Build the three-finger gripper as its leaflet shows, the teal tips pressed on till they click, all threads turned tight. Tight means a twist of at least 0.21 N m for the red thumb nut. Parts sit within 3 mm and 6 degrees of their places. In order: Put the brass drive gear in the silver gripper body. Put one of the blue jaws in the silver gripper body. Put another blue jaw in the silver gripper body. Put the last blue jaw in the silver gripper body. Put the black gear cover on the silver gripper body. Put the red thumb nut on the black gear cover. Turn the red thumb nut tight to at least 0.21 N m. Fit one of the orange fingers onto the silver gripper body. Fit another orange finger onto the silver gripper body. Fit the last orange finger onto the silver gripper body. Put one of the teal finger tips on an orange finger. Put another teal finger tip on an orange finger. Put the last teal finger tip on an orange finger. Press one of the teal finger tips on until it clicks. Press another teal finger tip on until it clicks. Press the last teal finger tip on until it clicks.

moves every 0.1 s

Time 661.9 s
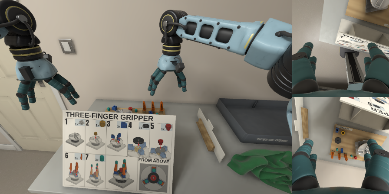C533 R523558356500600500402500479112t519434631i519566631m481566631r481434631e572516298 L427555331500600500598500521112t519566631i519434631m481434631r481566631e405515259 E488533

R500499499 L500499499
R500497499 L500497499
R500491499e498493501 L500491499e501493502
R501483498e499484501 L501483498e501483502
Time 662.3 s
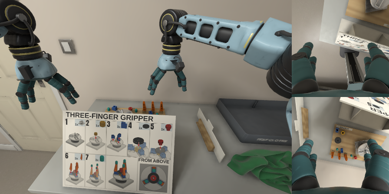C533 R523557356500600500402500479112t519434631i519566631m481566631r481434631e571517298 L427555331500600500598500521112t519566631i519434631m481434631r481566631e406516259 E488533

R501473498e498476501 L501473498e501475502
R501466498e497472501 L501466498e503471502
R500465498e496471501 L500465498e503471503
R500468499e497472501 L500468499e502472502
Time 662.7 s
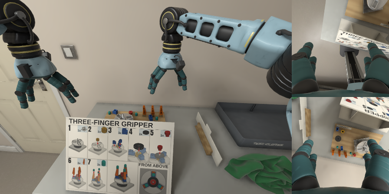C533 R523556356500600500402500479112t519434631i519566631m481566631r481434631e571517298 L427553331500600500598500521112t519566631i519434631m481434631r481566631e406516259 E488533

R500471499e497472501 L500471499e501472502
R500471499e498472501 L500471499e501472502
R501471499e498472501 L501471499e501472502
R501472498e499472501 L501472498e501472502
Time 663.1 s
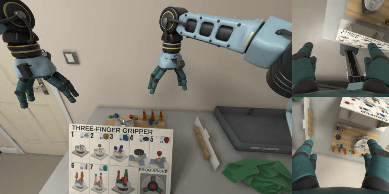C533 R523556356500600500402500479112t519434631i519566631m481566631r481434631e571517298 L427553331500600500598500521112t519566631i519434631m481434631r481566631e406516259 E488533

R501478498e501474502 L501478498e499474501
L500486498
hold
hold
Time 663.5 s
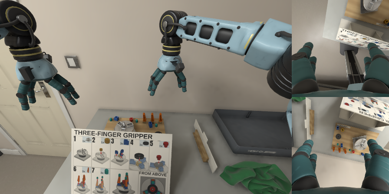C533 R523558356500600500402500479112t519434631i519566631m481566631r481434631e572517298 L427555331500600500598500521112t519566631i519434631m481434631r481566631e405515259 E488533

R500498499
hold
hold
hold
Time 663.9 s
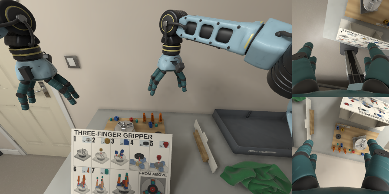C533 R523558356500600500402500479112t519434631i519566631m481566631r481434631e572516298 L427555331500600500598500521112t519566631i519434631m481434631r481566631e405515259 E488533

B501500501
B505502508
B512505521
B520510536
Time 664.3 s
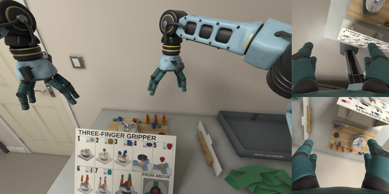C532 R523557357499600500402500479112t519434631i519566631m481566631r481434631e572517297 L426554332499600500598501521112t519566631i519434631m481434631r481566631e405515260 E488533

B528514549
B535517559
L496501500 B539519567
B541520572
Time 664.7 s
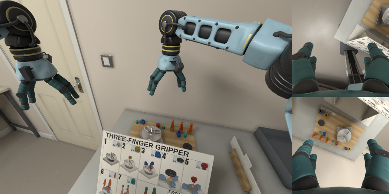C533 R523558356500600500402500479112t519434631i519566631m481566631r481434631e574517294 L426555331500600500598500521112t519566631i519434631m481434631r481566631e408515259 E488533

B542521573
B540520571
B537519565
B532516556
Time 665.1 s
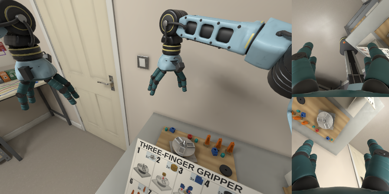C533 R523558356500600500402500479112t519434631i519566631m481566631r481434631e575516294 L427555331500600500598500521112t519566631i519434631m481434631r481566631e408515258 E488533

B525512544
B517508530
B509504515
hold
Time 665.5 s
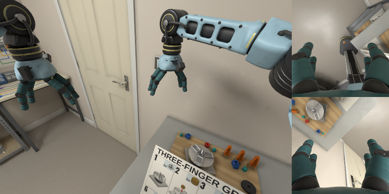C533 R524557355500600500402500479112t519434631i519566631m481566631r481434631e574516297 L427555331500600500598500521112t519566631i519434631m481434631r481566631e406515257 E488533

hold
hold
hold
hold
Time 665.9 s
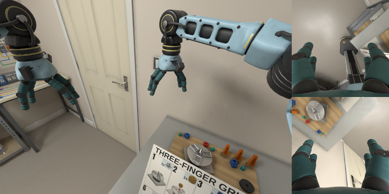C533 R523558356500600500402500479112t519434631i519566631m481566631r481434631e571516298 L427555331500600500598500521112t519566631i519434631m481434631r481566631e405515259 E488533

hold
hold
hold
hold
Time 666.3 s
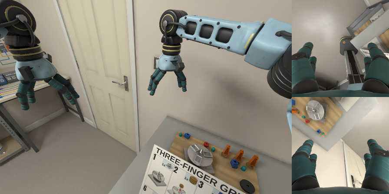C533 R523557356500600500402500479112t519434631i519566631m481566631r481434631e572516298 L427555331500600500598500521112t519566631i519434631m481434631r481566631e405515259 E488533

hold
hold
hold
E488507
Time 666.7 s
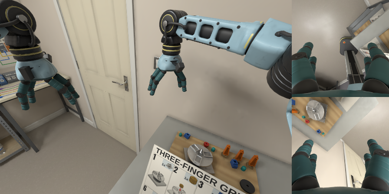C533 R523558356500600500402500479112t519434631i519566631m481566631r481434631e572516298 L426555331500600500598500521112t519566631i519434631m481434631r481566631e406515258 E488533

E461522
E427542
E400557
E390563
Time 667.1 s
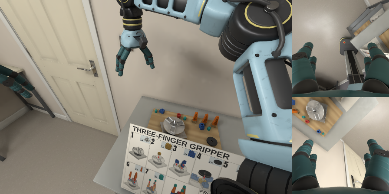C543 R484554358500600500413500451112t519434631i519566631m481566631r481434631e548513317 L399551306500600500587500549112t519566631i519434631m481434631r481566631e401511230 E470543

E401557
E431540
hold
hold
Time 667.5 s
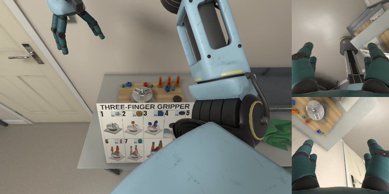C552 R448551350500600500431500428112t519434631i519566631m481566631r481434631e521510329 L382548275500600500570500572112t519566631i519434631m481434631r481566631e405508203 E454553

hold
hold
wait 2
R513508499t500502500i500498500m500498500r500502500
R527517499t500512500i500488500m500488500r500512500
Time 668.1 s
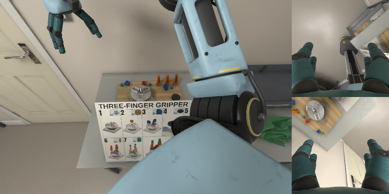C552 R447551350500600500431500427112t519434631i519566631m481566631r481435631e521510330 L381548274500600500569500573112t519566631i519434631m481434631r481566631e405508203 E453553

R543531500
R554542500t500511500i500489500m500489500r500511500
R560551500t500511499i500490499m500490499r500510499e561524521
R561554499t500511500i500489500m500489500r500511500e561533520
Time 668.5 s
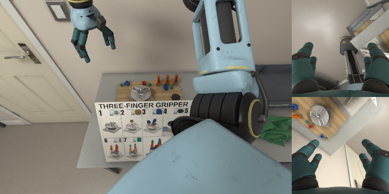C552 R462563350500600501431500427088t519448631i519552631m481552631r481448631e537513335 L381548274500600500569500573112t519566631i519434631m481434631r481566631e405508203 E453553

R561557498t500511500i500489500m500489500r500511500e560543518
R560557498t500512500i500488500m500488500r500512500e559550514
R560557498t500512500i500489500m500489500r500511500e558555508
R560557498t500511500i500489500m500489500r500511500e558555500
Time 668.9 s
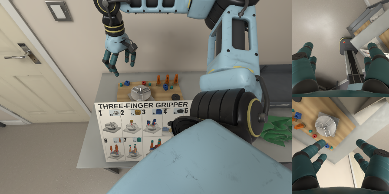C553 R481581350499600500431500427060t519463631i519540631m481540631r481460631e557528340 L381548274500600500569500573112t519566631i519434631m481434631r481566631e405508203 E453553

R561557498t500505500i500495500m500495500r500505500e557556492
R560557499t500503500i500495500m500495500r500505500
R560558498t500503499i500495499m500495499r500505499
R559558499t500512497i500483496m500483496r500517496
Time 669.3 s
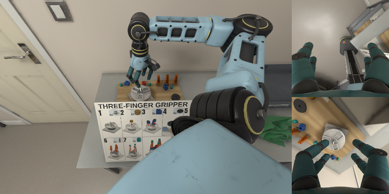C553 R499599350499600500431499427047t519469631i519533631m481533631r481467631e575545336 L381548274500600500569500573112t519566631i519434631m481434631r481566631e405508203 E453553

R559558498500501499500t500505499i500493499m500493499r500507499
R559558498t500498501i500501501m500501501r500499501e544534459
R559558498t500493502e540522457
R560559499i500506501m500506501r500494501e535513457
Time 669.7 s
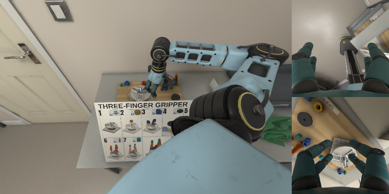C553 R517618350499600499431499428040t519472631i519528631m481528631r481472631e590558323 L381548275500600500569500573112t519566631i519434631m481434631r481566631e405508203 E453553

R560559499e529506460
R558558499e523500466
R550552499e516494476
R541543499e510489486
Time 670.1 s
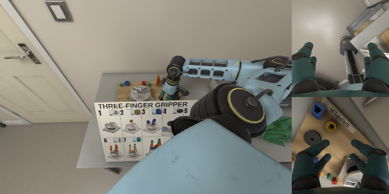C552 R535637350499600499431499428045t519470631i519531631m481531631r481469631e598559312 L381548275500600500569500573112t519566631i519434631m481434631r481566631e405508203 E453553

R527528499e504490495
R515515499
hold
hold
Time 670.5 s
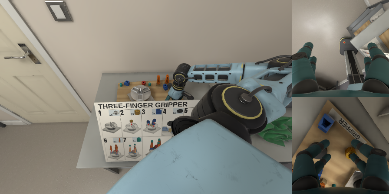C552 R542644350500600500431500428045t519470631i519531631m481531631r481469631e599557310 L381548275500600500569500573112t519566631i519434631m481434631r481566631e405508203 E453553

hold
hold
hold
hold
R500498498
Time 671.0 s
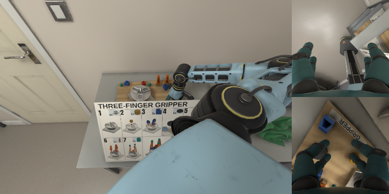C552 R542644350500600500431500428045t519470631i519531631m481531631r481469631e599557310 L381548275500600500569500573112t519566631i519434631m481434631r481566631e405508203 E453553

hold
hold
hold
R493490499500495500500
R484482500500488500500
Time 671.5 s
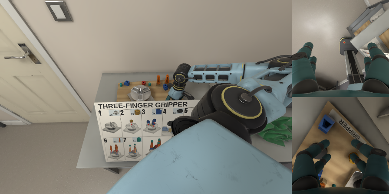C552 R542644350500600500431500427045t519470631i519531631m481531631r481469631e599557310 L381548275500600500569500573112t519566631i519434631m481434631r481566631e405508203 E453553

R466484501501474500500
R452493501501463500500
R450505501501461500500
R458512501500467500500
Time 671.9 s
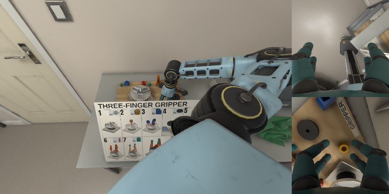C552 R529641351500600501458501409045t519470631i519531631m481531631r481469631e593555320 L381548275500600500569500573112t519566631i519434631m481434631r481566631e405508203 E453553

R473511500500479500500
R487507499500489501500
R495502498
R499500498
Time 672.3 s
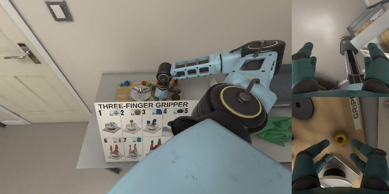C553 R523644351500600500476500403045t519470631i519531631m481531631r481469631e588555326 L381548274500600500569500573112t519566631i519434631m481434631r481566631e405508203 E453553

hold
hold
R500504499500498500500t500506500i500495500m500495500r500505500
R501508499500496500500
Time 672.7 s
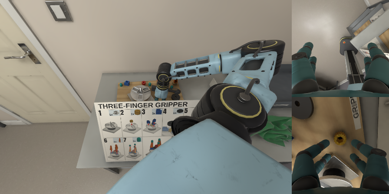C553 R523644351500600500477500403044t519470631i519530631m481530631r481470631e587555326 L381548275500600500569500573112t519566631i519434631m481434631r481566631e405508203 E453553

R501510498500496500500i500495500m500495500r500505500
R501510498t500506500i500495500m500495500r500505500
Rt500506500i500495500m500495500r500505500
Rt500506500i500495500m500495500r500505500
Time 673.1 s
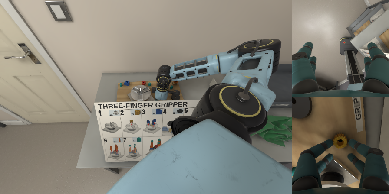C553 R523647351500600500480500402030t519478631i519524631m481524631r481476631e586555328 L381548275500600500569500573112t519566631i519434631m481434631r481566631e405508203 E453553

Rt500506500i500495500m500495500r500505500
Rt500500499i500495500m500495500r500505500
Ri500499500m500495500r500505500
Rm500495500r500505500
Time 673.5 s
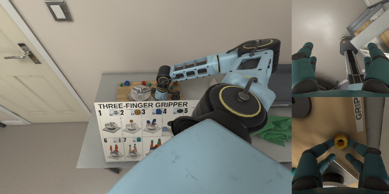C552 R523647351500600500480500402025t519480631i519521631m481519631r481481631e586555328 L381548275500600500569500573112t519566631i519434631m481434631r481566631e405508203 E453553

Ri500501500m500495500r500505500
Rt500499500m500495500r500505500
Rm500495500r500505500
Rm500495500r500505500
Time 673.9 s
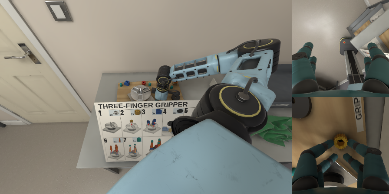C553 R523648351500600500480500402027t519479631i519522631m481513631r481487631e586555328 L381548275500600500569500573112t519566631i519434631m481434631r481566631e405508203 E453553

Rm500495500r500505500
Rm500495500r500505500
Rm500495500r500505500
Rm500495500r500505500
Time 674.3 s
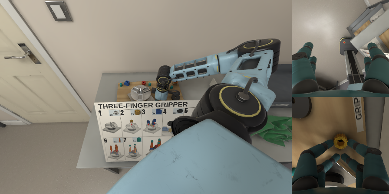C553 R523647351500600500480500402027t519479631i519522631m481508631r481492631e586555328 L381548275500600500569500573112t519566631i519434631m481434631r481566631e405508203 E453553

Rt500504499i500492498m500494497r500506497
Rt500504501i500494500m500497500r500503500
hold
Rt500502499i500495498m500494497r500506497
Rt500507497i500487495m500486493r500514493
R500498499t500512494i500480491m500480488r500520488
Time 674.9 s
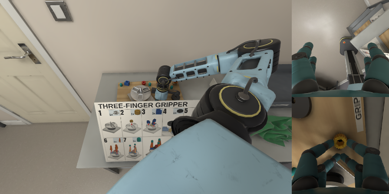C552 R523647351500600500480500402023t519480631i519519631m481506631r481494631e586555328 L381548275500600500569500573112t519566631i519434631m481434631r481566631e405508203 E453553

R497488500500499500500i500481492
R492476502500497500500t500512495i500481492m500480489r500520489
R483462505500493500500t500512496
R474452508500490500500
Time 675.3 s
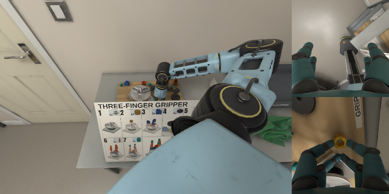C553 R521642351499600500483500401021t519481630i519519631m481505631r481495631e586554327 L381548275500600500569500573112t519566631i519434631m481434631r481566631e405508203 E453553

R466447510500487500500
R461445512500486499500
R457447514500484499500
R453450515500483500500
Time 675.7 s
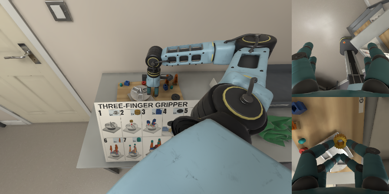C553 R509625356500600500497500400021t519481630i519519631m481505631r481495631e581553332 L381548275500600500569500573112t519566631i519434631m481434631r481566631e405508203 E453553

R449459516500481500500
R448470516500480500500
R458492513501484500500
R471509508501489501500
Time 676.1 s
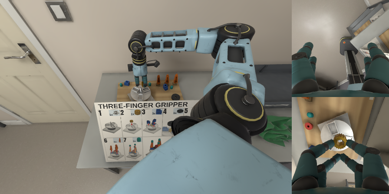C553 R494615361500600500518500402021t519481630i519519631m481505631r481495631e567549340 L381548274500600500569500573112t519566631i519434631m481434631r481566631e405508203 E453553

R485515504
hold
hold
hold
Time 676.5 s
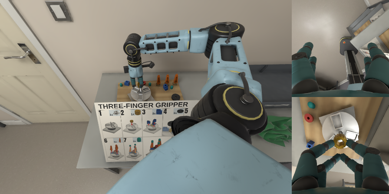C553 R490619362500600500522500403021t519481630i519519631m481505631r481495631e563550342 L381548274500600500569500572112t519566631i519434631m481434631r481566631e405508202 E453553

hold
hold
R501500498500499499500
R501501498500498497500
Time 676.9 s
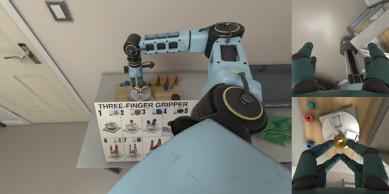C553 R490619362500600500523500403021t519481630i519519631m481505631r481495631e563550342 L381548274500600500569500573112t519566631i519434631m481434631r481566631e405508203 E453553

R500501498500498496500
R500502498
R500503498
R500504498
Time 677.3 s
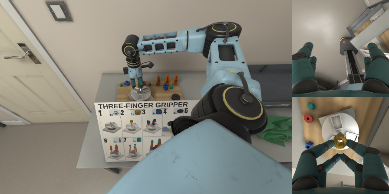C553 R490620362503600500524499403021t519481630i519519631m481505631r481495631e562550343 L381548274500600500569500573112t519566631i519434631m481434631r481566631e405508203 E453553

R500505499
R500506499
R501506499
R501507498
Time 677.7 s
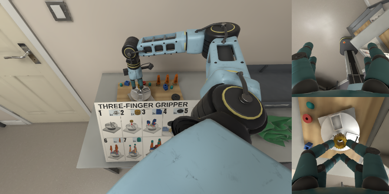C553 R490622362503600500524499403021t519481630i519519631m481505631r481495631e561550343 L381548274500600500569500573112t519566631i519434631m481434631r481566631e405508203 E453553

R501506498
R500506499
R500506499
R500506499
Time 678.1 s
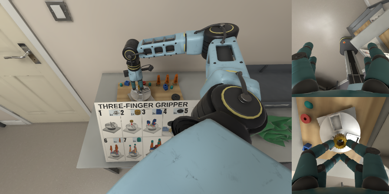C553 R490624362503600500524499403021t519481630i519519631m481505631r481495631e561551343 L381548274500600500569500573112t519566631i519434631m481434631r481566631e405508203 E453553

R500507499
R501507498
R501507498
R501506498
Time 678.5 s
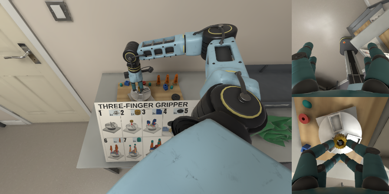C553 R490627362503600500524499403021t519481630i519519631m481505631r481495631e560551343 L381548274500600500569500573112t519566631i519434631m481434631r481566631e405508203 E453553

R500506499
R500506499
R500506499
R501506499
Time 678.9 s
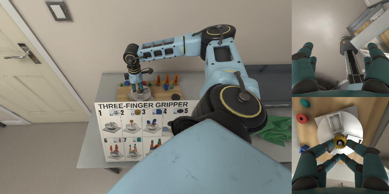C553 R490629362503600500524499403021t519481630i519519631m481505631r481495631e560552343 L381548274500600500569500573112t519566631i519434631m481434631r481566631e405508203 E453553

R501506499
R501506499
R501506499
R501506499e495498502
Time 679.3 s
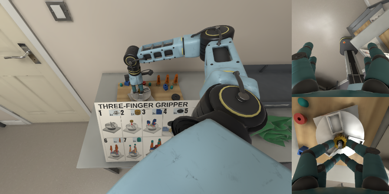C553 R490631362503600500524499403021t519481630i519519631m481505631r481495631e559553343 L381548274500600500569500573112t519566631i519434631m481434631r481566631e405508203 E453553

R501505499
R500503499
hold
hold
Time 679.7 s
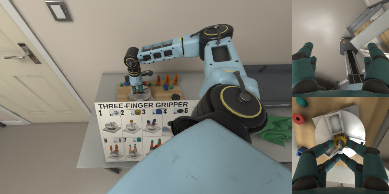C552 R490633362503600500524500403021t519481630i519518631m481505631r481495631e559552344 L381548274500600500569500573112t519566631i519434631m481434631r481566631e405508203 E453553

hold
R500499499
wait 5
Rm500481489r500519489
Rm500482489r500518489
Rt500511497i500482493m500483490r500517490
Rt500505498i500491497m500493496r500507496
Rt500499500i500501500m500503500r500497500
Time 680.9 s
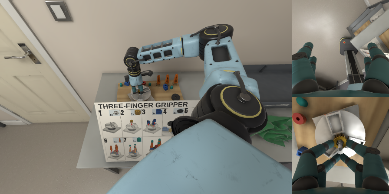C553 R490632362503600500524499403022t519481630i519519631m481506631r481494631e559552344 L381548274500600500569500573112t519566631i519434631m481434631r481566631e405508203 E453553

Rt500498500i500503500m500505500r500495500
Rt500496500i500504500m500507500r500493500
Rt500490500i500510500m500518500r500482500
Rt500490500m500519500r500481500
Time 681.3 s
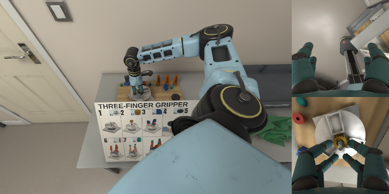C553 R490632362503600500524499403035t519474630i519525631m481517631r481486630e559552344 L381548274500600500569500573112t519566631i519434631m481434631r481566631e405508203 E453553

Rt500495500i500504500
Rt500502501m500508500r500488501
R502491499i500498500r500496500
R503477498500499500500m500500501r500499500
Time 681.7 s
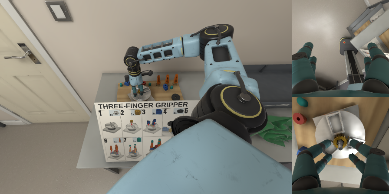C553 R490631362503600500524500403038t519473631i519527631m481528631r481472631e559552343 L381548274500600500569500573112t519566631i519434631m481434631r481566631e405508203 E453553

R515463493500491501500r500501500
R533456486499479501500m500499500
R554464479499467502500
R570482473498457503500r500501500
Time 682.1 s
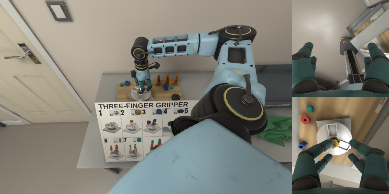C553 R501619358501600501546500411037t519474631i519527631m481527631r481473631e571550339 L381548274500600500569500573112t519566631i519434631m481434631r481566631e405508203 E453553

R579501471497452503500
R582515470496450503500e568516437
R581525471496450502500e559511434
R580531472496451502500e548507433
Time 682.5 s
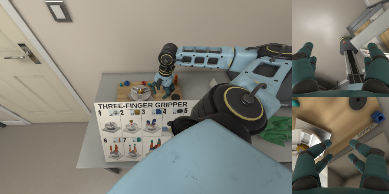C553 R526624350497600497585501447037t519474631i519527631m481527631r481473631e592555320 L381548275500600500569500573112t519566631i519434631m481434631r481566631e405508203 E453553

R579536473495452501500e538501437
R578538475495453501500e529497442
R570538478496458500500e519495455
R559535482497465500500
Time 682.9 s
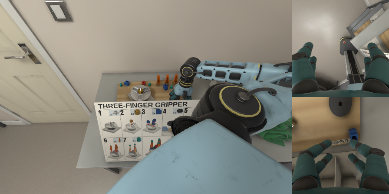C552 R549636343499600491600501494037t519474631i519527631m481527631r481473631e603554301 L381548275500600500569500573112t519566631i519434631m481434631r481566631e405508203 E453553

R541527487498475499500
R524516492
hold
hold
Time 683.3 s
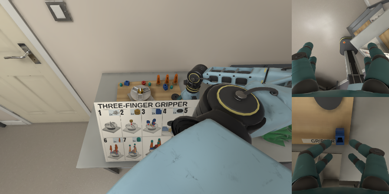C552 R557641340501599490599500510037t519474631i519527631m481527631r481473631e605553297 L381548275500600500569500573112t519566631i519434631m481434631r481566631e405508203 E453553

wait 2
R500500499t500502500i500499500m500499500
R499505499t500505500i500495500m500495500r500504500
R499510500t500505500
R499513500t500505500i500495500m500495500r500504500
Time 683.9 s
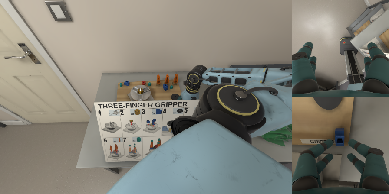C552 R557643340501599490599500511030t519478631i519524631m481524631r481476631e604553298 L381548275500600500569500573112t519566631i519434631m481434631r481566631e405508203 E453553

R499512499t500505500i500495500m500495500r500504500
R500508499t500505500i500495500m500495500r500504500
Rt500505500m500495500r500504500
Rt500505500i500495500m500495500r500504500
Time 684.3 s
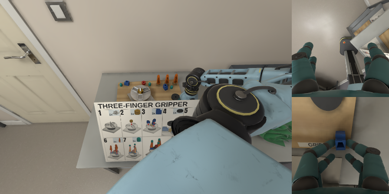C552 R557646340501599490599500510019t519483631i519519631m481518631r481480631e604553300 L381548275500600500569500573112t519566631i519434631m481434631r481566631e405508203 E453553

R500500499t500505500i500496500m500495500r500504500
Rt500500499i500501500m500495500r500504500
Ri500501500m500495500r500504500
Rt500499499m500495500r500504500
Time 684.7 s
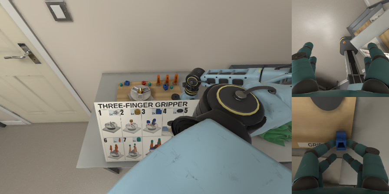C552 R557646340501599490599500510019t519484631i519519631m481513631r481484631e604553300 L381548275500600500569500573112t519566631i519434631m481434631r481566631e405508203 E453553

Rm500495500r500504500
Rt500499500m500495500r500499500
Rm500495500
Rm500495500
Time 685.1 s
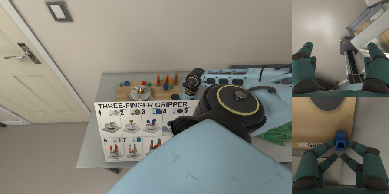C552 R557646340501599490599500510020t519483631i519519631m481507631r481486631e604553300 L381548275500600500569500573112t519566631i519434631m481434631r481566631e405508203 E453553

Rt500504499i500492497m500494497r500508498
Rt500509497i500484495m500489494r500516495
Rt500502500i500498500m500499500r500504500
Rt500498501i500501501r500502502
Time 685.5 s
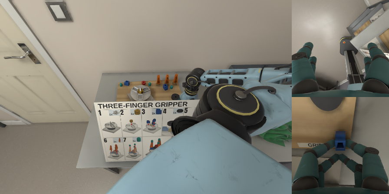C552 R557646340501599490599500510016t519484630i519516631m481503629r481490630e604553300 L381548275500600500569500573112t519566631i519434631m481434631r481566631e405508203 E453553

R498498499r500502501
R490490500t500499500m500500501r500504500
R479481501500501500500r500506500e498503506
R463472503500502500500t500505498i500492497m500493497r500507497e494504516
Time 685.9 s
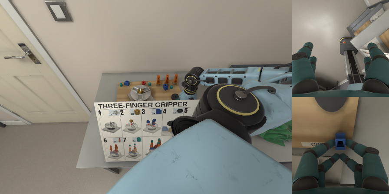C552 R555644341501599490599500510019t519483631i519518632m481505632r481491632e603553300 L381548275500600500569500573112t519566631i519434631m481434631r481566631e405508203 E453553

R449466506500503500500t500510496i500484494m500486492r500513493e489507527
R439464507500504500500t500514495i500479491m500480488r500519489
R433464508500504500500m500481489
R431465508500504501500
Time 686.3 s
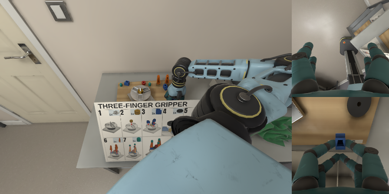C552 R537634343501599490600499506015t519485630i519516631m481504630r481493631e599555311 L381548275500600500569500573112t519566631i519434631m481434631r481566631e405508203 E453553

R429467508500504501500
R429470508500505501500
R427473508500505501500
R426480508500505501500
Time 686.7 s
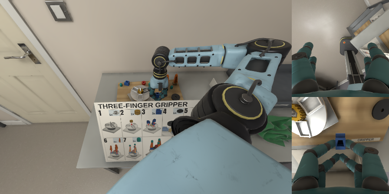C553 R515624347500599490600500501014t519485630i519516631m481504630r481493631e586553328 L381548275500600500569500573112t519566631i519434631m481434631r481566631e405508203 E453553

R429489507500505501500
R445505505
R465519503e463498521
R484520501501501501500e480499511
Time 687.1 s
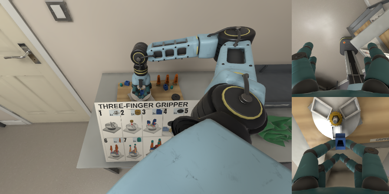C553 R496624349500599489600499497014t519485630i519516631m481504630r481493631e570551339 L381548274500600500569500573112t519566631i519434631m481434631r481566631e405508203 E453553

R495513500
R500506499
R501502499
hold
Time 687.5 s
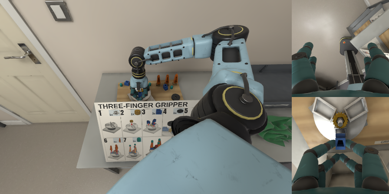C553 R494627349499599490600500497014t519485630i519516631m481504630r481493631e567551341 L381548274500600500569500573112t519566631i519434631m481434631r481566631e405508203 E453553

hold
R500500499502500500500
R501502497514500499500
R501504495527499497500
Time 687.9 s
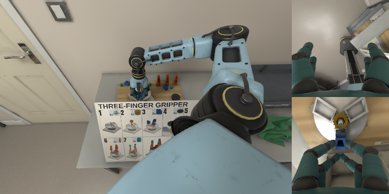C553 R495628349500600493600500497014t519485630i519516631m481504630r481493631e567551340 L381548274500600500569500573112t519566631i519434631m481434631r481566631e405508203 E453553

R500504494530499498500
hold
R499501497511500500500
R500502499
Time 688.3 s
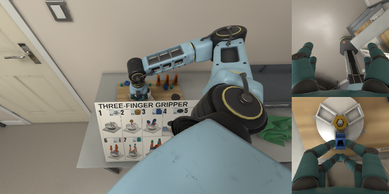C552 R495629349502598519600499497014t519485630i519516631m481504630r481493631e567552341 L381548275500600500569500573112t519566631i519434631m481434631r481566631e405508203 E453553

R500503499
R500504499
R500504499
R501505499
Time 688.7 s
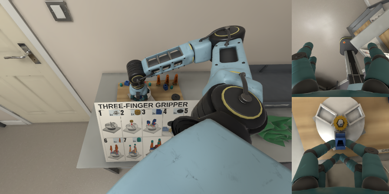C553 R494630349502598520600498497014t519485630i519516631m481504630r481493631e566552341 L381548274500600500569500573112t519566631i519434631m481434631r481566631e405508203 E453553

R501505499
R501505499
hold
R501502498
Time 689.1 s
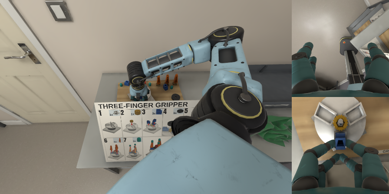C553 R494632349502598520600498497014t519485630i519516631m481504630r481493631e566552341 L381548274500600500569500573112t519566631i519434631m481434631r481566631e405508203 E453553

hold
hold
R500500499
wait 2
Rt500506498i500490497m500491496r500509496
Rt500499500i500499500m500501500r500501500
Rt500498500i500502500m500502500r500498500
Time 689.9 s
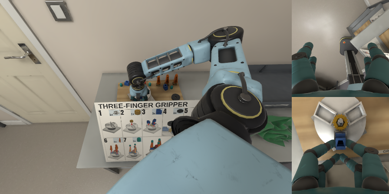C552 R494632349502598520600498497016t519485630i519516631m481504631r481492631e565552341 L381548275500600500569500573112t519566631i519434631m481434631r481566631e405508203 E453553

Rt500496500i500504500m500504500r500496500
Rt500489501i500510500m500515500r500485500
Rt500486500i500513499m500520500r500483500
Rt500492501i500507500
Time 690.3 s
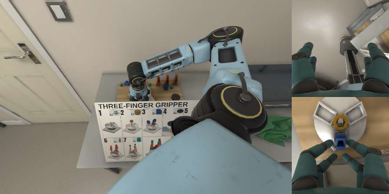C553 R494632349502598520600498497033t519475631i519524631m481516631r481482631e565552341 L381548275500600500569500573112t519566631i519434631m481434631r481566631e405508203 E453553

Rt500499500i500502500
Rt500502500
hold
R500492499
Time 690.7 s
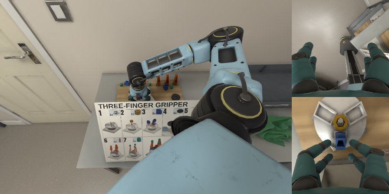C553 R494632349502598520600498497037t519473631i519527631m481526631r481474631e565552341 L381548274500600500569500573112t519566631i519434631m481434631r481566631e405508203 E453553

R500477500500499500500
R497463508499491500500
R491453522497478500500
R484462539494464499500
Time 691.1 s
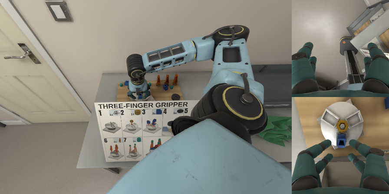C552 R493623351500598519600499505037t519474631i519526631m481526631r481474631e568551340 L381548274500600500569500573112t519566631i519434631m481434631r481566631e405508203 E453553

R477482555492452498500e481491507
R473506564492445497500e465494513
R471524568492442497500
R471536567494444497500
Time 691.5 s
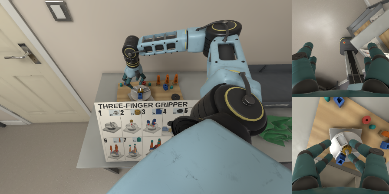C553 R486622369496600507582499557037t519474631i519526631m481526631r481474631e559549344 L381548275500600500569500572112t519566631i519434631m481434631r481566631e405508203 E453553

R472545564495447496500
R475548555497454496500
R480546543499463497500
R487537528500475498500
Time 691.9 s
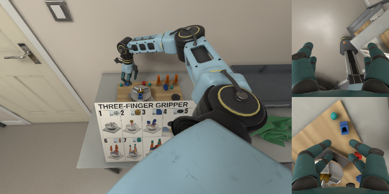C553 R478636388499600499542501591037t519474631i519526631m481526631r481474631e538555346 L381548274500600500569500572112t519566631i519434631m481434631r481566631e405508202 E453553

R493523514501485499500
R497511505502493500500
R500504501
hold
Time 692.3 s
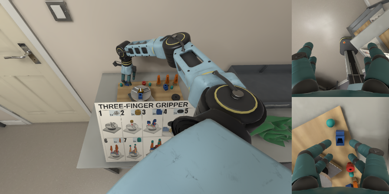C553 R476642392500600499530501595037t519474631i519526631m481526631r481474631e531559345 L382548274500600500569500572112t519566631i519434631m481434631r481566631e405508202 E453553

hold
hold
hold
hold
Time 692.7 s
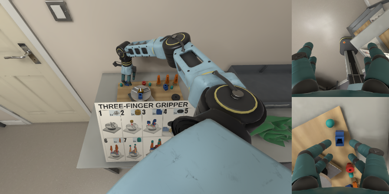C553 R476642392500600500530500595037t519474631i519526631m481526631r481474631e531559345 L381548274500600500569500572112t519566631i519434631m481434631r481566631e405508202 E453553

R501499498
R502499498
hold
hold
hold
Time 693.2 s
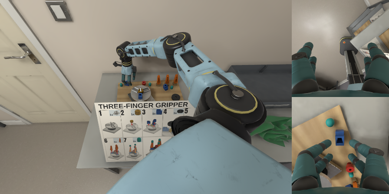C553 R476642392500600500530500595037t519474631i519526631m481526631r481474631e531559345 L381548274500600500569500573112t519566631i519434631m481434631r481566631e405508202 E453553

R500505498t500505500i500495500m500495500r500505500
R500511498
R500514498i500495500r500505500
R500513498t500505500i500495500m500495500r500505500
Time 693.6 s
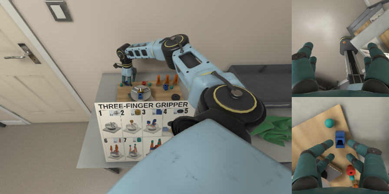C553 R476645392500600500530500595027t519478631i519522631m481522631r481478631e530561345 L381548274500600500569500573112t519566631i519434631m481434631r481566631e405508202 E453553

Rt500505500i500495500m500495500r500505500
R501504498i500495500r500505500
Rt500505500i500495500m500495500r500505500
Rt500505500i500495500m500495500r500505500
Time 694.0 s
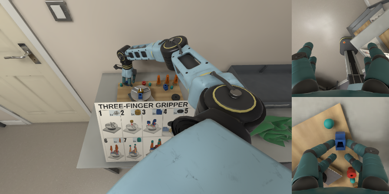C553 R476647392500600500530500595018t519483631i519517631m481517631r481484631e530562345 L381548274500600500569500573112t519566631i519434631m481434631r481566631e405508202 E453553

Rt500499500i500499500r500505500
Rt500499500m500495500r500505500
Rm500495500r500505500
Rm500495500r500505500
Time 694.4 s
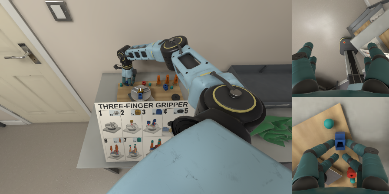C553 R476647392500600500530500595019t519483631i519517632m481511631r481489631e530562345 L381548274500600500569500573112t519566631i519434631m481434631r481566631e405508202 E453553

Rm500495500r500505500
Rm500495500r500505500
Rm500495500r500504500
Rt500503499i500494498m500497498r500504498
Rt500508497i500487495m500490494r500511494
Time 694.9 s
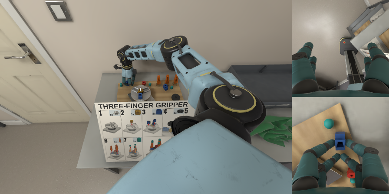C553 R476647392500600500530500595018t519483631i519517631m481507631r481493632e530562345 L381548274500600500569500573112t519566631i519434631m481434631r481566631e405508202 E453553

Rt500513495i500480492m500484491r500517490
Rt500513495i500480492m500483491r500517490
R501497498500499500500
R507489495500496500500i500481492
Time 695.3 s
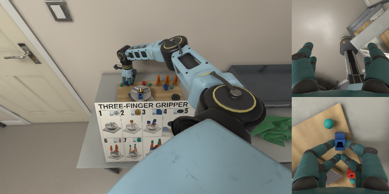C553 R476647392500600500530500595015t519484630i519515631m481506630r481495630e530562345 L381548274500600500569500573112t519566631i519434631m481434631r481566631e405508202 E453553

R514479490500491500500
R526469483500483500500
R536462475500476500500
R543458470499471500500
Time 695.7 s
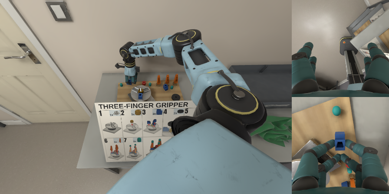C553 R482639388500600501516499599015t519484630i519515631m481506630r481495630e542556346 L382548274500600500569500573112t519566631i519434631m481434631r481566631e405508202 E453553

R547457467499468499500
R548458466499466499500
R548461466499465499500
R546470467499466499500
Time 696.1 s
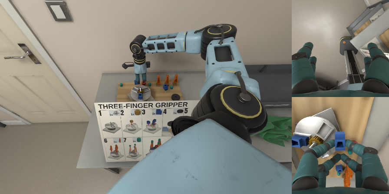C553 R497626378500600501480499598015t519484630i519515631m481506630r481495630e563551342 L381548274500600500569500573112t519566631i519434631m481434631r481566631e405508203 E453553

R541482470499470499500
R529501478499479499500
R517517487498488499500
R507520494
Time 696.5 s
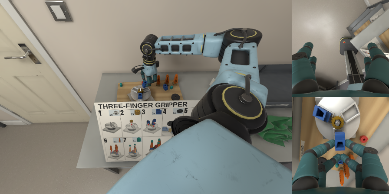C552 R507624371500600501455499589015t519484630i519515631m481506630r481495630e574552337 L381548275500600500569500573112t519566631i519434631m481434631r481566631e405508203 E453553

hold
hold
hold
hold
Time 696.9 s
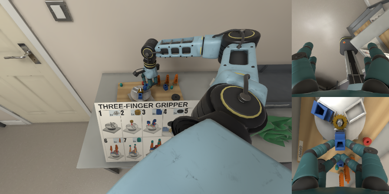C553 R508628370500600500453501588015t519484630i519515631m481506630r481495630e574552337 L381548274500600500569500573112t519566631i519434631m481434631r481566631e405508202 E453553

hold
R501501499501500501500
R501503499501500502500
R501505499
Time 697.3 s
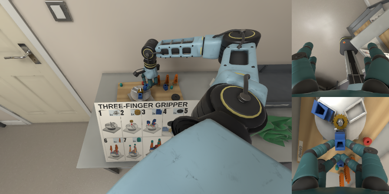C553 R508628370500600500453500588015t519484630i519515631m481506630r481495630e574552337 L381548274500600500569500573112t519566631i519434631m481434631r481566631e405508203 E453553

R501506499
R501506499
R500506499
R500506499
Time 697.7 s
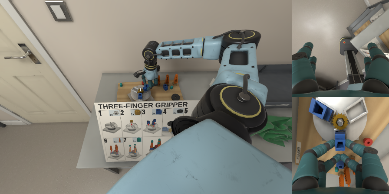C553 R508630370499600500453499588014t519484630i519515631m481506630r481495630e574553337 L381548274500600500569500573112t519566631i519434631m481434631r481566631e405508203 E453553

R500507498
hold
hold
hold
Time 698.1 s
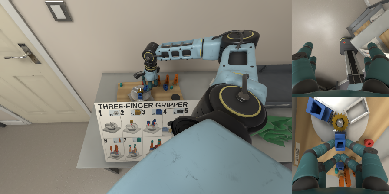C553 R508632370499600500453499589014t519485630i519515631m481506630r481495630e574553337 L381548274500600500569500573112t519566631i519434631m481434631r481566631e405508203 E453553

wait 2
Rt500506498i500490496m500491496r500508496
Rt500501500i500501500m500499500r500499500
Rt500498500i500502500m500502500r500498500
Rt500495500i500504500m500504500r500496500
R500500499t500488500i500509500m500516500r500485500
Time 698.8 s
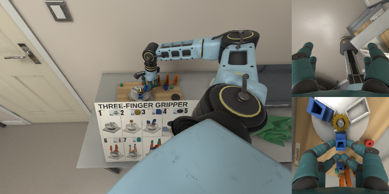C553 R508632370499600500453499588020t519483630i519518631m481508630r481493630e574553337 L381548274500600500569500573112t519566631i519434631m481434631r481566631e405508203 E453553

Rt500488500i500512499m500517500r500482500
Rt500494501i500507500m500515501
Rr500490500
Rm500504500
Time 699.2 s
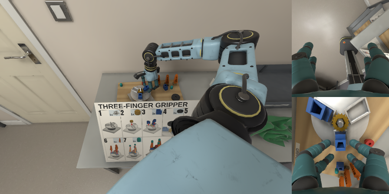C553 R508632370499600500453499588038t519473631i519527631m481524631r481476631e574553337 L381548274500600500569500573112t519566631i519434631m481434631r481566631e405508203 E453553

Rt500501500
R505494500500506500500
R513485502501517499500m500501500
R524477505501534498500
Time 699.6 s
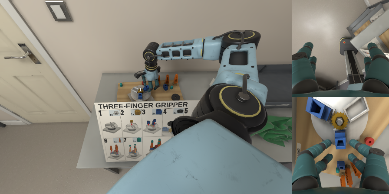C553 R509631370499600501459499591037t519474631i519527631m481526631r481474631e575553336 L381548274500600500569500573112t519566631i519434631m481434631r481566631e405508203 E453553

R535473509501551497500
R542474511500563496500
R544479512499570495500
R543488514498572495500
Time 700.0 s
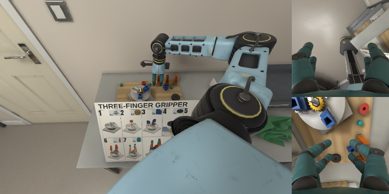C552 R521623374503600500518499598037t519474631i519527631m481526631r481474631e582552332 L381548274500600500569500573112t519566631i519434631m481434631r481566631e405508203 E453553

R542499515497574495500
R538516515496569496500
R533536513497560497500
R524549510498544498500
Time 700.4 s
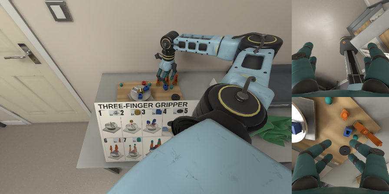C553 R533626379504600493581501558037t519474631i519527631m481526631r481474631e584552330 L381548275500600500569500573112t519566631i519434631m481434631r481566631e405508203 E453553

R515552506499527498500
R507542502
R503526499
hold
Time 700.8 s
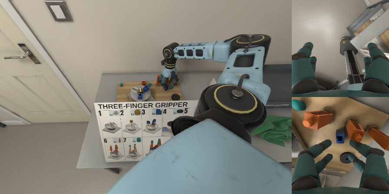C553 R537640380504599490593500538037t519474631i519527631m481526631r481474631e580554332 L381548274500600500569500573112t519566631i519434631m481434631r481566631e405508202 E453553

hold
hold
R500500499
hold
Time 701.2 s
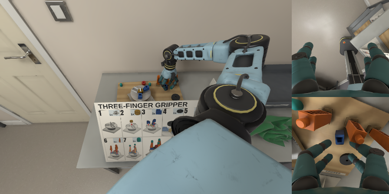C553 R537642380504599491593500538037t519474631i519527631m481526631r481474631e580554333 L381548274500600500569500573112t519566631i519434631m481434631r481566631e405508203 E453553

R499502499t500512500i500488500m500488500r500511500
R499505499
R499508499t500505500i500492500m500492500r500508500
R499509499t500504498i500493498m500493498r500506498
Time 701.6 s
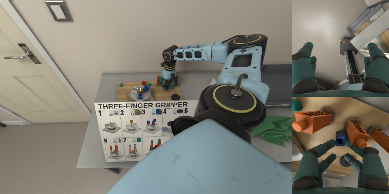C553 R537643380504599491593500538018t519483631i519517631m481516631r481483631e579554333 L381548274500600500569500573112t519566631i519434631m481434631r481566631e405508203 E453553

R499508499t500507497i500489496m500490496r500510497
Rt500509497i500488496m500489496r500511497
Ri500488496m500491497r500510497
Rt500508498i500487496m500494498r500507498
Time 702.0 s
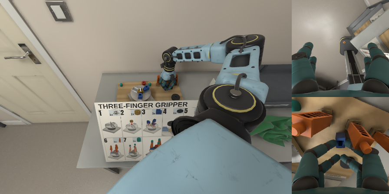C552 R536645381504600491593500538014t519485630i519516630m481507627r481493628e579555334 L381548275500600500569500573112t519566631i519434631m481434631r481566631e405508203 E453553

R501501499t500509497i500485494m500495498
Ri500485494m500494498r500505498
Rt500510496i500484493m500493497r500506497
Rt500511496i500483493m500493497r500508496
Ri500482492m500492496
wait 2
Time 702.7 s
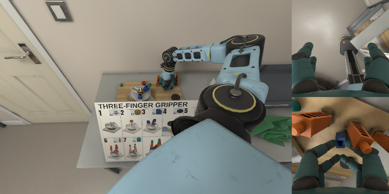C552 R536645381504600491593500538014t519485630i519515630m481505627r481493628e579555334 L381548275500600500569500573112t519566631i519434631m481434631r481566631e405508203 E453553

R501486499
R499471498500499500500
R490454496500496500500
R479445491500492500500
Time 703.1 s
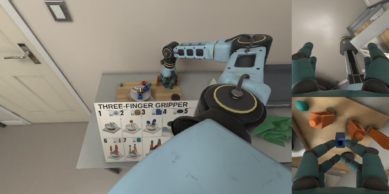C553 R535636380504600491592500540014t519485630i519515630m481505627r481493628e581554332 L381548274500600500569500573112t519566631i519434631m481434631r481566631e405508202 E453553

R464444486500486500500
R452449482499481500500
R443457480499478500500
R438464479499476500500
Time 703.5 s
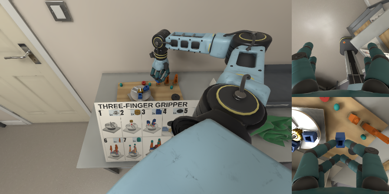C552 R520621376505600492582500557014t519485630i519515630m481505627r481493628e579552334 L381548275500600500569500573112t519566631i519434631m481434631r481566631e405508203 E453553

R434471478499474500500
R433479476500473500500
R434496477500474500500e453498522
R440512478500477500500e453500519
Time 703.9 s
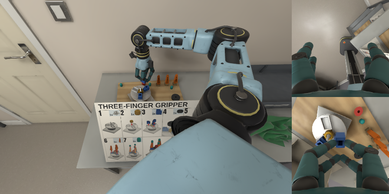C553 R500616369508599494562500578014t519485630i519515630m481505627r481493628e567552341 L381548274500600500569500572112t519566631i519434631m481434631r481566631e405508203 E453553

R457528484500483500500
R475535490
R490528495
hold
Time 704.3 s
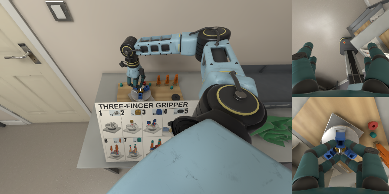C553 R491625366509599494553500585014t519485630i519515630m481505627r481493628e557554344 L381548274500600500569500572112t519566631i519434631m481434631r481566631e405508202 E453553

hold
R501503498500500501500
hold
hold
R501501499
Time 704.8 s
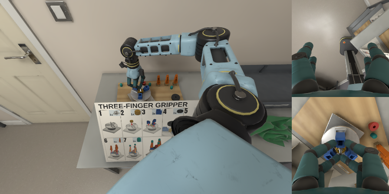C552 R491625366509599494553500585014t519485630i519515630m481505627r481493627e557554344 L381548274500600500569500573112t519566631i519434631m481434631r481566631e405508203 E453553

R501499499
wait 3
Rt500511496m500507503r500493503
hold
Rm500507503r500492503
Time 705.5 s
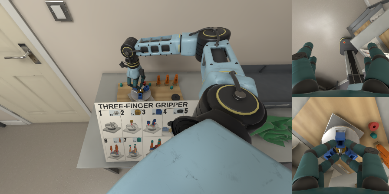C553 R491625366508599494553500585014t519485630i519515630m481510629r481489630e557554344 L381548274500600500569500573112t519566631i519434631m481434631r481566631e405508203 E453553

Rm500508503r500493502
Rm500507502r500494501
Rm500506501
hold
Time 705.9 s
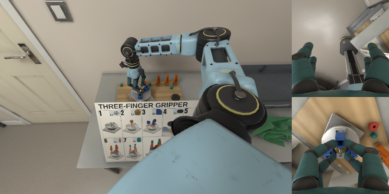C553 R491625366508599494553500585014t519485630i519515630m481517631r481482631e557554344 L381548274500600500569500573112t519566631i519434631m481434631r481566631e405508203 E453553

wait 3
R500500499
hold
R500502499
R500503499
R500504499
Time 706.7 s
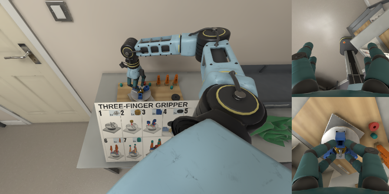C553 R491626366508599494553500585014t519485630i519515630m481518631r481482631e557554344 L381548274500600500569500573112t519566631i519434631m481434631r481566631e405508203 E453553

R500504499
R500505499
R500505498501499500500
R500505498
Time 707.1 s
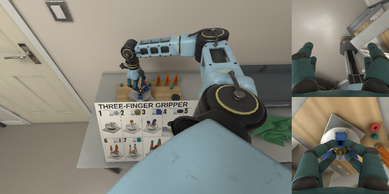C553 R491628366508599494553500585014t519485630i519515630m481518631r481482631e557555344 L381548274500600500569500573112t519566631i519434631m481434631r481566631e405508203 E453553

R500505498
R500505499500500500500
R501505499
hold
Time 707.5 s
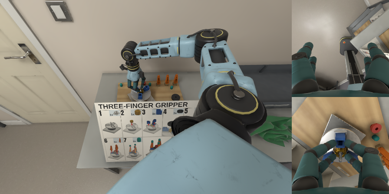C553 R491629366509600495552500585014t519485630i519515630m481518631r481482631e556555344 L381548274500600500569500573112t519566631i519434631m481434631r481566631e405508203 E453553

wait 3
Rt500506498i500490496
Rt500501500i500501500
Rt500498500i500502500m500502500r500498500
Rt500496500i500504500m500505500r500495500
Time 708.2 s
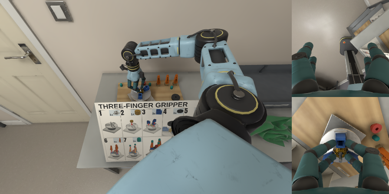C552 R491630366508600495552500585017t519484631i519517631m481518631r481482631e556555344 L381548274500600500569500573112t519566631i519434631m481434631r481566631e405508203 E453553

Rt500488500i500510500m500511500r500489500
Rt500474500i500524500m500522500r500478500
Rt500474500i500525500m500529499r500469499
Rt500482500i500519500m500519500r500472498
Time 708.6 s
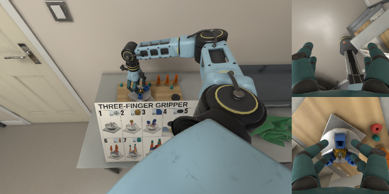C553 R491630366509599495552500585057t519462631i519535631m481536631r481464631e556555344 L381548274500600500569500572112t519566631i519434631m481434631r481566631e405508202 E453553

Rr500488499
Rm500502500r500499500
R502491499500501500500r500505501
R505477498500502500500r500504501
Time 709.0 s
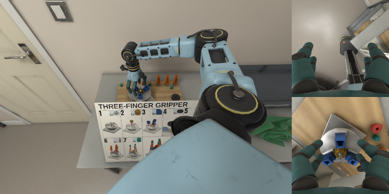C553 R491630366509599495553500585073t519455631i519544631m481545631r481453631e556555344 L381548274500600500569500573112t519566631i519434631m481434631r481566631e405508203 E453553

R517468497500508500500
R537467495501517501500
R554479493501525501500
R567496492501530501500
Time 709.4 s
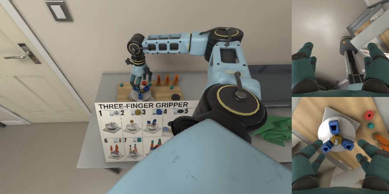C553 R500621365507600495564500577073t519455631i519544631m481545631r481455631e567553341 L381548274500600500569500573112t519566631i519434631m481434631r481566631e405508202 E453553

R571512492501532500500
R571524492500533500500
R569532493500533500500
R567536493501532500500e538498465
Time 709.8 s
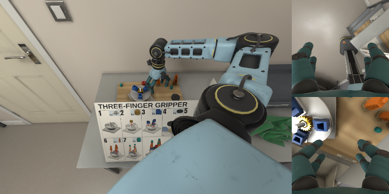C553 R521626363504600493587500550073t519455631i519544631m481545631r481455631e584552330 L381548275500600500569500573112t519566631i519434631m481434631r481566631e405508203 E453553

R565539494502531500500e533499467 Le499502502
R564542493502530500500e527499470
R558542494501526500500e518498477
R548539495501522500500e511498484
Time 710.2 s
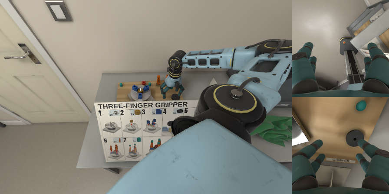C552 R541639362501600494598500519073t519455631i519544631m481545631r481455631e593551320 L381548275500600500569500573112t519566631i519434631m481434631r481566631e404508203 E453553

R534529496501516500500e506498491
R520517497e502499495
Re500501498
hold
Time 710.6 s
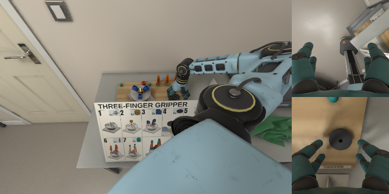C553 R550647361500600494600500505073t519455631i519544631m481545631r481455631e595551317 L381548275500600500569500573112t519566631i519434631m481434631r481566631e404509203 E453553

hold
hold
hold
R500502500t500505500i500495500m500495500r500505500
R499506500501500500500
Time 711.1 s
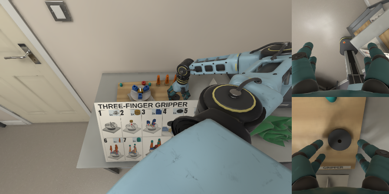C552 R550648361500600494600500505070t519457631i519543631m481544631r481457631e595551317 L381548275500600500569500573112t519566631i519434631m481434631r481566631e404509203 E453553

R499508500t500505500i500495500m500495500r500505500
R499507499t500505500i500495500m500495500r500505500
R500505499t500505500i500495500m500495500r500505500
Rt500505500i500495500m500495500r500505500
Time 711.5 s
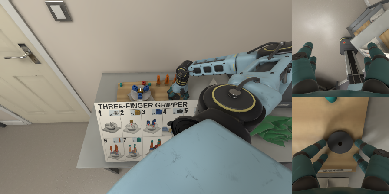C553 R550650361500600495600500505058t519463631i519537631m481538631r481462631e594552319 L381548275500600500569500573112t519566631i519434631m481434631r481566631e404509203 E453553

Rt500505500i500495500m500495500r500505500
Rt500505500i500495500m500495500r500505500
Rt500505500i500495500m500495500r500505500
Rt500505500i500495500m500495500r500505500
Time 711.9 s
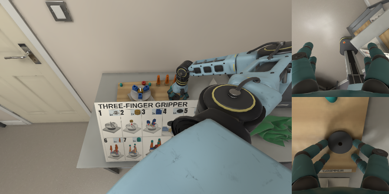C552 R550650361500600495600500505050t519467631i519533631m481533631r481467631e594552319 L381548275500600500569500573112t519566631i519434631m481434631r481566631e404509203 E453553

Rt500505500i500495500m500495500r500505500
Rt500505500i500495500m500495500r500505500
Rt500499500i500501500m500495500r500505500
Rt500499500m500495500r500505500
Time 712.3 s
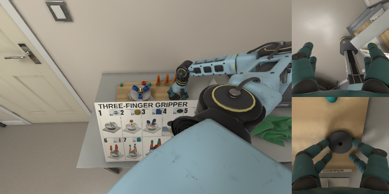C552 R550650361500600495600500505048t519468631i519533631m481528631r481472631e594552319 L381548275500600500569500573112t519566631i519434631m481434631r481566631e404509203 E453553

Rm500495500r500505500
Rm500495500r500505500
Rm500495500r500505500
Rm500495500r500505500
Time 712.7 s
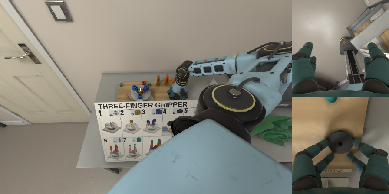C552 R550650361500600495600500505049t519468631i519533631m481522631r481478631e594552319 L381548275500600500569500573112t519566631i519434631m481434631r481566631e404509203 E453553

Rm500495500r500505500
Rm500495500r500505500
Rm500495500r500505500
Rm500495500r500505500
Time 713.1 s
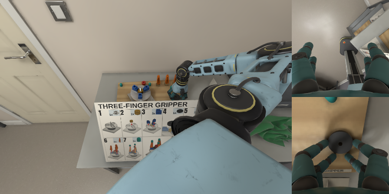C552 R550650361500600495600500505049t519468631i519533631m481517631r481483631e594552319 L381548275500600500569500573112t519566631i519434631m481434631r481566631e404509203 E453553

Rm500495500r500505500
Rm500495500r500505500
Rm500495500r500505500
Rm500495500r500505500
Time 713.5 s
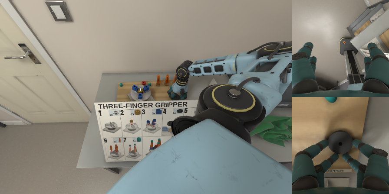C552 R550650361500600495600500505049t519468631i519533631m481511631r481489631e594552319 L381548275500600500569500573112t519566631i519434631m481434631r481566631e404509203 E453553

Rm500495500r500505500
Rm500495500r500505500
Rm500495500r500505500
Rt500503500i500495500m500496498r500504498
Rt500508499i500487498m500490495r500510494
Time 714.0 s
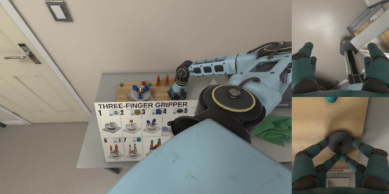C552 R550650361500600495600500505049t519468631i519533631m481507631r481493632e594552319 L381548275500600500569500573112t519566631i519434631m481434631r481566631e404509203 E453553

Rt500513497i500480495m500484490r500517490
Rt500514497i500479495m500483490r500517490
Rt500514497m500483491r500518491
Ri500480495
R499498498500499500500
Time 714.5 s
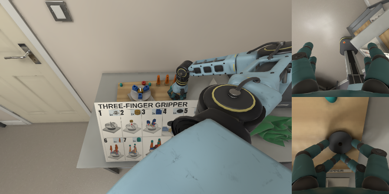C552 R550650361500600495600500505045t519470631i519531631m481506630r481495630e594552319 L381548275500600500569500573112t519566631i519434631m481434631r481566631e404509203 E453553

R493490498500496500500
R485480498500492500500
R473467498500486500500
R462459498500480499500
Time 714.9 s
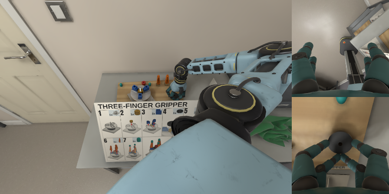C553 R546645361501600495599500512045t519470631i519531631m481506630r481495630e594551318 L381548275500600500569500573112t519566631i519434631m481434631r481566631e404509203 E453553

R453455498500475499500
R449455498500472500500
R446456498499471500500
R444457498499470500500
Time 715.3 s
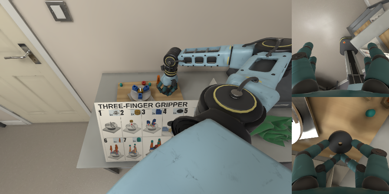C552 R531631361502600496592499539045t519470631i519531631m481506630r481495630e590551323 L381548275500600500569500573112t519566631i519434631m481434631r481566631e404509203 E453553

R442459499499469500500
R440463499500468500500
R438470499500467500500
R439480499500468500500
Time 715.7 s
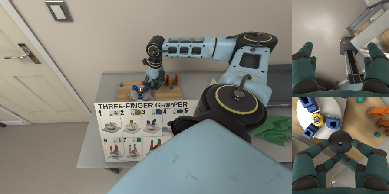C553 R512620361504600497573499568045t519470631i519531631m481506630r481495630e580552333 L381548275500600500569500573112t519566631i519434631m481434631r481566631e404508203 E453553

R450498499500474500500
R465512499500481501500e467500519
R481515499500489501500e479500510
hold
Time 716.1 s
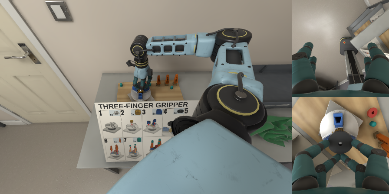C553 R499621361505600497554500584045t519470631i519531631m481506630r481495630e569553340 L381548274500600500569500572112t519566631i519434631m481434631r481566631e405508203 E453553

R498504499
hold
hold
hold
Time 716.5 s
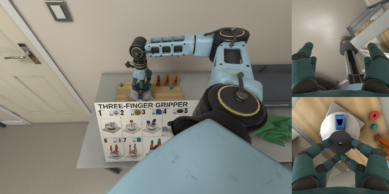C553 R498622362505600497553500585045t519470631i519531631m481506630r481495630e568553340 L381548274500600500569500573112t519566631i519434631m481434631r481566631e405508203 E453553

hold
R501501498
R501502498501500500500
R501504498
R500505498
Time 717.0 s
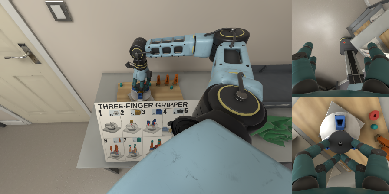C553 R498623361505600498553499585045t519470631i519531631m481506630r481495630e568553340 L381548274500600500569500573112t519566631i519434631m481434631r481566631e405508203 E453553

R500506498
R500506499
R500506499
R500506499
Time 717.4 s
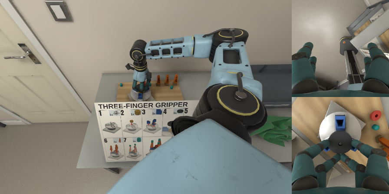C553 R498625361505600498553499585045t519470631i519531631m481506630r481495630e568553340 L381548274500600500569500573112t519566631i519434631m481434631r481566631e405508203 E453553

R501506499
R501506499
R501506499
R500507498
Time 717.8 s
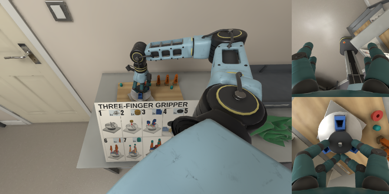C553 R498627361505600498553499585045t519470631i519531631m481506630r481495630e567554340 L381548274500600500569500573112t519566631i519434631m481434631r481566631e405508203 E453553

R500507498
R500506498
hold
hold
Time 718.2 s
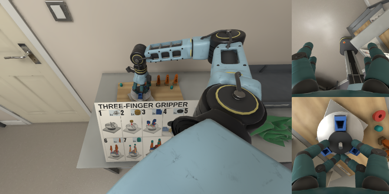C553 R498629361505600498553499585045t519470631i519531631m481506630r481495630e567554341 L381548274500600500569500573112t519566631i519434631m481434631r481566631e405508203 E453553

R501501499
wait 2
Rt500488500i500508500
Rt500486501
hold
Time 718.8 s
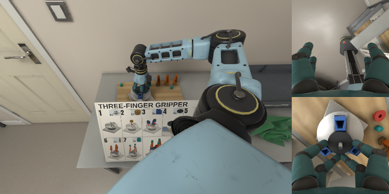C552 R498629361504600498553499585050t519467631i519532631m481506630r481495630e567554341 L381548275500600500569500573112t519566631i519434631m481434631r481566631e405508203 E453553

Rt500491500i500508500r500517490
Rt500499499i500506500
Rt500502499i500504500
Rt500503500i500501500
R500499499
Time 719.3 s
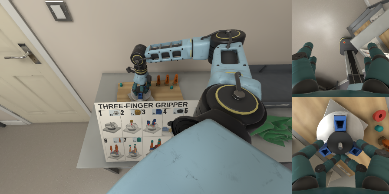C553 R498630361505600498553499585067t519458631i519542631m481506630r481495630e567554341 L381548274500600500569500573112t519566631i519434631m481434631r481566631e405508203 E453553

hold
hold
R500486499500501500500t500511500i500489500m500518501r500482501
R500474501500506499500m500526501r500473501
R500469510499523498500
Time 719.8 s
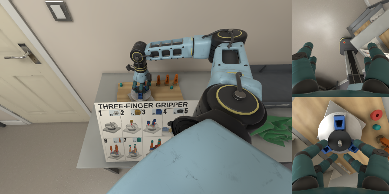C553 R498625362505600498556499583050t519467631i519534631m481521631r481480631e567554340 L381548274500600500569500573112t519566631i519434631m481434631r481566631e405508203 E453553

R499472520497543497500i500495500m500516500
R498481529495559497500
R497488534495567497500r500498500
R497495537494570498500
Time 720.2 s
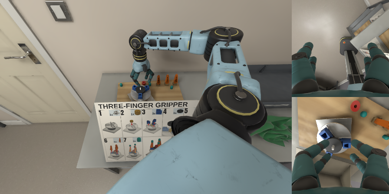C553 R498619371504599489594500535045t519469631i519531631m481531631r481469631e564553342 L381548274500600500569500573112t519566631i519434631m481434631r481566631e405508203 E453553

R497501539494570499500
R498510541494571500500e480503507
R498520541495569501500m500499500
R499536537496559501500
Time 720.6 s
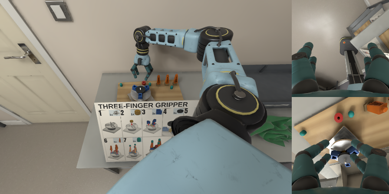C553 R497623384493598482592499460045t519469631i519530631m481531631r481469631e558554344 L381548274500600500569500573112t519566631i519434631m481434631r481566631e405508202 E453553

R500551530498546502500
R501555518499529501500
R501551509501515501500
R501534502
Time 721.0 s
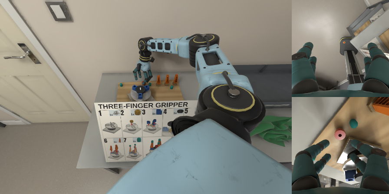C553 R496639390487598483574498433045t519469631i519530631m481530631r481469631e552559344 L381548274500600500569500572112t519566631i519434631m481434631r481566631e405508202 E453553

R501519499
hold
hold
hold
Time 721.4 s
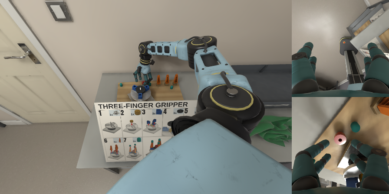C553 R497642390486598484574500433045t519469631i519530631m481530631r481469631e552561344 L381548274500600500569500573112t519566631i519434631m481434631r481566631e405508202 E453553

hold
R500504499t500505500i500495500m500495500r500505500
R500509498
R500512498t500505500m500495500r500506500
R500511499t500505500i500495500m500495500r500506500
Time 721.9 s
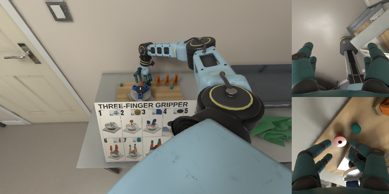C553 R497645390486598484574499433037t519474631i519527631m481526631r481473631e551562344 L381548274500600500569500573112t519566631i519434631m481434631r481566631e405508202 E453553

R500507499t500505500i500495500m500495500r500506500
Rt500505500i500495500m500495500r500506500
Rt500505500i500495500m500495500r500506500
Rt500505500i500495500m500495500r500506500
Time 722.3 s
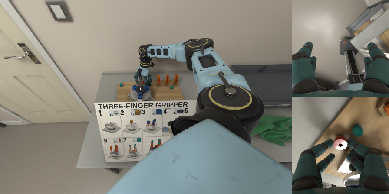C553 R497647390486598484574500433026t519479631i519522631m481521631r481480631e550563344 L381548274500600500569500573112t519566631i519434631m481434631r481566631e405508202 E453553

R501499498t500500501i500498500m500495500r500506500
Rt500499500i500501500m500495500r500506500
Rm500495500r500506500
Rm500495500r500506500
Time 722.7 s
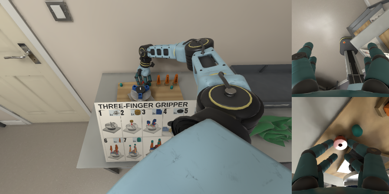C553 R497647390486598485574500433027t519479632i519522631m481515631r481486631e550563344 L381548274500600500569500573112t519566631i519434631m481434631r481566631e405508202 E453553

Rm500495500r500506500
Rm500495500r500506500
Rm500495500r500506500
Rm500495500
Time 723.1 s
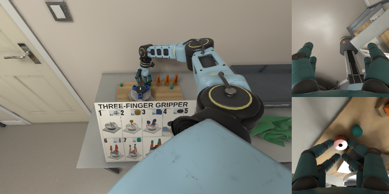C553 R497647390486598484574500433027t519479631i519522631m481510631r481493632e550563344 L381548274500600500569500573112t519566631i519434631m481434631r481566631e405508202 E453553

Rm500495500
Rt500501500i500498500m500499500r500502499
Rt500506498i500492498m500493497r500509496
Rt500505500i500495500m500496500r500502499
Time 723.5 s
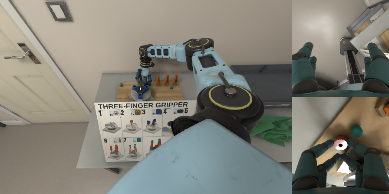C553 R497647390486598484574500433024t519480631i519521631m481508631r481495631e550563344 L381548274500600500569500573112t519566631i519434631m481434631r481566631e405508202 E453553

Rt500501500i500498500m500497499r500503499
Rt500504498i500492497m500491496r500509496
Rt500509496i500485494m500486492r500515492
R500497499501499500500t500511496i500483493m500483491r500518490
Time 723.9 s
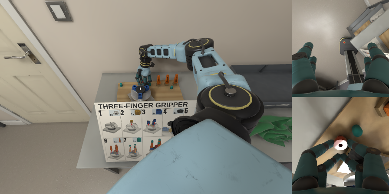C553 R497647390486598484574500433022t519481630i519519631m481506631r481495631e550563344 L381548274500600500569500573112t519566631i519434631m481434631r481566631e405508202 E453553

R500484498501497500500i500484494
R500469495500492500500r500517491
R502455487500474500500
R503447480500454500500
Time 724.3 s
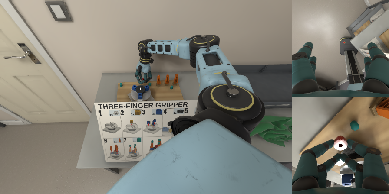C553 R497638388489598483583500445022t519482630i519519631m481506631r481495631e553560344 L381548274500600500569500573112t519566631i519434631m481434631r481566631e405508202 E453553

R505450475500438500500
R506457474499429500500e504484500
R507466474499425499500e500487501
R506473475499423499500e499490501
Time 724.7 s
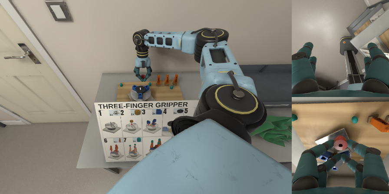C553 R499625381503598481599500516021t519482630i519519631m481506631r481495631e556555344 L381548274500600500569500572112t519566631i519434631m481434631r481566631e405508203 E453553

R505478477499422499500e501492500
R505481479499422499500e502492500
R504483481499423499500
R502486482499423499500
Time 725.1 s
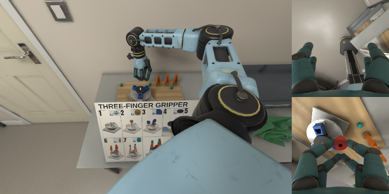C553 R500619375516598488561500579021t519482630i519519631m481506631r481495631e558552344 L381548274500600500569500573112t519566631i519434631m481434631r481566631e405508203 E453553

R500489482500423499500
R498491483500423499500
R496494483500424499500
R494497484500426499500
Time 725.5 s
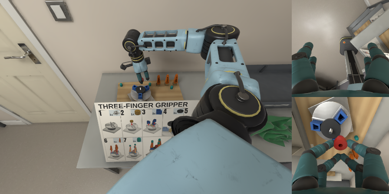C553 R500616370519598507472499596021t519482630i519519631m481506631r481495631e561552343 L381548274500600500569500573112t519566631i519434631m481434631r481566631e405508203 E453553

R493502485500434499500
R494507487499446499500
R496507490499465499500
hold
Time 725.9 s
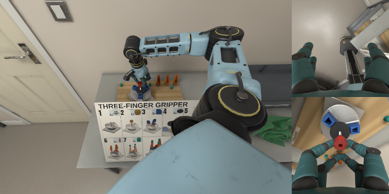C553 R498618367514598516425500566021t519482630i519519631m481506631r481495631e564552342 L381548274500600500569500573112t519566631i519434631m481434631r481566631e405508203 E453553

hold
hold
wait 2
R500500499501500501500
hold
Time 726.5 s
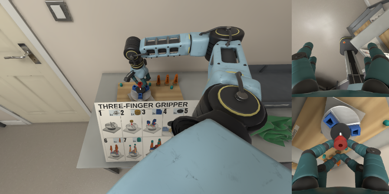C553 R498618366513598516423500564021t519482630i519519631m481506631r481495631e565552342 L381548274500600500569500573112t519566631i519434631m481434631r481566631e405508203 E453553

R501501499502500501500
R501502499
R501503499
R501504499
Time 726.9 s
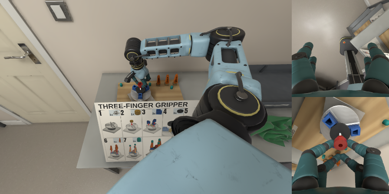C553 R498619367513598518423498564021t519482630i519519631m481506631r481495631e565552341 L381548274500600500569500573112t519566631i519434631m481434631r481566631e405508203 E453553

R500506499
R500507498
R500507498
R501507498
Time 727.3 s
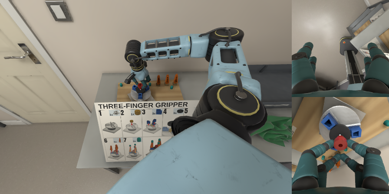C553 R498621366513598518423498564021t519482630i519519631m481506631r481495631e565553341 L381548274500600500569500573112t519566631i519434631m481434631r481566631e405508203 E453553

R501506499
hold
hold
hold
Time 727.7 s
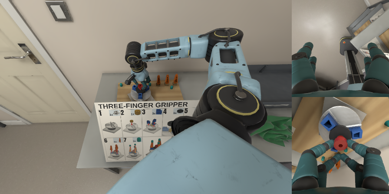C552 R498623367512598518423498564021t519482630i519519631m481506631r481495631e565553342 L381548274500600500569500573112t519566631i519434631m481434631r481566631e405508203 E453553

R500501499
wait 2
R502501496500523500500e493498503
R504501494500546500500e487497505
R504501492500565500500
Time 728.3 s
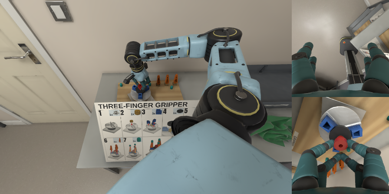C552 R498623366515598515436498577021t518482630i519519631m481506631r481495631e563553342 L381548275500600500569500572112t519566631i519434631m481434631r481566631e405508203 E453553

R503501490500573500500
R501501489500576500500
R500501489500577499500
R498501489500577499500
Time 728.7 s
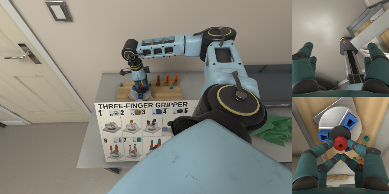C552 R499623363521598502500498600021t518482630i519519631m481506631r481495631e560553343 L381548275500600500569500573112t519566631i519434631m481434631r481566631e405508203 E453553

R496501490500577499500
R494501491500577500500
R493501493500577500500e504500499
R492501495499577500500e507498498
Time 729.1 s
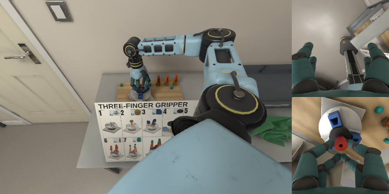C552 R497623360514598484581498559021t518482630i519520631m481506631r481495631e561554343 L381548274500600500569500573112t519566631i519434631m481434631r481566631e405508203 E453553

R491501496499577500500
R491501498499577500500
R491501500499577500500
R491501502499577500500
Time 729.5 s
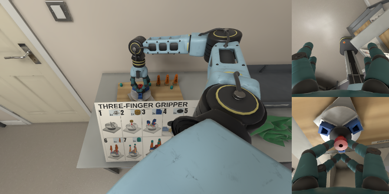C552 R494623360497598479598498480021t518482630i519520631m481506631r481495631e565554342 L381548275500600500569500573112t519566631i519434631m481434631r481566631e405508203 E453553

R492501504499577500500
R493501505500577500500
R495501507500577501500
R497501507500577501500
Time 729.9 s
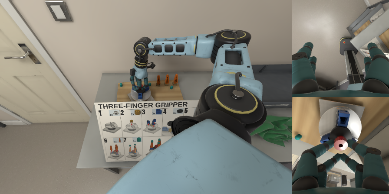C552 R491623362483598488551498414021t519482630i519520631m481506631r481495631e570554339 L381548275500600500569500573112t519566631i519434631m481434631r481566631e405508203 E453553

R499501508500577501500t500508498i500483494
R501501508500577501500
R502501508500577501500
R504501507500577501500
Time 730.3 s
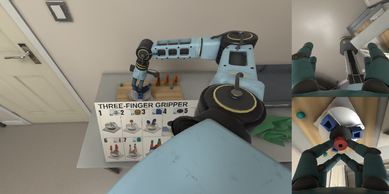C552 R491623365480598505470499405022t518481631i519519630m481506631r481495631e573554338 L381548275500600500569500573112t519566631i519434631m481434631r481566631e405508203 E453553

R506501506500577501500e496499503
R507501505500577501500e493498505
R508501503501574501500
R506501502501554501500
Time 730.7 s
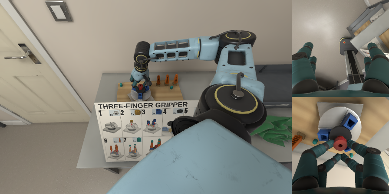C552 R493623367490598518409498458021t518481631i519519630m481506631r481495631e572553338 L381548275500600500569500573112t519566631i519434631m481434631r481566631e405509203 E453553

R504501500501532501500
hold
hold
hold
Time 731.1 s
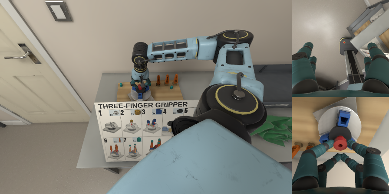C552 R494623368494598521401498484021t518481631i519519630m481506631r481495631e570553339 L381548275500600500569500573112t519566631i519434631m481434631r481566631e405508203 E453553

hold
R500499499
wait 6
Rm500485492r500516491
Ri500485495m500486493r500515492
R500500499500500500500t500505499i500493498m500494497r500506497
R500501499t500499500i500501500m500503500r500497500
R498502498500486500500t500497500i500502500m500505500r500495500
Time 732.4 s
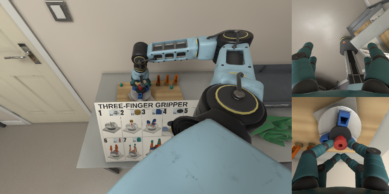C552 R494623368495598521401498483024t518480631i519520631m481508631r481494631e570553339 L381548275500600500569500573112t519566631i519434631m481434631r481566631e405508203 E453553

R496502498500464500500t500496500i500504500m500507500r500493500
R494501496500444499500t500491500i500509500m500517500r500484500
R494500494499432499500i500507500m500516500r500482500
R495500492498427498500t500498500i500502500m500512500r500486500
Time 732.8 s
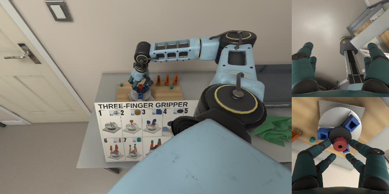C553 R492624366486598514427499432039t518472631i519527631m481522631r481479631e572554338 L381548274500600500569500573112t519566631i519434631m481434631r481566631e405508203 E453553

R497501491498426496500t500503500i500498500
R500501491498425494500
R502502492499425492500
R504501493501425492500r500501500e485499508
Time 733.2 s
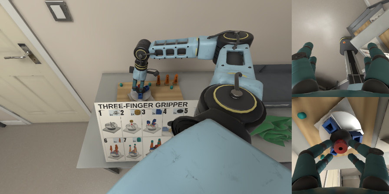C553 R492624364487599499499499400033t518475631i519524631m481526631r481474631e571554339 L381548274500600500569500573112t519566631i519434631m481434631r481566631e405508203 E453553

R506501495502425491500m500499500
R506501496504425492500
R506501498505425493500
R504501499505425495500
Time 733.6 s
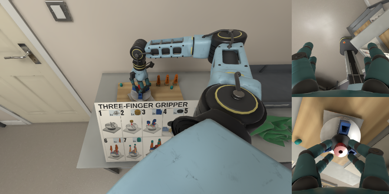C553 R494625363497600497573500431033t518476631i519524631m481525631r481475631e567554340 L381548274500600500569500573112t519566631i519434631m481434631r481566631e405508203 E453553

R503500500505425497500
R502499500503425499500
R501499500502425500500e499498501
R501499499501425500500
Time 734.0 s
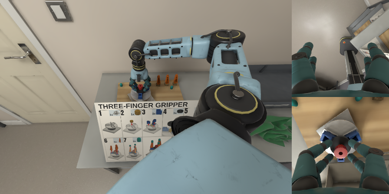C553 R495625363500600500600500506033t518476631i519524631m481525631r481475631e566554341 L381548274500600500569500573112t519566631i519434631m481434631r481566631e405508203 E453553

R501499499500425500500
R501500499500425500500
R500499499500425500500
R500500499500425500500
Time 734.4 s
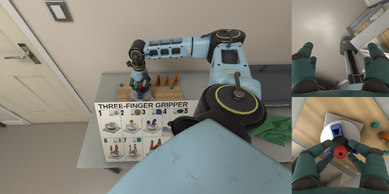C553 R495625363501600500563499577033t518476631i519524631m481525631r481475631e566554341 L381548274500600500569500573112t519566631i519434631m481434631r481566631e405508203 E453553

R500499499500425500500
R501499499499425500500e497497502
R501499499499425500500
R500499499499425500500
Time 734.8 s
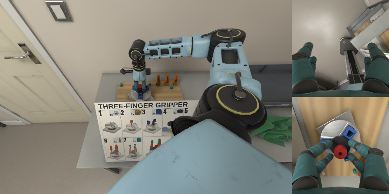C553 R495625363501600500486500599033t518476631i519524631m481525631r481475631e566553341 L381548274500600500569500573112t519566631i519434631m481434631r481566631e405508203 E453553

R500499499500425500500
R500499499500425500500
R500500498500426500500
R501500498500440500500
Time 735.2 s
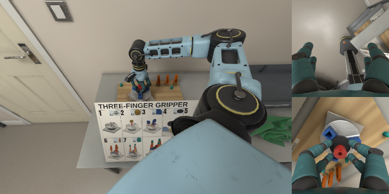C553 R495625363500600500419500558033t518476631i519524631m481525631r481475631e566554341 L381548274500600500569500573112t519566631i519434631m481434631r481566631e405508203 E453553

R500499499500462500500
R500499499500481500500
R500499499
hold
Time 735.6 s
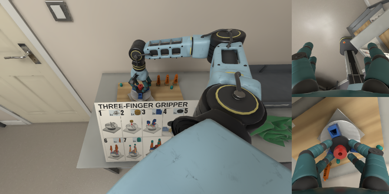C553 R495625363500600500407500537033t518476631i519524631m481525631r481475631e566554341 L381548274500600500569500573112t519566631i519434631m481434631r481566631e405508203 E453553

hold
Rt500501500m500499500r500502500
R501496499500501500500t500505500i500496500m500495500r500506500
R501493499
Rt500505500i500496500m500495500r500506500
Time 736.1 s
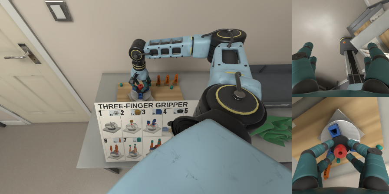C553 R495624363500600500407500537026t518480631i519521631m481521631r481480631e567554341 L381548274500600500569500573112t519566631i519434631m481434631r481566631e405508203 E453553

R500496499500501500500t500505500i500496500m500495500r500506500
R500498499500502500500t500505500i500496500m500495500r500506500
Rt500505500i500496500m500495500r500506500
Rt500505500i500496501m500495500r500506500
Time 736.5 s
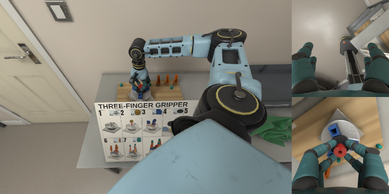C553 R495624363500600500408500539016t518485631i519517631m481516631r481486631e567553341 L381548274500600500569500573112t519566631i519434631m481434631r481566631e405508203 E453553

R501499499500501500500t500505500i500496501m500495500r500506500
R501499498500501500500t500505500i500496500m500495500r500506500
R501499498500502500500t500505500i500494500m500495500r500506500
Rt500505500i500494500m500495500r500501500
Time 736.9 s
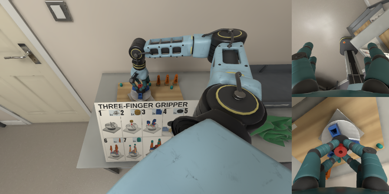C553 R495624363500600500408500540005t518491631i519512631m481511631r481491632e567553341 L381548274500600500569500573112t519566631i519434631m481434631r481566631e405508203 E453553

R500499499500503500500t500505500i500495500m500495500
R499499499500512500500t500499500i500494500m500500499r500500499
R500500499500525500500t500503499i500496498m500495498r500507498
R500500499500545500500t500508496i500489495m500488494r500514494
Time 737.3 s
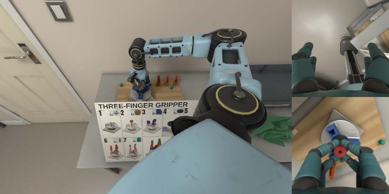C553 R495624363500600500416501554000t519492631i519508631m481510631r481492631e567553341 L381548274500600500569500573112t519566631i519434631m481434631r481566631e405508203 E453553

R500500499500561500500t500513494i500484491m500481491r500520490e499499501
R500499499501572500500t500512493i500483490m500482490r500519489
R500499499501577500500t500512494i500484491m500482491r500518490
R500498499501579500500i500487493
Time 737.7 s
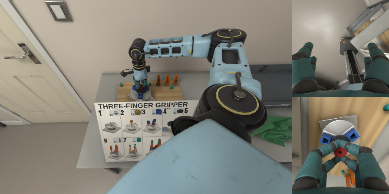C553 R495624363500600500466500594000t519497629i519503628m481504629r481498629e566553341 L381548274500600500569500573112t519566631i519434631m481434631r481566631e405508203 E453553

R500498499500579500500m500486493
R500498498500580500500e499498501
R500498498500580500500
R500498499500580500500
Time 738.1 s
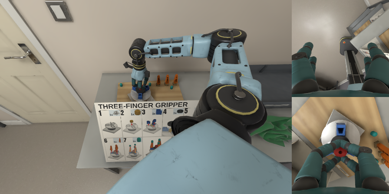C553 R495624363500600499559501580000t519497629i519503629m481504629r481498629e567553341 L381548274500600500569500572112t519566631i519434631m481434631r481566631e405508203 E453553

R500498499500580500500m500485492
R500498499500580500500
R500498499501580500500
R500498499500579500500i500486492
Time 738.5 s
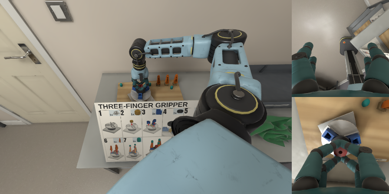C553 R495624363499600500600501506000t520497629i519504629m481504630r481498629e567554340 L381548274500600500569500573112t519566631i519434631m481434631r481566631e405508203 E453553

R500498499500579500500r500516491e499499501
R501498499500580500500
R501498498500580499500
R500498498500580499500
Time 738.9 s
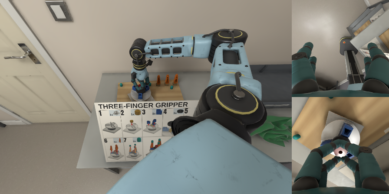C553 R495624363499600500569500428000t520497629i519503629m481504630r481499630e567554340 L381548274500600500569500573112t519566631i519434631m481434631r481566631e405508203 E453553

R500498498500580499500
R500498498500580500500e497498502
R500498498500580500500
R500498498500580500500
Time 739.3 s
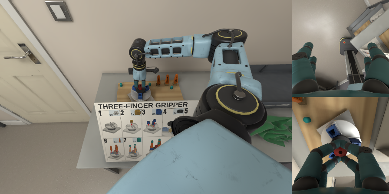C553 R495624363500600500489500401000t520497629i519503629m481504630r481498630e567553340 L381548274500600500569500573112t519566631i519434631m481434631r481566631e405508202 E453553

R500499498500579500500
R500499498500579500500
R500498498500580500500
R500498498500580500500
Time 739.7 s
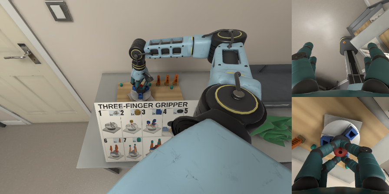C553 R495624363500600500417500444000t520497629i519503629m481504630r481498630e567554340 L381548274500600500569500573112t519566631i519434631m481434631r481566631e405508202 E453553

R500498498500576500500
R500498498500556500500
hold
hold
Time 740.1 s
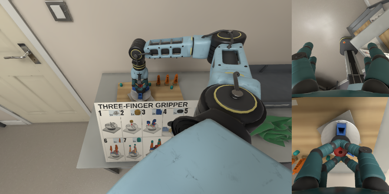C553 R495624363500600500400500499000t520497629i519503629m481504630r481499630e567554340 L381548274500600500569500573112t519566631i519434631m481434631r481566631e405508202 E453553

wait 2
Rt499508496i500489494m500487493r500513493
hold
Rt499504498i500494497m500493496r500507496
R500498498500496500500t499495500i500504500m500502499r500496499
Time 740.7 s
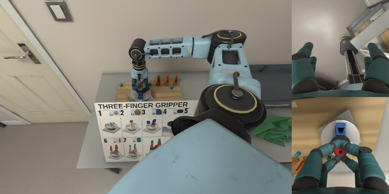C553 R495624363500600500400500501000t519497629i519503629m481504630r481498630e567554340 L381548274500600500569500573112t519566631i519434631m481434631r481566631e405508202 E453553

R500498498500477500500t499490501i500510502m500509501r500488501e498495502
R500498498500454500500t499488502i500512502m500511502r500487501
R500498498500437500500t499490502i500512502m500511502r500487502
R501499499500428500500t500495501m500506501r500490501
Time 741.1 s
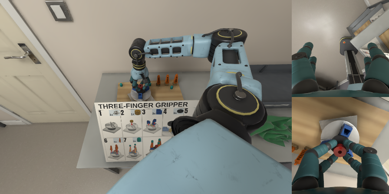C553 R495624363500600500411500455014t518485631i519515631m481514631r481486631e567553341 L381548274500600500569500573112t519566631i519434631m481434631r481566631e405508203 E453553

R501500499500425500500t500499500i500502500m500502500r500497500
R501500500500423500500t500501500i500499500r500501500
R500500499501423500500m500499500
R500499499501423500500
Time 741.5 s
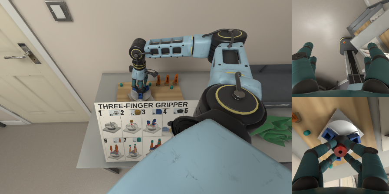C553 R495624363500600500474500404014t518485631i519515631m481515631r481485631e567554340 L381548274500600500569500573112t519566631i519434631m481434631r481566631e405508203 E453553

R500499498501423500500
R501499498500423500500
R501499499500423500500e498496502
R501499499500423500500
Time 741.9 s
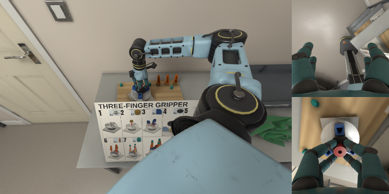C553 R495624363500600500555500416014t518485631i519515631m481515631r481485631e567554340 L381548274500600500569500573112t519566631i519434631m481434631r481566631e405508203 E453553

R500499499500423500500
R500499499500423500500
R500499499500423501500
R500499499500423501500
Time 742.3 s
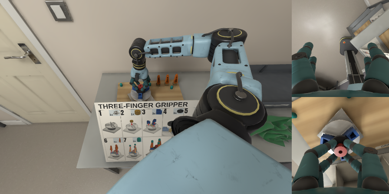C553 R495624363500600499599500485014t518485631i519515631m481515631r481485631e567553341 L381548274500600500569500573112t519566631i519434631m481434631r481566631e405508203 E453553

R501499499500423501500
R501499498500423500500
R500499499501423500500
R500499499501423500500
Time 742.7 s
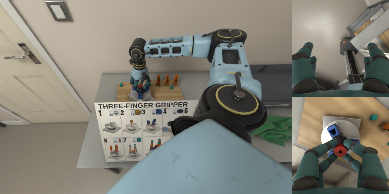C553 R495624363500600499577500564014t518485631i519515631m481515631r481485631e567554341 L381548274500600500569500573112t519566631i519434631m481434631r481566631e405508203 E453553

R500500499500423501500e499498501
R500500499500423500500
R500499499500423500500
R500499498500423500500
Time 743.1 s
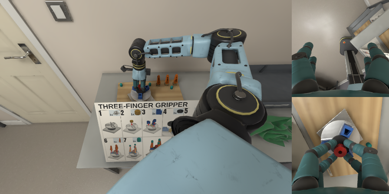C553 R495624364500600500503500600013t518485631i519515631m481515631r481485631e567553341 L381548274500600500569500573112t519566631i519434631m481434631r481566631e405508203 E453553

R500499498500423500500
R501499498500423500500
R501499499500423500500
R501499499500427500500e497498502
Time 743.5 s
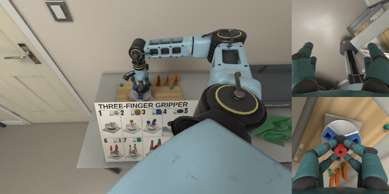C553 R495624363500600500428500569013t518485631i519515631m481515631r481485631e567554341 L381548274500600500569500573112t519566631i519434631m481434631r481566631e405508203 E453553

R500499499500447500500
R500499499500469500500
hold
hold
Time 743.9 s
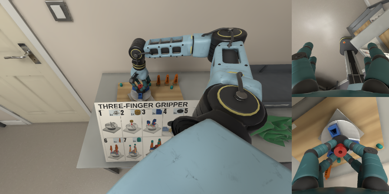C553 R495624363500600500408500539014t518485631i519515631m481515631r481485631e567553341 L381548274500600500569500573112t519566631i519434631m481434631r481566631e405508203 E453553

hold
hold
R500500499500501500500t500505500i500495500m500495500r500505500
hold
Rt500505500m500495500r500505500
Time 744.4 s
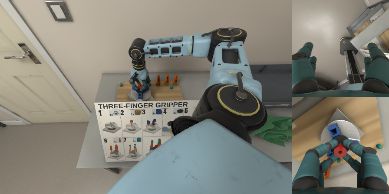C553 R495624363500600500408500539007t518488631i519512631m481512631r481488631e566553341 L381548274500600500569500573112t519566631i519434631m481434631r481566631e405508203 E453553

R500499499500503500500t500505500i500495500m500495500r500505500
R500499499500513500500t500501500i500495500m500495500r500505500
R500499499500526500500i500495500m500500499r500505500
R500499499500545500500t500504499i500497499m500496499r500503499
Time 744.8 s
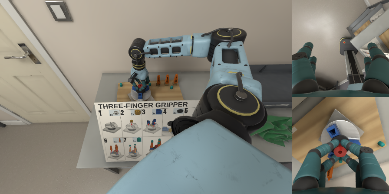C553 R495624364500600500413501549002t518490632i519508631m481509632r481492632e566553341 L381548274500600500569500573112t519566631i519434631m481434631r481566631e405508203 E453553

R500499498500561500500t500509496i500491495m500490495r500510495
R501499498500572500500t500513494i500485491m500482491r500516491
R501499498501577500500t500514493i500483490m500481490r500518490
R500499498501579500500i500484491
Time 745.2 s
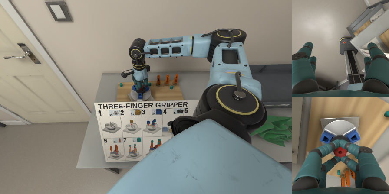C553 R495624363500600499466501594000t519496629i519503629m481504629r481498629e566553340 L381548274500600500569500573112t519566631i519434631m481434631r481566631e405508202 E453553

R500498498501579500500t500510495m500485492e499498501
R500498498500580501500
R500498499500580501500
R500498499500580500500r500513492
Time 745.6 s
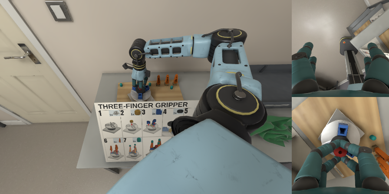C553 R495624363500600499550501587000t520496629i519503629m481504630r481498629e567553340 L381548274500600500569500573112t519566631i519434631m481434631r481566631e405508202 E453553

R500498499500580500500
R500498498500580500500
R500499499501580500500
R500498499500580500500e499499501
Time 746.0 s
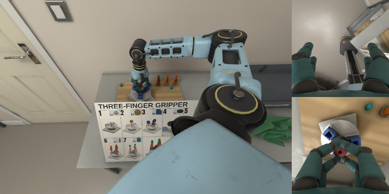C553 R495624363499600500598501518000t520496629i519503629m481504629r481498629e567554340 L381548274500600500569500573112t519566631i519434631m481434631r481566631e405508203 E453553

R500498499500580500500
R500498499500580500500
R500499499500580500500
R500499499500580500500
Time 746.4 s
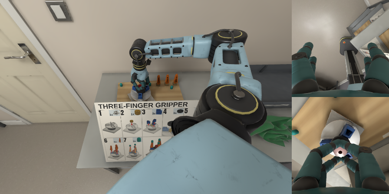C553 R495624363499600500577501436000t520496629i519503629m481504630r481498629e567554340 L381548274500600500569500573112t519566631i519434631m481434631r481566631e405508203 E453553

R500498499500580500500
R500498499500580500500e497498502
R500499499500580500500
R500499499500580500500
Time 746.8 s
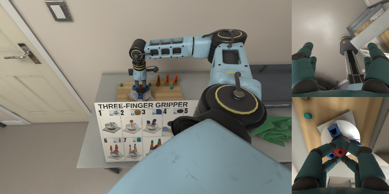C553 R495624363500600501500501400000t520497629i519503629m481504630r481498629e567554340 L381548274500600500569500573112t519566631i519434631m481434631r481566631e405508203 E453553

R500499499500580500500
R500499499500580500500
R500499499500580500500
R500498499500580500500
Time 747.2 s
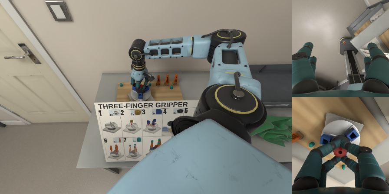C553 R495624363500600501423501436000t520496629i519503629m481504630r481498629e567554341 L381548274500600500569500573112t519566631i519434631m481434631r481566631e405508203 E453553

R501499499500576500500e499498501
R501499499500555500500
R501498498500532501500
hold
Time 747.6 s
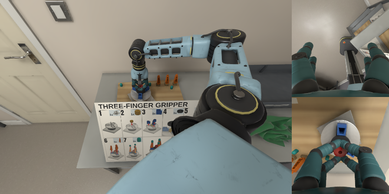C553 R495625364501600500400501497000t520496629i519503629m481504630r481498629e567554341 L381548274500600500569500573112t519566631i519434631m481434631r481566631e405508203 E453553

hold
Rt499506498i500491496m500490495r500508496
hold
Rt499505498m500490495
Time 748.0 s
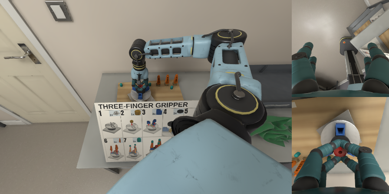C553 R495625363500600500400500501000t520496630i519503629m481504630r481497629e567554340 L381548274500600500569500573112t519566631i519434631m481434631r481566631e405508202 E453553

Rt499502498i500496497m500495497r500504498
R500499498500496500500t499494500i500504500m500504500r500495501
R500499498500476500500t499490501i500510501m500510501r500489502
R500499499500454500500t499489502i500512502m500511502r500488502
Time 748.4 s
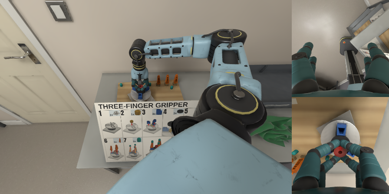C553 R495624363500600500401500489002t519490630i519508630m481508630r481492630e567554340 L381548274500600500569500573112t519566631i519434631m481434631r481566631e405508202 E453553

R500499499500436500500t499491502i500512502m500511502r500488502
R500499499500428500500t500497501i500506501m500506501
R500499499500425500500i500502500m500502500r500498500
R500499499500424500500i500499500m500499500r500501500
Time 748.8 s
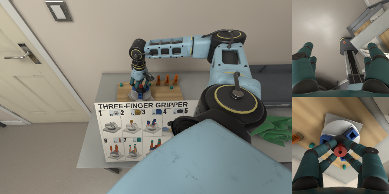C553 R495624364500600500436500423015t519485631i519516631m481516631r481484631e567554341 L381548274500600500569500573112t519566631i519434631m481434631r481566631e405508203 E453553

R501499499500423500500
R501499498500423500500e498496502
R501499498500423500500
R500499499500423500500
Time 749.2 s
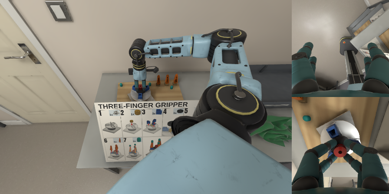C553 R495624363500600499515499401014t519485631i519515631m481515631r481485631e567553341 L381548274500600500569500573112t519566631i519434631m481434631r481566631e405508203 E453553

R500499499500423500500
R500499499500423500500
R500499498500423501500
R500499498500423501500
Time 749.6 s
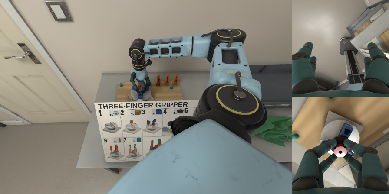C553 R495624363501600499578499437014t519485631i519515631m481514631r481485631e566553341 L381548274500600500569500573112t519566631i519434631m481434631r481566631e405508203 E453553

R500499499500423501500
R501499499500423500500
R501500499500423500500
R500500499500423500500e498496502
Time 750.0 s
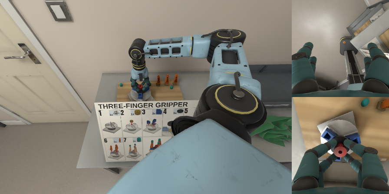C553 R495624363501600499596499527014t519485631i519515631m481514631r481485631e566554341 L381548274500600500569500573112t519566631i519434631m481434631r481566631e405508203 E453553

R500499499500423501500
R500499499500423501500
R501499498500423500500
R500499499500423500500
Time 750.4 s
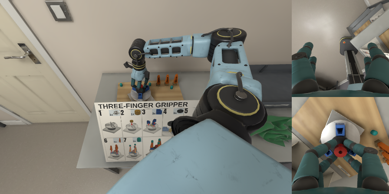C553 R495624363501600500544500590014t519485631i519515631m481514631r481485631e566553341 L381548274500600500569500573112t519566631i519434631m481434631r481566631e405508203 E453553

R500499499500423500500
R500499499500423500500
R501499499500423500500
R501499499500423500500
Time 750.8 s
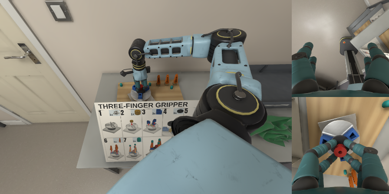C553 R495624363500600500462500593014t519485631i519515631m481514631r481485631e567553341 L381548274500600500569500573112t519566631i519434631m481434631r481566631e405508203 E453553

R501499499499423500500
R500499499499427500500e497497502
R500500499500446500500
R500499499500469500500
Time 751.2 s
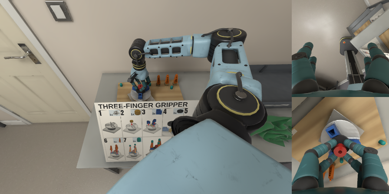C553 R495624364500600500410500545014t519485631i519515631m481514631r481485631e566553341 L381548274500600500569500572112t519566631i519434631m481434631r481566631e405508203 E453553

hold
R500499498
hold
hold
Rt500506500i500496500m500495500r500505500
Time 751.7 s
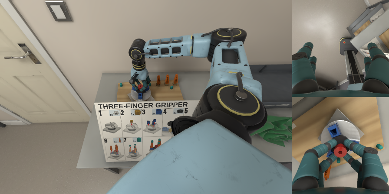C553 R495624363500600500408500538014t519485631i519515631m481514631r481485631e566553341 L381548274500600500569500573112t519566631i519434631m481434631r481566631e405508203 E453553

hold
R501499499500501500500t500506500i500495500m500495500r500505500
R501499499500503500500t500506500i500495500m500495500r500505500
R501499499500513500500t500506500i500495500m500499500r500505500
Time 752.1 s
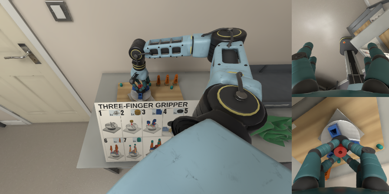C553 R495624363500600500408500539003t519491632i519510631m481510632r481490631e566553341 L381548274500600500569500573112t519566631i519434631m481434631r481566631e405508203 E453553

R500499499501526500500i500495500r500506499
R500499499501545500500t500503498i500497499m500495498r500504498
R500499499501561500500t500507496i500491496m500487495r500510495
R500499499500571501500t500513493i500483491m500479490r500517491
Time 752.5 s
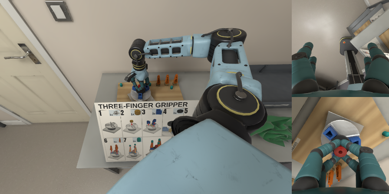C553 R495624363501600500431500572000t519494631i519507631m481508631r481494630e566553341 L381548274500600500569500573112t519566631i519434631m481434631r481566631e405508203 E453553

R500499499500577501500t500514493i500481490m500479490r500519490
R500499498500579501500m500483491r500516491
R500499498500580500500
R500499498500580500500e497498502
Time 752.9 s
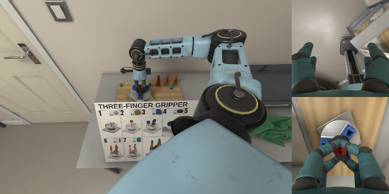C553 R495625363500600500508500600000t520497630i519504630m481504630r481498629e567554340 L381548274500600500569500573112t519566631i519434631m481434631r481566631e405508203 E453553

R500499499500580500500
R500499499501580500500
R500499499501580500500
R500499499501580500500r500515492
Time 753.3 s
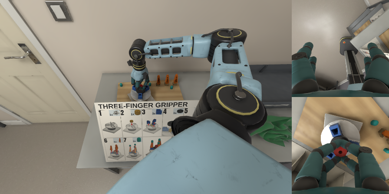C553 R495624363500600500582500558000t520497630i519505630m481504630r481498629e567553341 L381548274500600500569500573112t519566631i519434631m481434631r481566631e405508203 E453553

R500499499500580501500
R500499499500580501500
R500499499500580500500
R500499499500580500500e497498502
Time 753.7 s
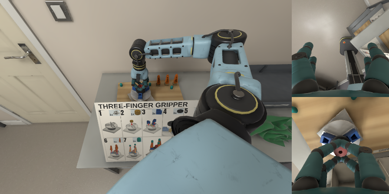C553 R495625363499600500597501474000t520497630i519505630m481504630r481498629e567554341 L381548274500600500569500573112t519566631i519434631m481434631r481566631e405508203 E453553

R500499499501580500500
R501499499501580500500
R501499498500580500500
R501499498500580500500
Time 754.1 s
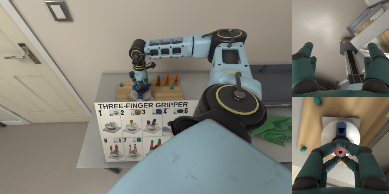C553 R495625363500600501542501409000t520497630i519505630m481504630r481498629e567554341 L381548274500600500569500573112t519566631i519434631m481434631r481566631e405508203 E453553

R501499499500580500500
R500499498500579500500
R500499498500579500500
R500499498500580500500e497498502
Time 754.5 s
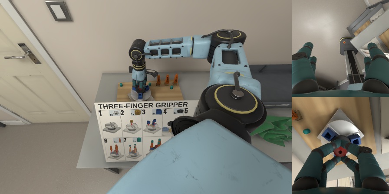C553 R495625363500600501458501409000t520497630i519505630m481504630r481498629e567554340 L381548274500600500569500573112t519566631i519434631m481434631r481566631e405508203 E453553

R501499498500580500500
R501499498500580500500
R501499498500576500500
R500499498500556500500
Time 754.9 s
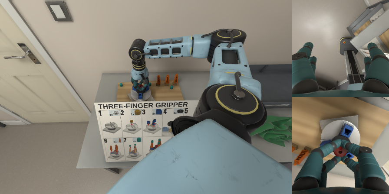C553 R495624363501600500404501473000t520497630i519505630m481504630r481498629e567554340 L381548274500600500569500573112t519566631i519434631m481434631r481566631e405508202 E453553

hold
R500499498
hold
hold
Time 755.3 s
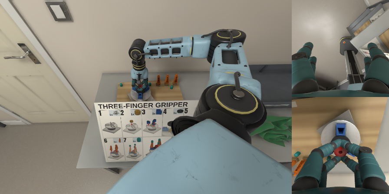C553 R495624363501600500400501500000t520497630i519505630m481504630r481498629e566554340 L381548274500600500569500573112t519566631i519434631m481434631r481566631e405508202 E453553

hold
Rr500514492
R500499498501496500500t499503497i500492495m500492494r500506495
R500499498501477500500t499489500i500508499m500508499r500490500
R500499498500455500500t499479501i500519501m500519501r500479502
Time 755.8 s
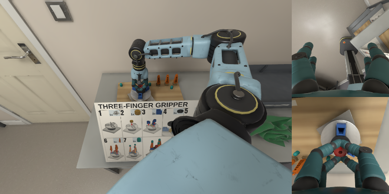C553 R495625363501600500400501494000t520496629i519505629m481504629r481497629e567554340 L381548274500600500569500573112t519566631i519434631m481434631r481566631e405508202 E453553

R500498498500438500500t499477502i500521502m500522502r500477502
R501499498500429500500t499484501i500519502m500520502r500479502
R500500499500426500500t500494501i500508501m500509501r500491501e499498501
R499500500500424500500t500499500i500502500m500502500r500498500
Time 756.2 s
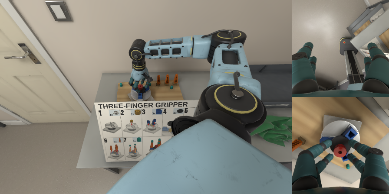C552 R495625363500600500428500430035t519474631i519525631m481525631r481474631e567554341 L381548274500600500569500573112t519566631i519434631m481434631r481566631e405508203 E453553

R497499499501424499500t500501500
R496499498501424500500
R496499496501424500500
R496499494500424500500
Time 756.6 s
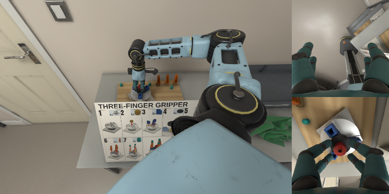C553 R494625363500600501503501400034t519475631i519525631m481525631r481475631e566554341 L381548274500600500569500573112t519566631i519434631m481434631r481566631e405508203 E453553

R497499492500424500500
R498499490500424500500e499498501
R501500490501424500500e501496500
R504499490501424500500
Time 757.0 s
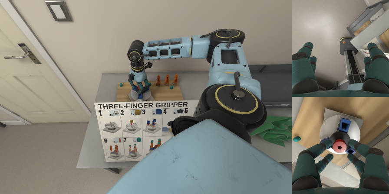C553 R493625361499600500576501435034t519475631i519525631m481525631r481475631e566554341 L381548274500600500569500573112t519566631i519434631m481434631r481566631e405508203 E453553

R508499492501424500500
R510499494500424499500
R511500498500424499500
R511500501500424500500
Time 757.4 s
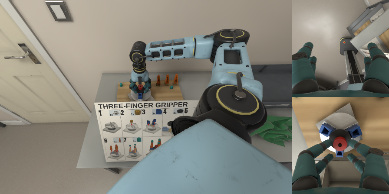C553 R496625359499600500599500513034t519475631i519525631m481525631r481475631e569553340 L381548274500600500569500573112t519566631i519434631m481434631r481566631e405508203 E453553

R510500503500424500500
R509499506500425500500
R508499507500424500500
R506499509500424500500
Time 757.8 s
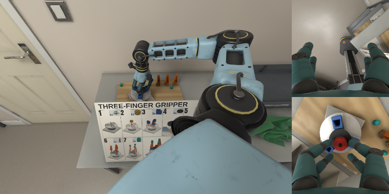C553 R498625361499600500558501582034t519475631i519525631m481525631r481475631e571554339 L381548274500600500569500573112t519566631i519434631m481434631r481566631e405508203 E453553

R504499510500424500500
R501499511501424500500e495497504
R499499510501424500500
R496499510501424500500
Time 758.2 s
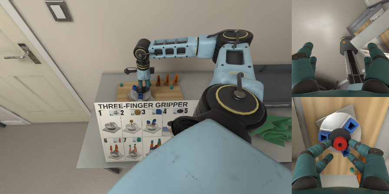C553 R499625365500600500478500598034t519475631i519525631m481525631r481475631e570553339 L381548274500600500569500573112t519566631i519434631m481434631r481566631e405508203 E453553

R494499508500424499500
R493499507500428499500
R494499504500447500500
hold
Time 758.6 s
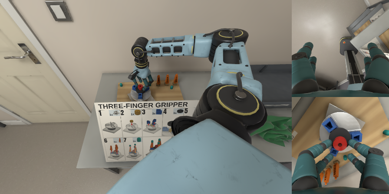C553 R497625367500600500416501555034t519475631i519525631m481525631r481475631e567553340 L381548274500600500569500573112t519566631i519434631m481434631r481566631e405508203 E453553

hold
R500499499501496500500
hold
hold
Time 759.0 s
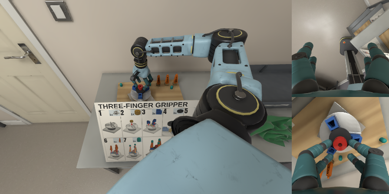C553 R497625368500600500411500545034t519475631i519525631m481525631r481475631e567553340 L381548274500600500569500573112t519566631i519434631m481434631r481566631e405508203 E453553

hold
Rt500505500i500495500m500495500r500505500
R501499499
R501499499500501500500t500505500
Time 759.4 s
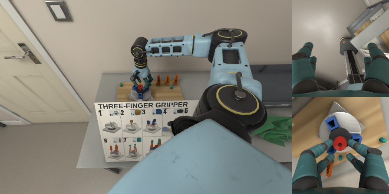C553 R497625368500600500411500545026t519479631i519521631m481521631r481479631e567553340 L381548274500600500569500573112t519566631i519434631m481434631r481566631e405508203 E453553

Rt500505500i500495500m500495500r500505500
Rt500501500i500495500m500495500r500505500
R501499499500501500500t500499500i500500501
R500499499500502500500i500501500m500495500r500505500
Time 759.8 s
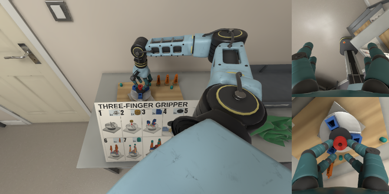C553 R497625368500600500411500546025t519479631i519520632m481516631r481483631e567553340 L381548274500600500569500573112t519566631i519434631m481434631r481566631e405508203 E453553

Rm500495500r500505500
R501499498i500500499
R501499498500501500500m500495500r500505500
R501499498500501500500t500501500m500495500r500505500
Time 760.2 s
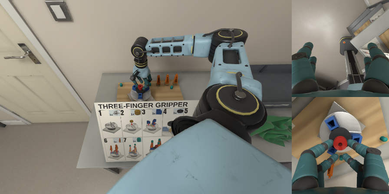C553 R497624367500600500412500548026t519479631i519521631m481511631r481489631e567553340 L381548274500600500569500573112t519566631i519434631m481434631r481566631e405508203 E453553

hold
R500499499500502500500m500495500r500505500
Rm500495500r500505500
R501499498500504500500t500502500i500498500m500499500r500501500
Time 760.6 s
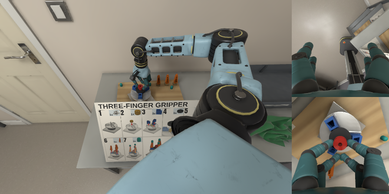C553 R497624368500600500413500549026t519479631i519521631m481507631r481493631e567553340 L381548274500600500569500573112t519566631i519434631m481434631r481566631e405508203 E453553

R502499497500515500500t500511496i500484495m500487493r500513493
R504499496500528500500t500520491i500471487m500475483r500525483
R504499495500538500500t500525487i500464479m500467475r500533475
R505499494501543500500m500469477r500531477
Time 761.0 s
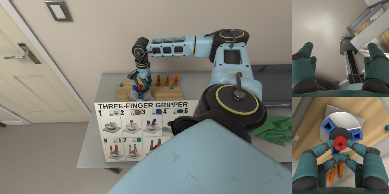C553 R498625367500600500431501572020t519482630i519518631m481505630r481495630e568553340 L381548274500600500569500573112t519566631i519434631m481434631r481566631e405508203 E453553

R504499493501544500500t500523489i500464479m500469477r500531477
R503499493500545500500i500465480
R503499492500545500500
R502499492500546500500
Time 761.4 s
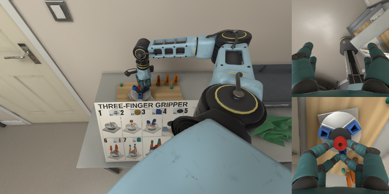C553 R499625365500600500473500596020t519482630i519518630m481505630r481495630e570554339 L381548274500600500569500573112t519566631i519434631m481434631r481566631e405508203 E453553

R501499492500546500500
R500499492500546500500e500498501
R499499492500546500500e500498500
R498499492500545500500e499497501
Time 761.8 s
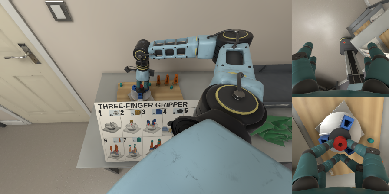C552 R499625362501600500523500597020t518482630i519518630m481505630r481495630e570553339 L381548275500600500569500573112t519566631i519434631m481434631r481566631e405508203 E453553

R497499493500545500500
R497499493500545500500
R496499493500546501500
R495499494500546501500
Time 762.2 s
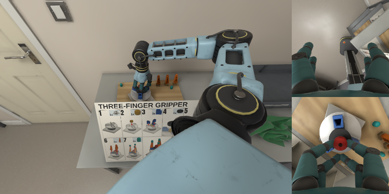C552 R498625361500600500566500575020t518482630i519518630m481505630r481495630e570553339 L381548275500600500569500573112t519566631i519434631m481434631r481566631e405508203 E453553

R495499495500546500500
R494499495500546500500
R494499496500545500500
R494499497500545500500
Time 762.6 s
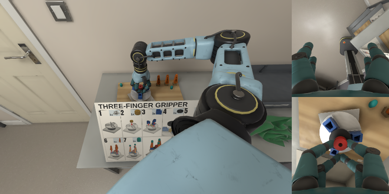C552 R496625359500600499594500534020t518482630i519518630m481505630r481495630e569554340 L381548275500600500569500573112t519566631i519434631m481434631r481566631e405508203 E453553

R493499498500545500500
R493499499501546500500
R493499499501546500500
R493499500501546500500e492499504
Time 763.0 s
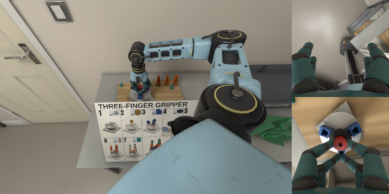C552 R494625359500600500599500484020t518482630i519518630m481505630r481495630e567554340 L381548274500600500569500573112t519566631i519434631m481434631r481566631e405508203 E453553

R494499501500545500500e492496504
R494499502500545500500e493497503
R494499503500545500500
R495499503501546500500
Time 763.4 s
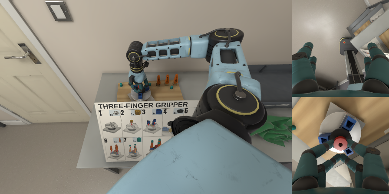C553 R492625360500600499579499439020t518482630i519518630m481505630r481495630e565553341 L381548274500600500569500572112t519566631i519434631m481434631r481566631e405508203 E453553

R496499504501546500500t500523490i500464479
R496499505501546500500
R497499505500545500500
R498499505500545500500
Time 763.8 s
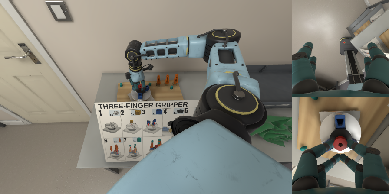C553 R491625362500600500540500408020t518482630i519518630m481505630r481495630e564554342 L381548274500600500569500573112t519566631i519434631m481434631r481566631e405508203 E453553

R499499506501545500500
R499499506501546500500
R500499506501546500500
R501499506500546500500
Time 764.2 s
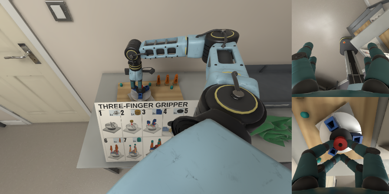C553 R491625364500600500492500400020t518482630i519518630m481505630r481495630e563554342 L381548274500600500569500573112t519566631i519434631m481434631r481566631e405508203 E453553

R502499506500545500500
R503499506500545500500e499496501
R503499505501546500500e500497500
R504499505501545500500
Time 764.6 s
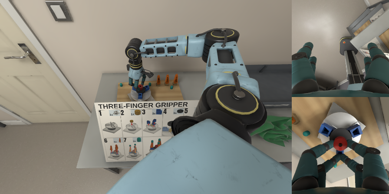C553 R491625366500600500446500416020t517482630i519518630m481505630r481495630e563554342 L381548274500600500569500573112t519566631i519434631m481434631r481566631e405508203 E453553

R500499498500497500500
R499499497
hold
hold
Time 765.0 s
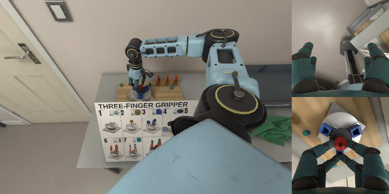C553 R491625366500600500452500412020t518482630i519518631m481505630r481495630e563554342 L381548274500600500569500573112t519566631i519434631m481434631r481566631e405508203 E453553

hold
R501499499500500500500i499464478
R501499499500504500500
R501499500500509500500
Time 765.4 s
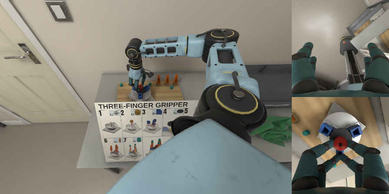C553 R491625366500600500451500413020t518482630i519518630m481505630r481495630e563554342 L381548274500600500569500573112t519566631i519434631m481434631r481566631e405508203 E453553

R502499500500513500500
R502499500500515500500
R502499500500512500500t501523490i499464478
Ri499464478
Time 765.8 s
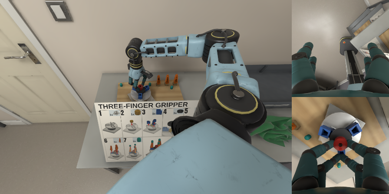C553 R492625366500600499440500420020t517482630i519518631m481505630r481495630e563554342 L381548274500600500569500573112t519566631i519434631m481434631r481566631e405508202 E453553

Ri499464478
Ri498464478
Ri498464478
Ri498464478
Rt501520491i498468482m500473481r500527481
Rt501509497i499486495m500488494r500512494
Rt500499500i500501500m500501500r500499500
Rt500497500i500503500m500503500r500497500
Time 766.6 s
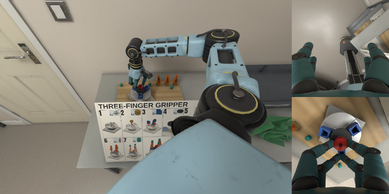C553 R492625366500600499439500421023t517481631i519520631m481506630r481494630e563554342 L381548274500600500569500573112t519566631i519434631m481434631r481566631e405508203 E453553

Rt500495500i500504500m500504500r500496500
Rt501489500i500511500m500518500r500482500
Rt501490500i500511500m500518501r500482501
Rt501496500i500506500m500516501r500484501
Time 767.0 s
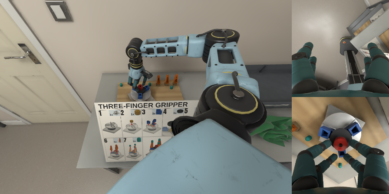C553 R492625366500600499439500421041t518472631i519528631m481518631r481482631e563554342 L381548274500600500569500573112t519566631i519434631m481434631r481566631e405508203 E453553

Rt500501500i500499500
Rm500504500
R500498499r500498500
R500487499
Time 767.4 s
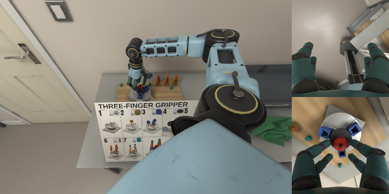C553 R492625366500600499439500421040t518472631i519528631m481526631r481474631e563554342 L381548274500600500569500573112t519566631i519434631m481434631r481566631e405508203 E453553

R501472500m500501500
R510464508501492501500
R523465520502482502500
R537481533502471503500
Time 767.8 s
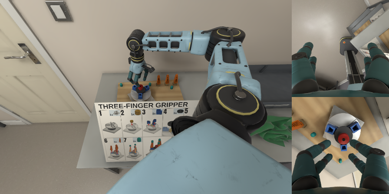C553 R494616369499600500444500417039t518472631i519527631m481527631r481473631e566552341 L381548274500600500569500573112t519566631i519434631m481434631r481566631e405508203 E453553

R546499542502465504500
R551516546502461505500
R553525546502460505500
R548528541502464505500
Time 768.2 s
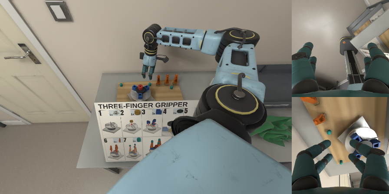C553 R508618383493600500481499402039t518472631i519527631m481527631r481473631e573553337 L381548274500600500569500573112t519566631i519434631m481434631r481566631e404508203 E453553

R541528534502470504500
R528521522502480503500
hold
hold
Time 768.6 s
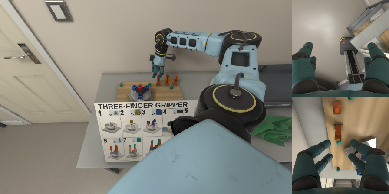C553 R519626391489599499508500400039t518472631i519527631m481527631r481473631e575554336 L381548274500600500569500573112t519566631i519434631m481434631r481566631e404508202 E453553

hold
hold
R500499499
R500500499t500503500i500497500m500497500r500504500
R499508500t500504500i500495500m500495500r500505500
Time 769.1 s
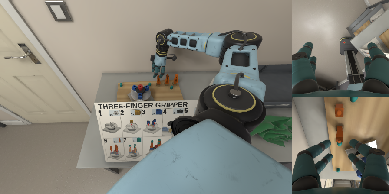C553 R519626392489599499509500400038t518473631i519527631m481527631r481473631e575554336 L381548274500600500569500573112t519566631i519434631m481434631r481566631e405508203 E453553

R498518501500502499500t500504500r500505500
R498526501t500504500i500495500m500495500r500505500
R499529500t500504500i500495500m500495500r500505500
R500525499t500504500i500495500m500495500r500505500
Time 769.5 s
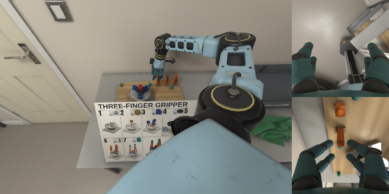C553 R519633393490600499507500400027t518478631i519521631m481521631r481479631e573555338 L381548274500600500569500573112t519566631i519434631m481434631r481566631e405508203 E453553

R501519498t500504500i500495500m500495500r500505500
R500511498t500504500i500495500m500495500r500505500
Rt500504500i500495500m500495500r500505500
Rt500504500i500495500m500495500r500505500
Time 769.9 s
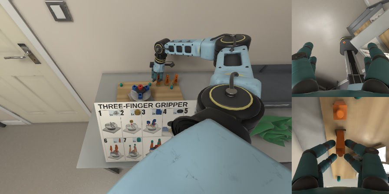C553 R519638392490600499507500400017t518483631i519516631m481515631r481485631e571556338 L381548274500600500569500573112t519566631i519434631m481434631r481566631e405508203 E453553

R500500499t500504500i500495500m500495500r500505500
Rt500502500i500500501m500495500r500505500
Rt500499500i500501500m500495500r500505500
Rm500495500r500505500
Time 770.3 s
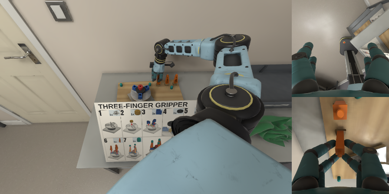C553 R519638393490600499507500400014t518485631i519515632m481510631r481490631e571556338 L381548274500600500569500573112t519566631i519434631m481434631r481566631e405508203 E453553

Rm500495500r500505500
Rt500501500i500497499m500499500r500501500
Rt500506498i500489496m500492496r500508496
Rt500511496i500482493m500485492r500515492
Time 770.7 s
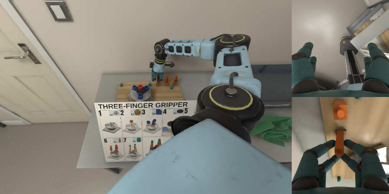C553 R519638393490600499507500400013t518484631i519514631m481507631r481493631e571556338 L381548274500600500569500573112t519566631i519434631m481434631r481566631e405508203 E453553

Rt500513495i500480491m500482490r500518490
hold
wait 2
R500498498
R500488498
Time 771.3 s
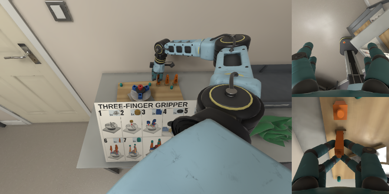C553 R519638393490600499507500400011t518486630i519512631m481506630r481495630e571556338 L381548274500600500569500573112t519566631i519434631m481434631r481566631e405508203 E453553

R499474497500499500500
R491460487500494500500
R481451473500488500500
R472448460500483500500
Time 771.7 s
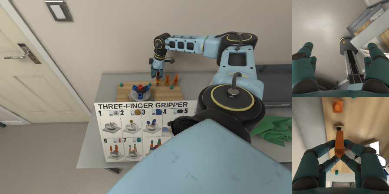C553 R517628390490600499512500401011t518486630i519512631m481506630r481495630e574554336 L381548274500600500569500573112t519566631i519434631m481434631r481566631e404508202 E453553

R466448452500479500500
R463452447500476500500
R462458445499475500500
R468478453499479500500
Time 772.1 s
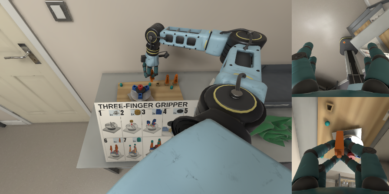C553 R505613375490600498535501406011t518486630i519512631m481506630r481495630e576552336 L381548274500600500569500573112t519566631i519434631m481434631r481566631e405508203 E453553

R477499465499485500500
R487510479499491500500
hold
hold
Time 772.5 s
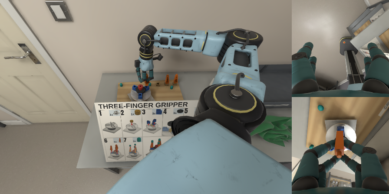C553 R500613366491600496547501412011t518486630i519512631m481506630r481495630e574553337 L381548274500600500569500573112t519566631i519434631m481434631r481566631e405508203 E453553

hold
hold
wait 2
R500500498
R501501498501502500500
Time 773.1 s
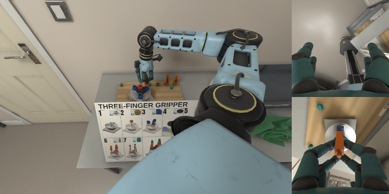C553 R499614366491599496547500412011t518486630i519512631m481506630r481495630e574553337 L381548274500600500569500573112t519566631i519434631m481434631r481566631e405508203 E453553

R501501497
R501502498
R500503498
R500505499
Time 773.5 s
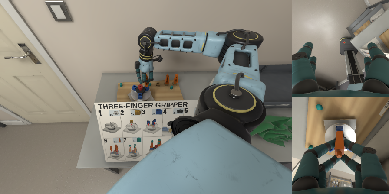C553 R500615366491600496546501411011t518486630i519512631m481506630r481495630e575553337 L381548274500600500569500573112t519566631i519434631m481434631r481566631e405508203 E453553

R500506499
R500506499
R500506498
R500506498501500500500
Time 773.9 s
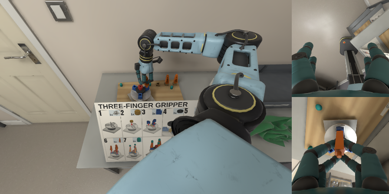C553 R499617366491600496546501411011t518486630i519512631m481506630r481495630e574553337 L381548274500600500569500573112t519566631i519434631m481434631r481566631e405508203 E453553

R501506498
R501506498
R501506499
R500506499
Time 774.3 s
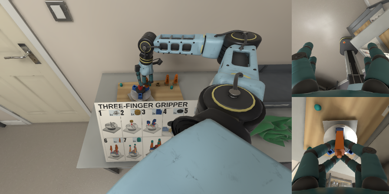C553 R500619365491600497546501411011t518486630i519512631m481506630r481495630e574553337 L381548274500600500569500573112t519566631i519434631m481434631r481566631e405508203 E453553

R500504499
hold
hold
hold
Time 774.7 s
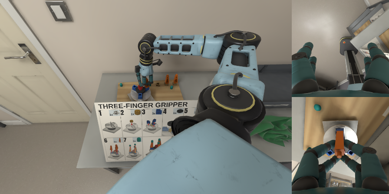C552 R500620366491600497546502411010t518486630i519512631m481506630r481495630e574554337 L381548275500600500569500573112t519566631i519434631m481434631r481566631e405508203 E453553

hold
R500499499
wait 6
Rm500484491r500516491
Rt500510496i500485493m500488493r500512493
Rt500504499i500494498m500497498r500503498
Rt500499500i500501500m500503500r500497500
Rt500497500i500503500m500506500r500494500
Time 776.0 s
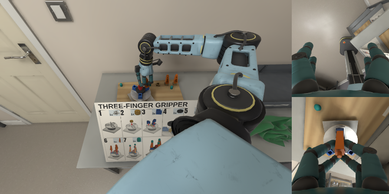C553 R500620366491600497546502411013t518484631i519514631m481507630r481493630e574554337 L381548274500600500569500573112t519566631i519434631m481434631r481566631e405508203 E453553

Rt500495500i500505500m500507500r500493500
Rt500485500i500514500m500520501r500480501
Rt500487500
Rt500493501i500509500
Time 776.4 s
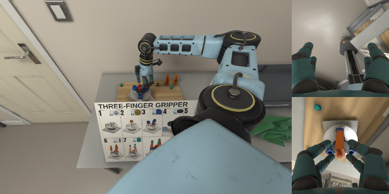C553 R500620366491600497546502411038t518471631i519525631m481524631r481476631e574554337 L381548274500600500569500573112t519566631i519434631m481434631r481566631e405508203 E453553

hold
hold
R501498499
R501489500
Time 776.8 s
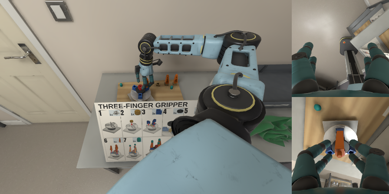C553 R500620366491600497546502411039t518472632i519527631m481528631r481472631e574554337 L381548274500600500569500573112t519566631i519434631m481434631r481566631e405508203 E453553

R504477502500501500500m500499500
R513466509499504502500r500501500
R525462519498508503500
R538473530497512506500
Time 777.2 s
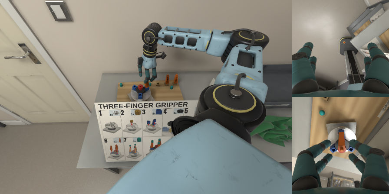C553 R504610370489599497541502409039t518472632i519527631m481527631r481473631e577552335 L381548274500600500569500573112t519566631i519434631m481434631r481566631e405508203 E453553

R548490537496514507500
R553510540496516508500
R553523541496516508500
R551531539497516508500
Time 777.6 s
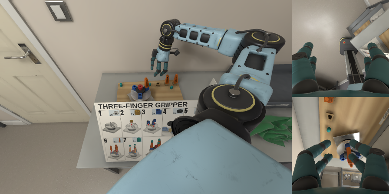C553 R520613382479598494525499403039t518472632i519527631m481527631r481473631e583551330 L381548275500600500569500573112t519566631i519434631m481434631r481566631e404508203 E453553

R548536537499515507500
R541536531500512506500
R533532523500510504500
R521522514
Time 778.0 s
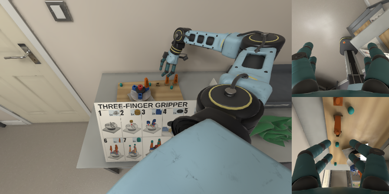C553 R532624392472596495512499401039t518472632i519527631m481527631r481473631e584551329 L381548274500600500569500573112t519566631i519434631m481434631r481566631e404508203 E453553

R511512507
hold
R501501499501501500500
hold
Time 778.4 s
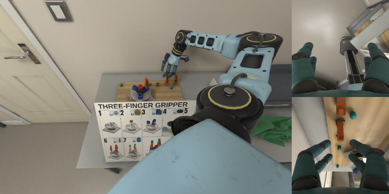C553 R534626393471596496511499401039t518472632i519527631m481527631r481473631e584552330 L381548274500600500569500573112t519566631i519434631m481434631r481566631e404508203 E453553

hold
R500509499501501500500t501506500i500495500m500495500r500505500
R500519499501503501500
R499526499t500506500i500495500m500495500r500505500
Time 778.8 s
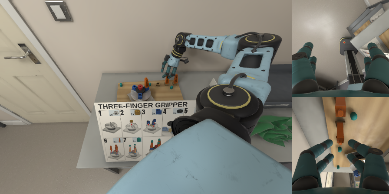C553 R534629394471596497509500400030t519477632i519523631m481524631r481477631e583552330 L381548274500600500569500573112t519566631i519434631m481434631r481566631e404508203 E453553

R500527499t500506499i500495500m500495500r500505500
R500522498t500506500i500495500m500495500r500505500
R500516498t500506500i500495500m500495500r500505500
R500509498t500505500i500495500m500495500r500505500
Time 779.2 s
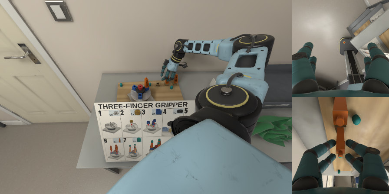C553 R534636393470595498508500400020t519483631i519519631m481519631r481481631e582553331 L381548274500600500569500573112t519566631i519434631m481434631r481566631e404508203 E453553

Rt500506500i500495500m500495500r500505500
Rt500506500i500495500m500495500r500505500
Rt500501500i500499500m500495500r500505500
Rm500495500r500505500
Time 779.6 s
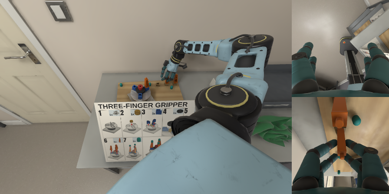C553 R534637393470596498507500400014t519487632i519517632m481513631r481487631e582554332 L381548274500600500569500573112t519566631i519434631m481434631r481566631e404508203 E453553

Ri500500499m500495500r500505500
Rm500495500r500505500
Rm500495500r500505500
Rm500495500r500505500
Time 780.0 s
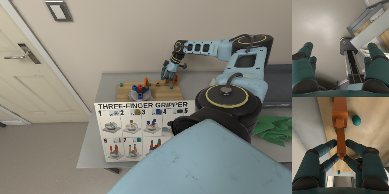C553 R534637393470596498507500400015t519486632i519517631m481508631r481493631e582554331 L381548274500600500569500573112t519566631i519434631m481434631r481566631e404508203 E453553

Rt500504498i500495498m500496498r500504498
Rt500509497i500488496m500490495r500510495
Rt500513494i500481492m500484490r500517490
Ri500480492m500483490r500517490
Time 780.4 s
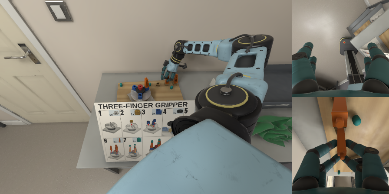C553 R534637393470595498507500400011t519489630i519516630m481506630r481495630e582554331 L381548274500600500569500573112t519566631i519434631m481434631r481566631e404508203 E453553

Rt500512495
hold
R500497499
R500485498
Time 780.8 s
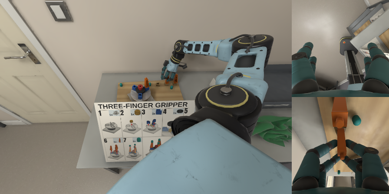C553 R534637393470595498507500400011t519489630i519515630m481505630r481495630e582554331 L381548274500600500569500573112t519566631i519434631m481434631r481566631e404508203 E453553

R498470497500496500500
R488454490500481500500
R475445482500463500500
R464446473500446499500
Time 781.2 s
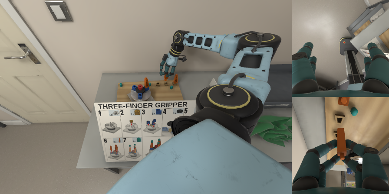C553 R529624390472596492530501405010t519489630i519515630m481505630r481495630e583552330 L381548274500600500569500573112t519566631i519434631m481434631r481566631e404508203 E453553

R457451469500435499500
R454459467500428500500
R454465467500425500500e464502523 Le500500503
R455471468499424500500e459500524
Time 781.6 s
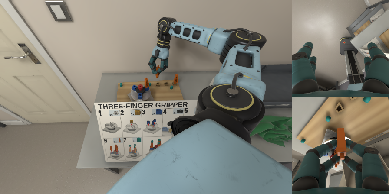C553 R515611380485596475588501452010t519489630i519515630m481505630r481495630e576553335 L381548274500600500569500573112t519566631i519434631m481434631r481566631e405508203 E453553

R456475469500424499500
R456481471500425499500
R456486473500425499500
R455495475499426499500
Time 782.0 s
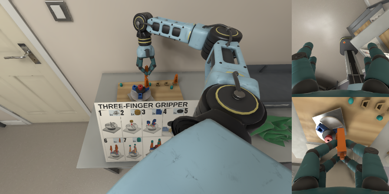C553 R502605372509596473595500532010t519489630i519515630m481505630r481495630e563552342 L381548274500600500569500573112t519566631i519434631m481434631r481566631e405508203 E453553

R456504477499428499500
R463516481499441500500
R473525486500457500500
R485522491500475501500
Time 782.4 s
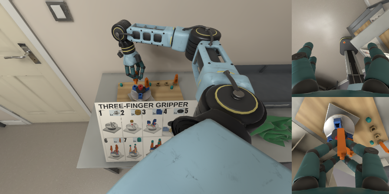C553 R491610367524596483558500581010t519489630i519515630m481505630r481495630e550554346 L381548274500600500569500572112t519566631i519434631m481434631r481566631e405508203 E453553

R494514495
R499505498500495501500
hold
R500500499
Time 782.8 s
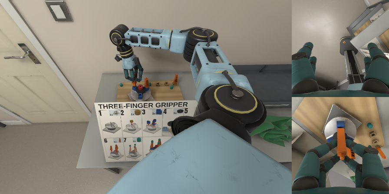C553 R490613366524596485552500585010t519489630i519515630m481505630r481495630e548555346 L381548274500600500569500573112t519566631i519434631m481434631r481566631e405508202 E453553

hold
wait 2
R501500498501500499500
R500500497502501499500
R500501496503501499500
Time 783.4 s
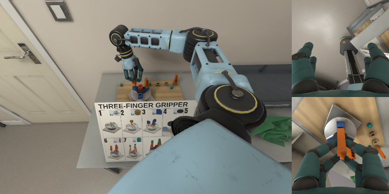C553 R490613366525596486552499585010t519489630i519515630m481505630r481495630e548555346 L381548274500600500569500573112t519566631i519434631m481434631r481566631e405508202 E453553

R500502497502501499500
R500503498
R500504498
R500505498
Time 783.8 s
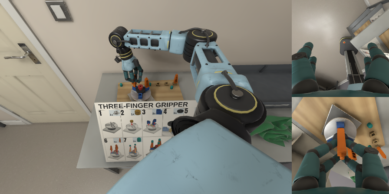C553 R490614366526596487553497585010t519489630i519515630m481505630r481495630e548556346 L381548274500600500569500573112t519566631i519434631m481434631r481566631e405508203 E453553

R501506499
R501506499
R501506499
R500506499
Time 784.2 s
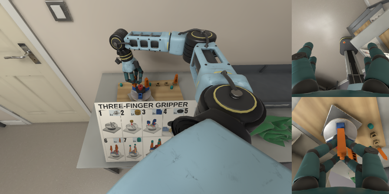C553 R490616366526596487553497585010t519489630i519515630m481505630r481495630e548556346 L381548274500600500569500573112t519566631i519434631m481434631r481566631e405508202 E453553

R500506499
R500506499
R500506499
R501505498
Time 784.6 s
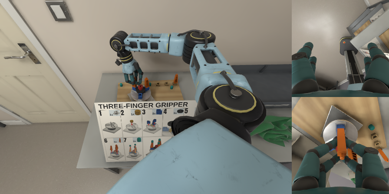C553 R490619366526596487553497585010t519489630i519515630m481505630r481495630e547557346 L381548274500600500569500573112t519566631i519434631m481434631r481566631e405508202 E453553

hold
hold
hold
hold
R500500499
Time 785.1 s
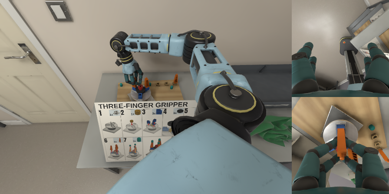C552 R490619366526596487553497585010t519489630i519515630m481505630r481495630e547557346 L381548274500600500569500573112t519566631i519434631m481434631r481566631e405508203 E453553

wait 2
R501500499
Rt500510497i500483493m500486493r500514493
Rt500504498i500493497m500494497r500506497
Rt500499500i500501500m500501500r500499500
Rt500497500i500503500m500504500r500496500
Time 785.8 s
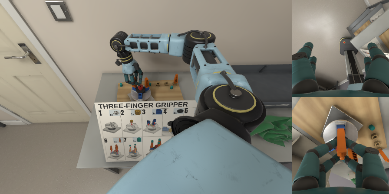C553 R490619366526596487553497585013t519488631i519517631m481507630r481493630e547557346 L381548274500600500569500573112t519566631i519434631m481434631r481566631e405508203 E453553

Rt500495500i500504500m500506500r500494500
Rt500485500i500515500m500518500r500482500
Rm500518501r500482501
Rt500490500i500508500
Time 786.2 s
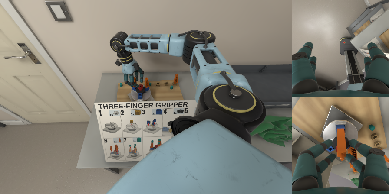C553 R490619366526596487553497585038t519474631i519529631m481522631r481478631e547557346 L381548274500600500569500573112t519566631i519434631m481434631r481566631e405508202 E453553

Rt500497500i500501500
Ri500497500
R500498499r500498500
R500488499
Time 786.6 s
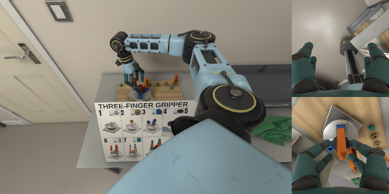C553 R490619366526596487553497585038t519473631i519527631m481526631r481474631e547557346 L381548274500600500569500573112t519566631i519434631m481434631r481566631e405508202 E453553

R500475499
R502457499
R505444500500499500500
R520446507501495501500
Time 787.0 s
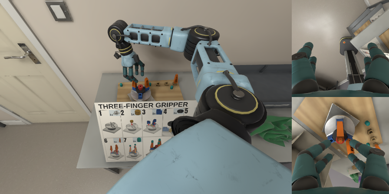C553 R491606366525596487552497585038t519473631i519527631m481526631r481473631e548554346 L381548274500600500569500573112t519566631i519434631m481434631r481566631e405508202 E453553

R539458515501490503500
R556479522501485504500
R566498526501483504500
R569512528501482504500
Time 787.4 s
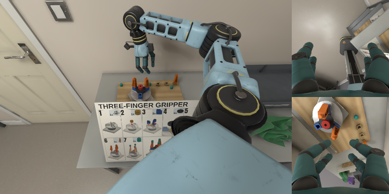C553 R507599373522597492539498592038t519473631i519527631m481526631r481473631e561551343 L381548274500600500569500573112t519566631i519434631m481434631r481566631e405508203 E453553

R569521528501482504500
R567526527501482505500
R566529527501482505500
R565531526501483505500
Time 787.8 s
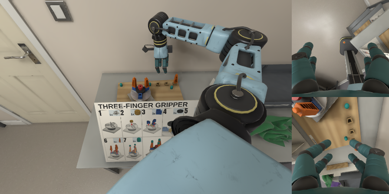C553 R528608382518598497520500598038t519473631i519527631m481527631r481473631e576552336 L381548274500600500569500573112t519566631i519434631m481434631r481566631e405508203 E453553

R565533526501483504500
R564534526501483504500
R562535525500484504500
R554534522500486504500
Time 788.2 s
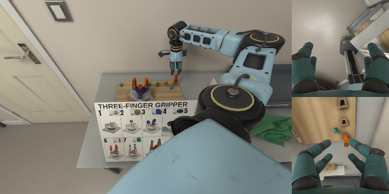C553 R548619391513599499502501600038t519473631i519527631m481527631r481473631e584551330 L381548274500600500569500573112t519566631i519434631m481434631r481566631e404508203 E453553

R544530518500488503500
R529521511501492502500
R516511506
hold
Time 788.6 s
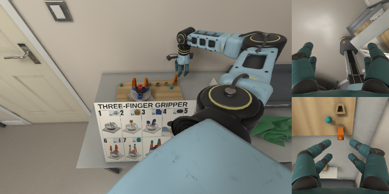C553 R557626395511599500494501600038t519473631i519527631m481527631r481473631e585551329 L381548274500600500569500573112t519566631i519434631m481434631r481566631e404508203 E453553

hold
hold
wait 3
R499499498
R498499498
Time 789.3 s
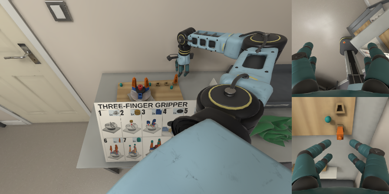C553 R557626395511599501494500600038t519473631i519527631m481527631r481473631e585551329 L381548274500600500569500573112t519566631i519434631m481434631r481566631e404508203 E453553

hold
hold
hold
hold
R500509499500499501500t500505500i500495500m500495500r500505500
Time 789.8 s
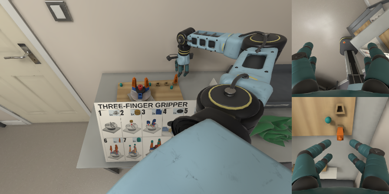C553 R557627395511599501493500600038t519473631i519527631m481527631r481473631e585551329 L381548274500600500569500573112t519566631i519434631m481434631r481566631e404508203 E453553

R500519499
R500526499m500495500r500505500
R500528499t500505500i500496500m500495500r500505500
R500523498t500504500i500496500m500495500r500505500
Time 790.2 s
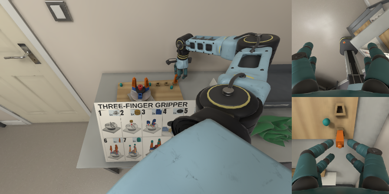C553 R557635395510599500493500600026t519479631i519522631m481521631r481479631e583552330 L381548274500600500569500573112t519566631i519434631m481434631r481566631e404508203 E453553

R500517498t500504500i500496500m500495500r500505500
Rt500504500i500496500m500495500r500505500
Rt500504500i500496500m500495500r500505500
Rt500504500i500496500m500495500r500505500
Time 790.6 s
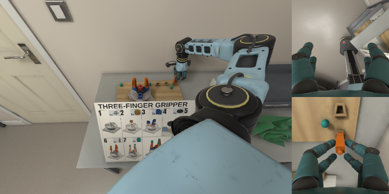C553 R557638395510599501493500600017t519484631i519517631m481515631r481484631e582553331 L381548274500600500569500573112t519566631i519434631m481434631r481566631e404508203 E453553

Rt500504500i500496500m500495500r500505500
Rt500504500i500496500m500495500r500505500
Rt500499500i500501500m500495500r500505500
Rt500499500i500501500m500495500r500505500
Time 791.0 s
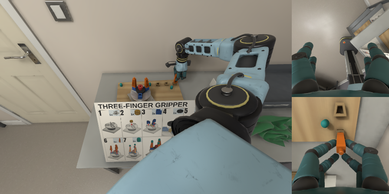C553 R557638395510599501493500600015t519486631i519516631m481510631r481490631e582553331 L381548274500600500569500573112t519566631i519434631m481434631r481566631e405508203 E453553

Rm500495500r500505500
Rm500495500r500505500
Rt500505498i500492497m500494497r500506497
Rt500510496i500485494m500487493r500513493
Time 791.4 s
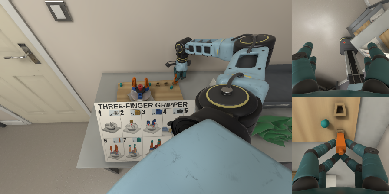C553 R557638395510599501493500600013t519486631i519515631m481506631r481493631e582553331 L381548274500600500569500573112t519566631i519434631m481434631r481566631e404508203 E453553

Rt500501500i500499500m500498499r500502499
Rt500504499i500494498m500492497r500509497
Rt500508497i500487495m500485493r500515493
Rt500512494i500481491m500480489r500520489
R500497499t500512495i500482492
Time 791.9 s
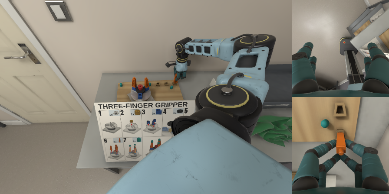C553 R557638395510599501493500600011t519488630i519514630m481505631r481494631e582553331 L381548274500600500569500573112t519566631i519434631m481434631r481566631e404508203 E453553

R500484498i500482492
R497468496500502500500
R486453486500512500500
R473445475500523500500
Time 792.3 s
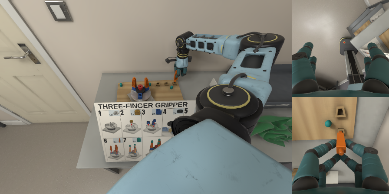C553 R554628393510600500499500600011t519488630i519514630m481505631r481494631e584552329 L381548274500600500569500573112t519566631i519434631m481434631r481566631e404508202 E453553

R459446463500534500500
R449449456500542500500
R442456451499547500500
R437461449499550500500
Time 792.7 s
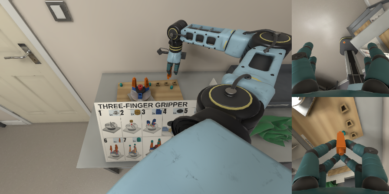C552 R538613381509600497542499591011t519488630i519514630m481505631r481494631e587549327 L381548275500600500569500573112t519566631i519434631m481434631r481566631e404508203 E453553

R434466447498552500500
R432470446498554500500
R429476445499555500500
R428482445499556500500
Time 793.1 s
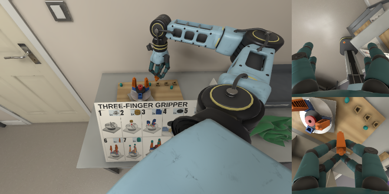C553 R517604364505600492585499553011t519488630i519514630m481505631r481494631e582550331 L381548275500600500569500573112t519566631i519434631m481434631r481566631e405508203 E453553

R428495447499555500500e466504524 Le500500502
R432509451499552501500
R449524464499539501500
R469534476499524501500
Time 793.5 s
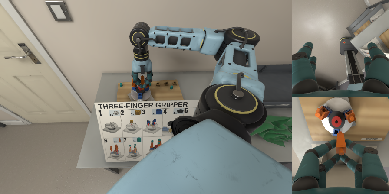C553 R497607351501600490600500504011t519488630i519514630m481505631r481494631e572552338 L381548275500600500569500572112t519566631i519434631m481434631r481566631e405508203 E453553

R486529488
R495518494
hold
hold
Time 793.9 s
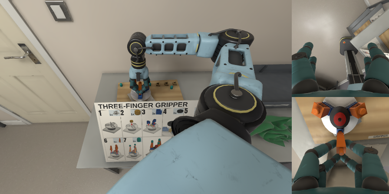C553 R495613349500599490600500498011t519488630i519514630m481505631r481494631e570553339 L381548274500600500569500573112t519566631i519434631m481434631r481566631e405508203 E453553

hold
hold
hold
R499500498500500499500
R498500498501500498500
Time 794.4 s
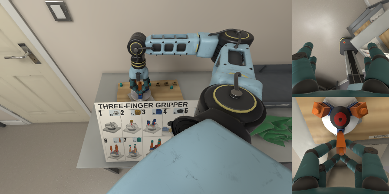C553 R495613349500599490600500498011t519488630i519514630m481505631r481494631e570553339 L381548274500600500569500573112t519566631i519434631m481434631r481566631e405508203 E453553

R498501499
R499502499
R500504499500500499500
R501505498
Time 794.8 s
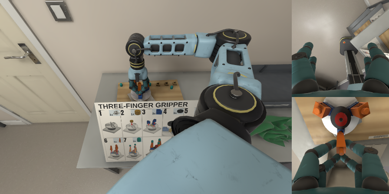C553 R494614349501600490600499498011t519488630i519514630m481505631r481494631e569554340 L381548274500600500569500573112t519566631i519434631m481434631r481566631e405508203 E453553

R501506499
R501507499
R500507499
R500506499
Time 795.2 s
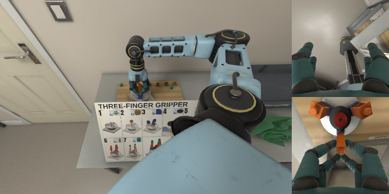C553 R494617349502599490600498498011t519488630i519514630m481505631r481494631e568554340 L381548274500600500569500573112t519566631i519434631m481434631r481566631e405508203 E453553

R500506499
R500506498
R500507498
R500506498
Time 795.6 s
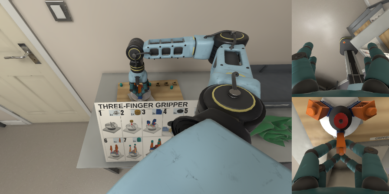C553 R494619349502599490600498498011t519488630i519514630m481505631r481494631e568555340 L381548274500600500569500573112t519566631i519434631m481434631r481566631e405508203 E453553

R500504499
hold
R501501499
hold
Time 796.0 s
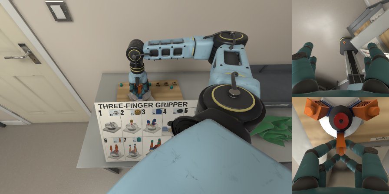C552 R494620349502600490600498498010t519488630i519514630m481505631r481494631e568555340 L381548275500600500569500573112t519566631i519434631m481434631r481566631e405508203 E453553

hold
R500499499
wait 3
R500500499t500506498i500489496m500488495r500512495
Rt500501499i500498499m500498499r500502499
Rt500498500i500502500m500502500r500498500
Rt500496500i500504500m500505500r500496500
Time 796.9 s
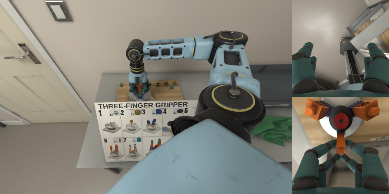C552 R494620349502599490600498498013t519486630i519516631m481506631r481493631e568555340 L381548275500600500569500573112t519566631i519434631m481434631r481566631e405508203 E453553

Rt500492500i500508500m500512499r500488499
Rt500486501i500515500m500518500r500482500
Rt500491501i500509500r500485500
Ri500503500r500490500
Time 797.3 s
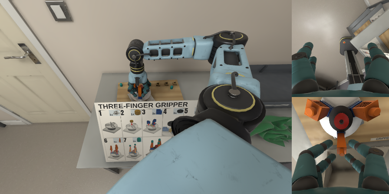C553 R494620349502599490600498498036t519475631i519527631m481521631r481479631e568555340 L381548274500600500569500573112t519566631i519434631m481434631r481566631e405508203 E453553

hold
hold
R501494499500501500500
R501483501500503500500
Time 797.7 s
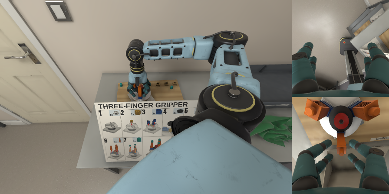C553 R494619349502599490600498498035t519474631i519525631m481525631r481475631e568555340 L381548274500600500569500573112t519566631i519434631m481434631r481566631e405508203 E453553

R502468506501509500500
R504455516501522500500
R506452528502537500500
R509461540503551499500
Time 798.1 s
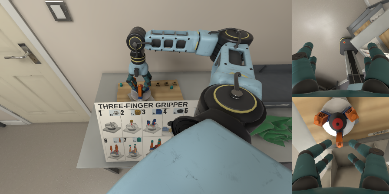C552 R495608354500600491598498479035t519474631i519525631m481525631r481475631e570553339 L381548274500600500569500573112t519566631i519434631m481434631r481566631e405508203 E453553

R511477549503561499500
R512497556504567498500
R514514558504569497500
R515531559503568497500
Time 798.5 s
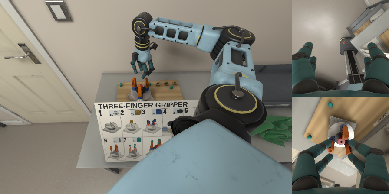C553 R498604370497600495561498421035t519474631i519525631m481525631r481475631e569552339 L381548274500600500569500573112t519566631i519434631m481434631r481566631e405508203 E453553

R516545555503563496500
R515556549503555497500e483510507
R513564540503546497500
R511569531503535498500
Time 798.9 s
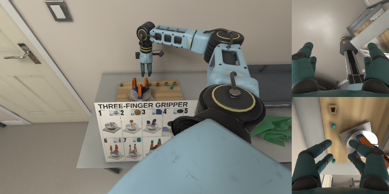C553 R503620387498600498502498400035t519474631i519525631m481525631r481475631e564555341 L381548274500600500569500573112t519566631i519434631m481434631r481566631e405508202 E453553

R509569522502525498500
R507563513502515499500
R504550506502508499500
R503531501
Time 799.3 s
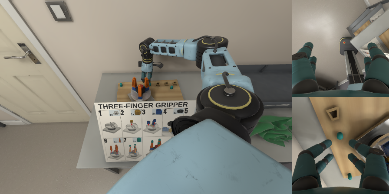C553 R505640393500600499480499402035t519474631i519525631m481525631r481475631e558561343 L381548274500600500569500573112t519566631i519434631m481434631r481566631e405508202 E453553

R501516499
hold
hold
hold
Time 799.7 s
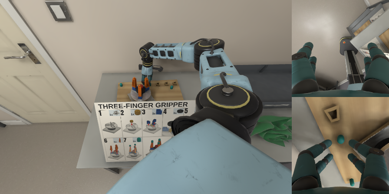C553 R505644393500600500479500402035t519474631i519525631m481525631r481475631e557562343 L381548274500600500569500573112t519566631i519434631m481434631r481566631e405508202 E453553

hold
R500505498500501501500t500505500i500496500m500495500r500505500
R499511498
R499514498t500505500m500495500r500505500
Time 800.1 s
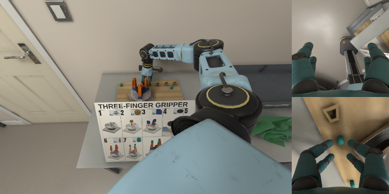C553 R505646393500600500478500402028t519478631i519522631m481522631r481478631e557563343 L381548274500600500569500573112t519566631i519434631m481434631r481566631e405508203 E453553

R499513498t500505500i500496500m500495500r500505500
R500509498t500505500i500496500m500495500r500505500
Rt500505500m500495500r500505500
Rt500505500i500496500m500495500r500505500
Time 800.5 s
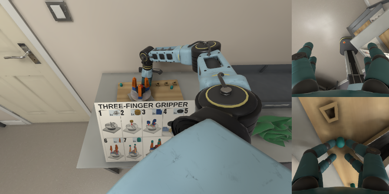C553 R505649393499600500478500402019t519484631i519519631m481517631r481483631e556564343 L381548274500600500569500573112t519566631i519434631m481434631r481566631e405508202 E453553

Rt500505500i500496500m500495500r500505500
Rt500505500m500495500r500505500
Rt500500499i500501500m500495500r500505500
Rt500499499m500495500r500505500
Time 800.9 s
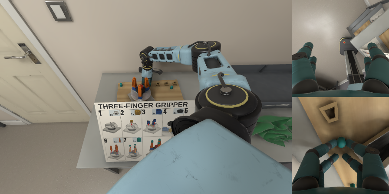C553 R505649393499600500478500402016t519486631i519518631m481511631r481489631e556564343 L381548274500600500569500573112t519566631i519434631m481434631r481566631e405508203 E453553

Rm500495500r500505500
Rm500495500r500505500
Rm500495500r500505500
Rt500503499i500495499m500496498r500504498
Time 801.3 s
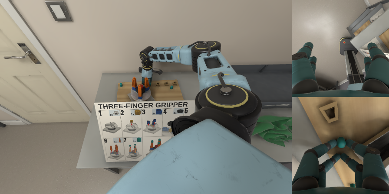C553 R505649393499600500478500402017t519485631i519519631m481507632r481493631e556564343 L381548274500600500569500573112t519566631i519434631m481434631r481566631e405508203 E453553

Rt500508497i500487496m500489494r500511494
Rt500512495i500480492m500482490r500517490
Rt500512495m500482490r500518490
Rr500517491
R500497498
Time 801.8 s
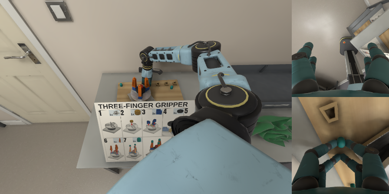C553 R505649393499600500478500402012t519488630i519516630m481505630r481495630e556564343 L381548274500600500569500573112t519566631i519434631m481434631r481566631e405508203 E453553

R500485497500499500500
R499469495500497500500
R498451489500493500500
R497438482500488500500
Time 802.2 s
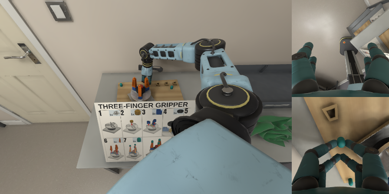C553 R505642392499600500481500402012t519488630i519516630m481505630r481495630e559562342 L381548274500600500569500573112t519566631i519434631m481434631r481566631e405508202 E453553

R495430475500482500500
R494427469500478500500
R492427463500474499500
R492430458500470499500
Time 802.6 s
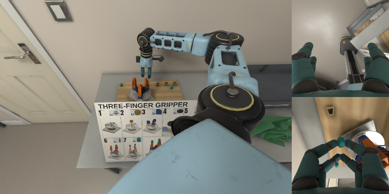C553 R503620384499600501502501400012t519488630i519516630m481505630r481495630e567555340 L381548274500600500569500573112t519566631i519434631m481434631r481566631e405508203 E453553

R491435451499464499500
R491446447499461499500
R493473456499468499500
R495501470499479499500
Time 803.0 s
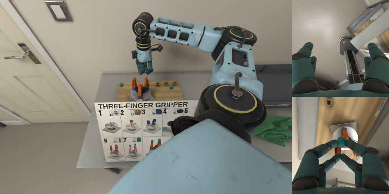C552 R500603369499600501539501408012t519488630i519516630m481505630r481495630e571552339 L381548274500600500569500573112t519566631i519434631m481434631r481566631e405508203 E453553

R498513484499489499500
R499512493
hold
hold
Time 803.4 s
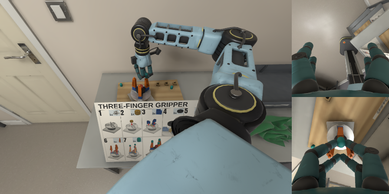C553 R499606365500600500548500412012t519488630i519516630m481505630r481495630e571552338 L381548274500600500569500572112t519566631i519434631m481434631r481566631e405508203 E453553

hold
hold
hold
R500500499499500500500
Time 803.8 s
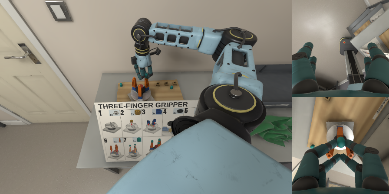C553 R499606365500600500548500412012t519488630i519516630m481505630r481495630e571553339 L381548274500600500569500573112t519566631i519434631m481434631r481566631e405508203 E453553

R499500500498500500500
R499501500
R499502500
R500503499
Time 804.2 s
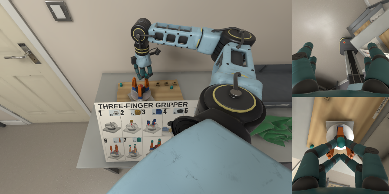C553 R499607366500600498548498412012t519488630i519516630m481505630r481495630e570553339 L381548274500600500569500573112t519566631i519434631m481434631r481566631e405508203 E453553

R500504499
R500504498
R500505499
R500505498
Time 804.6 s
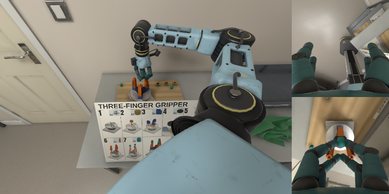C553 R499609366500600498548499412012t519488630i519516630m481505630r481495630e570553339 L381548274500600500569500573112t519566631i519434631m481434631r481566631e405508203 E453553

R500505499
hold
hold
hold
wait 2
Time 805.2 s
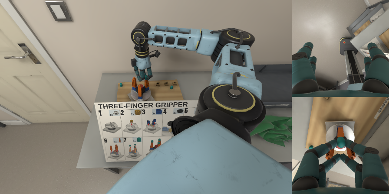C553 R498610366500600498548499412012t519488630i519516630m481505630r481495630e570553339 L381548274500600500569500573112t519566631i519434631m481434631r481566631e405508203 E453553

R501500498
hold
hold
R501500499
hold
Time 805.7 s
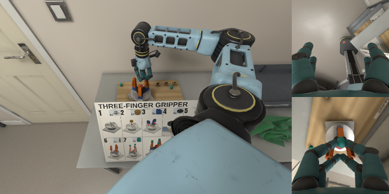C552 R499610366500600498548499412012t519488630i519516630m481505630r481495630e570553339 L381548274500600500569500573112t519566631i519434631m481434631r481566631e405508203 E453553

hold
Rt500505498i500491497m500491496r500509496
Rt500500501i500499500m500501500r500501500
Rt500498500i500502500m500502500r500498500
Rt500496500i500504500m500504500r500496500
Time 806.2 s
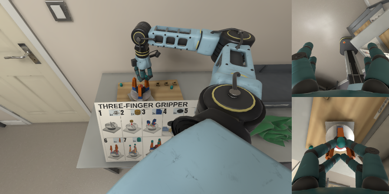C552 R499610366500600498548499412016t519486630i519518631m481508631r481493631e570553339 L381548275500600500569500573112t519566631i519434631m481434631r481566631e405508203 E453553

Rt500489500i500511500m500515500r500484500
Rt500485500i500514500m500517500r500483500
Rt500491500i500508500
Rt500497500i500501500r500492500
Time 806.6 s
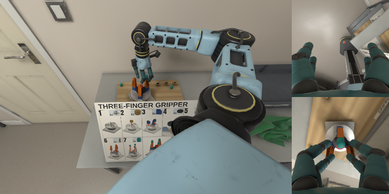C553 R499610366500600498548499412039t519473630i519529631m481523631r481478631e571553339 L381548274500600500569500573112t519566631i519434631m481434631r481566631e405508203 E453553

Ri500497500
hold
R500493499r500499500
R500480499
R509476502500501500500
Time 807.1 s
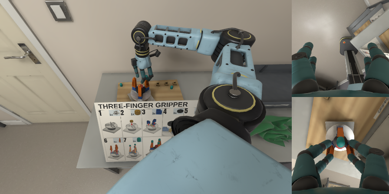C553 R499608366500600498548499412035t519474630i519526631m481525631r481475631e571553339 L381548274500600500569500573112t519566631i519434631m481434631r481566631e405508203 E453553

R525483509501503500500
R541502515501505500500
R549521520501506500500
R552537521500506500500
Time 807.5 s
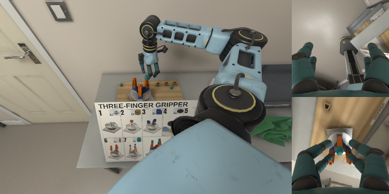C552 R509607370500600499544499410035t519474630i519526631m481525631r481475631e577552335 L381548274500600500569500573112t519566631i519434631m481434631r481566631e405508203 E453553

R552546521500506500500
R550550520501506500500
R549552519502506500500
R548553519502506499500
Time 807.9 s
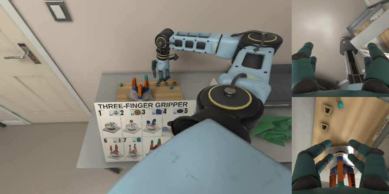C553 R524622377499600499538499407035t519474630i519525631m481525631r481475631e583551330 L381548275500600500569500573112t519566631i519434631m481434631r481566631e405508203 E453553

R547554518501506499500
R542551516501506499500
R535545513
R524533509502503500500
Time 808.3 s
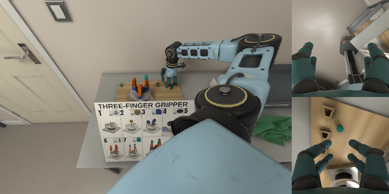C553 R538639382500600499532499405035t519474630i519525631m481525631r481475631e584552330 L381548275500600500569500573112t519566631i519434631m481434631r481566631e405508203 E453553

R514519504
R506508501
hold
hold
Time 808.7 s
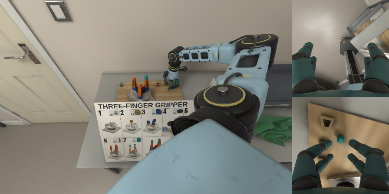C553 R541644384500600500531500405035t519474630i519525631m481525631r481475631e583553330 L381548274500600500569500573112t519566631i519434631m481434631r481566631e405508203 E453553

hold
R500506498t500504500i500496500m500496500r500504500
R499511498
R499515498500501500500i500496500m500496500r500504500
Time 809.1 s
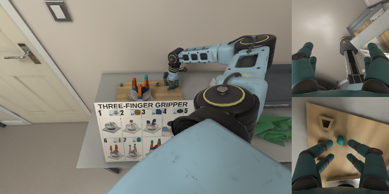C553 R541646384500600500531500405029t519478630i519523631m481522631r481478631e583553330 L381548275500600500569500573112t519566631i519434631m481434631r481566631e405508203 E453553

R499513498t500504500i500496500m500496500r500504500
R500509498i500496500m500496500r500504500
Rt500504500i500496500m500496500r500504500
Rt500503500i500496500m500496500r500504500
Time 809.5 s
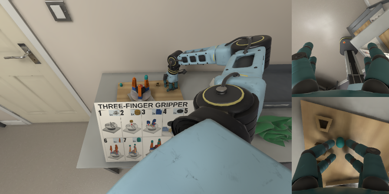C553 R541649383500600500530500405021t519481630i519518631m481518631r481482631e582554331 L381548274500600500569500573112t519566631i519434631m481434631r481566631e405508203 E453553

R500500499t500503500i500496500m500496500r500504500
Rt500503500i500496500m500496500r500504500
Rt500503500i500496500m500496500r500504500
Rt500504500i500499500m500496500r500504500
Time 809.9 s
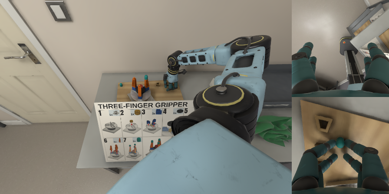C553 R541649384500600500530500405015t519484631i519516631m481514631r481486631e582554331 L381548274500600500569500573112t519566631i519434631m481434631r481566631e405508203 E453553

Rt500498500i500501500m500496500r500504500
Rm500499500r500501500
Rt500504499i500492497m500495498r500505498
Rt500510497i500484494m500488495r500512495
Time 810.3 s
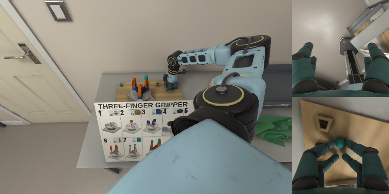C553 R541649384500600500530500405015t519484631i519515631m481510630r481490630e582554331 L381548274500600500569500573112t519566631i519434631m481434631r481566631e405508203 E453553

Rt500514495i500479491m500483491r500517491
Ri500481492m500486493r500514493
Ri500481492
hold
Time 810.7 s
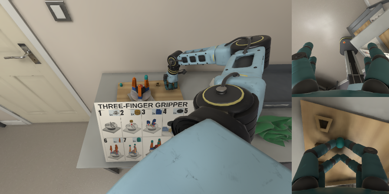C553 R541649384500600500530500405012t519485630i519514630m481506628r481494628e582554331 L381548274500600500569500573112t519566631i519434631m481434631r481566631e405508203 E453553

R500496498500499500500
R497484497500498500500
R494469494500495500500
R486453488500490500500
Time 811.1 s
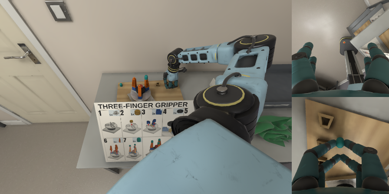C553 R540644383500600500533501406012t519485630i519514631m481506628r481494628e583553330 L381548274500600500569500573112t519566631i519434631m481434631r481566631e405508203 E453553

R477442481500483500500
R468436475500477500500
R462436470500472499500
R458439467499469499500
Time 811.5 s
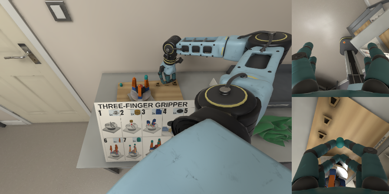C552 R530625376500600501555501416012t519485630i519513631m481506628r481494628e587549327 L381548275500600500569500573112t519566631i519434631m481434631r481566631e405508203 E453553

R455442465499466499500
R453446463499464500500
R451448462499462500500
R449453460499461500500
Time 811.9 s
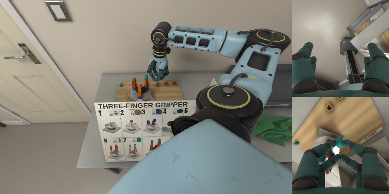C553 R515608365500600501583501444012t519485630i519513631m481506628r481494628e585549329 L381548275500600500569500573112t519566631i519434631m481434631r481566631e405508203 E453553

R448458459499459500500
R446471459499457500500
R447487460499458500500
R459508470499468500500e468507520
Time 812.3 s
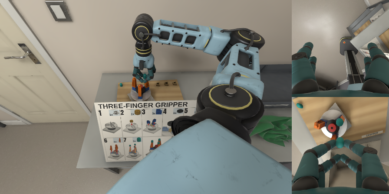C552 R498599353500600500599500485012t519485630i519514631m481506628r481494628e575552337 L381548275500600500569500573112t519566631i519434631m481434631r481566631e405508203 E453553

R475524481500480500500e479505511
R490524490e491504504
hold
hold
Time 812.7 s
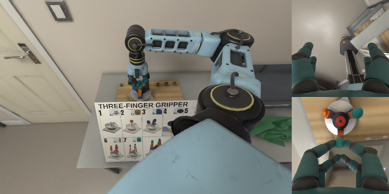C553 R494606349501600500600500498012t519485630i519514631m481506628r481494628e570554339 L381548274500600500569500572112t519566631i519434631m481434631r481566631e405508203 E453553

hold
hold
hold
R500500499499500501500
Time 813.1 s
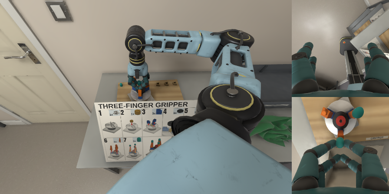C553 R494606349500600500600500498012t519485630i519514631m481506628r481494628e570554339 L381548274500600500569500573112t519566631i519434631m481434631r481566631e405508203 E453553

R501500499
R501501499
R501501499
R501503498
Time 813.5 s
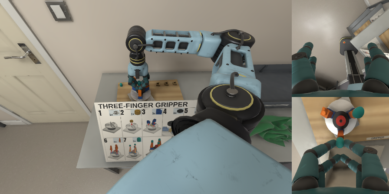C553 R494607349499600499600501498012t519485630i519514631m481506628r481494628e571554339 L381548274500600500569500573112t519566631i519434631m481434631r481566631e405508203 E453553

R501504498
R501505498
R501505499
R500505499
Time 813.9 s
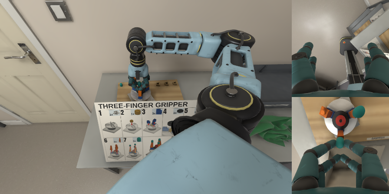C552 R494608349499600500600501498012t519486630i519514631m481506628r481494628e571554339 L381548275500600500569500573112t519566631i519434631m481434631r481566631e405508203 E453553

R500507499
R500507499
R501499500
hold
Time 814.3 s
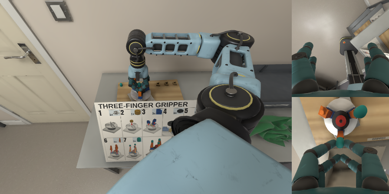C553 R494609349499600499600501498012t519486630i519514631m481506628r481494628e571554339 L381548275500600500569500573112t519566631i519434631m481434631r481566631e405508203 E453553

hold
hold
R500498498
hold
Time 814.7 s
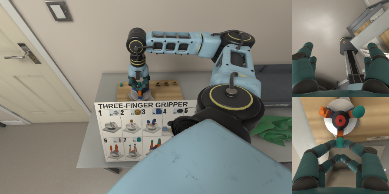C552 R494608349499600500600501498012t519486630i519514631m481506628r481494628e571554339 L381548274500600500569500573112t519566631i519434631m481434631r481566631e405508203 E453553

R500498499
R500497499
R500495499
R500495499
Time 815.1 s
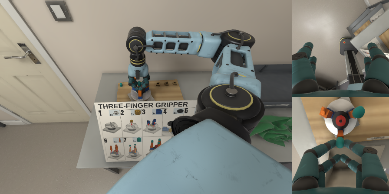C553 R494607349499600500600501498012t519486630i519514631m481506628r481494628e571554339 L381548274500600500569500573112t519566631i519434631m481434631r481566631e405508203 E453553

R500495499
hold
hold
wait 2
R501499498498500501500
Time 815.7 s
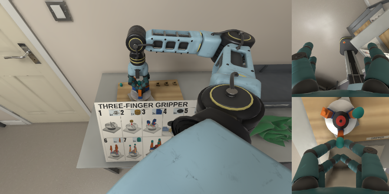C553 R494606349499600499600501498012t519486630i519514631m481506628r481494628e571554339 L381548274500600500569500573112t519566631i519434631m481434631r481566631e405508203 E453553

R502499499496500503500
R502499499495500504500
hold
R500500499
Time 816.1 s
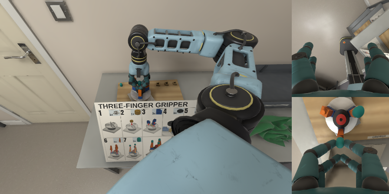C553 R495606349497600496600503498012t519486630i519514631m481506628r481494628e572553338 L381548274500600500569500573112t519566631i519434631m481434631r481566631e405508203 E453553

R500502499
R500503499
R500504499
R501504499
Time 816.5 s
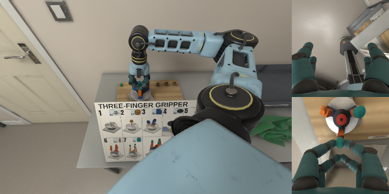C553 R495607349496600495600504498012t519486630i519514631m481506628r481494628e572554338 L381548274500600500569500573112t519566631i519434631m481434631r481566631e405508203 E453553

R501505499
R501505499
R500505499
R500504498
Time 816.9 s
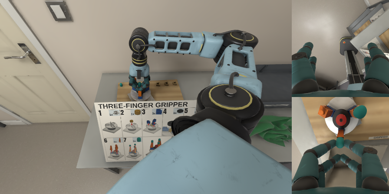C553 R495609350496600495600504498012t519486630i519514631m481506628r481494628e572554338 L381548274500600500569500573112t519566631i519434631m481434631r481566631e405508203 E453553

hold
hold
hold
hold
Rt500509497i500485494m500491496r500509496
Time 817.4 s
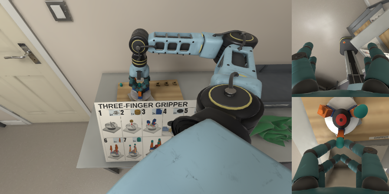C552 R495609349496600495600504498012t519485630i519514631m481506628r481494628e572554338 L381548275500600500569500573112t519566631i519434631m481434631r481566631e405508203 E453553

Rt500503499i500495498m500497499r500503499
Rt500499500i500501500m500501500r500499500
Rt500497500i500503500m500503500r500497500
Rt500495500i500505500m500505500r500495500
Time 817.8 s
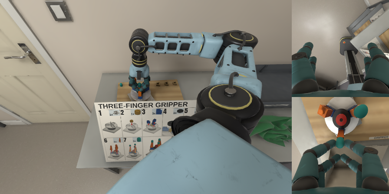C552 R495609349496600495600504498015t519484630i519515631m481507629r481493629e572554338 L381548275500600500569500573112t519566631i519434631m481434631r481566631e405508203 E453553

Rt500488500i500511500m500514501r500485501
Rt500491500m500515502r500485502
Rt500495500i500507500m500513502r500487502
Rm500508501r500492501
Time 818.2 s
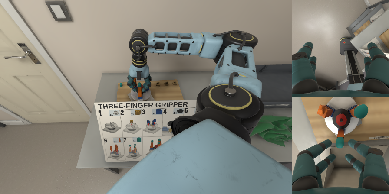C553 R495610349496600495600504498035t519474631i519525631m481521630r481479630e572554338 L381548274500600500569500573112t519566631i519434631m481434631r481566631e405508203 E453553

hold
R500497499
R500485500
R497470503
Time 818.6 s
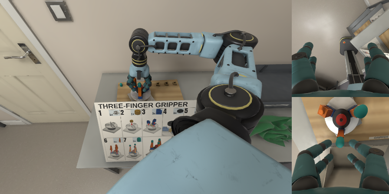C553 R495609349496600495600504498036t519474631i519526631m481525631r481475631e572554338 L381548274500600500569500573112t519566631i519434631m481434631r481566631e405508203 E453553

R490457511500497500500
R481453521501494499500
R470470533501491499500
R461494542502489499500
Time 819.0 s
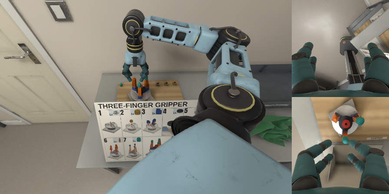C552 R490596356496600495600504503036t519474631i519526631m481525631r481475631e565553341 L381548275500600500569500573112t519566631i519434631m481434631r481566631e405508203 E453553

R458520545502488499500
R459538545503488499500
R463549541504489499500e453514507
R466556538504489499500e452516504
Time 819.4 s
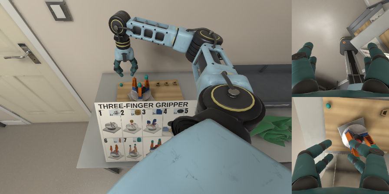C553 R477604370498600495599502515036t519474631i519526631m481525631r481475631e550557345 L381548274500600500569500572112t519566631i519434631m481434631r481566631e405508202 E453553

R469560535504490499500e452516501
R471564533504491500500e453520497
R474567530504492500500
R478568526504493500500
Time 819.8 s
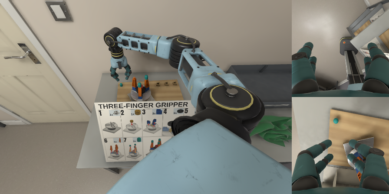C553 R467624381500600497597501525036t519474631i519526631m481525631r481475631e534563345 L381548274500600500569500572112t519566631i519434631m481434631r481566631e405508202 E453553

R484563519504494500500
R490554512
R495536506
hold
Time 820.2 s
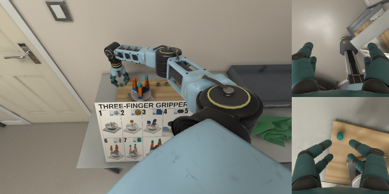C553 R463641386500600498595500530036t519474631i519526631m481525631r481475631e523569342 L382548274500600500569500572112t519566631i519434631m481434631r481566631e405508202 E453553

R501508501
hold
R501501499
hold
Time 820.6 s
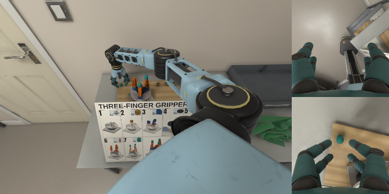C553 R462644387500600500595500530036t519474631i519526631m481525631r481475631e522570341 L381548274500600500569500573112t519566631i519434631m481434631r481566631e405508202 E453553

R500500498t500504500i500495500m500496500r500504500
R500505498
R501511497
R501515498t500504500i500495500m500496500r500504500
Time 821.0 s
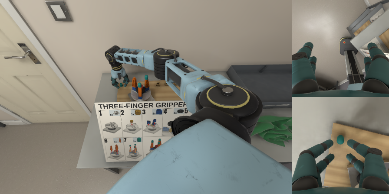C553 R462645387500600500595500530028t519478630i519522631m481522631r481478631e522571341 L382548274500600500569500573112t519566631i519434631m481434631r481566631e405508202 E453553

R501514498i500495500m500496500r500504500
R501510499t500504500
R501505498t500504500i500495500m500496500r500504500
Ri500495500m500496500r500504500
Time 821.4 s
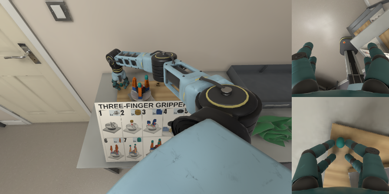C553 R462649386500600500595500530019t519482630i519517631m481518631r481482631e520572340 L382548274500600500569500573112t519566631i519434631m481434631r481566631e405508202 E453553

Rt500504500
Rt500501500i500500501m500496500r500504500
Rt500499501i500501500m500496501r500504501
Rt500498500
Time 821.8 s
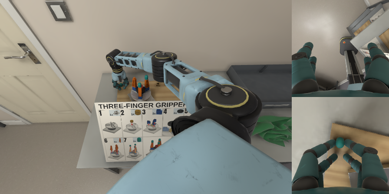C553 R462649386500600500595500530016t519483631i519516632m481513631r481486631e520573340 L381548274500600500569500573112t519566631i519434631m481434631r481566631e405508202 E453553

Rm500496500r500504500
Rm500495500r500505500
Rm500494500r500506500
Rm500495500r500505500
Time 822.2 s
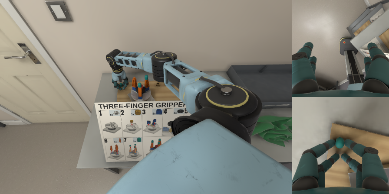C553 R462649386500600500595500530018t519482631i519516631m481509631r481491631e520573340 L381548274500600500569500573112t519566631i519434631m481434631r481566631e405508202 E453553

Ri500499500m500497500
Rt500505498i500491497m500493496r500507496
Rt500504500i500495500m500497500r500503500
Rt500502501i500498500r500503500
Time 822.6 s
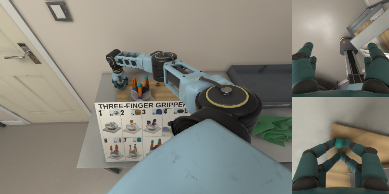C553 R462649386500600500595500530015t519483630i519514631m481506631r481494631e520573340 L382548274500600500569500573112t519566631i519434631m481434631r481566631e405508202 E453553

R501497498t500503499i500494498m500493497r500507497
R503487496t500508496i500486493m500485492r500515492
R506474494t500512494i500480490m500480488r500520488
R512457489i500482491r500519489
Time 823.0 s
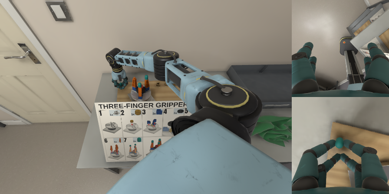C553 R463648386500600500595500530013t519484630i519513631m481505631r481494631e523571341 L382548274500600500569500573112t519566631i519434631m481434631r481566631e405508202 E453553

R517445485500501500500i500482492r500519489
R522437481500502500500t500511496
R525434478
R527434476499503500500
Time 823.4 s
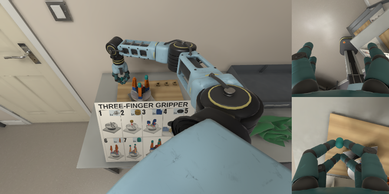C553 R468628381499600501596500529012t519484630i519513630m481505631r481495631e537564345 L382548274500600500569500573112t519566631i519434631m481434631r481566631e405508202 E453553

R529435474
R531437472499503499500
R534440470499503499500
R537452468499504499500
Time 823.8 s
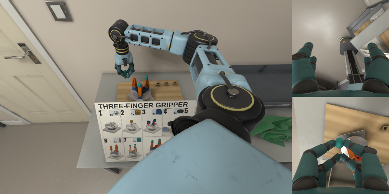C553 R477608373499600502597501526012t519484630i519513630m481505631r481495631e550557345 L381548274500600500569500573112t519566631i519434631m481434631r481566631e405508202 E453553

R538468466498504499500
R531494473
R520513482499502499500
R510519491
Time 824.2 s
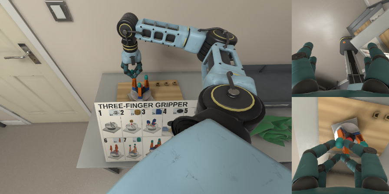C552 R487603365499600501597501523012t519484630i519513630m481505631r481495631e561555343 L381548274500600500569500573112t519566631i519434631m481434631r481566631e405508203 E453553

hold
hold
hold
hold
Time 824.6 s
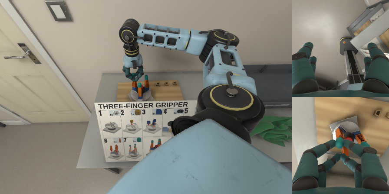C553 R488606364500600501598500522012t519484630i519513630m481505631r481495631e562556342 L381548274500600500569500573112t519566631i519434631m481434631r481566631e405508203 E453553

hold
R501499498499500500500
R501500499
R501500500498500500500
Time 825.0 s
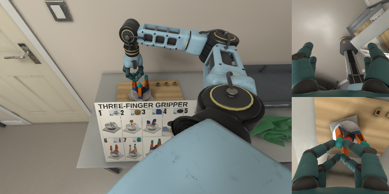C553 R488606364500600500598500522012t519484630i519513630m481505631r481495631e562556342 L381548274500600500569500573112t519566631i519434631m481434631r481566631e405508203 E453553

R501501500
R500502500
R500503499
R500504499
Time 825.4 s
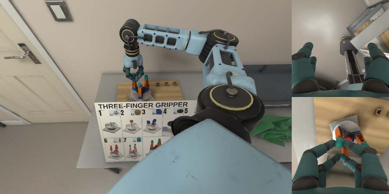C553 R488607364500600498598501522012t519484630i519513630m481505631r481495631e562556342 L381548274500600500569500573112t519566631i519434631m481434631r481566631e405508203 E453553

R501505499
R501505499
R501505499
R500505498
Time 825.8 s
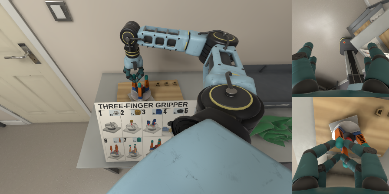C553 R488609364500600498598501522012t519484630i519513630m481505631r481495631e562556342 L381548274500600500569500573112t519566631i519434631m481434631r481566631e405508203 E453553

hold
hold
hold
Rt500508497i500486494m500485492r500515492
Rt500503499i500495498m500495498r500505498
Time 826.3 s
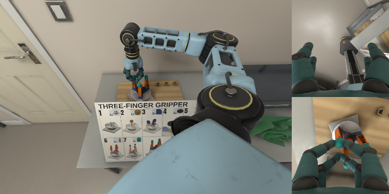C553 R488610364500600499598501522013t519484630i519513630m481506631r481494631e562557342 L381548274500600500569500573112t519566631i519434631m481434631r481566631e405508203 E453553

Rt500499500i500501500m500501500r500499500
Rt500497500i500503500m500503500r500497500
Rt500495500i500505500m500505500r500495500
Rt500492501i500508500m500514500r500487500
Ri500506500
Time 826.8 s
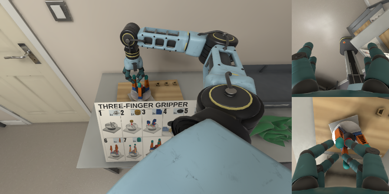C553 R488610364500600499598501522025t519478630i519519631m481514631r481486631e562557342 L381548274500600500569500573112t519566631i519434631m481434631r481566631e405508203 E453553

Rt500499501r500490500
R501498499t500503500i500501500
R501494499
R500489499t500502500
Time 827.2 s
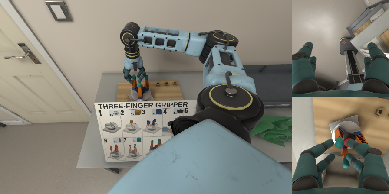C553 R488609364500600499598501522026t519479631i519521631m481521631r481479631e562557342 L381548274500600500569500573112t519566631i519434631m481434631r481566631e405508203 E453553

R499483498501500500500
R499479498502500500500
R499483498
hold
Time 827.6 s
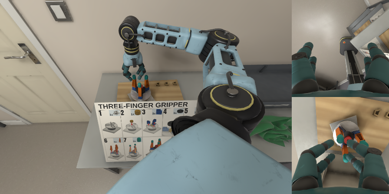C553 R488604364500600500598500522026t519479631i519521631m481521631r481479631e562555342 L381548274500600500569500573112t519566631i519434631m481434631r481566631e405508203 E453553

hold
hold
hold
Rt500505501i500496501m500494500r500506500
Rt500505501
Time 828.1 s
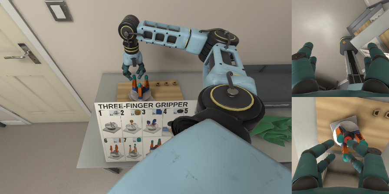C553 R488603364500600500598500522023t519481631i519520631m481519631r481481631e562555342 L381548274500600500569500573112t519566631i519434631m481434631r481566631e405508203 E453553

R501500499t500505500i500496500m500494500
Rt500507500i500495500m500494500r500506500
Rt500507500i500494500m500494500r500506500
Rt500506500m500494500
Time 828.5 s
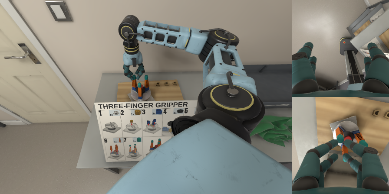C553 R488604364500600500598500522009t519489632i519514631m481512631r481488631e562555342 L381548274500600500569500573112t519566631i519434631m481434631r481566631e405508203 E453553

R500500498t500506500i500495500m500494500r500506500
Rt500506500i500494500m500494500r500506500
R500503498i500494500m500494500r500506500
R500507499i500494500
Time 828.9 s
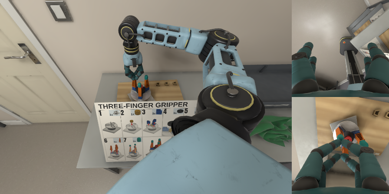C553 R488604364500600500598500522000t519495632i519509632m481507632r481493632e562555342 L381548274500600500569500573112t519566631i519434631m481434631r481566631e405508203 E453553

R501510499t500502499i500498499m500497499r500503499
R501511499t500505497i500493497m500492496r500508496
R501510499t500509496i500490495m500489494r500511494
R501510499t500508497i500490496m500490495r500510495
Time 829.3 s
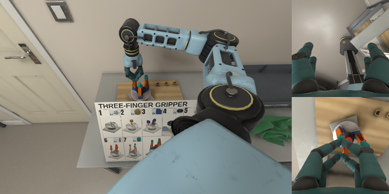C552 R488606364499600501598500522000t519495631i519509631m481506631r481494631e562556343 L381548275500600500569500573112t519566631i519434631m481434631r481566631e405508204 E453553

R500510500i500489495m500489495r500511495
Rt500509497i500487495m500488495r500512495
R501509501499500499500t500509496i500486494m500487494r500513494
R502507500t500507497i500489496m500490496r500510496
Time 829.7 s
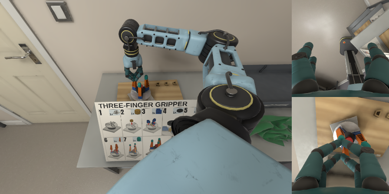C552 R488606365499600502598500522000t519496631i519509631m481506632r481494631e562556344 L381548275500600500569500573112t519566631i519434631m481434631r481566631e405508204 E453553

R502499500
R502491500
R501490500
hold
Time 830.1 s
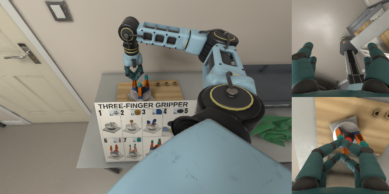C553 R488604364500600501598500522000t519497631i519508631m481506632r481494632e562556342 L381548275500600500569500573112t519566631i519434631m481434631r481566631e405508203 E453553

Rt500504498i500491497m500491496r500509496
Rt500505497i500490496m500490495r500510495
Rt500506497i500489496m500489495r500511495
Rt500507497i500488495m500487494r500513494
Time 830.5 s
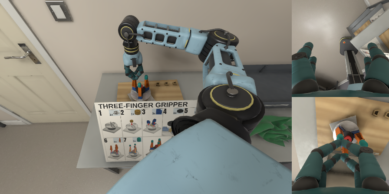C552 R488604364500600501598500522000t519496631i519508631m481506632r481494631e562556343 L381548274500600500569500573112t519566631i519434631m481434631r481566631e405508203 E453553

Rt500509496i500485493m500485492r500515492
Rm500484492
Rt500505498i500492497m500491496r500509496
Rt500502499i500496498m500495498r500504498
Rt500501499i500497498m500496498
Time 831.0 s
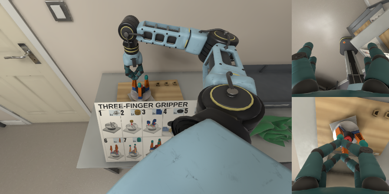C553 R488604364500600500598500522000t519496631i519508631m481506632r481494632e562555343 L381548274500600500569500573112t519566631i519434631m481434631r481566631e405508203 E453553

Rr500504498
Rm500495497r500505497
R501499499i500496498
R505497499
R511495498
R524495498
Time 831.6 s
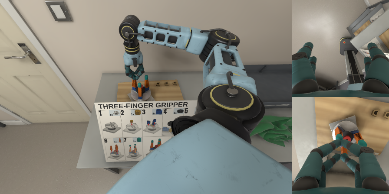C553 R489603364500600500598500522000t519495631i519508631m481506631r481493631e563555342 L381548274500600500569500573112t519566631i519434631m481434631r481566631e405508203 E453553

R537497497m500496498
R542499498
R538502497499500500500r500504498
R526505498
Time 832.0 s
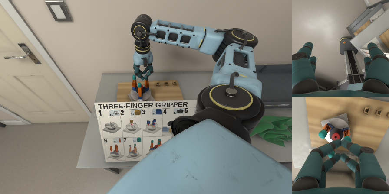C553 R499603363500600501598500522000t519495631i519508631m481506631r481494631e573553337 L381548274500600500569500573112t519566631i519434631m481434631r481566631e405508203 E453553

R514509498
R506512499
R502512499
R501511499t500505498i500494497m500494497r500506497
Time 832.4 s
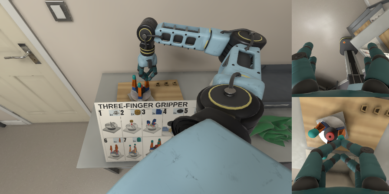C552 R504606363500600500598500522000t519495631i519508631m481506631r481493631e576552336 L381548275500600500569500573112t519566631i519434631m481434631r481566631e405508203 E453553

R501511499t500506498i500492497m500492496r500508496
R501511500m500491496
R501511500t500506498i500491497r500509497
hold
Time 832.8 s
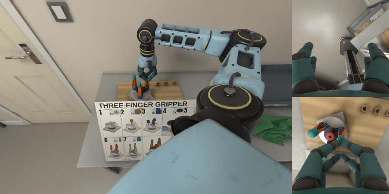C552 R504606364499600502598500522000t519496630i519509630m481506631r481494631e576553337 L381548275500600500569500573112t519566631i519434631m481434631r481566631e405509204 E453553

R501510500m500492496r500508497
R502503500m500491496r500509496
R502495500
R502492500
R501492500
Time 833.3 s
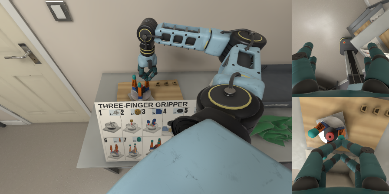C552 R504605363500600500598500522000t519497630i519509631m481506631r481494631e576552336 L381548275500600500569500573112t519566631i519434631m481434631r481566631e405508203 E453553

Ri500490496m500490496r500510496
Ri500489496m500489496r500511496
Rt500507497i500488495m500487495r500512495
Rt500508496i500486494m500486493r500514493
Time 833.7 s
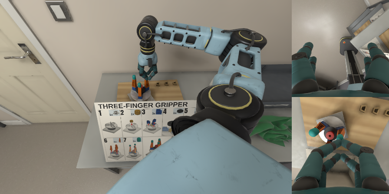C552 R504604363500600500598500522000t519496631i519508631m481506631r481494631e576552336 L381548274500600500569500573112t519566631i519434631m481434631r481566631e405508203 E453553

Ri500485494m500485493r500515493
R498498495t500509496i500484493m500484492r500516492
R495496489t500506498i500490496m500489495r500511495
R488495477t500502499i500496498m500495498r500505498
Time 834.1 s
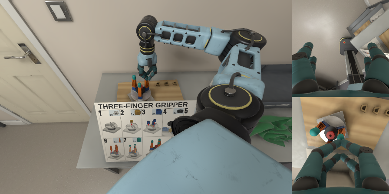C553 R504603362500600500598500522000t519496631i519507631m481505631r481494631e576552336 L381548274500600500569500573112t519566631i519434631m481434631r481566631e405508203 E453553

R480496466t500502499r500504498
R478499463t500501499i500497498m500496498r500504498
R480502466m500495497
R486506476i500496498r500505497
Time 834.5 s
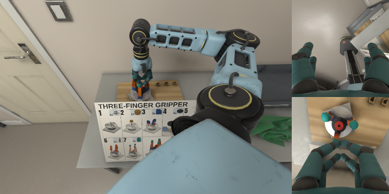C552 R497603352500600500598500522000t519495631i519508631m481506632r481494631e573553338 L381548275500600500569500573112t519566631i519434631m481434631r481566631e405508203 E453553

R493509486
R497512494
R500512497t500502499r500504498
R501511498t500505498i500494497m500494497r500506497
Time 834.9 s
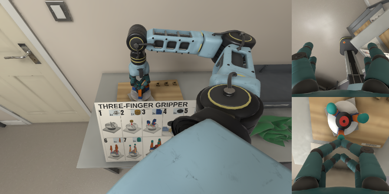C552 R495605350500600500598500522000t519495631i519508631m481506631r481493631e571554339 L381548275500600500569500572112t519566631i519434631m481434631r481566631e405508203 E453553

R501512499500500500500t500506498i500492497m500491496r500509496
hold
R501511501t500506498i500491497
hold
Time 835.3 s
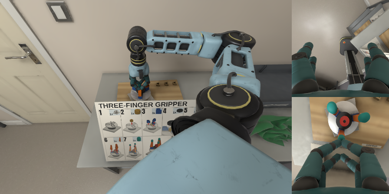C552 R495606350499600502598500522000t519496630i519509630m481506631r481494631e571555340 L381548275500600500569500573112t519566631i519434631m481434631r481566631e405509204 E453553

R502510500m500492496r500508496
R502504500t500507498i500490497m500490496r500510496
R502495500
R502492500
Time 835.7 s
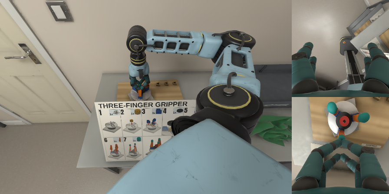C552 R495605350500600501598500522000t519497631i519509631m481506631r481494631e571554339 L381548275500600500569500573112t519566631i519434631m481434631r481566631e405508204 E453553

hold
R502494499t500505498i500490496
Rt500506497i500488495m500489495r500511495
Ri500487494m500487494r500513494
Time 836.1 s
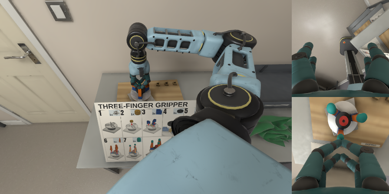C552 R496604349500600500598500522000t519497631i519508631m481506631r481494631e572554338 L381548274500600500569500573112t519566631i519434631m481434631r481566631e405508203 E453553

Rt500507496i500486494m500486494r500514494
Rt500508496i500485493m500485493r500515493
Rt500509495i500484492m500484492r500516492
R500496499t500508496i500485493m500485492r500515493
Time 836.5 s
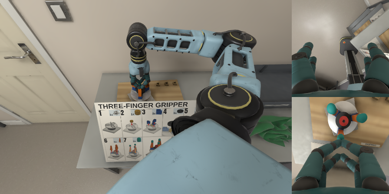C553 R495604349500600500598500522000t519497631i519508631m481505631r481494631e571554338 L381548274500600500569500573112t519566631i519434631m481434631r481566631e405508203 E453553

R501486497t500496499i500498497m500498497r500502497
R502475495t500478501i500516500m500518500r500482500
R505465490t500474501i500526501m500529500r500472500
R509459484t500474500i500525501
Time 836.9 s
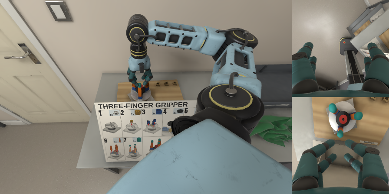C553 R496596348499600501598500522030t519476632i519523631m481522632r481478631e572553338 L381548274500600500569500573112t519566631i519434631m481434631r481566631e405508203 E453553

R515459475
R520462468t500493499m500507499
R522470464t500498500
R520478467
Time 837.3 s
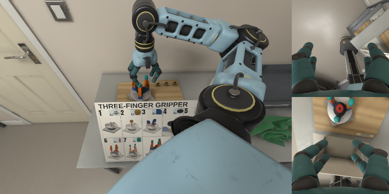C552 R502585339499600501598501522052t519466631i519534631m481534631r481466631e576550336 L381548274500600500569500573112t519566631i519434631m481434631r481566631e405508203 E453553

R514487477t500501500i500499500r500501500
Rt500501500i500499500m500499500r500501500
R503498494
hold
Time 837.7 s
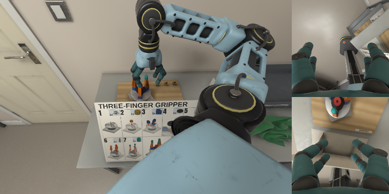C552 R504583335500600501598500522050t519467631i519533631m481533631r481467631e578549334 L381548275500600500569500573112t519566631i519434631m481434631r481566631e405508203 E453553

hold
hold
hold
hold
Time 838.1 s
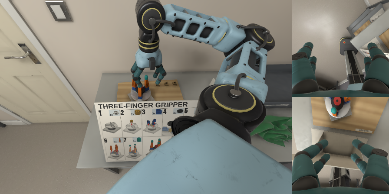C552 R504583334500600500598500522050t519467631i519533631m481533631r481467631e578549334 L381548275500600500569500573112t519566631i519434631m481434631r481566631e405508203 E453553

hold
hold
hold
hold
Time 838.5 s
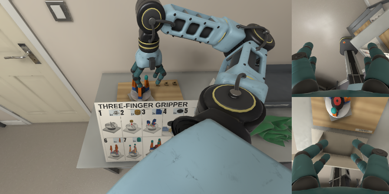C553 R504583334500600500598500522050t519467631i519533631m481533631r481467631e578549334 L381548275500600500569500573112t519566631i519434631m481434631r481566631e405508203 E453553

done
